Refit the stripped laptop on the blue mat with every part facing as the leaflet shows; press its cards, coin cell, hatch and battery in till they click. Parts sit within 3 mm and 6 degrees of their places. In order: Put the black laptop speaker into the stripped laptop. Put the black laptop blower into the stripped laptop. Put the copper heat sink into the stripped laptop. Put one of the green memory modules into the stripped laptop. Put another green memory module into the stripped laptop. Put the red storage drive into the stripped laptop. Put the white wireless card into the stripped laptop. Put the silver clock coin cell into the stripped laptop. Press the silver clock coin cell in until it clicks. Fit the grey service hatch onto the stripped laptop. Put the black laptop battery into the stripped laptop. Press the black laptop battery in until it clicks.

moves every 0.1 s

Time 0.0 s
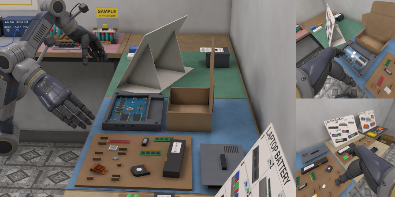C523 R451633545557577528549495413096t515488623i521606624m504606625r487607622l472604602e385666573 L450630652529590469450486414096t515512623i521394624m504394625r487393622l472396602e387632599

R499499500 L499499500
L499500501
L498502503500502500500
L498505508500504500500
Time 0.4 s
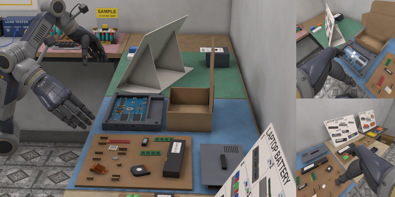C523 R451633545557577528549495413096t515488623i521606624m504606625r487607622l472604602e386666573 L450631652529590468449486415096t515512623i521394624m504394625r487393622l472396602e387632599

L497507513500505500500e506498504
L495510517500507499500e507496504
L494512521500509498500e509497506
L492514526502510497500e511497509
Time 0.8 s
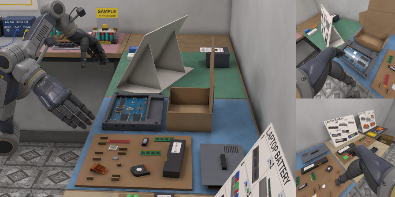C523 R451633545557577528549495413096t515488623i521606624m504606625r487607622l472604602e386666573 L449635659526590465440487421096t515512623i521394624m504394625r487393622l472396602e391631601

L489515530504511496500e512497510
L486515533505511495500e514498512
L483515535507509494500e514497513
L480514537510508493500e514496513
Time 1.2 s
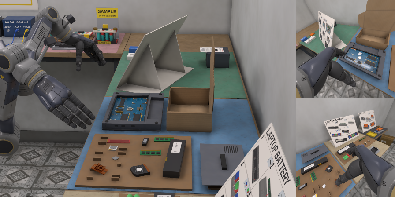C523 R451633545557577528549495413096t515488623i521606624m504606625r487607622l472604602e386666573 L443643675529591469427500432096t515512623i521394624m504394625r487393622l472396602e397630606

L476513539513506493500e513497515
L473512539515504493500e513496516
L470512538516502495500e513496516
L468510535517501497500e512496516
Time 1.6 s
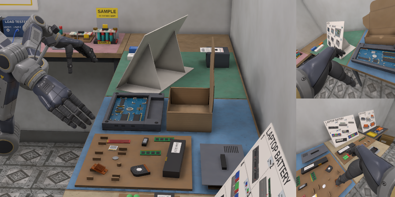C523 R451633545557577528549495413096t515488623i521606624m504606625r487607622l472604602e386666573 L432648693536593488424521438096t515512623i521394624m504394625r487393622l472396602e403628613

L467508532518499498500e509498515
L467507529517498500500e510497512
L468505525516497501500e509496512
L472504520514497502500e507497510
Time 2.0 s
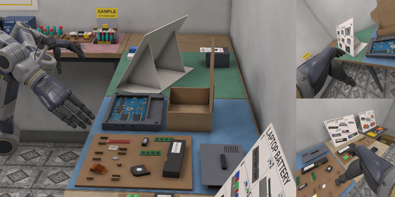C523 R451633545557577528549495413096t515488623i521606624m504606625r487607622l472604602e386666573 L418651707537592512427537443096t515512623i521394624m504394625r487393622l472396602e407627620

R499500500 L476503515511497503500e505498508
L481502510508498503500e503499506
L488501506505499502500e502499503
L494500503
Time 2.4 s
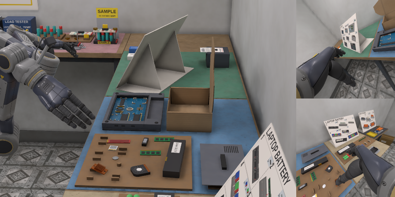C523 R451633545557577528549495413096t515488623i521606624m504606625r487607622l472604602e385666573 L411652711533591523427540445096t515512623i521394624m504394625r487393622l472396602e409626623

L498499501501499500500
hold
hold
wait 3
L498499499
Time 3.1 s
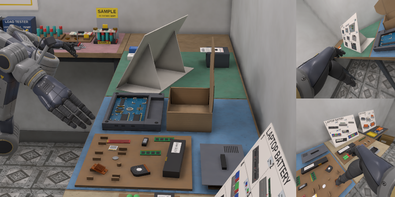C523 R451633545557577528549495413096t515488623i521606624m504606625r487607622l472604602e385666573 L411652711533591524427541445096t515512623i521394624m504394625r487393622l472396602e409626622

hold
hold
hold
R500499500497497499500
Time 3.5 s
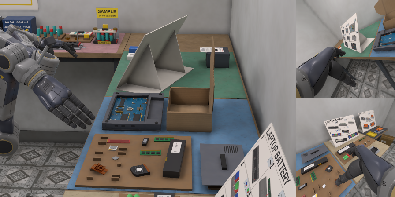C523 R451633545557577528549495413096t515488623i521606624m504606625r487607622l472604602e385666573 L411652711533591524427541445096t515512623i521394624m504394625r487393622l472396602e409626622

R501499501494494498500
R502500502492491497500
R502500502489488496500
R503500502488486496500 L499500500
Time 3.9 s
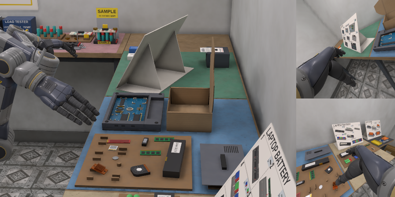C523 R452633546556579525562480424096t515488623i521606624m504606625r487607622l472604602e381669569 L411652711533591524427541445096t515512623i521394624m504394625r487393622l472396602e409626622

R503500502488486497500
R503500502488487497500
R503500502489487496500
R503501502489487496500
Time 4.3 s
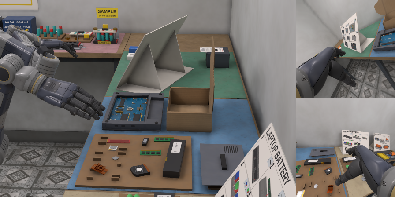C523 R454633547555580522574465443096t515488623i521606624m504606625r487607622l472604602e377672564 L411652711533591524427541445096t515512623i521394624m504394625r487393622l472396602e409626622

R503501502489487497500
R503501502489486498500
R503501502489486497500
R504502502489486497500
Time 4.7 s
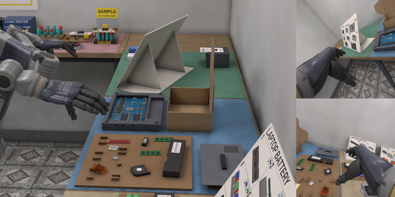C523 R456634548554582520582454467096t515488623i521606624m504606625r487607622l472604602e375673561 L411652711533591524427541445096t515512623i521394624m504394625r487393622l472396602e409626622

R503502502489486498500
R503502502489486497500
R503502503488486497500
R503503503488486498500
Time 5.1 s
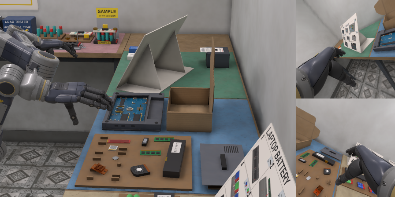C523 R458635548553583517585448490096t515488623i521606624m504606625r487607622l472604602e376673559 L411652711533591524427541445096t515512623i521394624m504394625r487393622l472396602e409626622

R503502502489486498500
R503503502490486498500
R503503502490486498500
R503503502489486499500
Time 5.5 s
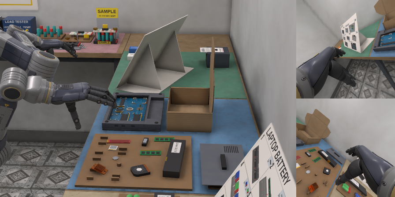C523 R460637549551585514583447518096t515488623i521606624m504606625r487607622l472604602e379672557 L411652711533591524427541445096t515512623i521394624m504394625r487393622l472396602e409626622

R503503503489486499500
R504503503489485499500
R503504502489485499500
R503504502489485499500
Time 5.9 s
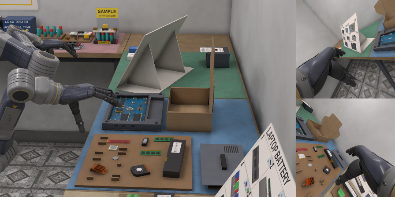C523 R461638550549586511575451544096t515488623i521606624m504606625r487607622l472604602e385670556 L411652711533591524427541445096t515512623i521394624m504394625r487393622l472396602e409626622

R503504503490486499500
R503504503490486499500
R503504502490486500500
R503504502490486500500
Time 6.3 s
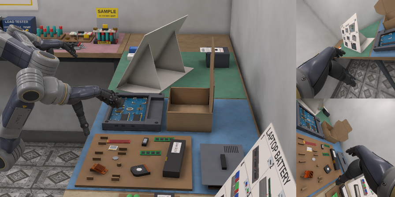C523 R463641551548587508563460567096t515488623i521606624m504606625r487607622l472604602e391668554 L411652711533591524427541445096t515512623i521394624m504394625r487393622l472396602e409626622

R503505503490485500500
R503505503490485500500
R503505502490485500500e514492498
R503506502490485500500
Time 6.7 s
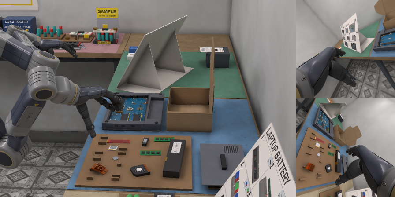C523 R465643552546588505545472585096t515488623i521606624m504606625r487607622l472604602e397665552 L411652711533591524427541445096t515512623i521394624m504394625r487393622l472396602e409626622

R503506503490485500500
R502504502492489500500
R501502501495493500500
R500501500497496500500
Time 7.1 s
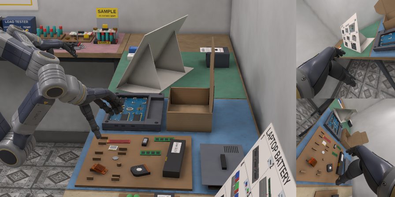C523 R466646553545589502530483594096t515488623i521606624m504606625r487607622l472604602e400663550 L411652711533591524427541445096t515512623i521394624m504394625r487393622l472396602e409626622

R499500500499499500500
R499499501
hold
R499499500
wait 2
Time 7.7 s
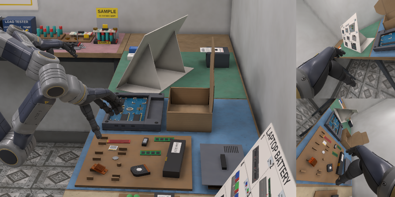C523 R467646553545589502529484594096t515488623i521606624m504606625r487607622l472604602e401662550 L411652711533591524427541445096t515512623i521394624m504394625r487393622l472396602e409626622

R498499500
hold
hold
hold
B503503502
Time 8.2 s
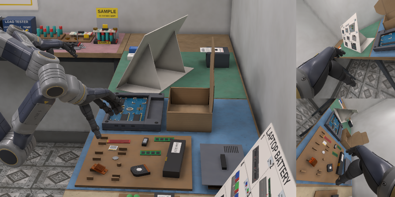C523 R466645553545589502529484594096t515488623i521606624m504606625r487607622l472604602e401662550 L411652711533591524427541445096t515512623i521394624m504394625r487393622l472396602e409626622

B511510509
B522521519
B532530527
B538536531
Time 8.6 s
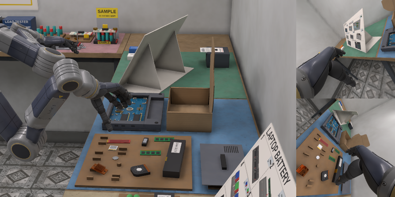C523 R473645564545589504525483595096t515488623i521606624m504606625r487607622l472604602e410662563 L412651720532591526429541443096t515512623i521394624m504394625r487393622l472396602e415626636

B539538532
B535535530
B528527524
B518517516
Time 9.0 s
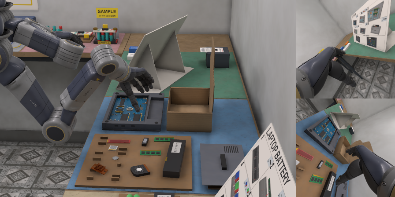C523 R492646600544589508515484598096t515488623i521606624m504606625r487607622l472604602e427662587 L415653749529591528435540435096t515512623i521394624m504394625r487393622l472396602e425626660

B507507507
hold
hold
hold
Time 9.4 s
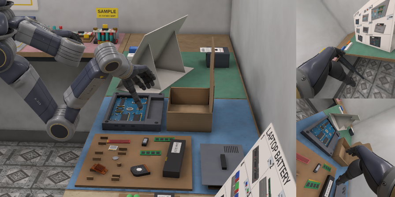C523 R492645602545589509514483598096t515488623i521606624m504606625r487607622l472604602e428663590 L414651750529591529436541435096t515512623i521394624m504394625r487393622l472396602e426626663

hold
hold
hold
hold
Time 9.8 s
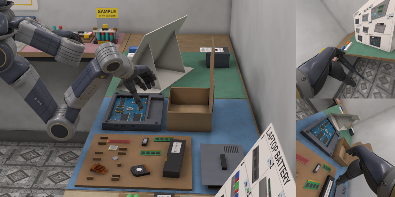C523 R493646603544589509514484598096t515488623i521606624m504606625r487607622l472604602e428662590 L414652751529591529436541435096t515512623i521394624m504394625r487393622l472396602e426626663

hold
hold
hold
Ri499500500m500493500r500499500
Ri497500500m500467494r500480501l501492504
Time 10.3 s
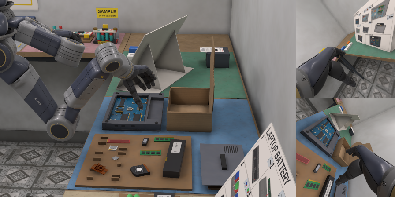C523 R493646603544589509514484598096t515488623i521606624m504605625r487607622l472604602e428662590 L414652751529591529436541435096t515512623i521394624m504394625r487393622l472396602e426626663

Ri495500500m501444473r501448487l503463506
Ri495500500m502449457r502437457l507439486
Rm501471460r502457447l506446460
Rr502485460l505472455
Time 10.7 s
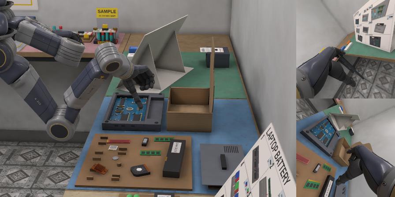C523 R493646603544589509514484598072t515488623i516605624m505545586r489541584l478543590e428662590 L414652751529591529436541435096t515512623i521394624m504394625r487393622l472396602e426626663

Rm501497491r501499486l501496473
Rm501500495r500500498l500500491
Rr500500498
Rl500500498
Rm500500499
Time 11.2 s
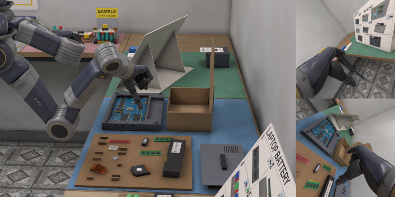C523 R493646603544589509514484598072t515488623i515605624m507544575r490540567l479539562e428662590 L414652751529591529436541435096t515512623i521394624m504394625r487393622l472396602e426626663

Rr500500498l500500498
Rl500500498
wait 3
R500510500499500505500t500502500i500496501
R501522500498500510500t500510502i500484502
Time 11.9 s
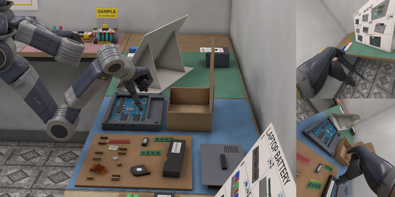C523 R493649603540591508515485598069t515489623i515603624m506544574r490540566l478539560e428663590 L414652751529591529436541435096t515512623i521394624m504394625r487393622l472396602e426626663

R501532499497500512500t500513501i500483501
R501538499497500512500t500515501i500487501
R501541499498500511500t500511500i500496500
R501539500498500511500t500501500i500497500
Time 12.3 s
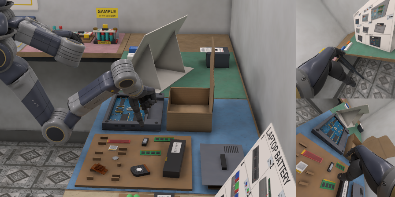C523 R493664602525597505517491598046t515504625i515587626m506544574r490540566l478539560e425665589 L414652751529591529436541435096t515512623i521394624m504394625r487393622l472396602e426626663

R501532500497500512500t500504500i500491499m500500498r500501498l501501498
R501524500497501512500t500501500i500501500m499500500r500501500l501500500
R501517500497501511500t500508500i500497500m500500499r500500499l500500499
R501512501498500511500t500502500i500503500m500500501r500500501l500500501
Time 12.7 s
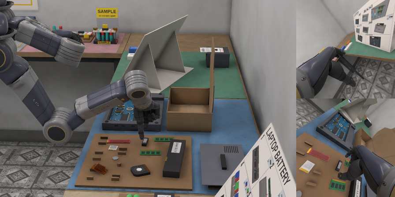C523 R493677602504600501518499598040t515509625i515584625m506544574r490540565l479539559e426664588 L414652751529591529436541435096t515512623i521394624m504394625r487393622l472396602e426626663

R500508501499500507500
R499505500r500500501
hold
R499500500
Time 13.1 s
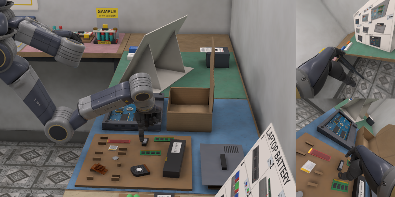C523 R493679602500600500519500598041t515508625i515585625m506544574r490540566l479539560e427663588 L414652751529591529436541435096t515512623i521394624m504394625r487393622l472396602e426626663

hold
hold
hold
R500508501t500504500i500494500
R500515501499499500500
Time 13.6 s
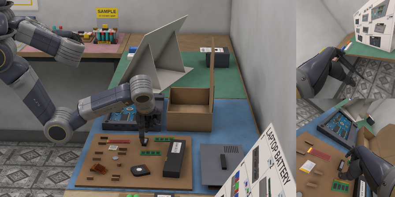C523 R494680603500600500519500598040t515509625i515584625m506544574r490540566l479539560e427664588 L414652751529591529436541435096t515512623i521394624m504394625r487393622l472396602e426626663

R500514501
R500509500t500503500i500495500
R499505500t500503500i500495500
Rt500503500i500495500
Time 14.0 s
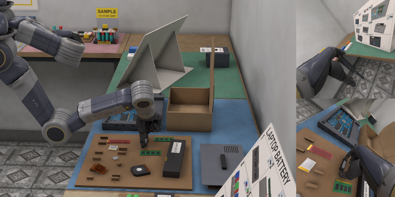C523 R494685603500600499518501598031t515514625i515576625m506544574r490540566l479539560e425665588 L414652751529591529436541435096t515512623i521394624m504394625r487393622l472396602e426626663

Rt500504500i500495500
Rt500504500i500495500
Rt500500499i499500500
R499498500t500504499i500496499m500500499r500500499l500500499
R499495500t500509499i501492499m500500497r500500497l500500497
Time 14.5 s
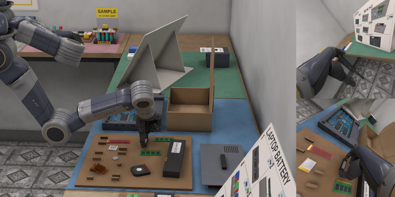C523 R494685603500600499518501598029t515515624i515574625m506544574r490540566l479539560e425665588 L414652751529591529436541435096t515512623i521394624m504394625r487393622l472396602e426626663

R499491500l501500497
R499484500t500509499i501491499m500500497r500500497
R499478500t501509499m500500497r500500497l501501497
R499481500m500500497
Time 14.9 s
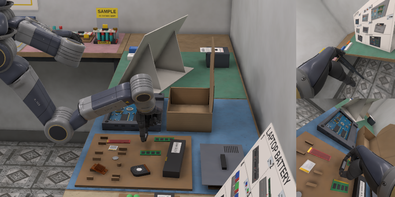C523 R494679603500600499518501598027t515516624i515573625m506544570r490540562l479540556e428663588 L414652751529591529436541435096t515512623i521394624m504394625r487393622l472396602e426626663

R499489500i501491498m500500497r500500497
R500495500m500500497r500500497l500500498
hold
R499499500m500500497r500501498l500500498
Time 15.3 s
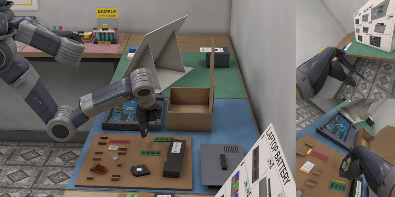C523 R494676603500600499518501598027t515516624i515572625m506544567r491540559l479540553e429662588 L414652751529591529436541435096t515512623i521394624m504394625r487393622l472396602e426626663

hold
R498499500500500499500
R497495500502500492500m500501498r499501499l500501499
R496490501504499486500
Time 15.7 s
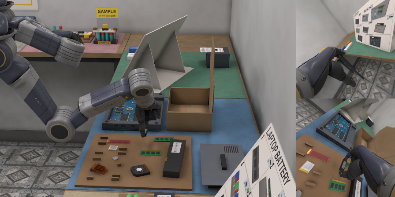C523 R494675603505600500518499598027t515516624i515572625m506544564r490541557l479540552e428663588 L414652751529591529436541435096t515512623i521394624m504394625r487393622l472396602e426626663

R494486503504499483500
R492484507504499483500r500501499l500501499
R488484512505499483500
R485484517506499484500
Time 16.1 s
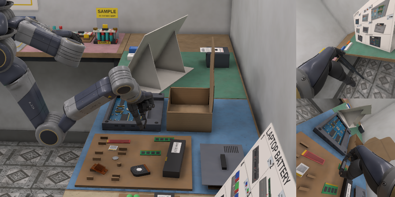C523 R492669605527596506515490598027t515516624i515572625m506545563r490542556l478542551e418669588 L414652751529591529436541435096t515512623i521394624m504394625r487393622l472396602e426626663

R481486522508499484500
R478488527509498485500
R475491533510497488500
R472494538510497492500
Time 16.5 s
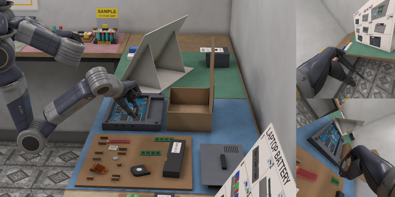C523 R483662619550584519508474596027t515516624i515572625m506545563r490542556l478542551e402674588 L414652751529591529436541435096t515512623i521394624m504394625r487393622l472396602e426626663

R472499541509496497500
R472503541507496502500
R473508541504496507500
R475512539501497511500
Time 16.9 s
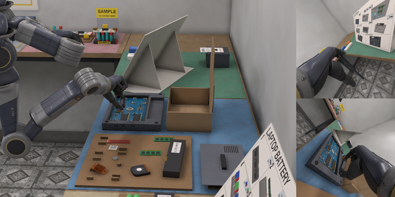C523 R472664638547583530503464593027t515516624i515572625m506545563r490542556l478542551e391676586 L414652751529591529436541435096t515512623i521394624m504394625r487393622l472396602e426626663

R481516532496498513500
R486517525493498514500
R492515517491498514500
R496512510489499514500
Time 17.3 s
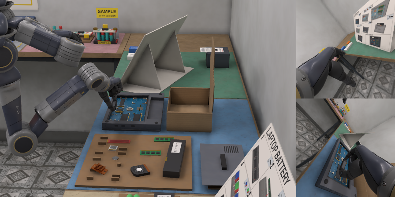C523 R465671649528593523507474596027t515516624i515572625m506545563r490542556l478542551e396675588 L414652751529591529436541435096t515512623i521394624m504394625r487393622l472396602e426626663

R498509506488499513500e523493520
R500508503488499513500
R500506503488499513500
R501505501489499512500
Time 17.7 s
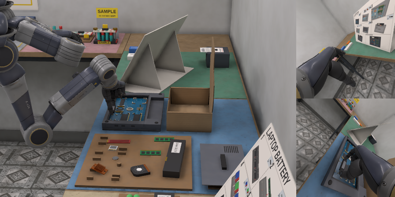C523 R464676651507600506509493599027t515516624i515572625m506545563r490542556l478542551e406672596 L414652751529591529436541435096t515512623i521394624m504394625r487393622l472396602e426626663

R500505500493500507500
R499505500
R499504500
R499502499
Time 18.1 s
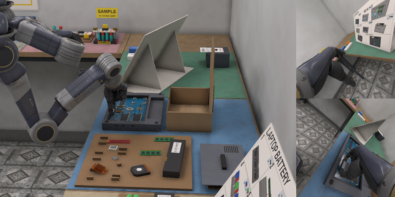C523 R464678651501600500509500600027t515516624i515572625m506545563r490542556l478542551e409671598 L414652751529591529436541435096t515512623i521394624m504394625r487393622l472396602e426626663

R499501499
hold
hold
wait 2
R500501500499499501500
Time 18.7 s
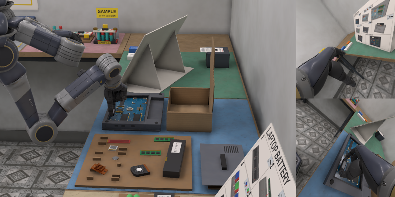C523 R464678650501600500509500600027t515516624i515572625m506545563r490542556l478542551e408671598 L414652751529591529436541435096t515512623i521394624m504394625r487393622l472396602e426626663

R502503501
R502505501
R500506500t499510499r500501500
R499505499
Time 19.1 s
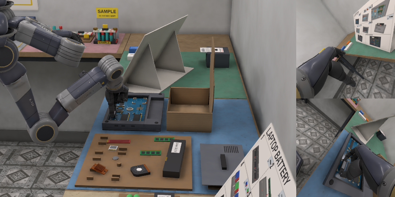C523 R465681651500600499508501600027t515516624i515572625m506545563r490543556l478542551e409671598 L414652751529591529436541435096t515512623i521394624m504394625r487393622l472396602e426626663

R499504499
R499504500
R499503500
R499503500
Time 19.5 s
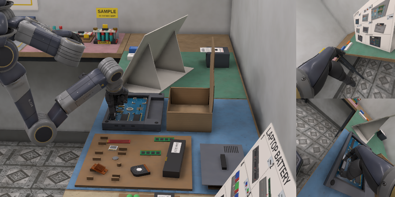C523 R465682651500600499508501600027t514516624i515572625m506545563r490543556l478542551e408671597 L414652751529591529436541435096t515512623i521394624m504394625r487393622l472396602e426626663

R499503499
Rt501509499
hold
hold
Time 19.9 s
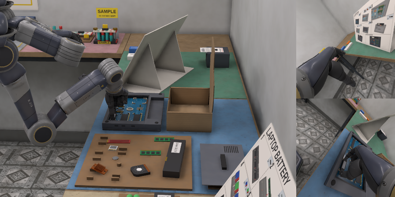C523 R465683651500600499508501600027t514516624i515573625m506545563r490543556l478542551e407671597 L414652751529591529436541435096t515512623i521394624m504394625r487393622l472396602e426626663

Rt501505500i501495500 L497500501500501500500
Rt499500500i500500501 L495501502501502501500
R499498500t500498500i500501500 L491503505501503503500
R499494500t500497500i500503500 L487504507501504504500
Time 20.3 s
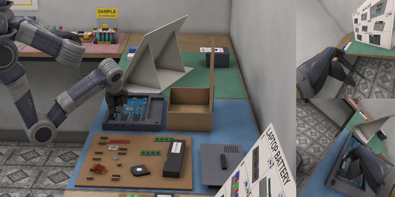C523 R464683651500600499508501600030t514515625i515574626m506545563r490543556l478542551e408671597 L412653753527592529433540437096t515512623i521394624m504394625r487393622l472396602e426629667

R500488500t500496500i500504499 L483505509502504504500
R499482499501499499500t500493500i500509500m500499503r500499502l500499501 L481506511502506505500
R499478494505499494500t501493500i500511500m500500506r500500504l500500503 L478508513502507506500
R500477488510500489500m500500506r500499505l500499503 L475509514503508506500e490518542
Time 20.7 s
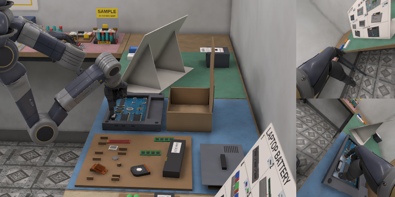C523 R465676650504600502508498600039t514509625i515583626m506544566r490542558l478541552e409671598 L404656757523593529425536444096t515512623i521394624m504394625r487393622l472396602e424637682

R502478477512500486500m500500506r500499503l501498506 L473509515503508507500
R505479467511500484500m500499505r500497504 L472509515503508507500
R508483461509501483500m500499504r500498504l500500503 L471510516503509508500
R509487458508502484500m500500503l500500502 L471510517504510508500
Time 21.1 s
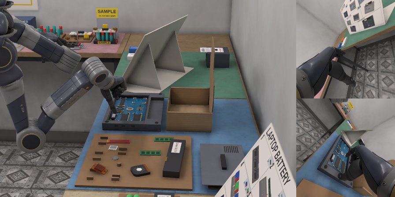C523 R468666635531593519505478598044t515506625i515587626m506543573r490540564l478540558e401674591 L391661766515594532414528458096t515512623i521394624m504394625r487393622l472396602e416645700

R508491460506506487500r500500502 L472508518504509508500e458536522
R507494463506510490500r500500502 L474508516504508507500e441550508
R508496462506513492500 L474510514503508507500e441542504
R510496456505515492500l501499501 L473510514503508507500e449527508
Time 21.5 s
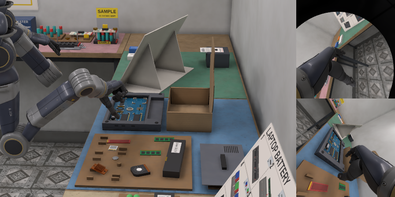C523 R473663618548585521517468593044t515506625i515587626m506544574r490540566l478539559e391676586 L379665773509593535406520471096t515512623i521394624m504394625r487393622l472396602e394662708

R512497451503517494500 L474510514503508507500e458517510
R513499449502518497500 L475509514503508507500e465510510
R514501449501518498500 L477508513503508506500e472505509
R514502448501518499500 L478507512503507505500e477503509
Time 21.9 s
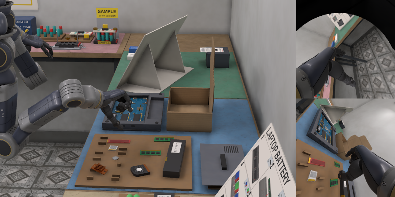C523 R479663596556582509539464585044t515506625i515587626m506544574r490540566l479539560e386676584 L368669780504593537402511484096t515512623i521394624m504394625r487393622l472396602e378667713

R514504449501518502500 L481506510503505505500e483502508
R514506450501518505500 L485505508503504504500e487500506
R514507453501517508500 L489503506502504503500e490500504
R513509456502516511500 L492502504501502502500e492500503
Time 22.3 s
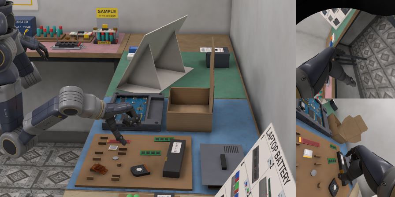C523 R484666574549587497563467571044t515506625i515587626m506544574r490540566l479539560e393676585 L362671784502592540401506491096t515512623i521394624m504394625r487393622l472396602e372667716

R512511461503515512500 L495500502501501501500e495501501
R511513466503514513500 L498499500
R509513472503513514500
R507513479504512514500
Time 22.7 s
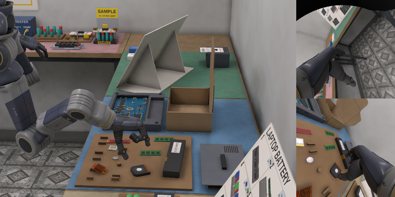C523 R488671561532595494580477556044t515506625i515587626m506544574r490540566l479539560e406673585 L362672784502591541401505491096t515512623i521394624m504394625r487393622l472396602e371667716

R505512487505511514500
R504511491505511514500
R503510495504511514500
R502508497504511515500
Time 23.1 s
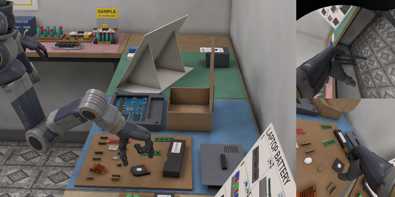C523 R489677557507600499592494538044t515506625i515587626m506544574r490540566l479539560e414671584 L362671784502591541401505491096t515512623i521394624m504394625r487393622l472396602e371667716

R501506499503508511500
R500505499
R499504499
R499502500500500500500
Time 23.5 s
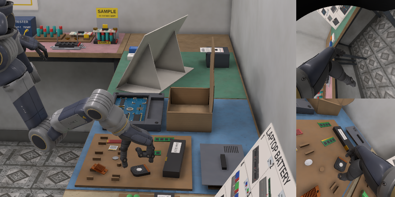C523 R489679556500600500594500533044t515506625i515587626m506544574r490540566l479539560e417670584 L362671784502591541401505491096t515512623i521394624m504394625r487393622l472396602e371667716

hold
hold
hold
R501507500t500504500i500496500
R502514501
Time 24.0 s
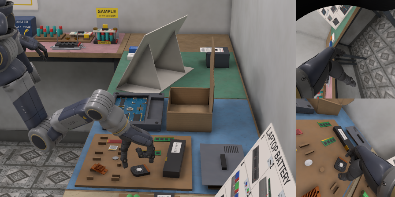C523 R490681557500600500594500533043t515507625i515586626m506544574r490540566l479539560e416670584 L362671784501591541401505491096t515512623i521394624m504394625r487393622l472396602e371667716

R502514501i500496500
R500510500t500503500i500495500
R499505499t500503500i500495500
Rt500503500i500495500
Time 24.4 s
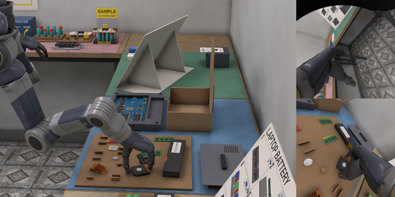C523 R490685557500600500594500533036t515511625i515580626m506544574r490540566l479539560e414671585 L362671784501591541401505491096t515512623i521394624m504394625r487393622l472396602e371667716

Rt500503500i500495500
Rt500504500i500495500
Rt500504500i500495500
Rt500501500i500498500
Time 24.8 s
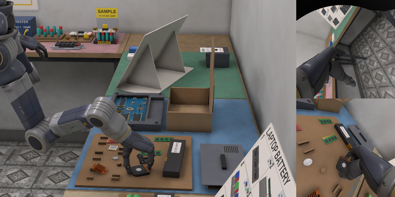C523 R490685557500600500594500533031t515514625i515576626m506544574r490540566l479539560e414671585 L362672784501591541401505491096t515512623i521394624m504394625r487393622l472396602e371667716

R499496499t501505499i501494499m500500499r500501499l500501499
R499491499t501508499i501491498m500500497r500500497l500500497
R500484500
R499479500t500510499i500491499m500500497r500500497l501500497
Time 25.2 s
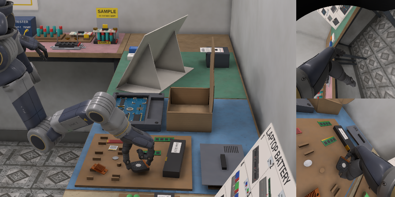C523 R490680557500600500594500533030t515514624i515574625m506544572r490540564l479539557e416670584 L362671784501591541401505491096t515512623i521394624m504394625r487393622l472396602e371667716

R499482499m500500497r500500497l501501497
R500489499m500500497r500500497
R500495500m500500497r500500497l500500498
R499498500m500500497r500500497l500500498
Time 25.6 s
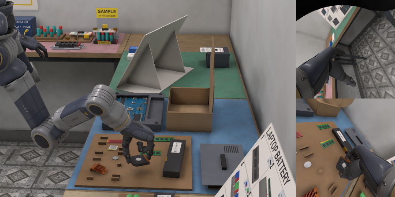C523 R490676557500600500594500533030t515514624i514575625m506544568r491540561l479540554e419669584 L362671784501591541401505491096t515512623i521394624m504394625r487393622l472396602e371667716

hold
Rm500500497r500501498l500501498
R499498500499500499500
R498492505498501493500m500500497r499501498
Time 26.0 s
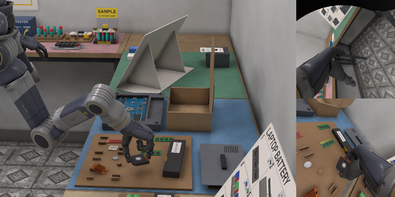C523 R490675557502600499594499533030t515514624i514575625m506544565r491541558l479541552e419669584 L362671784501591541401505491096t515512623i521394624m504394625r487393622l472396602e371667716

R497485512498503486500
R495481523499504482500m500501498r499501499l500501499
R495482534500504482500
R495485542502504483500
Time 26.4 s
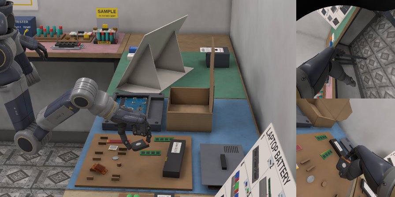C523 R490668569527596497593475528030t515514624i514575625m506545562r490541557l478541551e404674587 L362671784501591541401505491096t515512623i521394624m504394625r487393622l472396602e371667716

R496489546505504483500r500502499
R496491548507504484500
R496493549509504486500
R496494550510503488500
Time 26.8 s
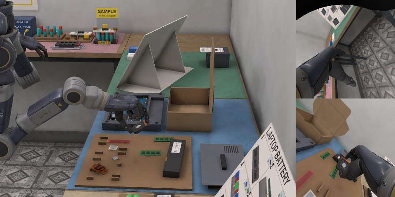C523 R489664589546589503587455520030t515514624i514575625m506545562r490543556l478542551e382676583 L362672784501591541401505491096t515512623i521394624m504394625r487393622l472396602e371667716

R497496550511502491500
R497497551512502494500
R497498551513502497500
R498498550512502499500
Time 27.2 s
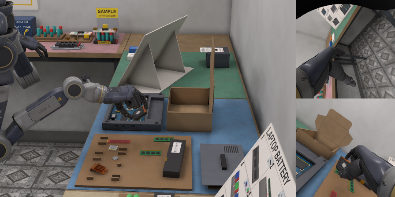C523 R489663615555582517582444507030t515514624i514575625m506545562r490543556l478542551e377676578 L362672784501591541401505491096t515512623i521394624m504394625r487393622l472396602e371667716

R498498549511502501500
R498499550510502503500
R498501550510502504500
R499501550509502505500
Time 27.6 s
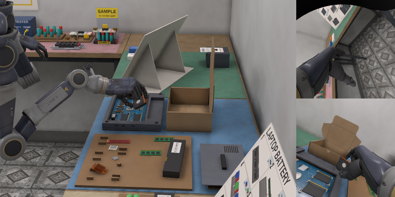C523 R488663638552581528585447496030t515514624i514575625m506545562r490543556l478542551e385676582 L362672784501591541401505491096t515512623i521394624m504394625r487393622l472396602e371667716

R499502550507502507500
R498503550504502508500
R498504551502503509500e525492537
R499505551500503510500
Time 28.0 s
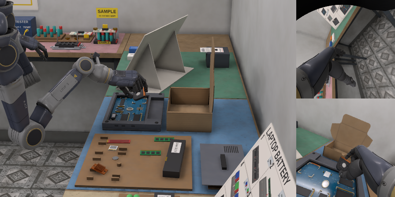C523 R488665658544585530590457490030t515514624i514575625m506545562r490543556l478542551e397674595 L362672784501591541401505491096t515512623i521394624m504394625r487393622l472396602e371667716

R499506551497503511500
R499509549494502511500
R499512547491501510500
R500514539489501509500
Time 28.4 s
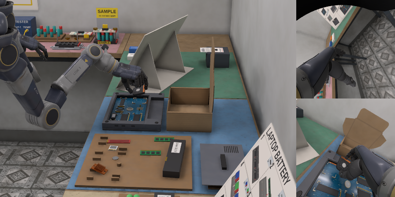C523 R488670683529594519596473491030t515514624i514575625m506545562r490543556l478542551e408666613 L362672784501591541401505491096t515512623i521394624m504394625r487393622l472396602e371667716

R500514530487501508500
R500514518485501508500
R500512509486501507500
R499509503492501504500t499509499i502491498
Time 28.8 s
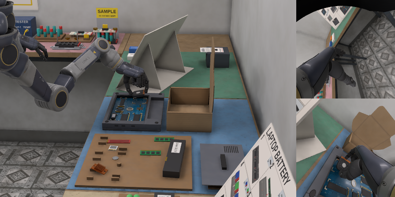C523 R488676689518598499598482493030t515514624i514575625m506545562r490543556l478542551e413655626 L362672784502591541401505491096t515512623i521394624m504394625r487393622l472396602e371667716

R499506500497500502500
R499504499
R500503498
hold
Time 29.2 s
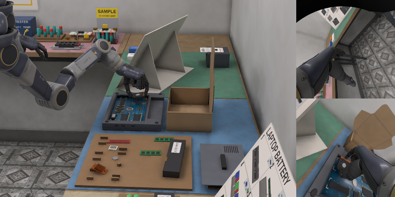C523 R488678689517599498598483493030t513514624i516575625m506545562r490543556l478542551e414654627 L362672784502591541401505491096t515512623i521394624m504394625r487393622l472396602e371667716

hold
R499499499
Rt502509499
hold
hold
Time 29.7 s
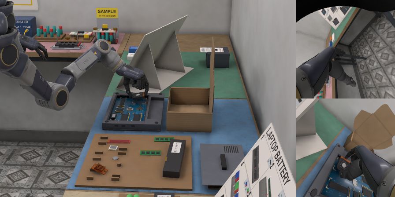C523 R488678689517599498598483493030t514514624i516574625m506545562r490543556l478542551e414655627 L362672784502591541401505491096t515512623i521394624m504394625r487393622l472396602e371667716

R500503499501503500500
R500506499502505501500
R500505499
R500503499
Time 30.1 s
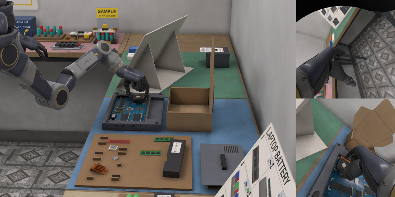C523 R488681689516599499598484489030t514514624i516574625m506545562r490543556l478542551e414654627 L362672784502591541401505491096t515512623i521394624m504394625r487393622l472396602e371667716

R500502499500501500500
R499502499
R499501499
R499501499
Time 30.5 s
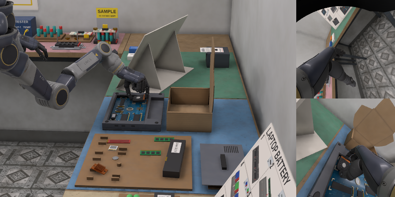C523 R488682689516599498598484488030t514514624i516575625m506545562r490543556l478542551e414654627 L362672784502591541401505491096t515512623i521394624m504394625r487393622l472396602e371667716

R499501499
hold
hold
hold
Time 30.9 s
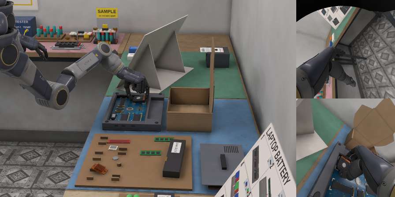C523 R488682689516599498598484488030t515515624i516575625m506545562r490543556l478542551e414654627 L362672784501591541401505491096t515512623i521394624m504394625r487393622l472396602e371667716

R499499498500499500500
R499499497500498500500
hold
hold
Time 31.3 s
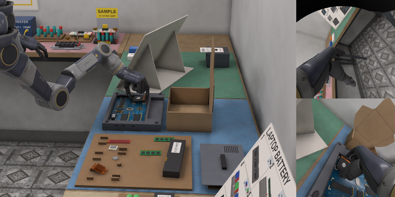C523 R488682689516599499598484490030t515515624i516575625m506545562r490543556l478542551e414655627 L362672784501591541401505491096t515512623i521394624m504394625r487393622l472396602e371667716

R499499499498500500500
R499499499495500500500
R499500500494500500500
R499500501495500500500
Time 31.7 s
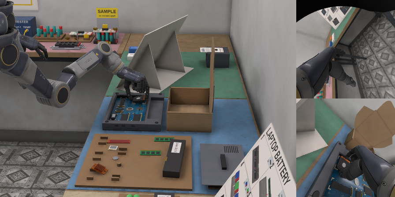C523 R488682689515599493598484491030t515515624i516575625m506545562r490543556l478542551e415653628 L362672784502591541401505491096t515512623i521394624m504394625r487393622l472396602e371667716

R499500500497500500500
hold
hold
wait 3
Rt501504500i500495500
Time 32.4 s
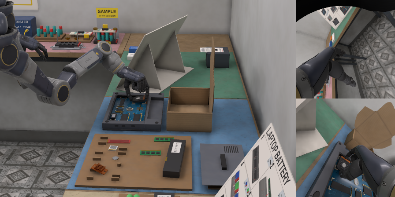C523 R488682689515598490598484491030t515515624i516575625m506545562r490543556l478542551e415652629 L362672784502591541401505491096t515512623i521394624m504394625r487393622l472396602e371667716

Rt501500500i500500501
Rt500498500i500501500
Rt500497500i500502500
Rt500496500i500502499
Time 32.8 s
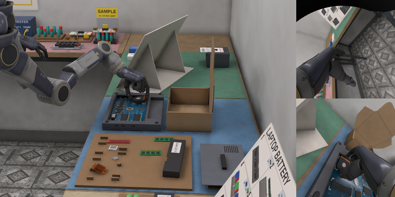C523 R488682689515598490598484491032t515514624i515577625m506545562r490543556l478542551e415652629 L362672784502591541401505491096t515512623i521394624m504394625r487393622l472396602e371667716

Rt500497500
Rt500497500i500502500
Rt500497500i500502500
Rt500496500
Ri500503500
R499499499
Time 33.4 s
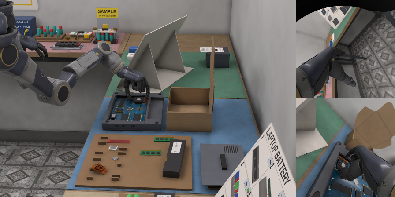C523 R488682689515598490598484491035t514512624i515578625m506545562r490543556l478542551e415652629 L362672784502591541401506491096t515512623i521394624m504394625r487393622l472396602e371667716

R499497499
R500491499t501497500
R500484499t500501500m500499503r500499502l500499501
R499480496504502498500t500503500m500499507r500497503l501497503
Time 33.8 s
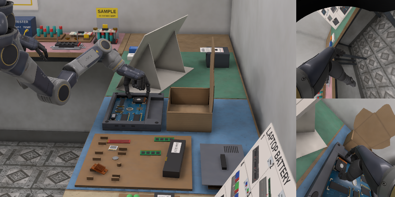C523 R488679689515598490598484491039t515509624i515580625m506545563r490543556l478541551e415651630 L362672784501591541401505491096t515512623i521394624m504394625r487393622l472396602e371667716

R497480490510507497500m500499509r500498506l500498505
R495482481514510496500m500499507r500499504l500499503
R494482473515510495500m500500505l500500502
R493485466515511495500r500500502l500501503
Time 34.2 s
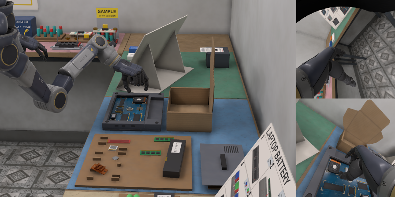C523 R487672684520598504596481478035t515512624i515581625m506543572r490541561l478539555e412657624 L362672784502591540401505491096t515512623i521394624m504394625r487393622l472396602e371667716

R491488463514511495500
R491490461514512495500m500500501r500500502
R491491459513512495500r500500502l501500501
R490493456513513496500r500500502
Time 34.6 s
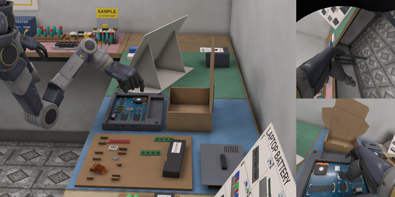C523 R483666667531592522587481455035t514512624i515581625m506543574r490540564l478540558e405667613 L362672784502591540401505491096t515512623i521394624m504394625r487393622l472396602e371667716

R490495454512514496500r500500502
R489496453511514495500l500499501
R488496451510515495500r500500501
R488496448509516497500
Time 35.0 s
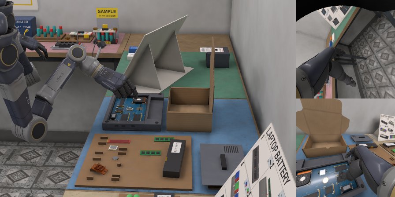C523 R478663646544585530574485435035t514512624i515581625m506543574r490540566l478539559e397673600 L362672784502591541401505491096t515512623i521394624m504394625r487393622l472396602e371667716

R488498447507517498500
R488499446505517499500
R488499446504517501500
R489500448502517504500
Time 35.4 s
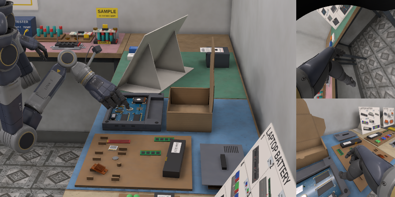C523 R473662623552581525555491417035t514512624i515581625m506543574r490540566l478539559e391676590 L362672784502591541401505491096t515512623i521394624m504394625r487393622l472396602e371667716

R490501450499517507500
R491501452498517509500
R491501454498516510500
R491502455498515511500
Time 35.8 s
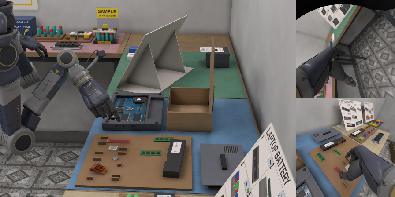C523 R469663604548587513536495407035t514512624i515581625m506543574r490540566l478539559e391676590 L362672784502591541401505491096t515512623i521394624m504394625r487393622l472396602e371667716

R492503455498515512500
R493504457499515513500e507497519
R494505459499515513500e506495528
R493506461499514513500e509493528
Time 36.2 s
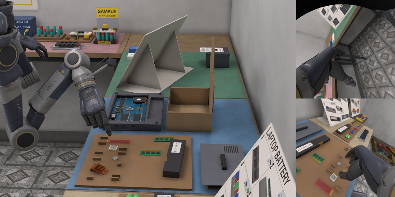C523 R465665584533594503514498401035t514512624i515581625m506543574r490540566l478539559e394674597 L362672784502591541401506491096t515512623i521394624m504394625r487393622l472396602e371667716

R493507461500513513500e514492523
R494509462501513514500e519491519
R495510465501513514500e522489520
R496510470502512514500e524486523
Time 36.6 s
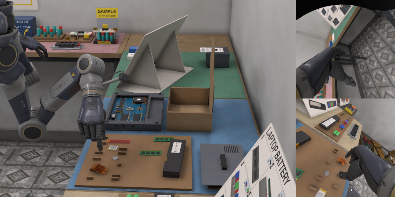C523 R461669566510600499492500400035t514512624i515581625m506543574r490540566l478539559e402670606 L362672784502591541401506491096t515512623i521394624m504394625r487393622l472396602e371667716

R497510477502512514500e527482525
R499510483502511515500e528479524
R500510488503511515500e529477522
R501510492503511515500e529475519
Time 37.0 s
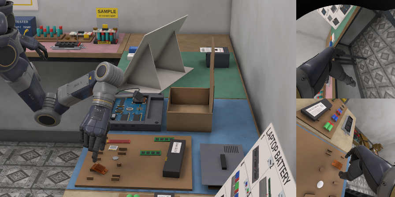C523 R459674558487599504474501403035t514512624i515581625m506543574r490540566l478539559e415661617 L362672784502591541401506491096t515512623i521394624m504394625r487393622l472396602e371667716

R501509495502510515500e529473516
R501507497501507512500e522478512
R500506498e510488507
R499504499500501501500e502495504
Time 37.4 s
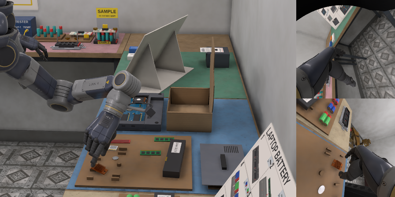C523 R460677557471595509464498407035t514512624i515581625m506543574r490540566l478539559e424652622 L362672784501591541401505491096t515512623i521394624m504394625r487393622l472396602e371667716

hold
hold
hold
hold
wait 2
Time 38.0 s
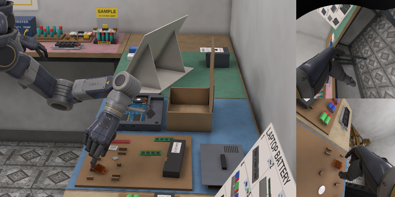C523 R459677557471595509464498407035t514512624i515581625m506543574r490540566l478539559e424652622 L362672784501591541401505491096t515512623i521394624m504394625r487393622l472396602e371667716

R501503499t501504500i500496500
R503506499501500499500t501505500i500495500e503495504
R504507498t501505500e504492506
R503506499501500499500t500504500i500496500e503493505
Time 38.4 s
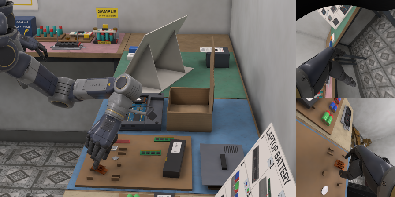C523 R461680557472596510464499407028t515517624i515576625m506543574r490540566l478539559e425650624 L362672784501591541401505491096t515512623i521394624m504394625r487393622l472396602e371667716

R501506499501500499500t500504500i500496500e501495504
R500506499i500496500e500496505
R498507499t500503500i500496500e499496505
R498507500t500503500i500497500e498497505
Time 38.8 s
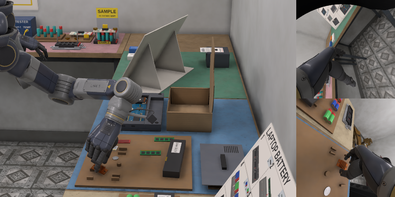C523 R461683557473596511464500407022t515520624i515571625m506543574r490540566l478539559e425648625 L362672784502591541401505491096t515512623i521394624m504394625r487393622l472396602e371667716

R498505500t500503500i500497500e499499503
Rt500503500i500497500
Rt500503500i500497500
Rt499503500i499497500
Rt499503500i499497500
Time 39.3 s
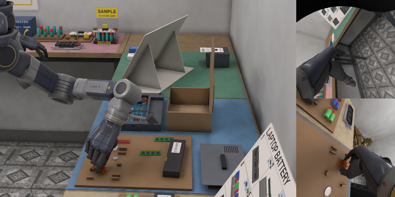C523 R461684558473596511464500407016t515524624i515568625m506543574r490540566l478539559e424648626 L362672784501591541401505491096t515512623i521394624m504394625r487393622l472396602e371667716

R500499499t500503500i500496500
R500496499t500503500i500496500
R499491499t500501500i500498500
R499484499t501506499i501494499m500500498r500500498l501500499
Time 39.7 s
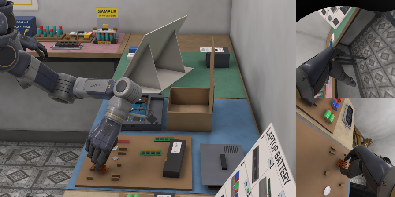C523 R461683558473596511464500407014t515525624i515566626m507543574r490540566l478539559e425648626 L362672784501591541401505491096t515512623i521394624m504394625r487393622l472396602e371667716

R499479499t501508498i502492498m500500497r500500497l501501497e508486506
R499482499m500500497e508483509
R499489499t500509498i501491497m500500497r500500497l501500497e505487507
Ri500491498m500500497r500500497l500500498
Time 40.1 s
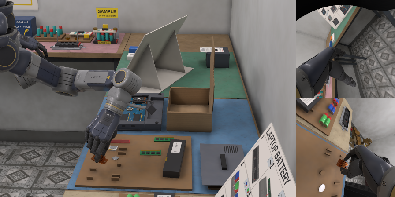C523 R461675558473596511464500407013t515526624i516565625m507543571r490540563l479540557e428642629 L362672784502591541401505491096t515512623i521394624m504394625r487393622l472396602e371667716

R500499499m500500497l500500498
Rt501509498i501492498m500500497r500500497l500500498
hold
Rm500500497r500501497l500501498
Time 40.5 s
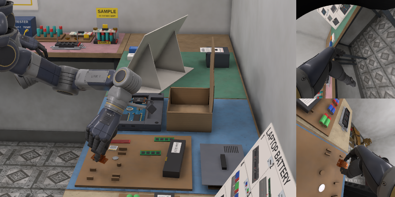C523 R461674558473596511464500407013t515526624i515565625m507544567r490540559l479540554e428641629 L362672784502591541401505491096t515512623i521394624m504394625r487393622l472396602e371667716

hold
Rm500500497l500501498
Rm500501498r500501498
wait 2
R499495501499495493500m500501499r499502499l500501499
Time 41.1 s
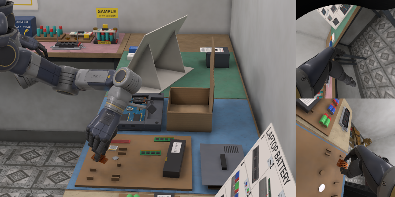C523 R461674558474596510465500406013t515526624i515565625m507545563r490542556l478541551e428642629 L362672784501591541401505491096t515512623i521394624m504394625r487393622l472396602e371667716

R499490504498491486500
R499487509498490484500
R500487514497490485500
R501488520497490485500
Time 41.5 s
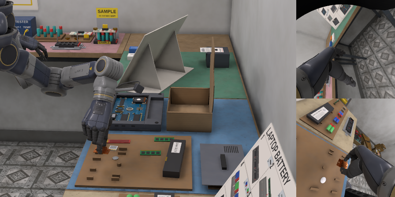C523 R462669563496600503480502402014t515526624i515565625m507545563r490543556l478542551e416645635 L362672784501591541401505491096t515512623i521394624m504394625r487393622l472396602e371667716

R502490524498489485500
R503491527498489485500e460508508
R504492528498489486500
R504494530499488486500
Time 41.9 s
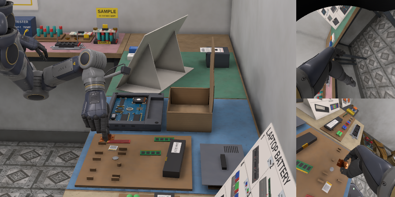C523 R465665575518598501498501400014t515526624i515565625m507545563r490543556l478542551e398649638 L362672784501591541401505491096t515512623i521394624m504394625r487393622l472396602e371668716

R505495531500488486500
R505496531500488487500
R505497532500487487500
R506497534500486487500
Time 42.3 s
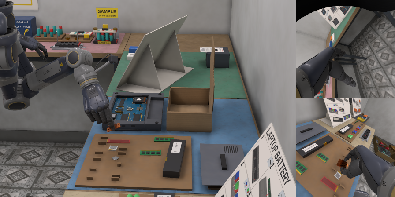C523 R468663590537593506518499402014t515526624i515565625m507545563r490543556l478542551e381656633 L362672784501591541401505491096t515512623i521394624m504394625r487393622l472396602e371667716

R506498535500486488500e469512480
R507499536501486488500e474511479
R507499537501486489500e479511477
R508499540500485490500e486510479
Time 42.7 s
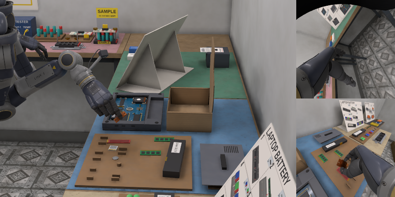C523 R473662607551585515538494408014t515526624i515565625m507545563r490543556l478542551e369661624 L362672784501591541401505491096t515512623i521394624m504394625r487393622l472396602e371667716

R509500542500483492500e492508484
R510501545499482495500e498505492
R511501547497482497500e503501500
R512502547495482499500e506498506
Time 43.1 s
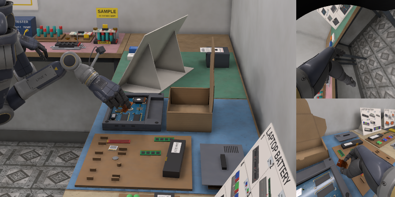C523 R478663628551582526561487422014t515526624i515565625m507545563r490543556l478542551e368663620 L362672784502591541401505491096t515512623i521394624m504394625r487393622l472396602e371667716

R512503548495483500500e508495511
R511504546493484501500e510493515
R511505544491484503500e512491518
R511505542490484504500e513489519
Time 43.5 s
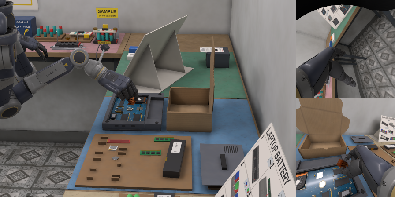C523 R483666649541587527579482441014t515526624i515565625m507545563r490543556l478542551e372660626 L362672784502591541401506491096t515512623i521394624m504394625r487393622l472396602e371667716

R510506539490485504500e513488518
R509508536489486504500e514488517
R508510533488487504500e514489515
R506510527487488504500e514490513
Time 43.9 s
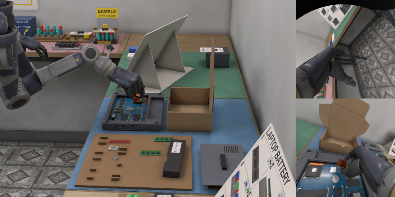C523 R487670663531593520589479460014t515526624i515565625m507545563r490543556l478542551e379655634 L362672784502591541401506491096t515512623i521394624m504394625r487393622l472396602e371667716

R505510520487488504500e513492510
R504510514487489504500e511493507
R502509510486489504500e510494506
R501508506486489504500e509495505
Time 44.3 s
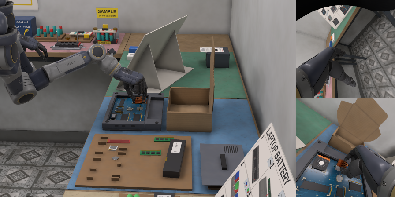C523 R488675670521598501596479483014t515526624i515565625m507545563r490543556l478542551e384651638 L362672784502591541401505491096t515512623i521394624m504394625r487393622l472396602e371667716

R500507503487490503500
R500506500492494502500
R499505499
R499504499
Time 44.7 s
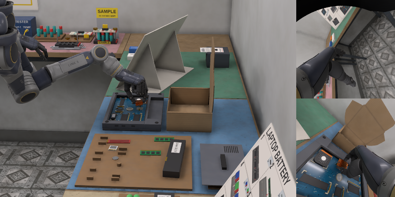C523 R489678671519598493598481493014t515526624i515565625m507545563r490543556l478542551e386651638 L362672784502591541401505491096t515512623i521394624m504394625r487393622l472396602e371667716

R499503499
hold
hold
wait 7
R499501498501499500500
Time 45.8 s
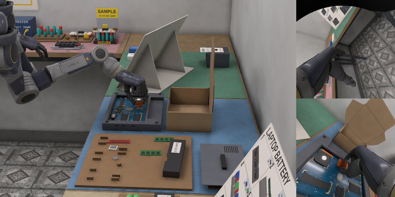C523 R489678671519598493598481492014t515526624i515565625m507545563r490543556l478542551e386651638 L362672784502591541401505491096t515512623i521394624m504394625r487393622l472396602e371667716

R500504498502499500500
R500504498
R499503499
R499503499
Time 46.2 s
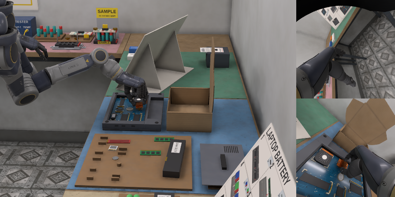C523 R489680671519598495598481493014t515526624i515565625m507545563r490543556l478542551e386652637 L362672784501591541401505491096t515512623i521394624m504394625r487393622l472396602e371667716

R499503499
R499503499
R499502499t502509498
R500501499
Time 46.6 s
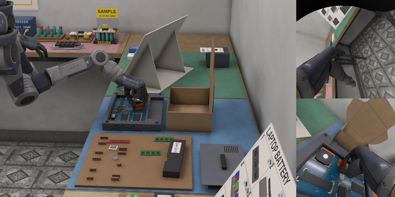C523 R489682671519598495598481493014t515526624i515565625m507545563r490543556l478542551e386653636 L362672784502591541401505491096t515512623i521394624m504394625r487393622l472396602e371667716

hold
hold
hold
Rt500505499i500496499
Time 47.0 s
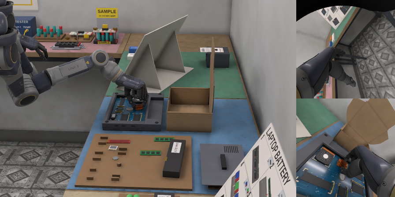C523 R489682671519598495598481493014t516526624i515565625m507545563r490543556l478542551e386653636 L362672784502591541401505491096t515512623i521394624m504394625r487393622l472396602e371667716

Rt499500500i500499500
Rt500498500i500501500
Rt500497500i500503500
Rt500496500i500504500
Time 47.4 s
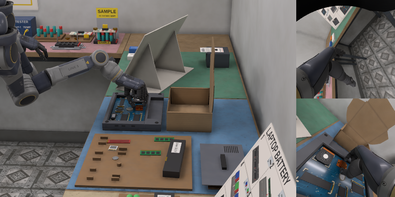C523 R489682671519598495598481493017t516524624i515567625m507545563r490543556l478542551e386653636 L362672784502591541401505491096t515512623i521394624m504394625r487393622l472396602e371667716

Rt500494500i500508500m500499503r500499502l500499501
Rt500496500m500499506r501496504l501497503
Ri500505500r500499505l500499504
Rt499496500i500505500m499500506r500499503l501499503
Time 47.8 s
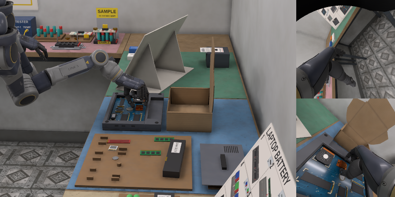C523 R489682671519598495598481493021t516522624i515571625m507544568r490541560l478540554e386653636 L362672784502591541401506491096t515512623i521394624m504394625r487393622l472396602e371667716

Ri500506500m499500505r500500506l501500506
Rt499495501i500504500m500499505
Ri500502500m500500502r500500505
R499499498t498495501m500500502r500500502
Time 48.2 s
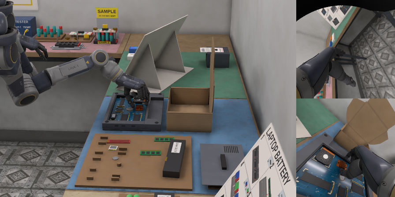C523 R489682671519598495598481493023t516521624i515574625m506544573r490541566l479539559e386653636 L362672784502591541401505491096t515512623i521394624m504394625r487393622l472396602e371667716

R499497498i499502501
R499492499t498494501
R499485499
R499480497503496498500t499500500i500498500
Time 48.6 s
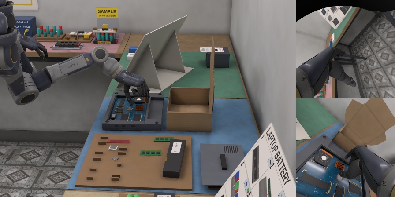C523 R489679671519598495598481493029t514516625i515577626m506544574r490540566l479539559e386652637 L362672784502591541401505491096t515512623i521394624m504394625r487393622l472396602e371667716

R499480494507491496500t500503499
R500481486509487493500t501503499
R501481478509486491500e490517481
R501483472508486490500
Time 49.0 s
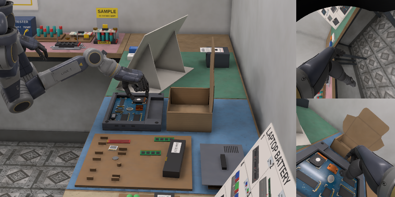C523 R489669665529595512595470509026t515519624i515575626m506544574r490540566l479540559e382657632 L362671784502591541401505491096t515512623i521394624m504394625r487393622l472396602e371667716

R502486468507486489500
R503489465504486488500
R503491464502486488500
R502493463500487488500
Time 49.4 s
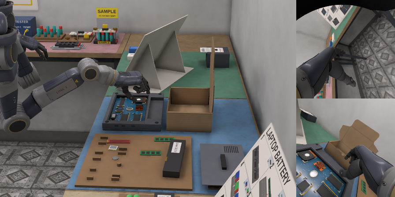C523 R491664650542588524584453527026t515519624i515575626m506544574r490540566l479540559e383669614 L362672784502591540401505491096t515512623i521394624m504394625r487393622l472396602e371667716

R502494462498487487500
R502495462496487488500
R503497461493487489500
R504499461490488490500
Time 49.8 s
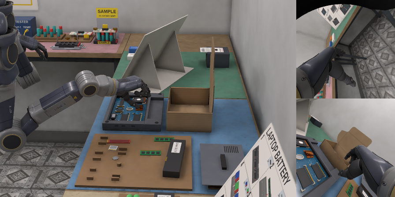C523 R492662635551582525570443544026t515519624i515575626m506544574r490540566l479540559e385675595 L362672784502591541401506491096t515512623i521394624m504394625r487393622l472396602e371667716

R503500461488488492500
R503501461487488494500e512499511
R504501461487488495500
R504503463486489496500
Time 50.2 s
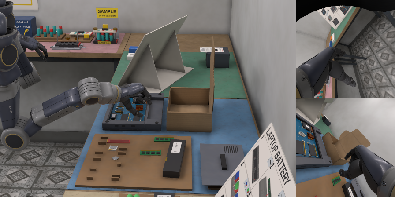C523 R494663616555581518553449568026t515519624i515575626m506544574r490540566l479540559e389675596 L362672784502591541401506491096t515512623i521394624m504394625r487393622l472396602e371668716

R505504463485489498500
R505506464485489501500
R504506465485489504500
R504509466486489507500
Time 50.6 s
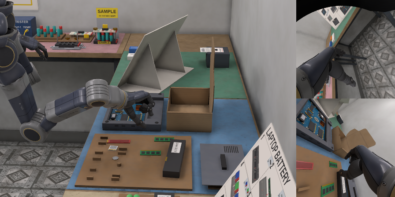C523 R496665602552585510542465584026t515519624i515575626m506544574r490540566l479540559e405671602 L362672784502591541401506491096t515512623i521394624m504394625r487393622l472396602e371668716

R505510468487489509500
R504511471489489510500
R503512476491489512500
R503512482493489513500
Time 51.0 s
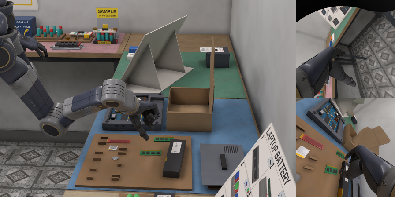C523 R497671589537593503530485594026t515519624i515575626m506544574r490540566l479540559e422665599 L362672784502591541401506491096t515512623i521394624m504394625r487393622l472396602e371668716

R503511488494489514500e529483492
R502509492495489514500
R502507495497490512500e518490484
R502506497498492511500e510499467
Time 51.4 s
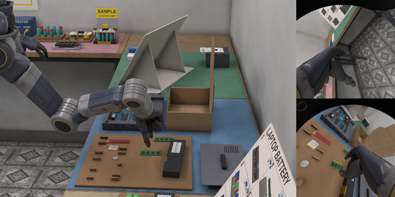C523 R498676585515599501514497599026t515519624i515575626m506544574r490540566l479540559e432659594 L362672784502591541401505491096t515512623i521394624m504394625r487393622l472396602e371667716

R502505498498492512500e506501454
R501506499499491513500e508496453
R500506499500493510500e506494468
R499506499e502497487
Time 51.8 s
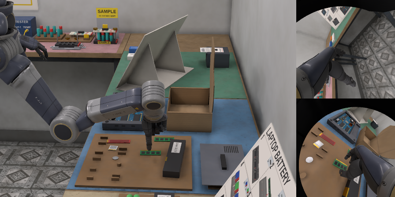C523 R498679585499600500504500600026t515519624i515575626m506544574r490540566l479540559e435658576 L362671784501591541401505491096t515512623i521394624m504394625r487393622l472396602e371667716

R499503500
hold
hold
R500500500
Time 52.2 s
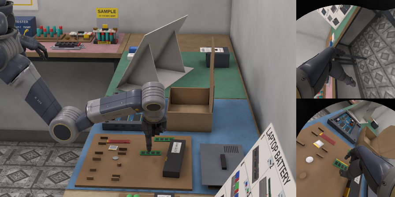C523 R498679585499600500504500600026t515519624i515575626m506544574r490540566l479540559e435658576 L362672784502591541401506491096t515512623i521394624m504394625r487393622l472396602e371667716

hold
hold
R499501500i500497499
R500508501t500504500i500493499
R501515502i500494500
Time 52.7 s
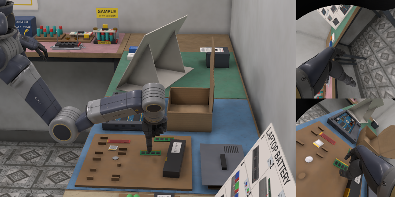C523 R498681585499600500504500600024t515519624i515572625m506544574r490540566l479540559e434658576 L362672784502591541401505491096t515512623i521394624m504394625r487393622l472396602e371667716

R501514501499500500500t500504500
R500509500t500504500i500496500
R500505500t500504500i500494500
Rt500504500
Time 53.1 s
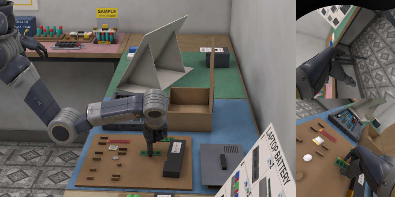C523 R498685586499600499504501600016t515524624i515567626m506544574r490540566l479540559e433659576 L362671784502591541401505491096t515512623i521394624m504394625r487393622l472396602e371667716

Rt500504500i500495500
Rt500504500i501493500
R499501498t500504500
Rt500501500i501496499
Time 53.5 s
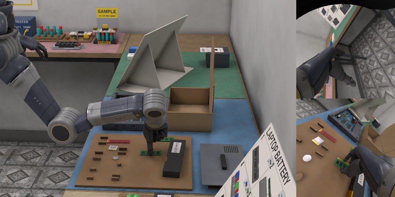C523 R499685586499600499504501600011t515528624i515564627m506544574r490540566l479540559e433659576 L362672784502591541401506491096t515512623i521394624m504394625r487393622l472396602e371667716

Rt500505498i501493497m500500498r500500499l500500499
Rt500506498i501492497m500500497r500500497l500500497
Rt501508498i501491497
Ri501494499m500500497r500500497
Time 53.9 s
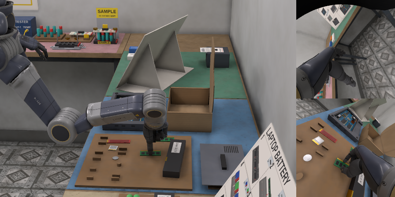C523 R498685586499600499504501600006t515530623i516559624m506544572r490540563l479540557e433659576 L362672784502591541401505491096t515512623i521394624m504394625r487393622l472396602e371667716

R499497499t501508498i501493498m500500497r500500497l501501498
R499492499i501492498m500500497l501501498
R499484499m500500497r500500497l501501498
R499478499m500500497r500500497l500500498
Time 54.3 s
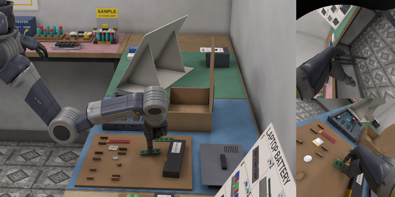C523 R498682586499600499504501600006t515530624i516559625m506544568r490540560l479541555e434658576 L362671784501591541401505491096t515512623i521394624m504394625r487393622l472396602e371667716

R499481499
R499489500m500500497r500501497l500500498
R499495500
R500498499
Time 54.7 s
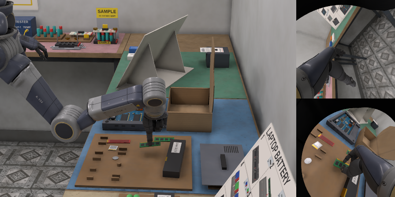C523 R498677586499600499504501600006t515530624i516558625m506544565r491541558l479541552e436657576 L362671784502591541401505491096t515512623i521394624m504394625r487393622l472396602e371667716

Rm500501498r499501499l500501499
hold
R499499500501501499500
R498496500501504494500m500500499r500502499
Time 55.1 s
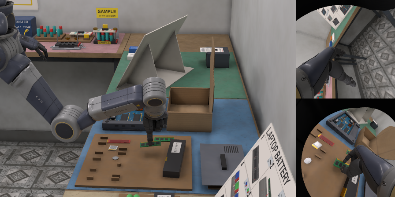C523 R498676586500600500504500600007t515530624i516558625m506545563r490542556l478542551e436657576 L362671784501591541401505491096t515512623i521394624m504394625r487393622l472396602e371667716

R497492501502508488500
R496489503503511486500
R495487505504511486500
R495487509504511486500
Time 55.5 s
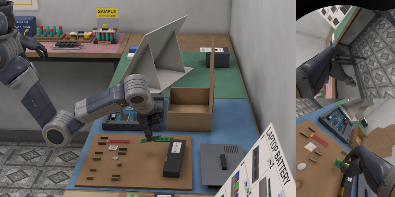C523 R498672587519598502518495598006t515530624i516558625m506545563r490543556l478542551e427663579 L362671784502591541401505491096t515512623i521394624m504394625r487393622l472396602e371667716

R495487513505511487500
R494488516507511487500
R494490518508511488500
R493491521509511489500
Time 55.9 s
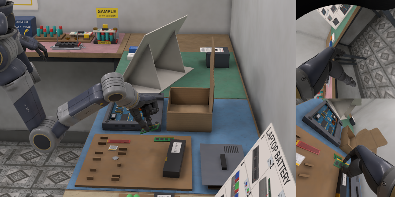C523 R497666594539592505532481593006t515530624i516558625m506545563r490543556l478542551e415670583 L362672784501591541401505491096t515512623i521394624m504394625r487393622l472396602e371667716

R493492523510511490500
R493494525511511491500
R493495525512511493500
R492496526514511495500
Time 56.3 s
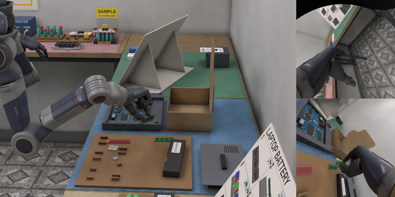C523 R495663606552585512544462581006t515530624i516558625m506545563r490543556l478542551e399675585 L362672784501591541401505491096t515512623i521394624m504394625r487393622l472396602e371667716

R492497528514511497500
R493499529514511500500
R494500529514512503500
R494501530513512504500
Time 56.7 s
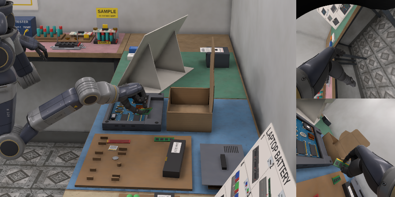C523 R492662619555581520557446563006t515530624i516558625m506545563r490543556l478542551e387676583 L362672784501591541401505491096t515512623i521394624m504394625r487393622l472396602e371667716

R494502530513512505500
R494504529512511507500
R494505528511511509500
R495506527509511511500
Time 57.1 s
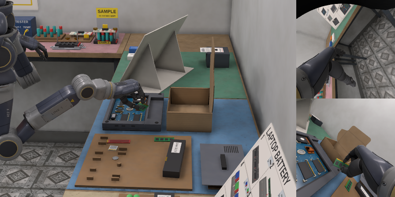C523 R490664631551582524569443544006t515530624i516558625m506545563r490543556l478542551e385676582 L362672784502591541401505491096t515512623i521394624m504394625r487393622l472396602e371667716

R495508526508511512500
R496509523506512513500
R497510519504512514500
R498510515502511514500
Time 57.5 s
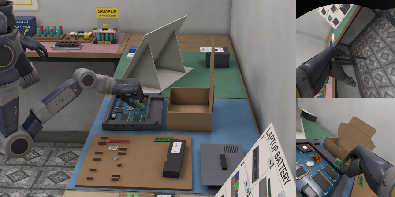C523 R488669643538589525587456523006t515530624i516558625m506545563r490543556l478542551e391676586 L362672784502591541401505491096t515512623i521394624m504394625r487393622l472396602e371667716

R499510511500511514500
R500509507499511515500
R500508505499511515500
R501507503498511514500
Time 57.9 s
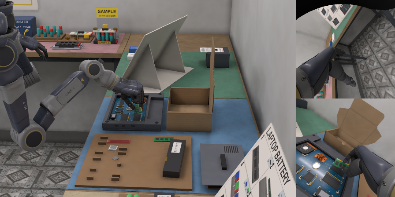C523 R487673647521596520597477508006t515530624i516558625m506545563r490543556l478542551e400674593 L362672784502591541401505491096t515512623i521394624m504394625r487393622l472396602e371667716

R501506502496511514500
R501505501496510514500
R501505500496509513500
R500504499497506508500
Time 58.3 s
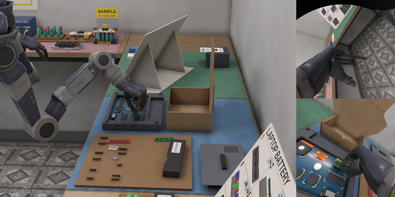C523 R487676648505599513600495495006t515530624i516558625m506545563r490543556l478542551e409670602 L362672784502591541401505491096t515512623i521394624m504394625r487393622l472396602e371667716

R499504499
R499504499
R499504499
hold
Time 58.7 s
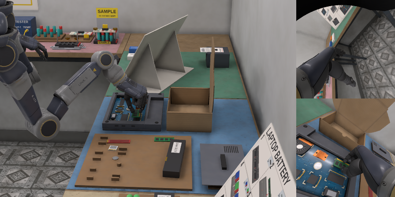C523 R487678648501599511600500491006t515530624i516558625m506545563r490543556l478542551e409670602 L362672784502591541401506491096t515512623i521394624m504394625r487393622l472396602e371667716

R500500499
hold
hold
hold
R500502498501500502500
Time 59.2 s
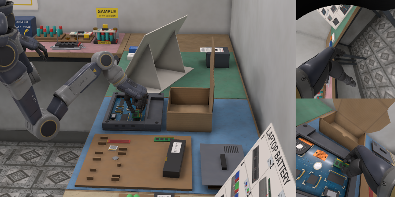C523 R487679648501599511600500491006t515530624i516558625m506545563r490543556l478542551e409670602 L362672784502591541401505491096t515512623i521394624m504394625r487393622l472396602e371667716

R500505498502500503500
R500505498
R500504498
R499504499
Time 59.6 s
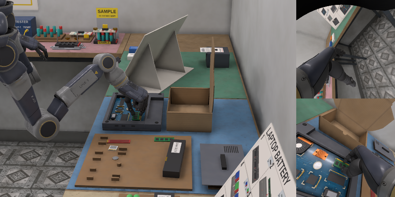C523 R487681648499599513600503491006t515530624i516558625m506545563r490543556l478542551e409670602 L362672784502591541401505491096t515512623i521394624m504394625r487393622l472396602e371667716

R499504499
R499506499
R499508499
R499511499500500501500
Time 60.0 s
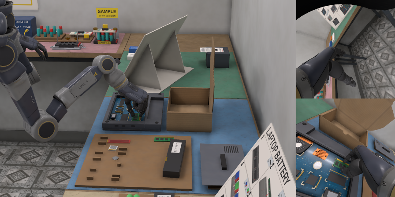C523 R487682648500599514600501491007t515529624i516558625m506545563r490543556l478542551e408670601 L361671784502591541401506491096t515512623i521394624m504394625r487393622l472396602e371667716

R499515499
R498518499
R498520499
hold
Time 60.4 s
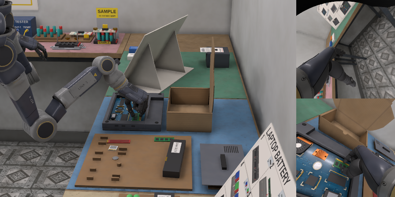C523 R488682648500599514600501491008t515528624i516557624m506545563r490543556l478542551e408670601 L361672784502591541401506491096t515512623i521394624m504394625r487393622l472396602e371667716

R498519499
R498511499
R498504499
R498499499
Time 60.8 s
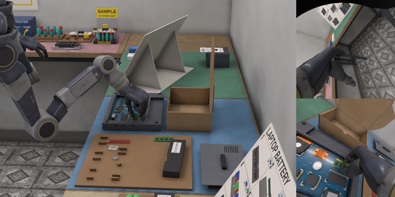C523 R488682648499599513600503491007t515528624i516557624m506545563r490543556l478542551e408670601 L362672784502591540401505491096t515512623i521394624m504394625r487393622l472396602e371667716

R498496499
R498496499
hold
Rt500506499i500495498
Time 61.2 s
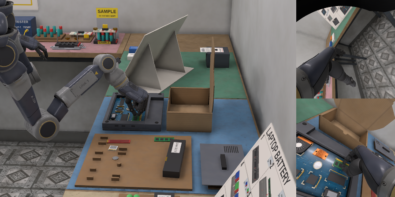C523 R487681648498599513600503491000t516537622i517552623m506545562r490543556l478542551e409670601 L362671784502591541401506491096t515512623i521394624m504394625r487393622l472396602e371667716

hold
Rt499497503i499504503m500498512r500497510l501497508
Rt499498502
R499499499t499500502i499502502
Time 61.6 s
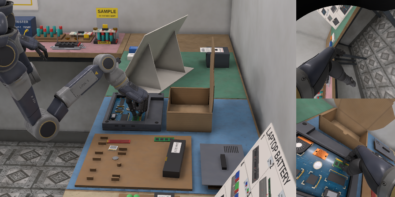C523 R487681648498599513600503491000t515536624i516555625m506543573r490540564l479539558e409670601 L362672784502591541401505491096t515512623i521394624m504394625r487393622l472396602e371667716

Rt500504500i501496500m500501503
R499498499t500496500i500502500r500500501
R500491499t500487500i499515500
R500484499501499499500t500481500i498521500
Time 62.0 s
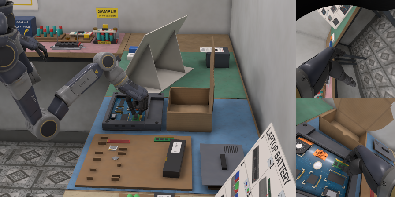C523 R487679648498599513600503491008t515530624i516562626m506544574r490540566l479539559e409670602 L362672784502591541401505491096t515512623i521394624m504394625r487393622l472396602e371667716

R499482498502495494500i499517500
R498485497503491488500
R499485494503489486500
R501484491503488485500
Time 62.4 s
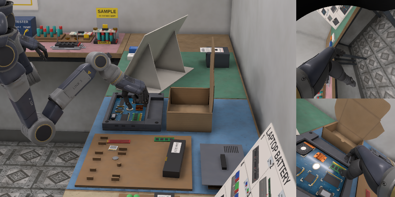C523 R488672647513598518599486505025t515519624i515574626m506544574r490540566l479539559e406672598 L362672784502591541401506491096t515512623i521394624m504394625r487393622l472396602e371667716

R503484489502488485500
R505485486501488485500
R507487483499488485500
R508489481498488486500
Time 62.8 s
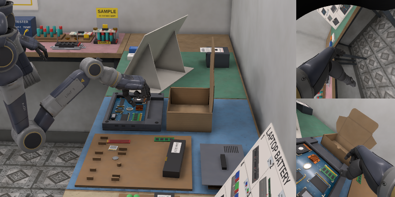C523 R491665641531593521591464523025t515519624i515574626m506544574r490540566l479539559e399674591 L362672784502591541401505491096t515512623i521394624m504394625r487393622l472396602e371667716

R510491479497487487500
R511493478496487487500
R511495477494487488500
R512497475492487489500
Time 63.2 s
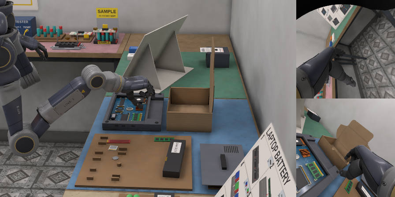C523 R496662633542588522578452540025t515519624i515574626m506544574r490540566l479539559e396675587 L362672784502591541401505491096t515512623i521394624m504394625r487393622l472396602e371667716

R513500474490486491500
R514502475489485493500
R514504475489485495500
R514506475488486496500
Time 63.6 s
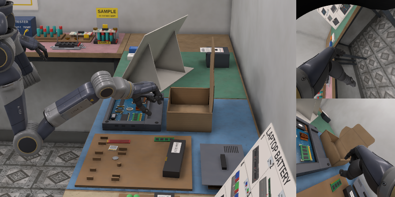C523 R502663621547586518562453563025t515519624i515574626m506544574r490540566l479539559e401674586 L362672784502591541401506491096t515512623i521394624m504394625r487393622l472396602e371667716

R513509476488486499500
R513512478488485501500
R511513481489485504500
R509514486489486506500
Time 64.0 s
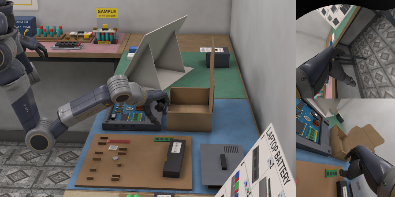C523 R508669611541590512544469584025t515519624i515574626m506544574r490540566l479539559e412671584 L362672784502591541401506491096t515512623i521394624m504394625r487393622l472396602e371667716

R506513490490486508500
R504512493491486510500
R504509495492487511500
R503508497493487512500
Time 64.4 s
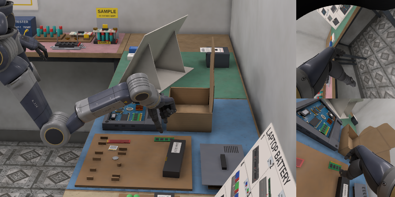C523 R509674608527596507530484594025t515519624i515574626m506544574r490540566l479539559e425665582 L362672784502591541401506491096t515512623i521394624m504394625r487393622l472396602e371667716

R502507498494487513500
R502506499494488513500
R502504500495488513500
R501504500496489512500
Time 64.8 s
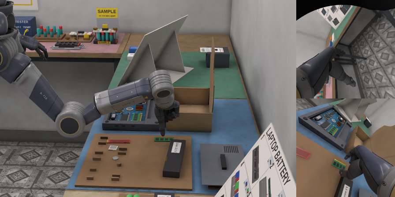C523 R510678608503600501511498599025t515519624i515574626m506544574r490540566l479539559e437656581 L362672784502591541401505491096t515512623i521394624m504394625r487393622l472396602e371667716

R500504500497493507500
R499504500
R499503500
hold
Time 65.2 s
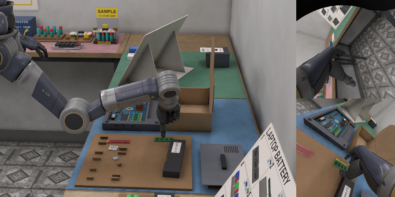C523 R510679608499600500507501600025t515519624i515574626m506544574r490540566l479539559e441652581 L362672784502591541401506491096t515512623i521394624m504394625r487393622l472396602e371667716

hold
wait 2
R500507500t500506500i500495500
R501515501501499501500
R500515501i500494500
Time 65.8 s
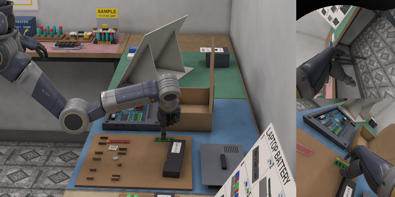C523 R510682608499600500507500600022t515521624i515572626m506544574r490540566l479539559e440653581 L362672784502591541401505491096t515512623i521394624m504394625r487393622l472396602e371667716

R500510500t500504500i500494500
Rt500503500i500494500
R499501499t500503500i500494500
Rt500504500i500494500
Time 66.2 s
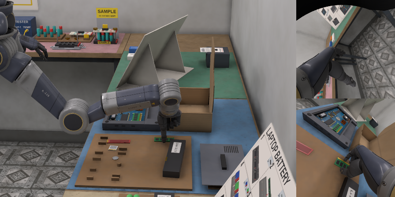C523 R510685609499600501506500600014t515526624i515566626m506544574r490540566l479539559e440653581 L362672784502591541401506491096t515512623i521394624m504394625r487393622l472396602e371667716

Ri500498499
Rt500502500i501495499
Rt500505498i501491497m500500498r500500498l500501499
Rt500506498m500500497r500500497l500500498
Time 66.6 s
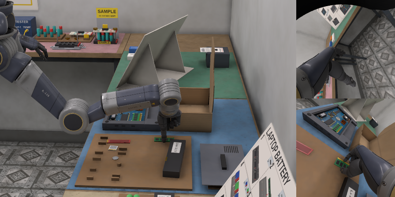C523 R510685609499600501506499600011t515528624i515564626m507544574r490540566l479539559e440653581 L362672784502591541401505491096t515512623i521394624m504394625r487393622l472396602e371667716

Rt500507499i501490498m500500497l500500497
Rt500506499m500500497r500500497l501500497
R499501499t500506499i501493498m500500497r500500497
R499498499t500507498i501492497m500500497l501501498
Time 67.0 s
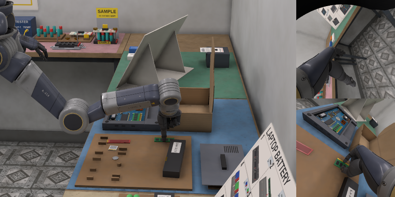C523 R510685609499600500506500600006t515530624i516559625m507544570r490540561l479539555e440653581 L362672784502591541401506491096t515512623i521394624m504394625r487393622l472396602e371667716

R499493499m500500497r500500497l500501498
R499484499t501507498m500500497l500500498
R499478499i501493498m500500497r500501497l500500498
R499481500
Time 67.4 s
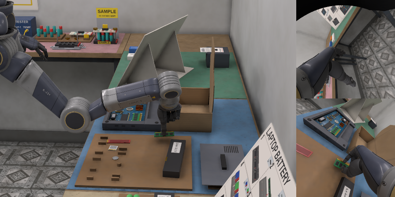C523 R510678609499600500506500600006t515530624i516558625m507544566r490541558l479540553e441652581 L362671784502591541401505491096t515512623i521394624m504394625r487393622l472396602e371667716

R499488500m500500497l500501499
Rr499501498l500501499
R500498499
Rm500501499l500501499
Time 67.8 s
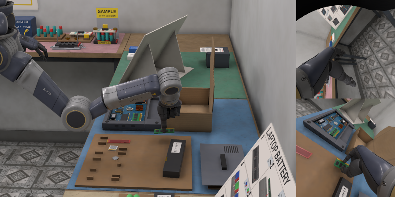C523 R510676609499600500506500600006t515530624i516558625m507544564r490542556l478541552e442651581 L362671784501591541401505491096t515512623i521394624m504394625r487393622l472396602e371667716

hold
R499499499500501499500r500501499
R498496499502505493500
R496492500504509488500
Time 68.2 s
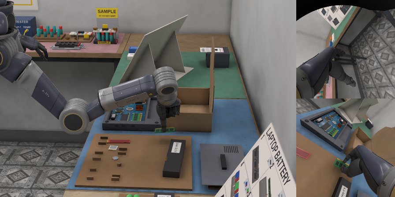C523 R510675609506600502511497599007t515530624i516558625m507545563r490542556l478541551e440653581 L362672784501591541401505491096t515512623i521394624m504394625r487393622l472396602e371667716

R494489501505511486500
R493488502505511486500
R492488505506512487500
R490487507507512487500
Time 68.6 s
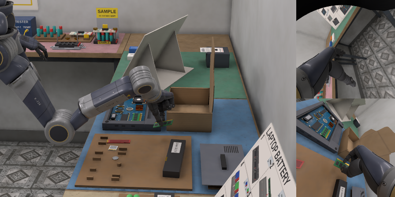C523 R508670611527596507527485595007t515530624i516558625m507545563r490543556l478541551e428663582 L362671784501591541401505491096t515512623i521394624m504394625r487393622l472396602e371667716

R487487510508511488500
R485488513510511489500
R484490515511512490500
R482492517512512491500
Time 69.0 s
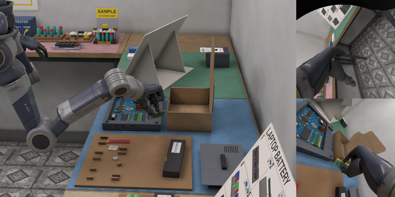C523 R503665618544588514539466586007t515530624i516558625m507545563r490543556l478541551e413671585 L362672784501591541401505491096t515512623i521394624m504394625r487393622l472396602e371667716

R481494518512512493500
R480495519513512496500
R479496520514512499500
R479498521514513501500
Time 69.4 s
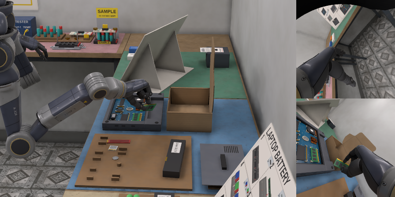C523 R494662627552583522552449568007t515530624i516558625m507545563r490543556l478541551e395675585 L362672784501591541401505491096t515512623i521394624m504394625r487393622l472396602e371667716

R479501522513513504500
R479502522512512506500
R480503521512512507500
R480505521511512509500
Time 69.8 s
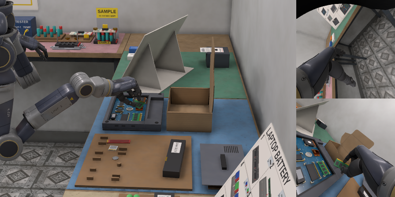C523 R485664637549583527568444547007t515530624i516558625m507545563r490543556l478541551e384676581 L362672784501591541401505491096t515512623i521394624m504394625r487393622l472396602e371667716

R481507520509512511500
R483509519507513512500
R486511516505513513500
R489511513503512514500
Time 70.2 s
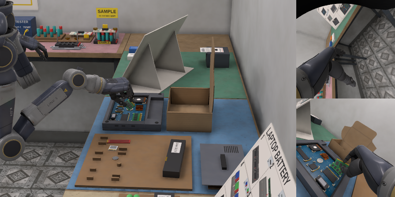C523 R478668646538588527585455528007t515530624i516558625m507545563r490543556l478541551e385676581 L362672784502591541401505491096t515512623i521394624m504394625r487393622l472396602e371667716

R492511509501512515500
R495510507500512515500
R497509505498512515500
R498508503496512515500
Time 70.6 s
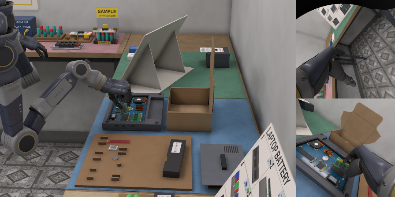C523 R476673649522595520596475511007t515530624i516558625m507545563r490543556l478541551e393676586 L362672784502591541401505491096t515512623i521394624m504394625r487393622l472396602e371667716

R499507502496511514500
R500506501495511514500
R501505501494511514500
R501504500494510513500
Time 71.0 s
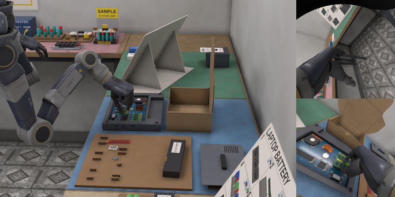C523 R475676649504599511600497495007t515530624i516558625m507545563r490543556l478541551e404673596 L362672784502591541401505491096t515512623i521394624m504394625r487393622l472396602e371667716

R500504500496506508500
R500504499
R500504498
R499504498
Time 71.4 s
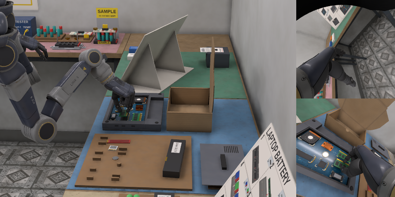C523 R475678649499600508600501492007t515530624i516558625m507545563r490543556l478541551e407671598 L362672784502591541401506491096t515512623i521394624m504394625r487393622l472396602e371667716

hold
hold
hold
R500499499
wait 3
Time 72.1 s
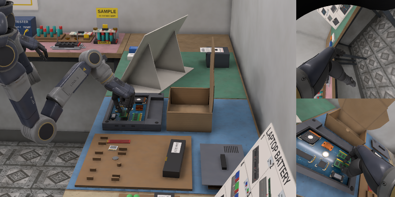C523 R475679649500600508600501492007t515530624i516558625m507545563r490543556l478541551e407671598 L362672784502591541401505491096t515512623i521394624m504394625r487393622l472396602e371667716

R500503498504501500500
R500505497508501501500
R500505497506500501500
R499503498
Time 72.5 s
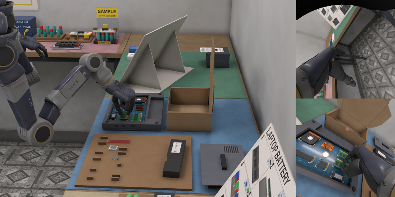C523 R476681649499599516600503492007t515530624i516558625m507545563r490543556l478541551e404672596 L362672784502591541401505491096t515512623i521394624m504394625r487393622l472396602e371667716

R499503499
R499503499
R499502499
hold
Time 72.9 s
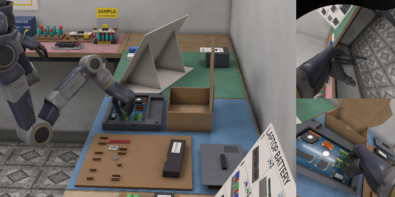C523 R475682649499599515600503491007t515530624i516558625m507545563r490543556l478541551e404673595 L362672784502591541401505491096t515512623i521394624m504394625r487393622l472396602e371667716

hold
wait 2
R500504499
R500508499
R499511499
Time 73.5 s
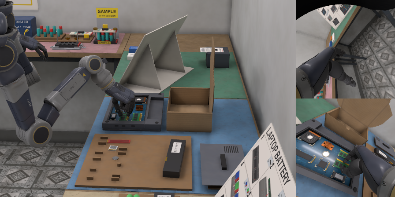C523 R476682649500599516600502492007t515529624i516557624m507545563r490543556l478541551e403673595 L361671784502591541401506491096t515512623i521394624m504394625r487393622l472396602e371667716

R499515499
R499517499
R499520499
hold
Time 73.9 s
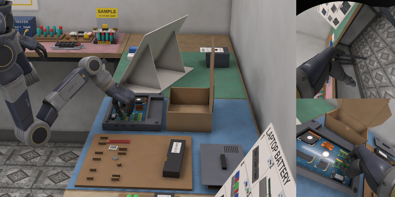C523 R476682649501599517600501491008t515528624i516556624m507545563r490543556l478541551e403673595 L361672784502591541401506491096t515512623i521394624m504394625r487393622l472396602e371667716

R498518500
R498511500
R498504500
R498499500
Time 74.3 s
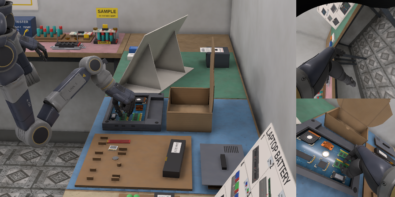C523 R476682649499599516600502491007t515528624i516557624m507545563r490543556l478541551e403673595 L362672784502591541401506491096t515512623i521394624m504394625r487393622l472396602e371667716

R498496500
hold
R499496499
hold
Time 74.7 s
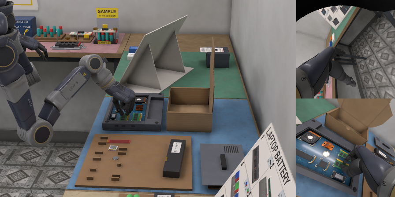C523 R476682649499599515600503492000t516534623i517553623m507545563r490543556l478541551e404673596 L362672784501591541401505491096t515512623i521394624m504394625r487393622l472396602e371667716

Rt500503500i500498500r500501500
Rt499496503i499505503m499499511r500498510l501498509
Rt499498502i499503502
Rt499501502i500501502
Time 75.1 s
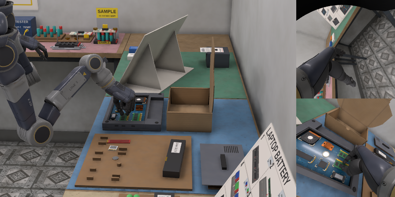C523 R476681649499599515600503492000t515534624i516555625m506544571r490541563l479539558e404673596 L362672784501591541401505491096t515512623i521394624m504394625r487393622l472396602e371667716

Rt500505500i501497500m500500503l500500502
Rt500506500i501496500
Rt500506500
Rt500501500i500499500
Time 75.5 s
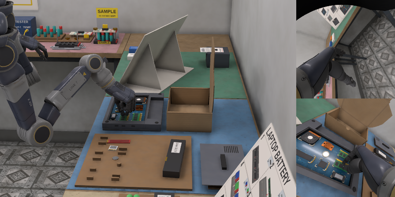C523 R476681649499599515600503492000t515539625i517552626m506544574r490541566l479539560e404673596 L362672784502591541401505491096t515512623i521394624m504394625r487393622l472396602e371667716

Rt500506498i500493498m500500499r500500499l500500499
Rt501511496i502489496m500500497r500500497l501500497
Ri502489496
Rt501505499i501495499m500500497r500500497l501501497
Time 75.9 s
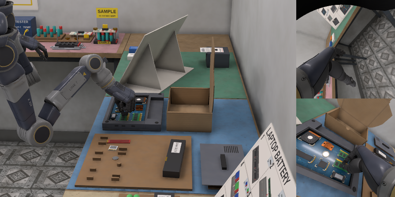C523 R476681649499599515600503492000t515541624i517551625m506544572r490541564l479539558e404673596 L362672784502591541401505491096t515512623i521394624m504394625r487393622l472396602e371667716

Rt500504499i500496499m500500497r500500497l500500498
R499495499t500502499i500499500r500500498
R499486499t500494500i499507501m500500501r500500501l500500501
R499482498501503498500t500485500i498516501m500500504r500501503l500500503
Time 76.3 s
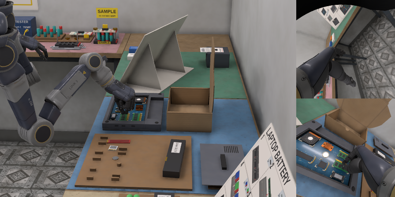C523 R476680649499599515600503492000t515540625i517552626m506544569r490540561l479539556e405672596 L362672784502591541401505491096t515512623i521394624m504394625r487393622l472396602e371667716

R498483498503509494500t500483500i498520500m500500505r500500504l500500504
R497484496505513491500i499515499r500500502
R497483492506514490500r500500502
R497483487506515491500t500498500
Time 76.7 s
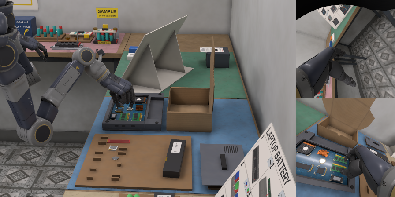C523 R475671647513597521596492475019t515523624i515571626m506544574r490541565l478539559e403673596 L362672784502591541401505491096t515512623i521394624m504394625r487393622l472396602e371667716

R496484483507515491500r500500501
R496485480507515492500
R495488477506515493500
R495490474506515494500
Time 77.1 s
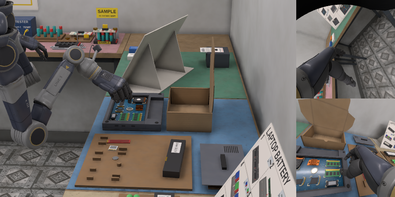C523 R474665639531592525586484452020t515522625i515571626m506544574r490541566l478539560e399674593 L362672784501591541401505491096t515512623i521394624m504394625r487393622l472396602e371667716

R496493472506516495500
R496496469506517497500
R496498468505517499500t500501500
R496501468504517501500
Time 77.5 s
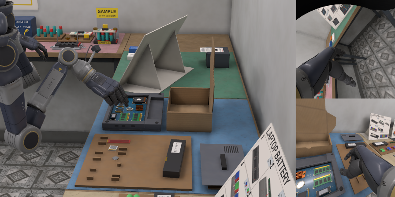C523 R473662627541588524571485431020t515522625i515571626m506544574r490541566l478539560e395675590 L362672784502591541401505491096t515512623i521394624m504394625r487393622l472396602e371667716

R496504469504517503500
R497508470503517505500
R498511472502517507500
R498513476501516509500
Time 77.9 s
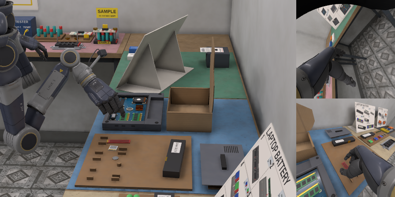C523 R471666614541590517551493414019t515523625i515571626m506544574r490541566l478539560e395675589 L362672784502591541401505491096t515512623i521394624m504394625r487393622l472396602e371667716

R498514480501515510500
R500513485501514510500e508497513
R501511490500513510500e504496523
R501510494500512510500e499493534
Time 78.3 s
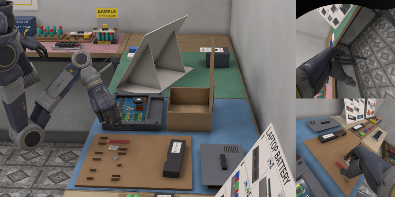C523 R471672607530595511532501405019t515523625i515572626m506544574r490541566l478539560e397674595 L362672784502591541401505491096t515512623i521394624m504394625r487393622l472396602e371667716

R500510496500513511500e496489542
R500510497499513512500e499485545
R500509497498513513500e503482544
R501507497497513513500e507480541
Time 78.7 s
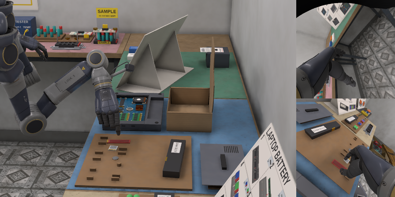C523 R471676605514599505512504401019t515523625i515572626m506544574r490541566l478539560e397668614 L362672784502591541401506491096t515512623i521394624m504394625r487393622l472396602e371667716

R501506498497513512500e510477537
R501505500497511510500e510478530
R500505500498506506500e504486518
R499504499e499495507
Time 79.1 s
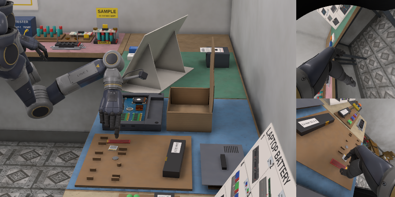C523 R471678606500600501497501400019t515523625i515572626m506544574r490541566l478539560e401659627 L362672784501591541401505491096t515512623i521394624m504394625r487393622l472396602e371667716

R499502498
hold
hold
hold
hold
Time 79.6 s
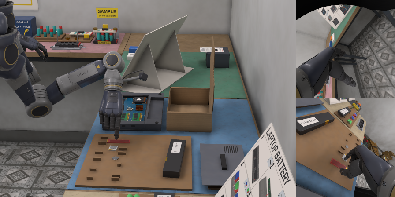C523 R471679605499600500497500400019t515523625i515572626m506544574r490541566l478539560e401659627 L362672784501591541401505491096t515512623i521394624m504394625r487393622l472396602e371667716

R502508499500500499500t500506500i499493500e497498503
R503516500e494497506
R502515500i500493500e495497506
R501510499t500505500i501492500e496498504
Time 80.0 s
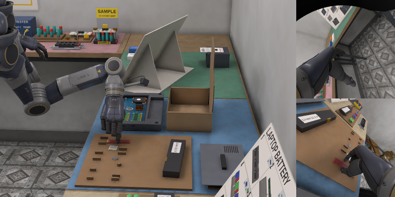C523 R472685605500600500496500400010t515529625i515564626m506544574r490541566l478539560e399659629 L362672784502591541401505491096t515512623i521394624m504394625r487393622l472396602e371667716

R499505499t500504500i501493500
Rt500504500i501493500
R500502500500500500500t500505500i501490499
Rt500504499i501492498
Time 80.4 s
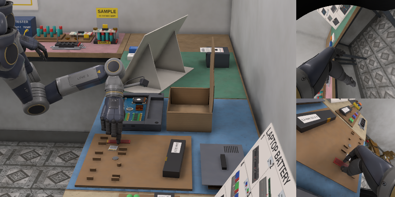C523 R472685605500600499496499400005t515532625i515561627m506544574r490541566l478539560e398658629 L362672784502591541401506491096t515512623i521394624m504394625r487393622l472396602e371667716

Rt501507498i502489496m500500497r500500498l501500498
Rt501507497r500500497
Rm500500497l501500497
R499502499t501507498i501492498m500500497r500500497
Rt501509498i501491497m500500497r500500497l500500498
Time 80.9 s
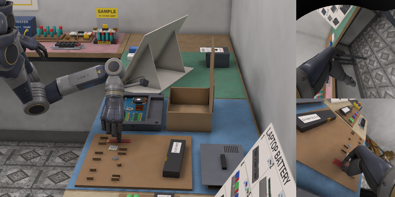C523 R472685605500600499496499400000t515534624i517555625m506544571r490540563l479539557e398658629 L362672784502591541401506491096t515512623i521394624m504394625r487393622l472396602e371667716

Rm500500497l500500498
R499498499m500500497r500500497l500501498
R499493499e500493508
R499485499m500500497r500501497l501501498e501486515
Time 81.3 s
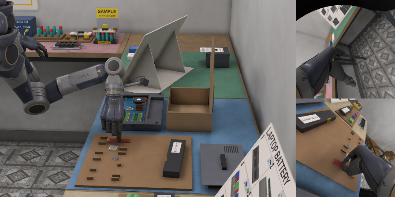C523 R472684605500600500496500400000t515534624i516554625m506544567r490540560l479540555e398657630 L362672784501591541401505491096t515512623i521394624m504394625r487393622l472396602e371667716

R499479500e502484516
R499482499m500500497l500501498e502486513
R499489498e501490509
R500495498m500501498r499501499l500501498
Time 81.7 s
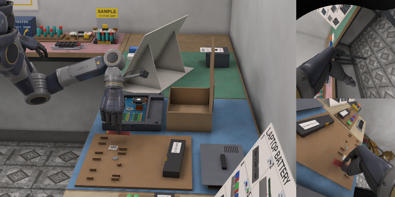C523 R472677605500600500496500400000t515534624i516554625m506544564r490541557l479541552e399651636 L362672784502591541401506491096t515512623i521394624m504394625r487393622l472396602e371667716

R500498499
hold
Rr500501499
R499499499501499499500
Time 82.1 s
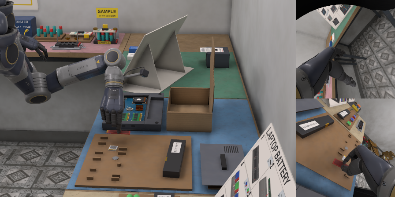C523 R472676605500600500496500400000t515534624i516554625m506545563r490542556l478542551e399651636 L362672784502591541401505491096t515512623i521394624m504394625r487393622l472396602e371667716

R498494500502495494500e487498505
R497489502503491489500e476500504
R496486506504490486500e474505498
R497485510504489486500
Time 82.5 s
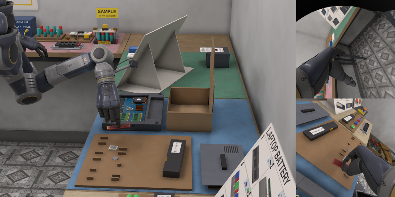C523 R472671608517598506510504401000t515534624i516554625m506545563r490543556l478542551e390652637 L362672784502591541401506491096t515512623i521394624m504394625r487393622l472396602e371667716

R497485516504489486500
R497487521504489486500
R497489523504489486500
R497491525504489487500
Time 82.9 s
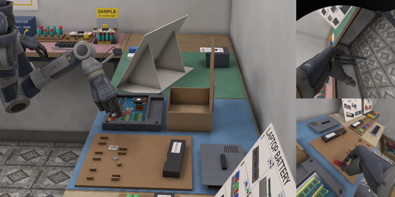C523 R472666617533593514526505404000t515534624i516554625m506545563r490543556l478542551e380657632 L362672784501591541401505491096t515512623i521394624m504394625r487393622l472396602e371667716

R498493528504488487500
R498494531504486488500e487515477
R498495535503485490500
R498496538502485491500
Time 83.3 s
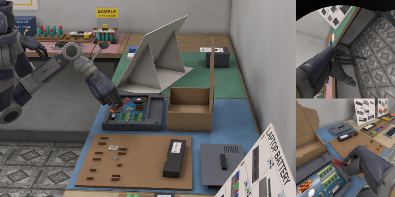C523 R472663634546584528548503413000t515534624i516554625m506545563r490543556l478542551e373663623 L362672784501591541401505491096t515512623i521394624m504394625r487393622l472396602e371667716

R498497541501484492500
R498498544499483494500
R499500545497483495500
R499502545496483496500
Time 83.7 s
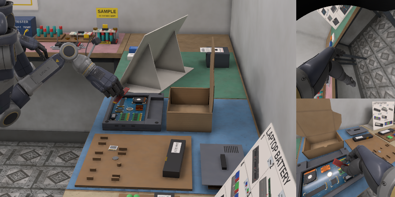C523 R471663651545581536566496425000t515534624i516554625m506545563r490543556l478542551e372665620 L362672784502591541401505491096t515512623i521394624m504394625r487393622l472396602e371667716

R499504544495483498500e501494509
R500506543493483500500
R500507540491484502500
R500509536490486503500
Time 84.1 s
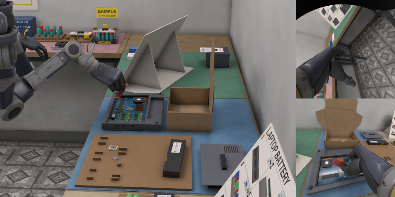C523 R471666673534587537584489448000t515534624i516554625m506545563r490543556l478542551e374661625 L362672784502591541401506491096t515512623i521394624m504394625r487393622l472396602e371667716

R500510531490487504500
R500511525489487505500
R501511519489487506500
R501510514488488507500
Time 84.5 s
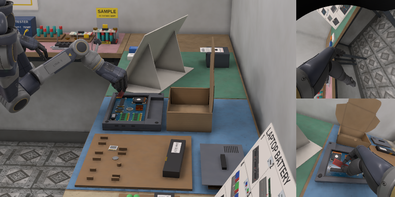C523 R472672683520594526594490467000t515534624i516554625m506545563r490543556l478542551e378657632 L362672784502591541401506491096t515512623i521394624m504394625r487393622l472396602e371667716

R500509509488488507500
R500508505489488507500
R501507502489488507500e509489512
R501506501490489507500
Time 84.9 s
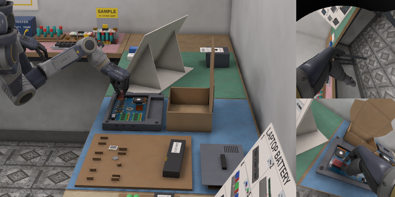C523 R472676685505599511599496486000t515534624i516554625m506545563r490543556l478542551e383652637 L362672784502591541401506491096t515512623i521394624m504394625r487393622l472396602e371667716

R500506500494494505500
R500505500
R499504499
R499503499
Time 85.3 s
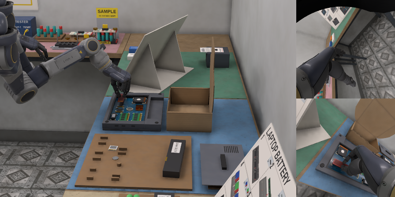C523 R472678686502600507599499489000t515534624i516554625m506545563r490543556l478542551e384651638 L362672784502591541401505491096t515512623i521394624m504394625r487393622l472396602e371668716

hold
hold
hold
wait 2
R500503498500500502500
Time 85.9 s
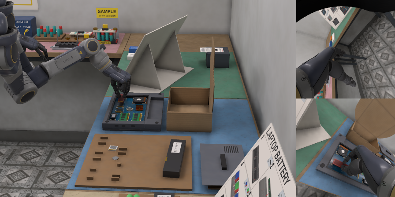C523 R472678686502600508599499489000t515534624i516554625m506545563r490543556l478542551e384651638 L362672784502591541401505491096t515512623i521394624m504394625r487393622l472396602e371668716

R501506498500500505500
R501505498
R501503498
R500503498
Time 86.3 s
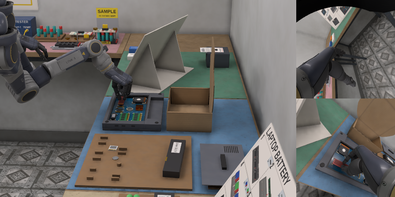C523 R472681685497600508599503489000t515534624i516554625m506545563r490543556l478542551e386650639 L362672784501591541401505491096t515512623i521394624m504394625r487393622l472396602e371668716

R499502499
R499501499
hold
hold
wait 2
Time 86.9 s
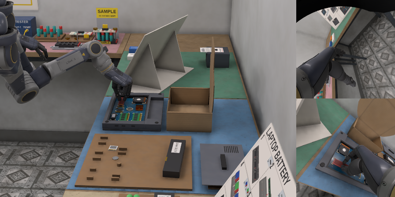C523 R472682685498600508599503489000t515534624i516554625m506545563r490543556l478542551e386651638 L362672784502591541401505491096t515512623i521394624m504394625r487393622l472396602e371668716

R499504499
R499508499501500501500
R499510499
R499514499
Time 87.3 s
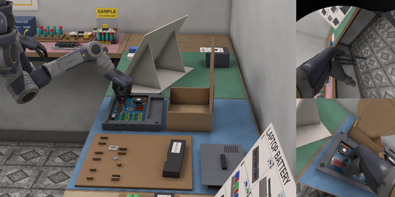C523 R472682685498600509599503489000t515534624i516553625m506545563r490543556l478542551e386651638 L361671784502591541401506491096t515512623i521394624m504394625r487393622l472396602e371667716

R499517499
R498518500
R498519500
R498518500
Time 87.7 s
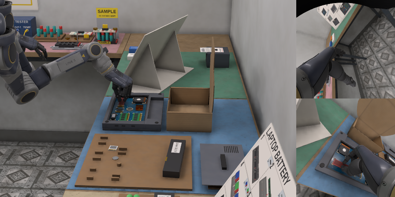C523 R472682685498600510599503489001t515533624i517553624m506545563r490543556l478542551e386651638 L361671784502591541401506491096t515512623i521394624m504394625r487393622l472396602e371667716

R498511500
R498503500
R498499500
R498496499
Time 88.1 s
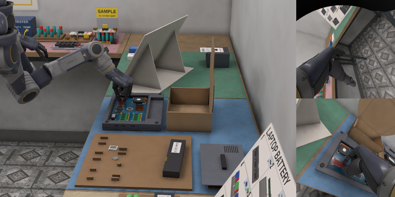C523 R472682685497600508599504489001t515534624i516553625m506545563r490543556l478542551e386651638 L362672784501591540401505491096t515512623i521394624m504394625r487393622l472396602e371668716

R498495499500500500500
hold
hold
Rt500505498i501495498
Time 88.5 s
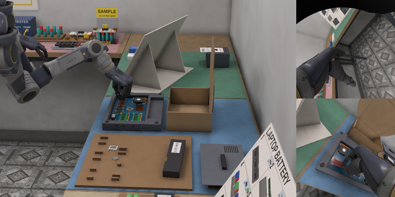C523 R472681685497600508599504489000t516539623i517550624m506545563r490543556l478542551e386651639 L362671784502591541401506491096t515512623i521394624m504394625r487393622l472396602e371667716

Rt499499501i499502502m500498511r500498510l500497509
Rt499501501i499501502
R499498499t500494501i499507501m500499506r500499506l500499505
R499491499t500486501i499517500m500501503r500500502l500500502
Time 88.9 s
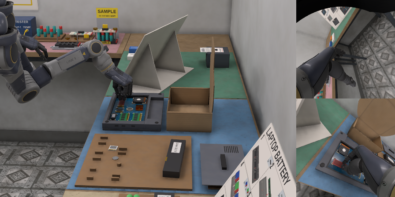C523 R472681685497600508599504489000t515538624i516553626m506543573r490541565l478539559e386650639 L362672784501591541401505491096t515512623i521394624m504394625r487393622l472396602e371667716

R499483499501499499500t500482500i499521499r500500501e498493505
R499480495503494496500t500486500i499517500
R498480490506489492500
R497482482506486490500
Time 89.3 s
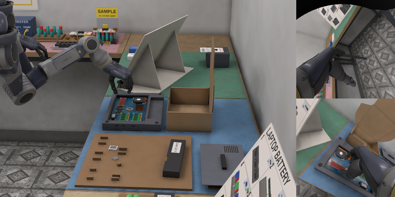C523 R472672683504599514600496501023t515520624i515574626m506544574r490541566l478539559e383652637 L362672784502591540401505491096t515512623i521394624m504394625r487393622l472396602e371667716

R497482475506485489500
R497485470505485489500
R497488468504486489500
R497490466503486488500
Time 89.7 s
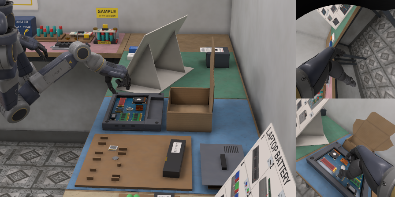C523 R471666671517596523595478522024t515519624i515574626m506544574r490541566l478539559e380663624 L362672784502591541401505491096t515512623i521394624m504394625r487393622l472396602e371667716

R497492465502485488500
R497494464500485489500
R498495463499486489500e504518456
R497496462498485489500e504514455
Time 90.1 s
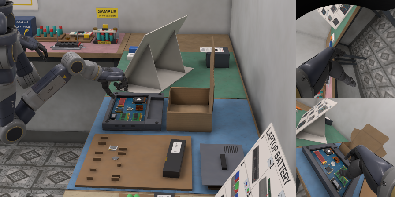C523 R470663655528592527583463542024t515519624i515574626m506544574r490541566l478539559e381673604 L362672784502591541401505491096t515512623i521394624m504394625r487393622l472396602e371667716

R497497462496485490500e505511455
R497498462494485491500
R497500462493485492500
R497500462492485494500
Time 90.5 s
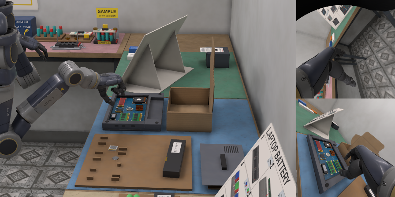C523 R469662640534591525567458561024t515519624i515574626m506544574r490541566l478539559e382676586 L362672784502591541401505491096t515512623i521394624m504394625r487393622l472396602e371667716

R497501462491485495500
R497502463490485496500
R498503464489485497500
R498504465488484499500
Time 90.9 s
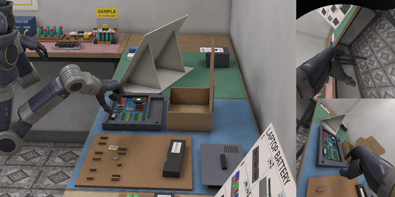C523 R468663622534592518546467582024t515519624i515574626m506544574r490541566l478539559e384676590 L362672784502591541401506491096t515512623i521394624m504394625r487393622l472396602e371667716

R498506465488484502500
R499506466489485503500
R500507467490486504500
R500506474492489504500e530495498
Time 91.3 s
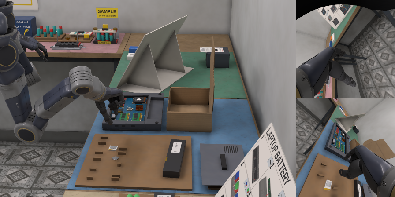C523 R467666608527596510528482594024t515519624i515574626m506544574r490541566l478539559e399672603 L362672784502591541401505491096t515512623i521394624m504394625r487393622l472396602e371667716

R500505481494492503500e516503476
R499506484495494503500e507506464
R499506484496495504500e504505463
R499508484497496505500e503503465
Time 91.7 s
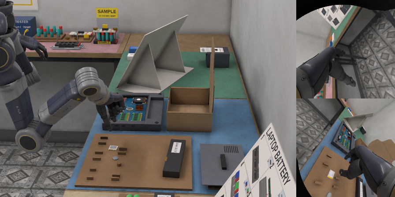C523 R467669601521598506519490598024t515519624i515574626m506544574r490541566l478539559e404673590 L362671784502591541401506491096t515512623i521394624m504394625r487393622l472396602e371667716

R500514482497498508500e501502466
R501519480496500510500e502500468
R501518485496500512500e504498472
R501515492497500513500e507497477
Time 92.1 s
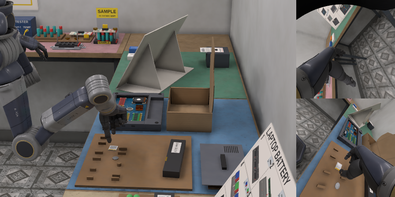C523 R467676594507600502519497598024t515519624i515574626m506544574r490541566l478539559e405674576 L362672784502591541401506491096t515512623i521394624m504394625r487393622l472396602e371667716

R500511497498500508500e503498487
R499507499
hold
hold
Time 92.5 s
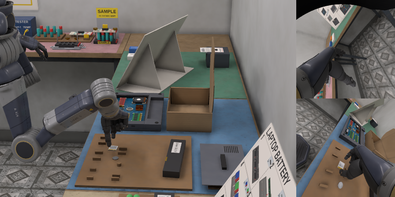C523 R466679594500600500519500598024t515519624i515574626m506544574r490541566l478539559e405673573 L362672784502591541401506491096t515512623i521394624m504394625r487393622l472396602e371667716

hold
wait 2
R501508500t500506500i500494500
R502516500
R501515500i500494500
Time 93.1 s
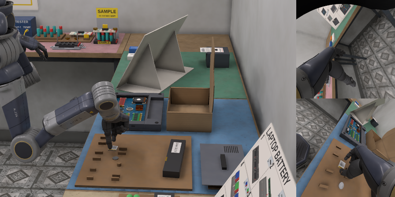C523 R467683594500600500519500598018t515523624i515570626m506544574r490541566l478539559e404674574 L362672784501591541401505491096t515512623i521394624m504394625r487393622l472396602e371667716

R500510500t500504500i500494500
Rt500504500i500494500
Rt500504500i500494500
R500502498t500505500i501493500
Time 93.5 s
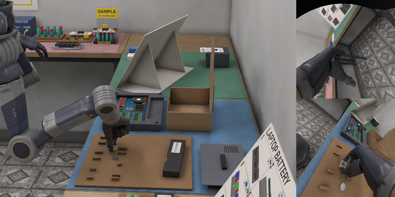C523 R467685594500600500519500598013t515527624i515566626m506544574r490541566l478539559e403674574 L362672784502591541401506491096t515512623i521394624m504394625r487393622l472396602e371667716

Rt500502499i501495498
Rt500506498i501491497m500500498r500500498l501500499
Rm500500497r500500497l501500497
Rt501507498i501493498
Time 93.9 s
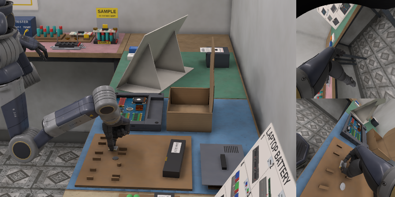C523 R468685594500600500519500598006t515530623i516560624m507544573r490541564l479539558e403674574 L362672784502591541401505491096t515512623i521394624m504394625r487393622l472396602e371667716

Rt501506499i501494499m500500497r500500497l501500497
Rt501507498i501493498m500500497r500500497l501501498
hold
R499498499m500500497r500500497l500500498
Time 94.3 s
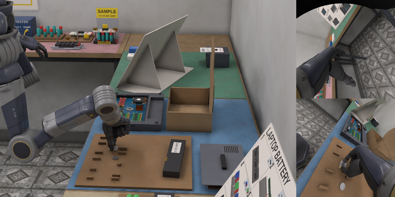C523 R468685594500600500519500598006t515530623i516559624m507544569r490540561l479540555e403674574 L362672784502591541401505491096t515512623i521394624m504394625r487393622l472396602e371667716

R499493499
R499485499m500500497r500501497l500500498
R499479499
R499482499m500500497r500501498l500501498
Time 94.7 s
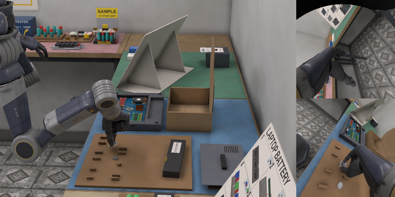C523 R467681594500600500519500598006t515530623i516559624m507544566r490541558l479540553e406673573 L362672784501591541401505491096t515512623i521394624m504394625r487393622l472396602e371667716

R499488499e507497494
hold
Rm500501498r499501499l500501499
hold
hold
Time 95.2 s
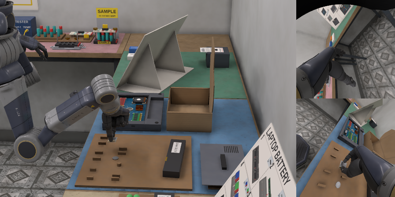C523 R467677594500600500519500598006t515530623i516559624m507545563r490542556l478541551e407672572 L362671784502591541401505491096t515512623i521394624m504394625r487393622l472396602e371667716

hold
hold
R500500500
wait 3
R498490502502500492500
R496481507504499485500
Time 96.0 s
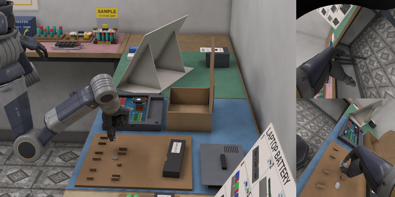C523 R468675595505600501519498598007t515530623i516559624m507545563r490542556l478541551e406673572 L362672784501591541401505491096t515512623i521394624m504394625r487393622l472396602e371667716

R495478516505499482500
R497479526506499482500
R498483533508499483500
R498487537509499485500
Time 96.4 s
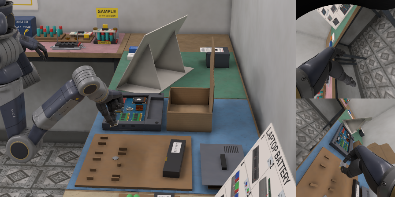C523 R468666606531595510516485598007t515530623i516559624m507545563r490542556l478541551e399675576 L362672784501591541401505491096t515512623i521394624m504394625r487393622l472396602e371667716

R497490540511498486500
R498493543513498486500
R499496546512498490500
R499499549511497495500
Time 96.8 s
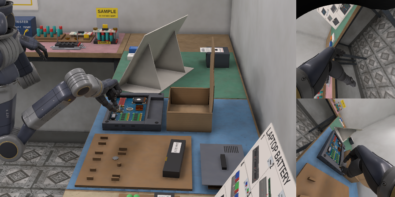C523 R468662626547584526508467594007t515530623i516559624m507545563r490542556l478541551e388676580 L362672784502591541401505491096t515512623i521394624m504394625r487393622l472396602e371667716

R500502551509497500500
R501504552506497504500
R502507551502498508500
R502510550498498511500
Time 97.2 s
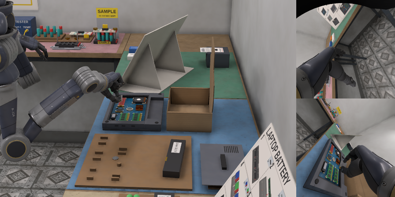C523 R469664649542584535507459591007t515530623i516559624m507545563r490542556l478541551e393676579 L362672784501591541401505491096t515512623i521394624m504394625r487393622l472396602e371667716

R502513544494498513500
R502515535491499515500
R503515524489499515500
R502513515488499514500
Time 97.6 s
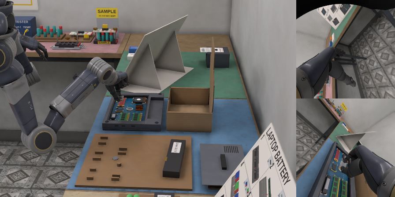C523 R469670664524593526511470595007t515530623i516559624m507545563r490542556l478541551e412671583 L362672784501591541401505491096t515512623i521394624m504394625r487393622l472396602e371667716

R502510509488499514500
R502508506488499514500
R502507503488500513500
R501506501488500512500
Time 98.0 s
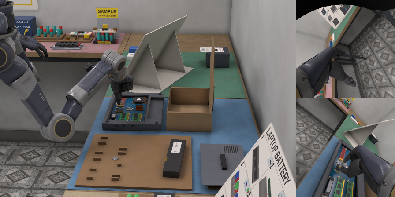C523 R470676668500600506514494599007t515530623i516559624m507545563r490542556l478541551e425665588 L362672784502591541401505491096t515512623i521394624m504394625r487393622l472396602e371667716

R500505500493499508500e516489505
R500505500
R500504498
R499503498
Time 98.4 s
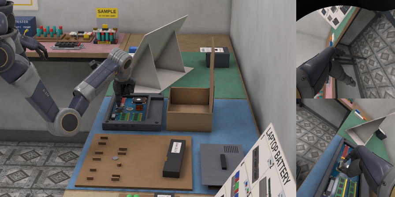C523 R470678668493600500514501599007t515530623i516559624m507545563r490542556l478541551e429662589 L362672784502591541401505491096t515512623i521394624m504394625r487393622l472396602e371667716

hold
hold
hold
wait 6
R499503498500501501500
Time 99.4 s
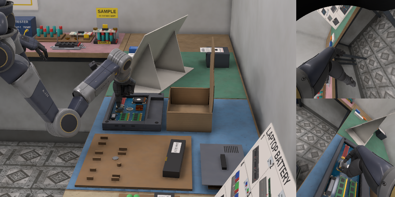C523 R470679668493600500514501599007t515530623i516559624m507545563r490542556l478541551e429662589 L362672784502591541401505491096t515512623i521394624m504394625r487393622l472396602e371667716

R499506498500501503500
R499505498
R499503499
R499503499
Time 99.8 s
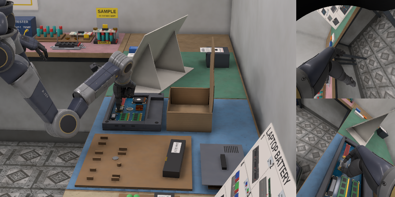C523 R469681667491600500515501599007t515530623i516559624m507545563r490542556l478541551e428663589 L362672784502591541401505491096t515512623i521394624m504394625r487393622l472396602e371667716

R499504499
R500506499
R500508499
R499511498
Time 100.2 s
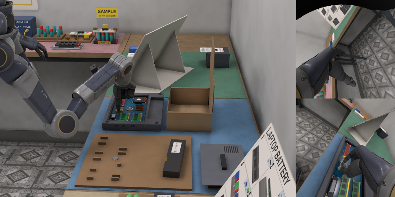C523 R469682668491600501515500599007t515530623i516559624m507545563r490542556l478541551e427663589 L361671784502591541401506491096t515512623i521394624m504394625r487393622l472396602e371667716

R499515498
R499518498
R499519498
R499520497
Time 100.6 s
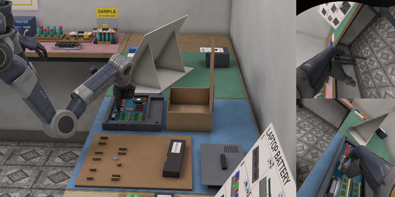C523 R469683668492600501515500599008t515529623i516558624m507545563r490542556l478541551e427663589 L361672784502591541401506491096t515512623i521394624m504394625r487393622l472396602e371667716

R499518497
R499511497
R499504497
R499499497
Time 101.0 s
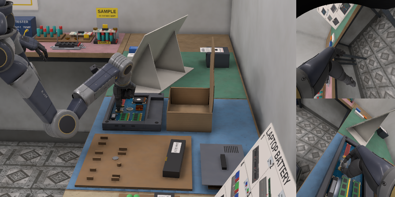C523 R469682668491600500515501599007t515530623i516559624m507545563r490542556l478541551e427663589 L362672784502591540401505491096t515512623i521394624m504394625r487393622l472396602e371668716

R499496497
R499496498
Rr500501499
Rt500503500
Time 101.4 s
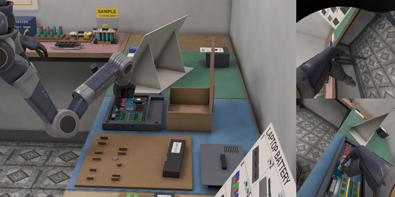C523 R469681667491600500515501599000t516537622i517553623m507545563r490543556l478541551e428663589 L362671784502591541401506491096t515512623i521394624m504394625r487393622l472396602e371667716

Rt500502500i500498500
Rt499497503i499504503m499498512r500497510l501498509
Rt499498503
Rt499499502i499502502
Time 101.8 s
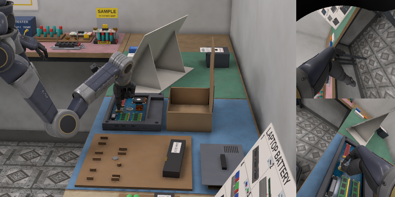C523 R469681667491600500515502599000t515535624i516556625m506543571r490540563l479539557e428663589 L362672784502591541401505491096t515512623i521394624m504394625r487393622l472396602e371667716

Rt500504500i500497500
Rt500506500i501495500
R499498499t500496500i500503500
R499491499t500488500i499512500
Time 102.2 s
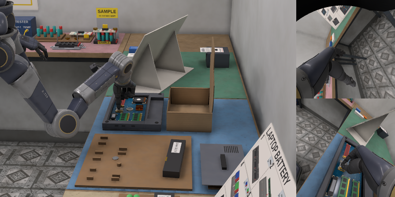C523 R469681667491600500515502599000t515539625i517554626m506543574r490540566l479539560e428663589 L362672784502591541401505491096t515512623i521394624m504394625r487393622l472396602e371667716

R500483497t500488500
R500480489i499509500
R500481482
R500488486
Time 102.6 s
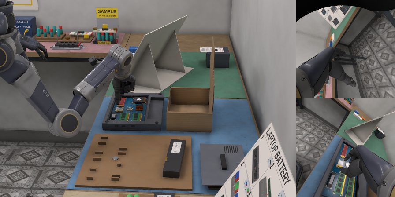C523 R469674664491600500515501599012t515527625i515566625m506543575r490540566l479539560e429662588 L362672784502591541401505491096t515512623i521394624m504394625r487393622l472396602e371667716

hold
hold
R499500499
hold
Rt500496501i499506501
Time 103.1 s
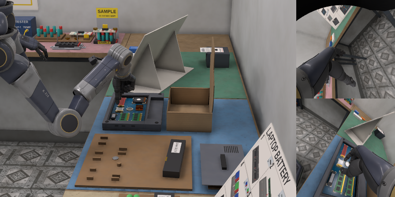C523 R469673662491600500515501599013t515527625i515566625m506543575r490540566l479539560e430662588 L362672784501591540401505491096t515512623i521394624m504394625r487393622l472396602e371667716

Rt500484502i499519502
Rt500471501i499531500
Rt500467498i500532497
Rt500476496i501521496
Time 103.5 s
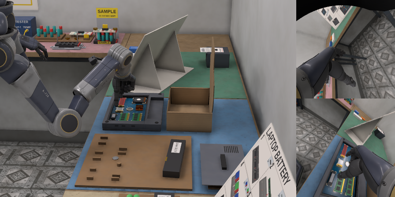C523 R469673662491600500515501599054t515500626i514596626m506543575r490540566l479539560e430662588 L362672784502591541401505491096t515512623i521394624m504394625r487393622l472396602e371667716

hold
hold
hold
hold
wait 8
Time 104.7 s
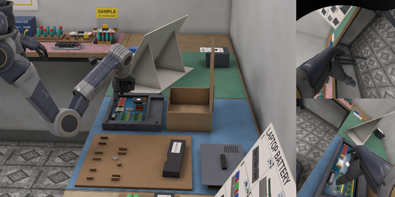C523 R469673662491600500515501599071t515488623i515606624m506543575r490540566l479539560e430662588 L362672784502591541401505491096t515512623i521394624m504394625r487393622l472396602e371667716

R499495497504504495500t500511502i500488502
R498490494508509490500t500516501i499482498
R497487489510511488500t500516497i499484496
R497487484510512489500t500512492i500487486
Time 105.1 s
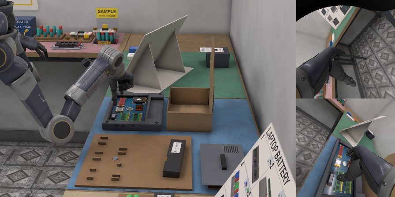C523 R469670661501600508523492597051t515500624i515590624m506543575r490540566l479539560e422667585 L362672784501591540401505491096t515512623i521394624m504394625r487393622l472396602e371667716

R498489479510512489500t501512484i502488485
R498490475509512489500t501509486i502489489
R498492472509512490500t501510490i501497495
R498493470509512490500t500504496i500498499
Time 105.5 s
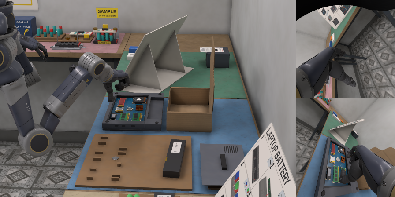C523 R469665651522595521539471588028t516516608i517575608m506543575r490540566l479539560e405674580 L362672784501591541401505491096t515512623i521394624m504394625r487393622l472396602e371667716

R498495468509512491500t500503499i500498500
R498496466509513491500t500501499i500498499
R498497464508514492500t500504499i500496499m500500497r500501498l500500498
R499498462508515493500t500500499i500499500m501500500r500501500l500499500
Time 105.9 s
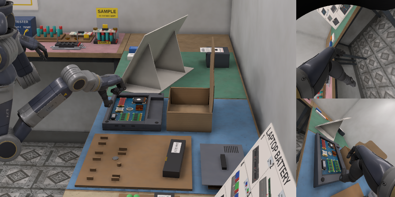C523 R469662636540587527550454573023t516520606i517573607m506543574r490540565l479539559e381676580 L362672784502591541401505491096t515512623i521394624m504394625r487393622l472396602e371667716

R499500460506516495500t500502500i500497500m500500499r500500499l500500499
R499501458504517498500t500500501i500501501m500500501r500500502l500500501
R500501456503517501500i500501500r500500501
R501503456502517504500
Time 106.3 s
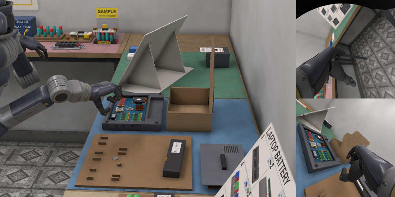C523 R469662618550584522564447555022t516521607i517572608m506543574r490540566l478539559e363673585 L362672784502591541401505491096t515512623i521394624m504394625r487393622l472396602e371667716

R501504457501518506500l501500500
R501506457500518506500
R500508459500517507500
R500509461500516508500
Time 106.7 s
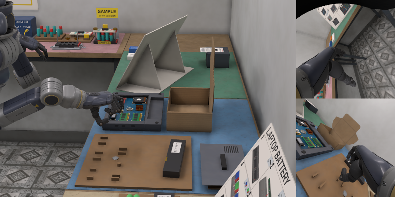C523 R469665599546588511581453535022t516521607i517573607m506543574r490540566l479539560e360671588 L362672784502591541401505491096t515512623i521394624m504394625r487393622l472396602e371667716

R501511462500516509500
R502513464500516510500
R502516468500516511500
R502517472501515511500
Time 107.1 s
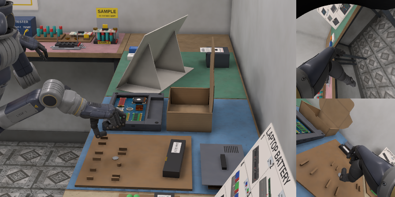C523 R469670585536593502592465516022t516521607i517573607m506543574r490540566l479539560e364673589 L362672784502591541401505491096t515512623i521394624m504394625r487393622l472396602e371667716

R502517479502514511500
R501516486502514512500
R501514491502514512500
R502512495502514512500
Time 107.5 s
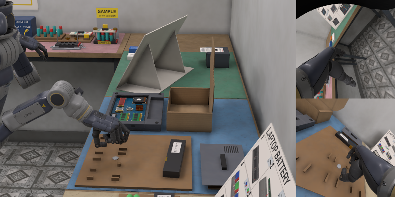C523 R469679577516599499598484491022t516521607i517573607m506543574r490540566l479539560e371675586 L362672784502591541401505491096t515512623i521394624m504394625r487393622l472396602e371667716

R502510497502513513500
R501508498502512512500
R500506499501508507500
R499505499
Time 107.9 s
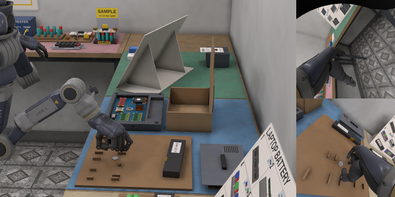C523 R470682576501600501597499475022t516521607i517573607m506543574r490540566l479539560e381676582 L362672784501591541401505491096t515512623i521394624m504394625r487393622l472396602e371667716

hold
hold
R500500500
hold
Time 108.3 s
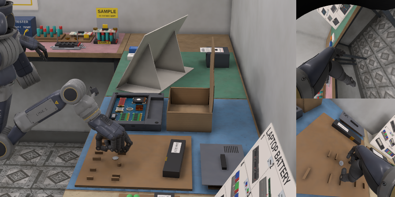C523 R469683576500600501597500474022t516521607i517573607m506543574r490540566l479539560e380676582 L362672784502591541401506491096t515512623i521394624m504394625r487393622l472396602e371667716

hold
hold
R501507501t501505499i500496500
R503515502499500501500i500495500
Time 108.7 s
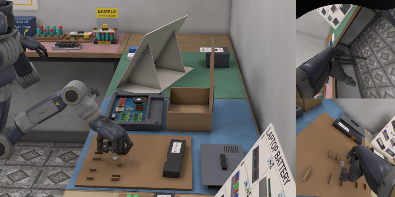C523 R470686577500600500597500474019t517523607i517571607m506543574r490540566l479539560e379676583 L362672784502591541401505491096t515512623i521394624m504394625r487393622l472396602e371667716

R502515501
R500511500i500495500
Rt500501500i500495500
R500501499t500501500
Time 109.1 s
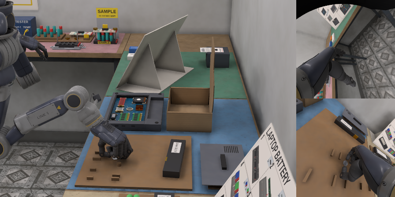C523 R470690577499600500597501474013t517526606i517565608m506543574r490540566l479539560e377676583 L362672784502591541401505491096t515512623i521394624m504394625r487393622l472396602e371667716

Rt500503500i500495500
Rt501504500i501495500
Ri501495500
Rt500503500i500495500
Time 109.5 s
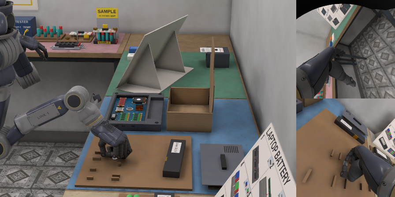C523 R471690577499600500597500474007t518530606i518560608m506543574r490540566l479539560e378676583 L362672784501591541401505491096t515512623i521394624m504394625r487393622l472396602e371667716

Rt500503500i500495500
R499499499t500500499i500498499
R499496499t500503498i501496497m500500498r500500497l500500498
R499492499m500500497
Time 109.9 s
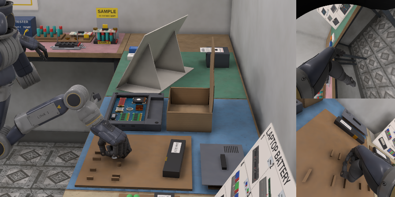C523 R471688577499600500597500474006t518530606i518560608m506543573r490540564l479539559e378676583 L362672784502591541401505491096t515512623i521394624m504394625r487393622l472396602e371667716

R499484499t500505498i501495497m500500497r500500497l501500497
R499479499t500504498m500500497r500500497
R500482499m500500497l501501498
R500490500m500500497r500500497l500500498
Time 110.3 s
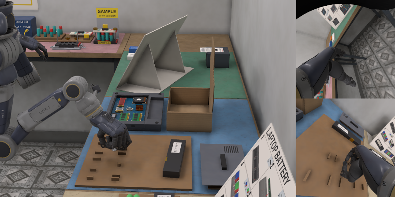C523 R471681577500600500597500474006t518531607i518560608m506543569r490540561l479540556e383676581 L362672784501591541401505491096t515512623i521394624m504394625r487393622l472396602e371667716

R499495500
R499498499m500500497r500501497l500500498
hold
hold
Rm500501499r500501499l500501499
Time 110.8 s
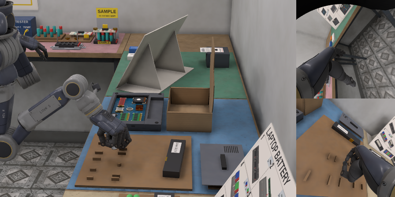C523 R470680577499600500597500474006t518531607i518560608m506543566r490541558l479540553e384676581 L362672784502591541401505491096t515512623i521394624m504394625r487393622l472396602e371667716

hold
R499497500500497497500
R498491501500491492500
R498485505499488488500
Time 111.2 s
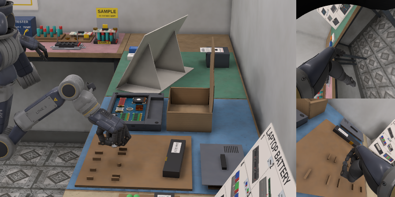C523 R471678578507600499598493483006t518531607i518560608m506544565r490542558l478541553e381676582 L362672784501591541401505491096t515512623i521394624m504394625r487393622l472396602e371667716

R498482511499487487500
R499483517500487487500
R500485523500487487500
R500486527500486488500
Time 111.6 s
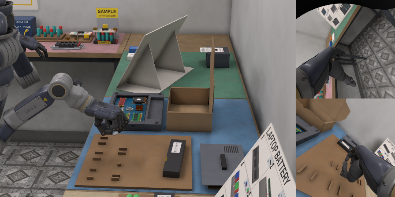C523 R471670587526596501596474503006t518531607i518560608m506544565r490542558l478541553e372675585 L362672784501591541401505491096t515512623i521394624m504394625r487393622l472396602e371667716

R499489528500486488500e479495507
R500491529501487488500e478494508
R500493530502487488500e480494504
R501495531501486488500e483495501
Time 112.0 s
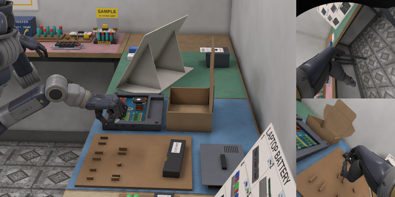C523 R472666600542590509587457522006t518531607i518561608m506544565r490542558l478541553e364673587 L362672784501591541401505491096t515512623i521394624m504394625r487393622l472396602e371667716

R501496532501486488500
R501497534502485489500
R501498535501484491500
R502499537500484493500
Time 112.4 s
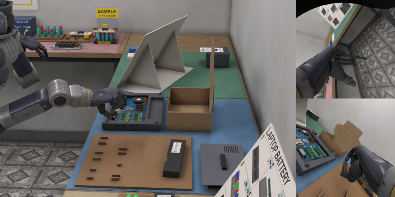C523 R474665616552583521573444540006t518531607i518560608m506544565r490542558l478541553e361672585 L362672784502591541401505491096t515512623i521394624m504394625r487393622l472396602e371667716

R503499541499483495500
R504500543497483496500
R504502543496483497500
R504504542495483499500
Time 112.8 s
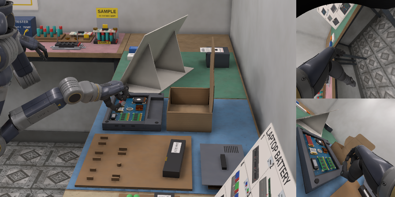C523 R476666636549582530557444560006t518531607i518560608m506544565r490542558l478541553e372675581 L362672784502591541401505491096t515512623i521394624m504394625r487393622l472396602e371667716

R503505541494483500500
R503506539493483501500
R504507537492485503500
R503509535491486504500
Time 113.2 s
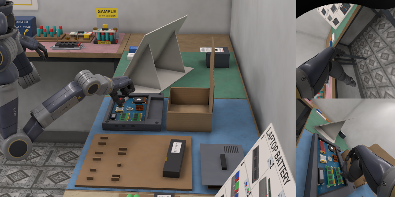C523 R478669652541586531543452576006t518531607i518560608m506544565r490542558l478541553e391676580 L362672784502591541401505491096t515512623i521394624m504394625r487393622l472396602e371667716

R503511532490486505500
R503512528489487506500
R503512523489488506500
R502512517489488506500
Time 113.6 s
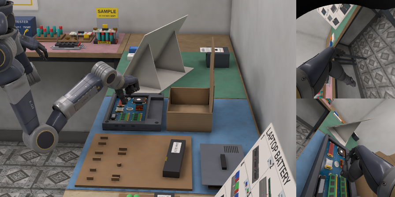C523 R479675665526594521528472592006t518531607i518560608m506544565r490542558l478541553e411672582 L362672784502591541401505491096t515512623i521394624m504394625r487393622l472396602e371667716

R501511512488488507500
R501510508488489507500
R501509505489489507500
R501508503489489508500
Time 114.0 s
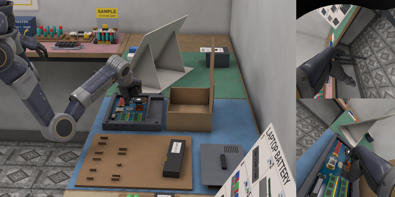C523 R479681668512599507513492599006t518531607i518560608m506544565r490542558l478541553e425665586 L362672784502591541401505491096t515512623i521394624m504394625r487393622l472396602e371667716

R501506502489489509500
R501505500492491507500
R500505499
R499504499
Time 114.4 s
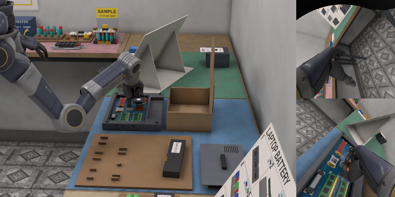C523 R480683669503600498503502600006t518531607i518560608m506544565r490542558l478541553e433659590 L362672784501591541401505491096t515512623i521394624m504394625r487393622l472396602e371667716

R499503499
R500502499
hold
hold
hold
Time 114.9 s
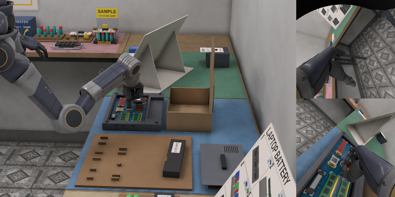C523 R480684669504600498504502600006t518531607i518560608m506544565r490542558l478541553e433659590 L362672784502591541401505491096t515512623i521394624m504394625r487393622l472396602e371667716

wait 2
R499502499499500500500
R499504499498500501500
R499504499
R499504499
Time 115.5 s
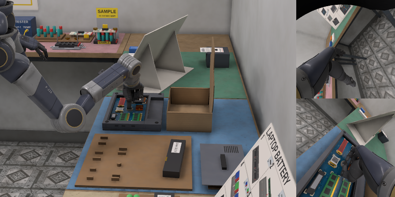C523 R479686669503600496504503600006t518531607i518560608m506544565r490542558l478541553e433659590 L362672784502591541401505491096t515512623i521394624m504394625r487393622l472396602e371667716

R499503499
R499502499
hold
hold
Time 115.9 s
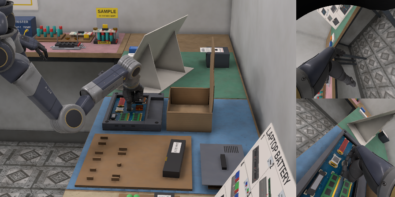C523 R479687669503600497504503600006t518531607i518561608m506544565r490542558l478541553e432659590 L362672784502591541401505491096t515512623i521394624m504394625r487393622l472396602e371667716

hold
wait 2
R499499499t500502499i501497499
R499498499t501500500i500499500
R499496499t500498500i500502500
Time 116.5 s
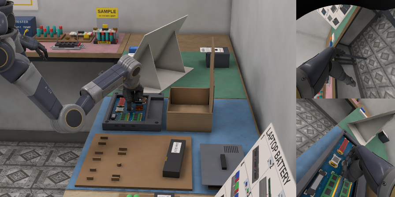C523 R479686669502600496504504600006t518531607i518561609m506544565r490542558l478541553e432659590 L362672784501591541401505491096t515512623i521394624m504394625r487393622l472396602e371667716

R499494499t500496501i499503500
R501493498502500501500t499495500i499506500
R502492497503500503500t500498499m500499504r500499504l500499503e504497496
R501495497503501502500t500500499i500503499m500500506l500499504
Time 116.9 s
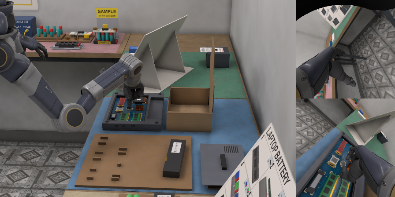C523 R480684669501600499503501600013t517526607i517566609m506544566r490541558l478540553e433659589 L362672784502591541401506491096t515512623i521394624m504394625r487393622l472396602e371667716

Rm500499507l500499503
R499500499500500500500m500500505r500500502l500500502
Rm500500503r500500502l501500502
Rt500504500i500496500m500500502r500499504l501500503
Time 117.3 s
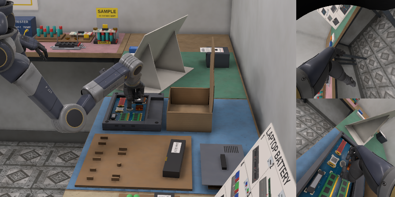C523 R480684668500600500504500600012t518527607i517567608m506543573r490541563l478539557e433659589 L362672784502591541401505491096t515512623i521394624m504394625r487393622l472396602e371667716

R499500500t500505500i500495500
R500501500m500500501
R500502499i501495500
R499502499i501495500
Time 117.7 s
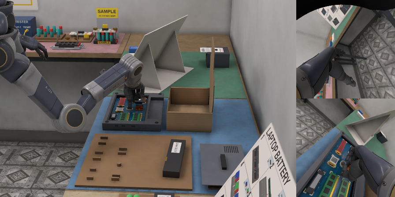C523 R480684669500600500504500600005t518532607i518561608m506543574r490540566l479539559e433659589 L362672784502591541401505491096t515512623i521394624m504394625r487393622l472396602e371667716

R499502499t500501500i501495500
R499502499t500503500
R499504499t500503500i500498500
R500506499t500504500
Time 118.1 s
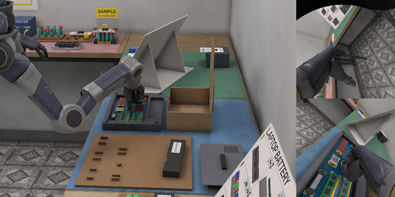C523 R480686669500600500504500600001t518535607i519557608m506543574r490540566l479539559e433659589 L362672784502591541401505491096t515512623i521394624m504394625r487393622l472396602e371667716

R500508499t500502500
R499508499t500501499i500497499m500500499
R499512498t501503498i501495498m500500497r500501498l500500498
R499515498t501505497i501493497r500500497
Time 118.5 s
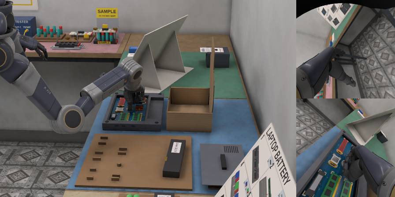C523 R480688669501600501504499600000t518537604i519554605m506543572r490540565l479539558e432660589 L361672784502591541401506491096t515512623i521394624m504394625r487393622l472396602e371667716

Rm500500497l501500497
Ri500496500m500500497r500500497
R499505496m500500497r500500497l501501498
R499498495m500500497r500500497l500500498
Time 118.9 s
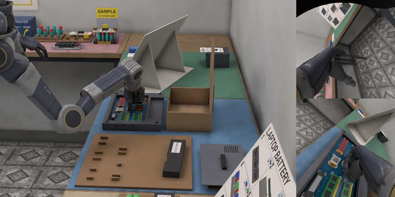C523 R480688669500600500504500600000t518540603i520552604m506543569r490540561l479540556e432660589 L362672784502591540401505491096t515512623i521394624m504394625r487393622l472396602e371667716

R499488496m500500497r500500497l500500498
R500477496t500498503i499505503m500500503r500500502l500500502
R504466491i499505503l500499503
R508462485
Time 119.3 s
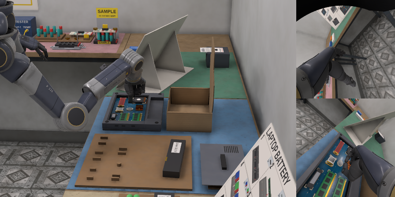C523 R481677666500600500504500600000t518538606i519556608m506543571r491540562l479539557e435657589 L362672784502591541401506491096t515512623i521394624m504394625r487393622l472396602e371667716

R507474488m500500502r500500502l500500502
Rm500500502r500500502l500500502
Rm500500502
Rm500500502r500500502
Rl500500501
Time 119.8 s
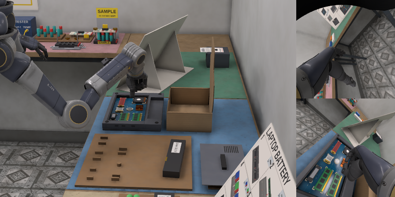C523 R483673664500600500504500600000t518538606i519556608m507543573r491540565l479539559e437655589 L362672784501591541401505491096t515512623i521394624m504394625r487393622l472396602e371667716

hold
hold
R500493494505505496500t500491500i499508499
R501487487509509491500t499485500i498515499
R502485477510511488500
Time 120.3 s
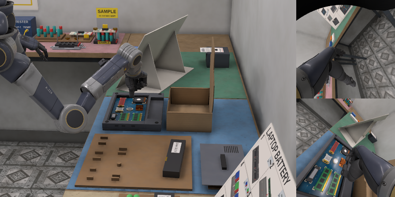C523 R483670662507600506511493599008t518530606i518563607m507543574r491540566l478539560e434659586 L362672784501591540401505491096t515512623i521394624m504394625r487393622l472396602e371667716

R505487470510512488500i499508500
R509490466510512489500
R512492463510511489500
R513493461509512489500
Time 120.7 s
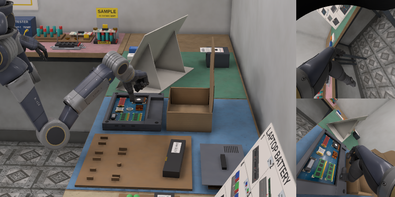C523 R488665649527595518525475593019t517523606i517571607m507543574r491540566l478539560e420668578 L362672784502591541401506491096t515512623i521394624m504394625r487393622l472396602e371667716

R514494459508513489500
R517496457507513489500
R519497456507514490500
R522498455506515491500
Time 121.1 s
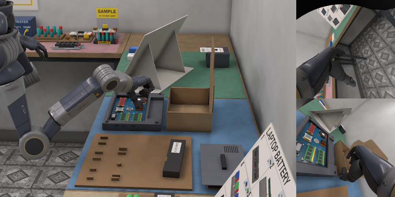C523 R496663630546586521538460583019t517523606i517571607m507543574r491540566l478539560e406673576 L362672784502591541401506491096t515512623i521394624m504394625r487393622l472396602e371667716

R525498454505516492500
R527499454504516494500
R528501454504515497500
R530501455504515498500
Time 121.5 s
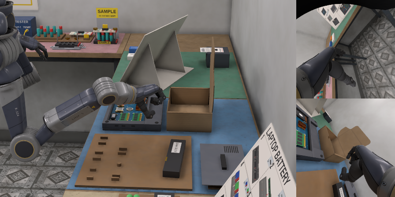C523 R506662612557581515551451571019t517523606i517571607m507543574r491540566l478539560e402674576 L362672784502591541401506491096t515512623i521394624m504394625r487393622l472396602e371667716

R531501456503516499500
R532502457503516501500
R534503459504515502500
R535505460504515504500e524491490
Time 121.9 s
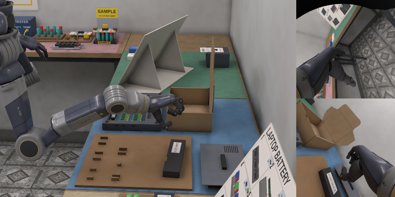C523 R522664590559581505567448552019t517523606i517571607m507543574r491540566l478539560e409672574 L362672784502591541401506491096t515512623i521394624m504394625r487393622l472396602e371667716

R536506461504516507500
R537506462504516509500
R537508466504514511500
R535510469504513512500
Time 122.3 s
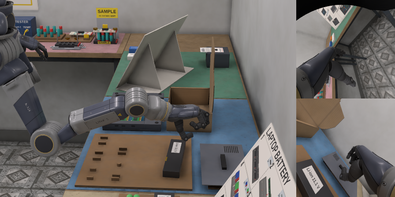C523 R536667575550587499582454534019t517523606i517571607m507543574r491540566l478539560e423665569 L362671784502591541401505491096t515512623i521394624m504394625r487393622l472396602e371667716

R533511472504513513500
R528512478504513513500
R523513484504513514500
R517513489504512514500
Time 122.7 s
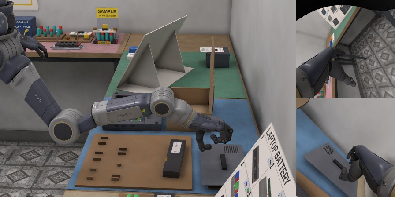C523 R550673563528596497596473511019t517523606i517571607m507543574r491540566l478539560e438653567 L362671784502591541401505491096t515512623i521394624m504394625r487393622l472396602e371667716

R511511494504511514500
R507510497503512514500
R504508498502511514500
R501507499501506509500
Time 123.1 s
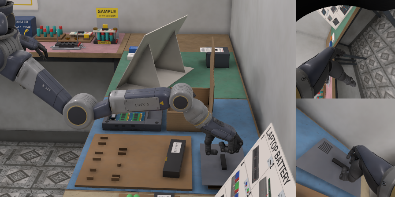C523 R554678561506600500600494493019t517523606i517571607m507543574r491540566l478539560e448641568 L362671784502591541401505491096t515512623i521394624m504394625r487393622l472396602e371667716

R499505500
hold
R499500500
hold
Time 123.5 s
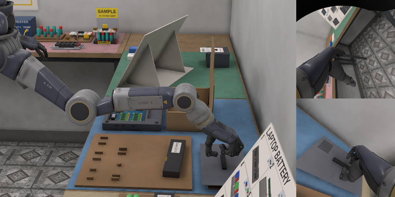C523 R554680561504600500600496492019t517523606i517571607m507543574r491540566l478539560e449640568 L362671784501591541401505491096t515512623i521394624m504394625r487393622l472396602e371667716

hold
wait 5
R500507501500501500500t500505500i500495500
R501514502500501501500
R500514501
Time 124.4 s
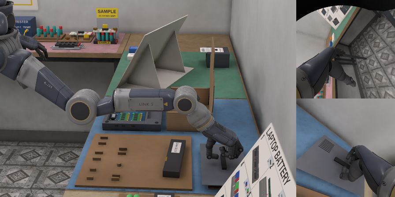C523 R554682561503600500600497491016t517525606i517569607m507543574r491540566l478539560e449639569 L362671784502591541401505491096t515512623i521394624m504394625r487393622l472396602e371667716

R500509500i500495500
R499505500
Rt501501500i501495500
Rt501503500i501495500
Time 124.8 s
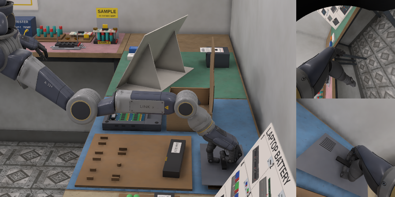C523 R554686561503600500600497491010t517528606i518564608m507543574r491540566l478539560e449639569 L362671784501591541401505491096t515512623i521394624m504394625r487393622l472396602e371667716

Ri500495500
Rt500504500i500495500
Rt500504500i501495500
Ri500499500
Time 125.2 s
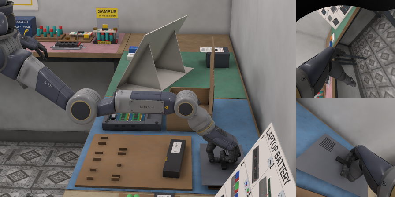C523 R554686561503600500600497491004t518531606i518558608m507543574r491540566l478539560e449639569 L362671784501591541401505491096t515512623i521394624m504394625r487393622l472396602e371667716

R499499499t500500499i500498499
R499496499t500502498i500496497m500500497r499501498l501500497
R499491499i501496497r500500497
R499482500t500504498i501495498m500500497
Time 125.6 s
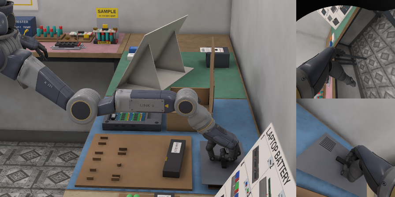C523 R554684561503600500600497491003t518533606i518558608m507543571r490540563l479539557e449639569 L362671784501591541401505491096t515512623i521394624m504394625r487393622l472396602e371667716

R499477500m500500497r500500497l501500497
R499480499m500500497r500500497
R499488499m500500497l500500498
R499494500m500500497r500500497l500500498
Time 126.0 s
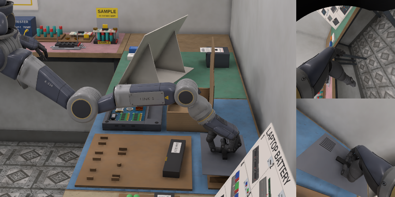C523 R554677561503600500600497491002t518533606i518558608m507543568r491540560l479539555e450638569 L362671784501591541401505491096t515512623i521394624m504394625r487393622l472396602e371667716

hold
Rm500500497l500501498
Rm500501498r499501498
R497499500
R486495499
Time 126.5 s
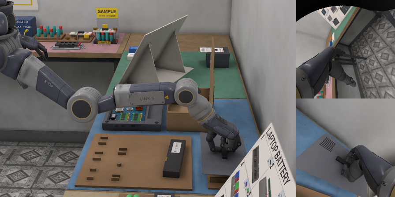C523 R554677561503600500600497491003t518533606i518558608m507544564r490540558l479540552e450638569 L362671784501591541401505491096t515512623i521394624m504394625r487393622l472396602e371667716

R473490499m500501499r500502499l500501499
R459490501
R450492504
R446494506500500500500
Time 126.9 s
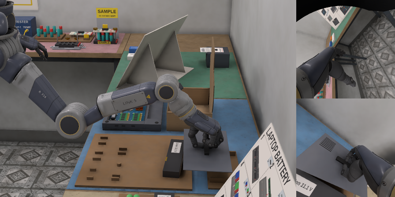C523 R538673562503600500600497491003t518533606i518558608m507545563r490542557l478541552e439653569 L362671784501591541401505491096t515512623i521394624m504394625r487393622l472396602e371667716

R446495509
R447496513
R447497516
R448498520500500500500
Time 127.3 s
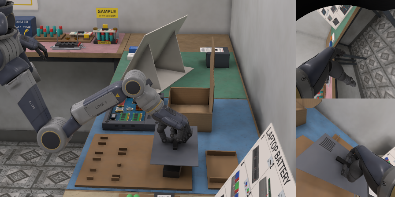C523 R518671567504600499599496491003t518533606i518558608m507545563r490542557l478541551e424665572 L362671784501591541401505491096t515512623i521394624m504394625r487393622l472396602e371667716

R450498524
R453498528499499501500
R455499531499499501500
R458500535
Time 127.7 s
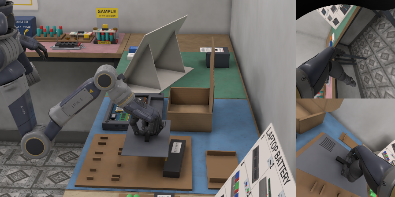C523 R494671580505600498600495491003t518533606i518558608m507545563r490542557l478541551e409672577 L362671784501591541401505491096t515512623i521394624m504394625r487393622l472396602e371667716

R461500539500500500500
R466500543
R470501545
R475501547
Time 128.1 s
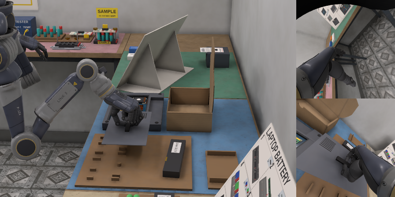C523 R480671599505600498599495491003t518533606i518558608m507545563r490542557l478541551e399675580 L362672784501591541401505491096t515512623i521394624m504394625r487393622l472396602e371667716

R479502549500500500500
R484502551e511498504
R489503552
R493503552500500500500
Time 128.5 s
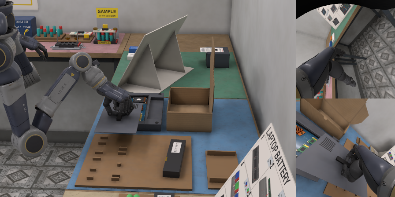C523 R473672621506600497599494491003t518533606i518558608m507545563r490542557l478541551e403674583 L362672784501591541401505491096t515512623i521394624m504394625r487393622l472396602e371667716

R496504553
R500504553
R504505552
R507506551500499499500
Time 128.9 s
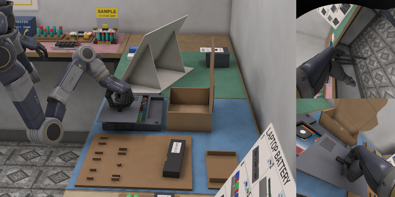C523 R473674645505600497599494491003t518533606i518558608m507545563r490542557l478541551e415670592 L362672784501591541401505491096t515512623i521394624m504394625r487393622l472396602e371667716

R508507549
R508507541
R508507531
R507508520
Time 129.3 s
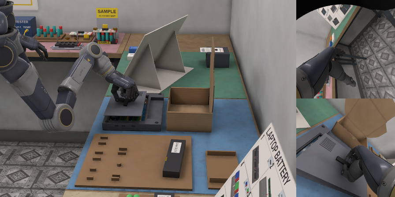C523 R477678663506600496599493492003t518533606i518558608m507545563r490542557l478541551e422664602 L362672784501591541401505491096t515512623i521394624m504394625r487393622l472396602e371667716

R505508512500500499500
R502507505
R500505501
R499504499
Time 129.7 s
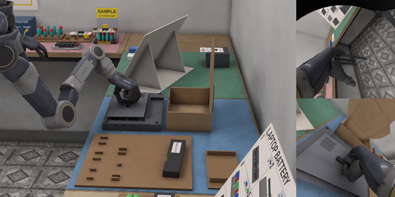C523 R479681668507600496599493492003t518533606i518558608m507545563r490542557l478541551e422663604 L362672784502591541401505491096t515512623i521394624m504394625r487393622l472396602e371667716

R499503498
hold
hold
Rt500502499i501494496
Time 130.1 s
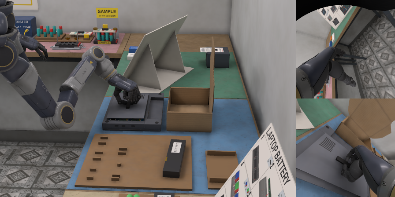C523 R479682667507600496599493492003t518533606i518558608m507545563r490542557l478541551e422663604 L362672784501591541401505491096t515512623i521394624m504394625r487393622l472396602e371667716

hold
hold
hold
hold
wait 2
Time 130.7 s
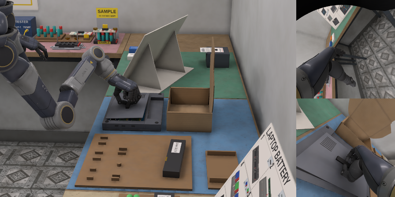C523 R479682667507600496599493492003t518533607i518558608m507545563r490542557l478541551e422663604 L362672784502591541401505491096t515512623i521394624m504394625r487393622l472396602e371667716

R501499498501498503500
R502500497502496506500
R501499497502497504500
R500499498
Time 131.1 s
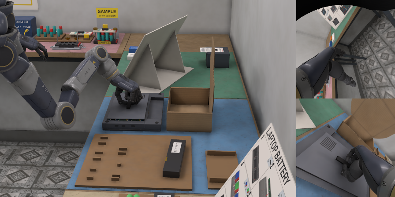C523 R479683667502600498600498495003t518533607i518558608m507545563r490542557l478541551e422663603 L362672784502591541401505491096t515512623i521394624m504394625r487393622l472396602e371667716

hold
hold
hold
R499501500
R499502500499500501500
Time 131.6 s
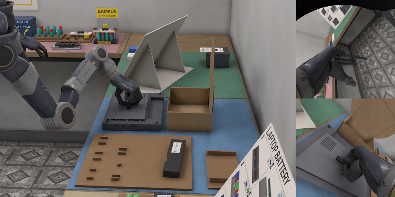C523 R479683667502600498600498495003t518533607i518558608m507545563r490542557l478541551e422663603 L362672784502591541401505491096t515512623i521394624m504394625r487393622l472396602e371667716

R499502500
R499502499500500500500
hold
R499501499
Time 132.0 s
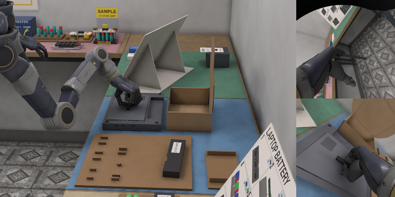C523 R479684667501600497600499495003t518533607i518558608m507545563r490542557l478541551e422663603 L362672784501591541401505491096t515512623i521394624m504394625r487393622l472396602e371667716

hold
hold
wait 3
R499504499
R499508499500500499500
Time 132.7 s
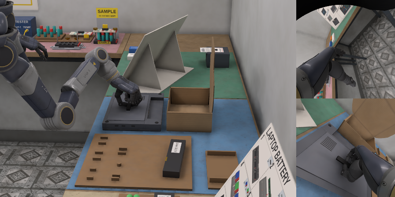C523 R479684667502600498600498495003t518533606i518558607m507545563r490542557l478541551e422663603 L362672784502591541401506491096t515512623i521394624m504394625r487393622l472396602e371667716

R499511498
R500514498
R500517498t500503499i501494499
R500518498
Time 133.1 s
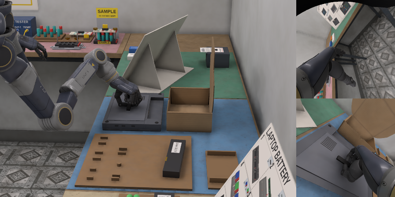C523 R479685667504600499600496495003t518533605i518559607m507545563r490542557l478541551e421664602 L361671784502591541401506491096t515512623i521394624m504394625r487393622l472396602e371667716

R500519498
R500517498
R500511498
R500504498
R499500498e504498499
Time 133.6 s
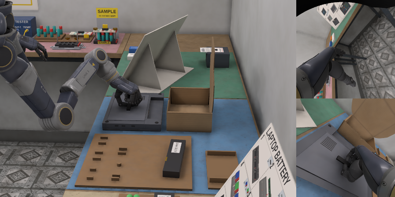C523 R479685667503600498600497495003t518533606i518558607m507545563r490542557l478541551e422664603 L361672784502591541401506491096t515512623i521394624m504394625r487393622l472396602e371667716

R499497498
R499497498
hold
hold
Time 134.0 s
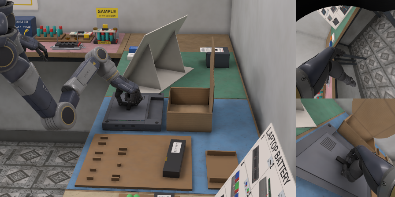C523 R479684667502600497600498495003t518533607i518558609m507545563r490542557l478541551e423663603 L362672784501591541401505491096t515512623i521394624m504394625r487393622l472396602e371667716

hold
hold
R499503499
R500507499
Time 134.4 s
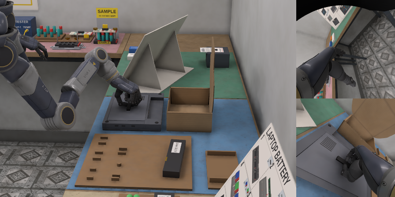C523 R479684667502600498600498495003t518533606i519558608m507545563r490542557l478541551e423663602 L362671784502591541401506491096t515512623i521394624m504394625r487393622l472396602e371667716

R499510499
R499514499500499501500
R499517499
R500518499
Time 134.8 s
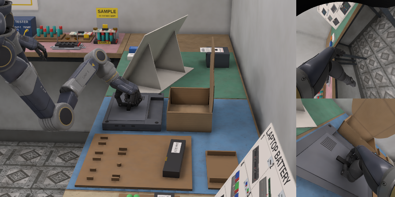C523 R479685667503600499600497496003t518533605i518558607m507545563r490542557l478541551e422664602 L361671784502591541401506491096t515512623i521394624m504394625r487393622l472396602e371667716

R500518499
R500517499
R500511499
R499504499
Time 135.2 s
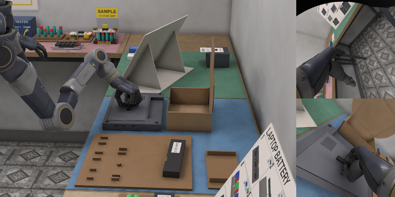C523 R479685667503600499600497496003t518533605i518559607m507545563r490542557l478541551e422664602 L361672784502591541401506491096t515512623i521394624m504394625r487393622l472396602e371667716

R499500499
R499498499
R499497499
hold
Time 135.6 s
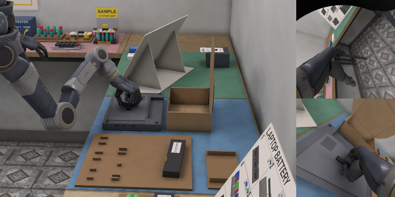C523 R479684667501600498600498496003t518533607i518558608m507545563r490542557l478541551e423663603 L362672784501591540401505491096t515512623i521394624m504394625r487393622l472396602e371667716

hold
hold
R499503499500501500500
R499507498
R499510498
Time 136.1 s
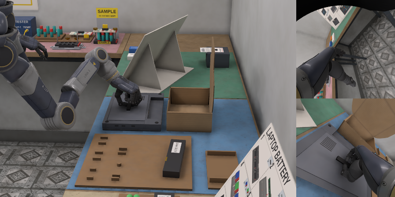C523 R479684667502600498600498495003t518533606i519558608m507545563r490542557l478541551e422663602 L362671784502591541401506491096t515512623i521394624m504394625r487393622l472396602e371667716

R499515498
R499518498
R499520498
R499521498
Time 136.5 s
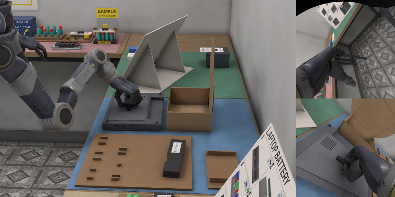C523 R479685667504600499600496495003t518533605i519559607m507545563r490542557l478541551e422664602 L361671784502591541401506491096t515512623i521394624m504394625r487393622l472396602e371667716

R499519498
R500512498498500502500
R500503498
R500499498
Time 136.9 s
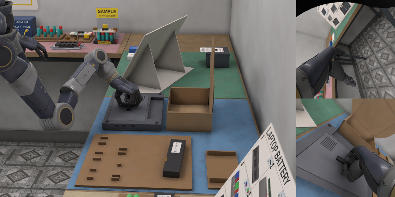C523 R479685667503600498600497495003t518533606i519558607m507545563r490542557l478541551e422664602 L361672784502591541401506491096t515512623i521394624m504394625r487393622l472396602e371667716

R499497499
R499497499
hold
hold
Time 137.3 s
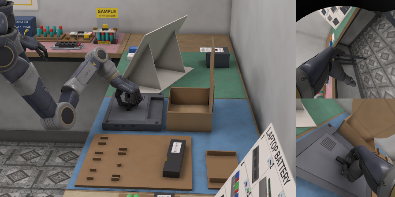C523 R479684667502600497600498495003t518533607i518558609m507545563r490542557l478541551e422663603 L362671784501591541401505491096t515512623i521394624m504394625r487393622l472396602e371667716

hold
R497499499t500506497i501493496
R495499499t500506496i501492495r500501499l500501500
R492499499
R489499499t500505497i502491495
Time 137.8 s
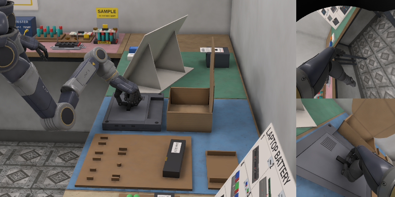C523 R479684667502600498600498495002t518535605i518560609m507545563r490543556l478542551e422664603 L362672784501591541401505491096t515512623i521394624m504394625r487393622l472396602e371667716

R487499499m500500499
R487500499t500502499i502489494
R488500500t500501500
R491500500
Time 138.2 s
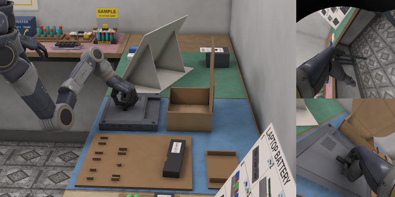C523 R475684667502600497600498495002t518536605i518560610m507545562r490543556l478542551e421664602 L362672784502591541401505491096t515512623i521394624m504394625r487393622l472396602e371667716

hold
Ri502489493
Rl500500499
hold
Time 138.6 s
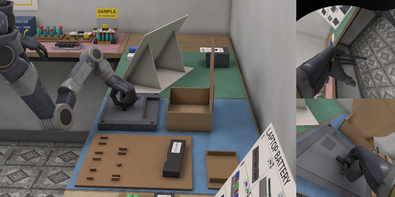C523 R475684667502600497600498495002t518535605i518560609m507545562r490543556l478542551e420664602 L362672784501591541401505491096t515512623i521394624m504394625r487393622l472396602e371667716

hold
Ri502489493
R497501499i502492495
R497500499t500501500i500497499
R498498499t500499500i500501500
R498496499t500498500i500503500
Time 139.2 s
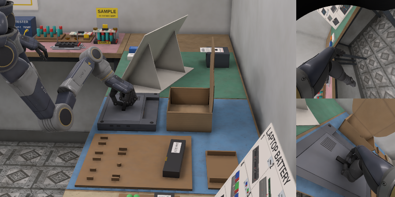C523 R474684668502600497600498495003t518534605i518559609m507545562r490543556l478542550e420664603 L362672784501591541401505491096t515512623i521394624m504394625r487393622l472396602e371667716

R498493499t500496500i500504499
R499488499t500495500i500505500
R500483497t500496501i499505500m500499505r500498504l501498504
R504478490i500503499m500499506r500499504l500499503
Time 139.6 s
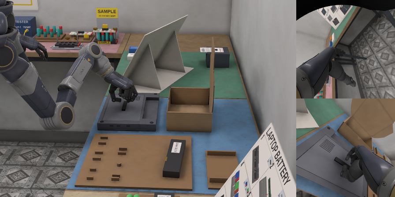C523 R474679667502600497600498495010t518529605i518565609m507545563r490543556l478541551e422663604 L362672784502591541401506491096t515512623i521394624m504394625r487393622l472396602e371667716

R507476484i500501499m500500506r500498507l501498506
R505485487m500500506r500500504l500499503
R501495494i500499500m500500505r500500504l500500502
Rm500499504r500500502l500500502
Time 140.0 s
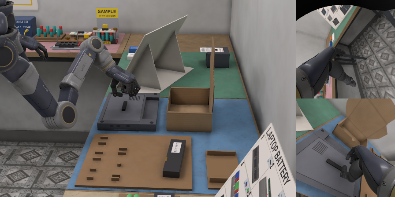C523 R476672663502600498600498496011t518529606i518566608m507544572r490541563l478540556e424662603 L362672784501591541401505491096t515512623i521394624m504394625r487393622l472396602e371667716

Rr500500502
Rm500500501
Rt500497505i499504506m499500505r500499501
Rt500487514i500517515m499504522r500499501l501500501
Rt500473518i502531517m498525543
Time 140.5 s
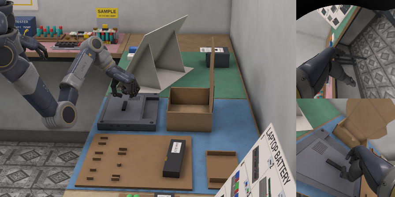C523 R476672663502600497600498495017t518525612i517571616m506543581r490540565l478540558e424662603 L362672784502591541401505491096t515512623i521394624m504394625r487393622l472396602e371667716

Rt499466512i505532509m499549544r500500501
Rt499472503i506522500m500550529l500499501
Rt497485498i505510498m502537508
Rm502521501l500500501
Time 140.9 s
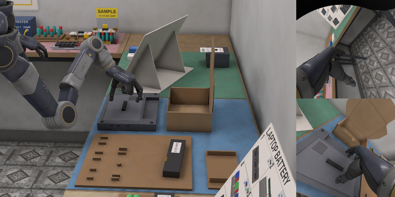C523 R476672663502600497600498495095t517490623i523605624m505595626r490540566l479539559e424662603 L362672784502591541401505491096t515512623i521394624m504394625r487393622l472396602e371667716

hold
Rt500499500
hold
hold
hold
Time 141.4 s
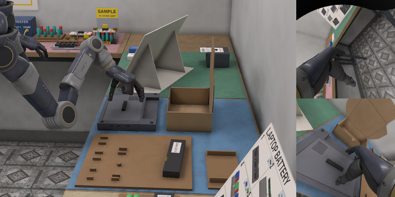C523 R476672663502600497600498495096t515488623i524606624m507606626r490540566l479539560e424662603 L362672784502591541401505491096t515512623i521394624m504394625r487393622l472396602e371667716

R500491495506501494500t500510501i500496501m500496499
R501484490512501489500t500517501i500488501m500488499
R504481480513501487500t500516501i500487501m500488500
R509481471512501485500t500507500i500488500m500487500
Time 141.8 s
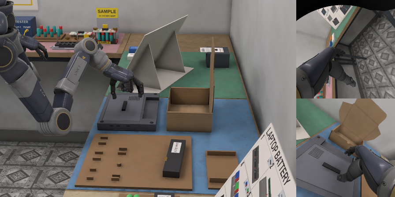C523 R478667659515598511599485493078t515503624i524595626m506596625r490540566l479539560e419667597 L362672784502591540401506491096t515512623i521394624m504394625r487393622l472396602e371667716

R513484464511501484500t500504500i500499500m500498500
R515487459510501484500t500510500i500497500m500495500r500500498l500500499
R518490454507502484500t500503500i500499500m500499500r499500500
R519492451504503484500t500507500i500495500m500495500r500500499
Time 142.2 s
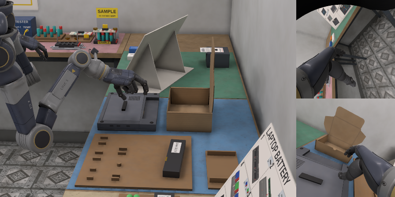C523 R484661645536590523593466489066t515509624i524591626m506591625r490540565l479539559e403674584 L362672784502591541401505491096t515512623i521394624m504394625r487393622l472396602e371667716

R520495450502503486500t500496500i500497500m500498500r500500501
R521497450499503488500l500500501
R522498450497504492500
R522500451495504495500
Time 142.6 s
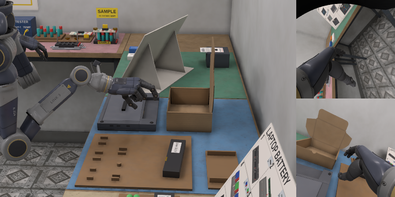C523 R494659623554582521584449484065t515508624i524587626m506588625r490540566l478539559e390676580 L362672784502591541401506491096t515512623i521394624m504394625r487393622l472396602e371667716

R522502451494504497500
R522504451493504499500
R523505452493504503500
R523507452493504507500
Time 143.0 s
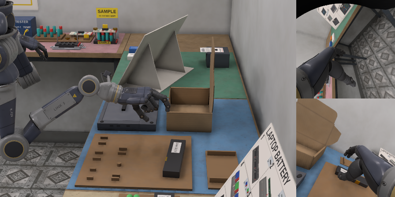C523 R505660599556583509583446485066t515507624i524587626m506588625r490540566l478539560e392676580 L362672784502591541401506491096t515512623i521394624m504394625r487393622l472396602e371667716

R523510452493503511500e531496491
R523513454494503514500e536493487
R520516461496503516500
R516518470498502518500
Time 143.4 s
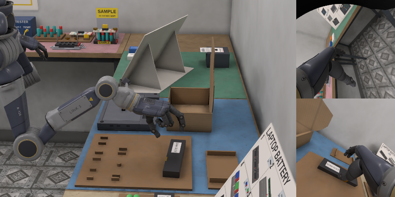C523 R514667579538593499592463485066t515507624i524587626m506588625r490540566l478539560e406673575 L362671784502591541401505491096t515512623i521394624m504394625r487393622l472396602e371667716

R511516480499502519500
R507513489500501519500
R504511495501501518500
R503509497501501517500
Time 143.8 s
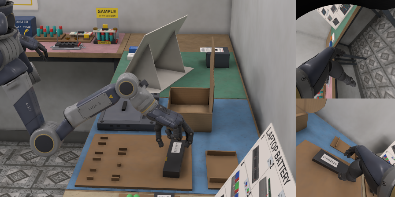C523 R517674573510600499598491483066t515507624i524587626m506588625r490540566l478539560e421667572 L362671784502591541401505491096t515512623i521394624m504394625r487393622l472396602e371667716

R501507498500501511500
R500505499
R499503500
hold
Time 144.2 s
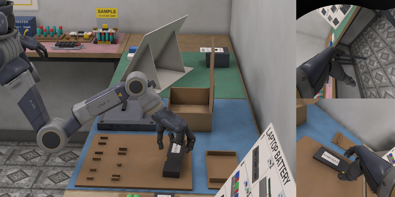C523 R517676572500600500598500482066t515507624i524587626m506588625r490540566l478539560e425664571 L362671784502591541401505491096t515512623i521394624m504394625r487393622l472396602e371667716

hold
hold
hold
R501508501t500505500i500495500m500495500
R502516502
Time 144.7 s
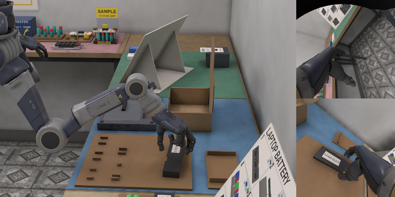C523 R517678573500600500598500482064t515507624i524586626m506587625r490540566l478539560e424665571 L362671784501591541401505491096t515512623i521394624m504394625r487393622l472396602e371667716

R501515502t500505500m500495500
R500509500t500505500i500495500m500495500
R500505500i500495500m500495500
Rt500504500i500495500m500495500
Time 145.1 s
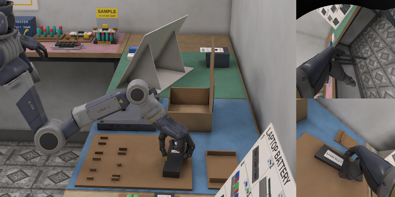C523 R518683574500600500598500482050t515514624i524579626m506579625r490540566l478539560e423666572 L362671784501591541401505491096t515512623i521394624m504394625r487393622l472396602e371667716

R499499499t499504500i500495500m500495500
Ri500495500m500495500
Rt500502500i500498500m500499500
Rt501509499i499496499m500497499r500500498l501500498
Rt501516498i499493499m500494498r500500497
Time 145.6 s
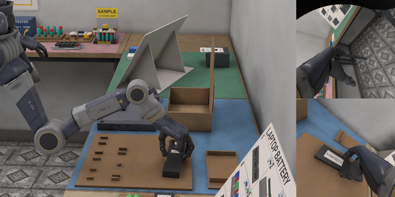C523 R518683573500600500598500482047t515515624i524577626m506577625r490540566l478539560e422666572 L362671784501591541401505491096t515512623i521394624m504394625r487393622l472396602e371667716

Rt501518497i499492499m500492498l501500497
R499495500t501518497i499490499m500491498r500500497l501500497
R499490500t501518497r500500497
R500482500r500500497l500500498
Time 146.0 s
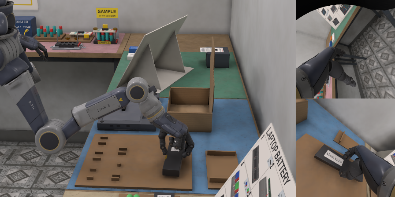C523 R518680573500600500598500482045t515516624i523576626m507576625r490540562l479539556e423666572 L362671784501591541401505491096t515512623i521394624m504394625r487393622l472396602e371667716

R500477499m499491498r500500497l500500498
R499479499
R499487500r500501497l500501498
R499493500
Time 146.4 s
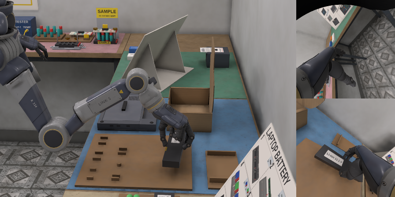C523 R518673573500600499598500482045t515516624i523576626m506576625r490541559l479540553e426663571 L362671784501591541401505491096t515512623i521394624m504394625r487393622l472396602e371667716

hold
Rr499501498l500501498
hold
hold
Rr500502499l500501499
R499499500
hold
R499499500
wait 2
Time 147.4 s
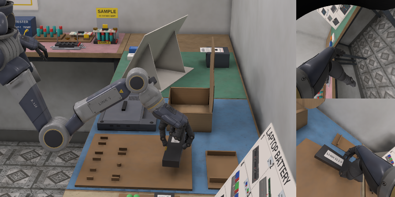C523 R518674574500600500598500482045t515516624i523576626m506576625r490543556l478542551e426663572 L362671784501591541401505491096t515512623i521394624m504394625r487393622l472396602e371667716

R494487504500499494500
R489477511500499489500
R481474523501499487500
R476476534501499488500
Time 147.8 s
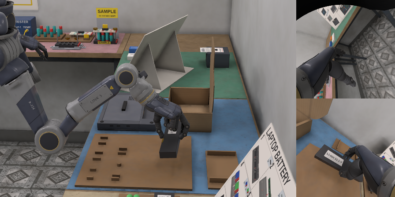C523 R514666579513599500598487484045t515516624i523576626m506576625r490543556l478542551e421667573 L362671784501591541401505491096t515512623i521394624m504394625r487393622l472396602e371667716

R475481541502498489500
R476486544503498491500
R478490545504499493500
R481492546504498495500
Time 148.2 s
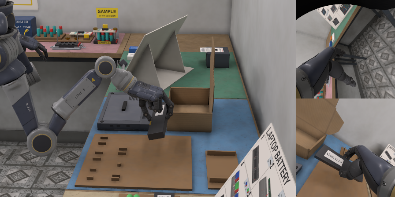C523 R505660596526596503596475485045t515516624i523576626m506576625r490543556l478542551e413671579 L362672784501591541401505491096t515512623i521394624m504394625r487393622l472396602e371667716

R483495547504498497500e498501506
R485496548504498498500
R488498548504498499500
R491500549504498501500
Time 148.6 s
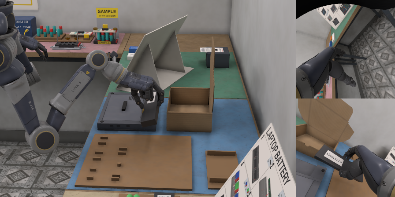C523 R499658618531595510595471486045t515516624i523576626m506576625r490543556l478542551e413671582 L362672784501591541401505491096t515512623i521394624m504394625r487393622l472396602e371667716

R494502550503498502500
R496503550502498503500
R498505550501498505500
R500508549499499506500
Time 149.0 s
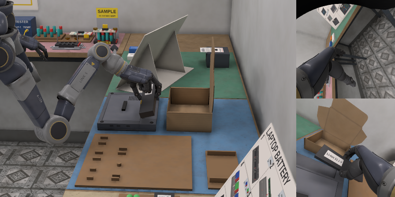C523 R497661643525596514596476488045t515516624i523576626m506576625r490543556l478542551e421667590 L362672784501591541401505491096t515512623i521394624m504394625r487393622l472396602e371667716

R503511547498499507500
R506514544496498508500
R506516535495498509500
R506517524494499509500
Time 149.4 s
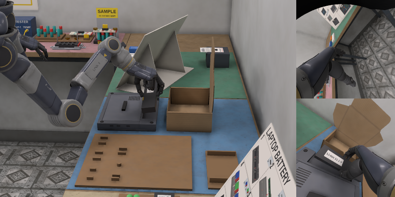C523 R499668663513599508599488491045t515516624i523576626m506576625r490543556l478542551e430659602 L362672784501591541401505491096t515512623i521394624m504394625r487393622l472396602e371667716

R505515513493499509500
R502512506493498509500
R500508502495499506500
R500505499
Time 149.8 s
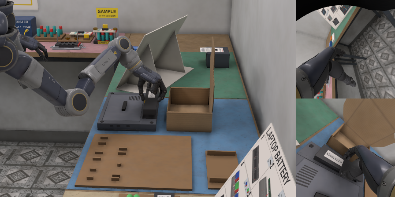C523 R500674667500600498600500493045t515516624i523576626m506576625r490543556l478542551e434653608 L362672784501591541401505491096t515512623i521394624m504394625r487393622l472396602e371667716

R500503498
R499502498
hold
hold
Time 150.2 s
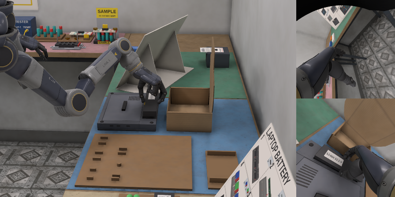C523 R500676666500600498600500493045t515516624i523576626m506576625r490543556l478542551e433653608 L362672784501591541401505491096t515512623i521394624m504394625r487393622l472396602e371667716

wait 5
R500498498
hold
hold
hold
R498500499
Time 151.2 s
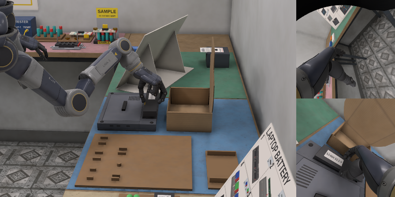C523 R501676666500600498600500493045t515516624i523576626m506576625r490543556l478542551e433653608 L362672784501591541401505491096t515512623i521394624m504394625r487393622l472396602e371667716

R498502499
R498503499
R499503499
R499503499
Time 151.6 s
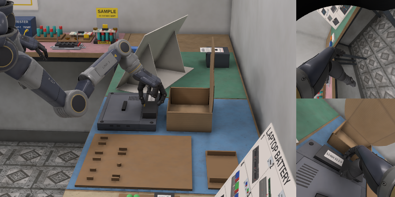C523 R500678666500600498600500493045t515516624i523576626m506576625r490543556l478542551e433654607 L362672784501591541401505491096t515512623i521394624m504394625r487393622l472396602e371667716

R499502499
R499502499
R499502498
hold
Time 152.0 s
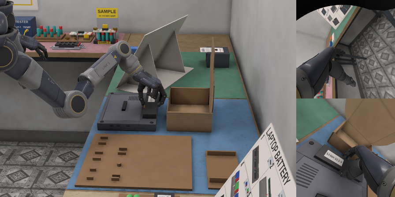C523 R500679666501600498600499493045t515516624i523576626m506576625r490543556l478542551e432654607 L362672784502591541401506491096t515512623i521394624m504394625r487393622l472396602e371667716

hold
R499500499500500500500t501514498i500493499m500493499
R499498499t500505500i500498500m500498500
R499494499t500499500i500501500m500501500
R499490499t500498500i500502500m500502500
R500487498501499500500t500497500i500503500m500503500e505496498
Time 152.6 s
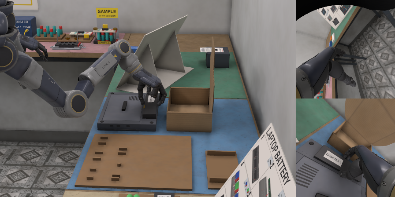C523 R500677666500600498600499493047t515515625i524577626m506577626r490543556l478542551e433654607 L362672784501591540401505491096t515512623i521394624m504394625r487393622l472396602e371667716

R499490497502499500500t500497500i500505500m500504500r500499502l500499501e505498497
R500494497r500498504l500498504
Rr500497505l501497504
Rr500498506l501499505
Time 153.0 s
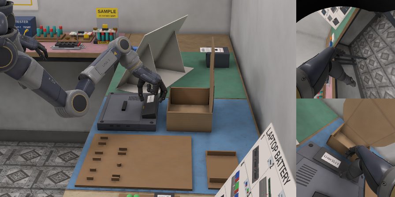C523 R500674666500600500600500494054t515512625i524582626m506581626r490541559l478540554e434654606 L362672784502591541401505491096t515512623i521394624m504394625r487393622l472396602e371667716

Ri500500499r500500504
Rt500505500i500497500m500495500r500500505l501500505
R498500499t500512500i500488500m500487500
R497500499501501500500t500512500i500488500
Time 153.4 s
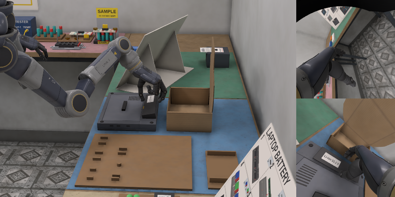C523 R500674666500600500600500494046t515516625i524578626m506576626r490540565l479539559e434654606 L362672784502591541401505491096t515512623i521394624m504394625r487393622l472396602e371667716

Rt500510500i500492500m500494500
Rt500504500i500495500m500497500
Rt500500499i500499500
Rt500505499i500496499m500495499r500500499l500500499
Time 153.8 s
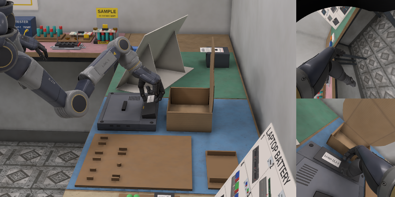C523 R500674666500600501600500493028t515525625i524569626m506568626r490540566l479539560e434654606 L362672784502591541401505491096t515512623i521394624m504394625r487393622l472396602e371667716

R499501499t500501500i500499500m500499500r499500500
R499502499r500500501
R500503499r500500501
R501504499m500501500
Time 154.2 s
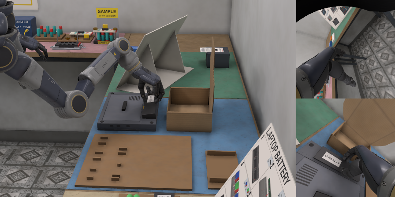C523 R500675666501600501600500493026t515526624i524568626m506567626r490540566l479539559e433654606 L362672784502591541401505491096t515512623i521394624m504394625r487393622l472396602e371667716

R500506498l500500501
R499507498
R500509499
R500513499
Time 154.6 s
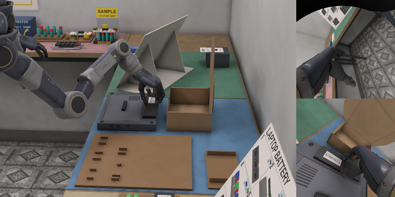C523 R500677666501600501600499493027t515525625i523567626m506567626r490540567l478539560e433655606 L361672784502591541401506491096t515512623i521394624m504394625r487393622l472396602e371667716

R499516499
R499516498499500501500t501502500
R499517498i501500500
R499516498t501504499
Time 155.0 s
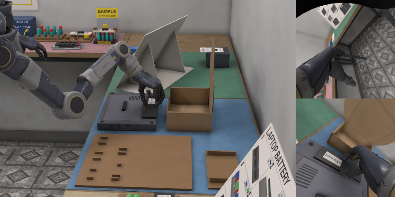C523 R500678666502600501600498493028t514524625i523567625m506567625r490540567l478539560e432655606 L361671784502591541401506491096t515512623i521394624m504394625r487393622l472396602e371667716

R499510498t501505499
R498503498i501501500
R498493498t501506499
R499485499
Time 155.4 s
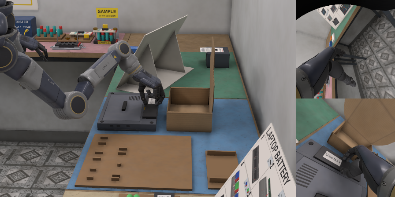C523 R500677666500600500600500493025t515527624i524567625m506568625r490540567l478539560e433655606 L362672784501591540401505491096t515512623i521394624m504394625r487393622l472396602e371668716

R499481499t500501500
R498485499t500498501
R499491499i499500500
hold
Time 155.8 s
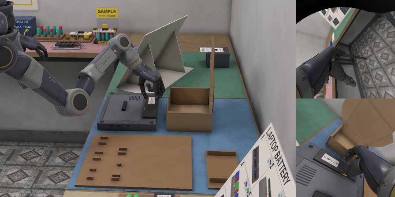C523 R500671666500600500600500493026t515527624i524568625m506568626r490540567l478539560e434653607 L362671784502591541401506491096t515512623i521394624m504394625r487393622l472396602e371667716

Rt500499500
hold
hold
R499490499t500492500i500508500m500508500
R499481499501499499500t500484500i500516500m500516500
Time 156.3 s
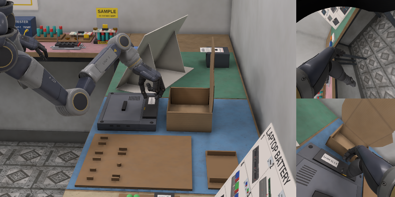C523 R500670666500600500600500493029t515525625i523569625m506569626r490540567l478539560e435652607 L362672784502591541401505491096t515512623i521394624m504394625r487393622l472396602e371667716

R497475497502493495500t500477500i500523500m500523500
R494473494503488491500t500474500i500526500m500526500
R489473492503486489500t500476498i500523499m500524499
R486475490503485488500m500515499
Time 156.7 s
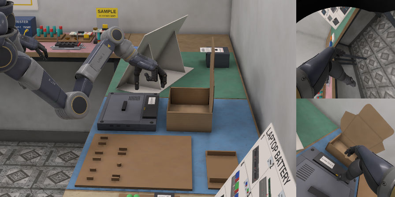C523 R498659665512599505599488508090t515495625i524600625m506599626r490540567l478539560e434655603 L362672784502591541401505491096t515512623i521394624m504394625r487393622l472396602e371667716

R484478487504485488500
R481481485504485488500
R478483483504486489500
R477485481503486489500
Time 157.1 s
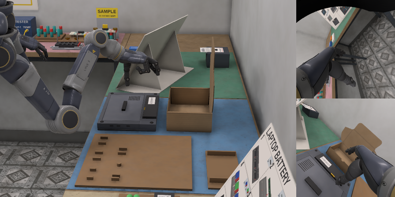C523 R490650659528595514591469528096t515488623i524606624m506606625r490540567l478539560e427663593 L362672784502591540401505491096t515512623i521394624m504394625r487393622l472396602e371667716

R475487480503485488500e475518473
R474489479504485488500
R472490478504485489500
R474491479503486490500
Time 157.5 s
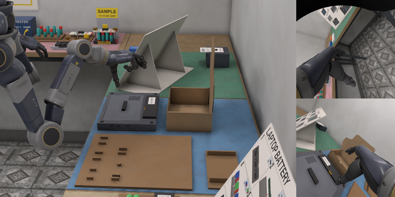C523 R479644651540588527575452546096t515488623i524606624m506606625r490540567l478539560e413671583 L362672784502591541401505491096t515512623i521394624m504394625r487393622l472396602e371667716

R484494487502492494500
R495498495
R500501499500500500500
hold
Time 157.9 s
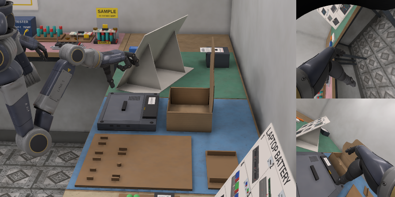C523 R476643648543585531569447550096t515488623i524606624m506606625r490540567l478539560e406673580 L362672784501591541401505491096t515512623i521394624m504394625r487393622l472396602e371667716

hold
R499499498
hold
hold
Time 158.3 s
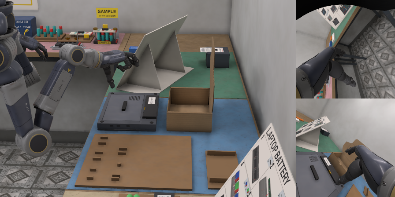C523 R476643648543585531569447550096t515488623i524606624m506606625r490540567l478539560e406673580 L362672784502591541401506491096t515512623i521394624m504394625r487393622l472396602e371667716

hold
hold
hold
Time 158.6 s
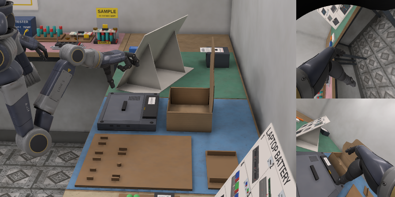C523 R476643648542585531569447550096t515488623i524606624m506606625r490540567l478539560e406673580 L362672784502591541401505491096t515512623i521394624m504394625r487393622l472396602e371667716

hold
hold
hold
hold
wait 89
done
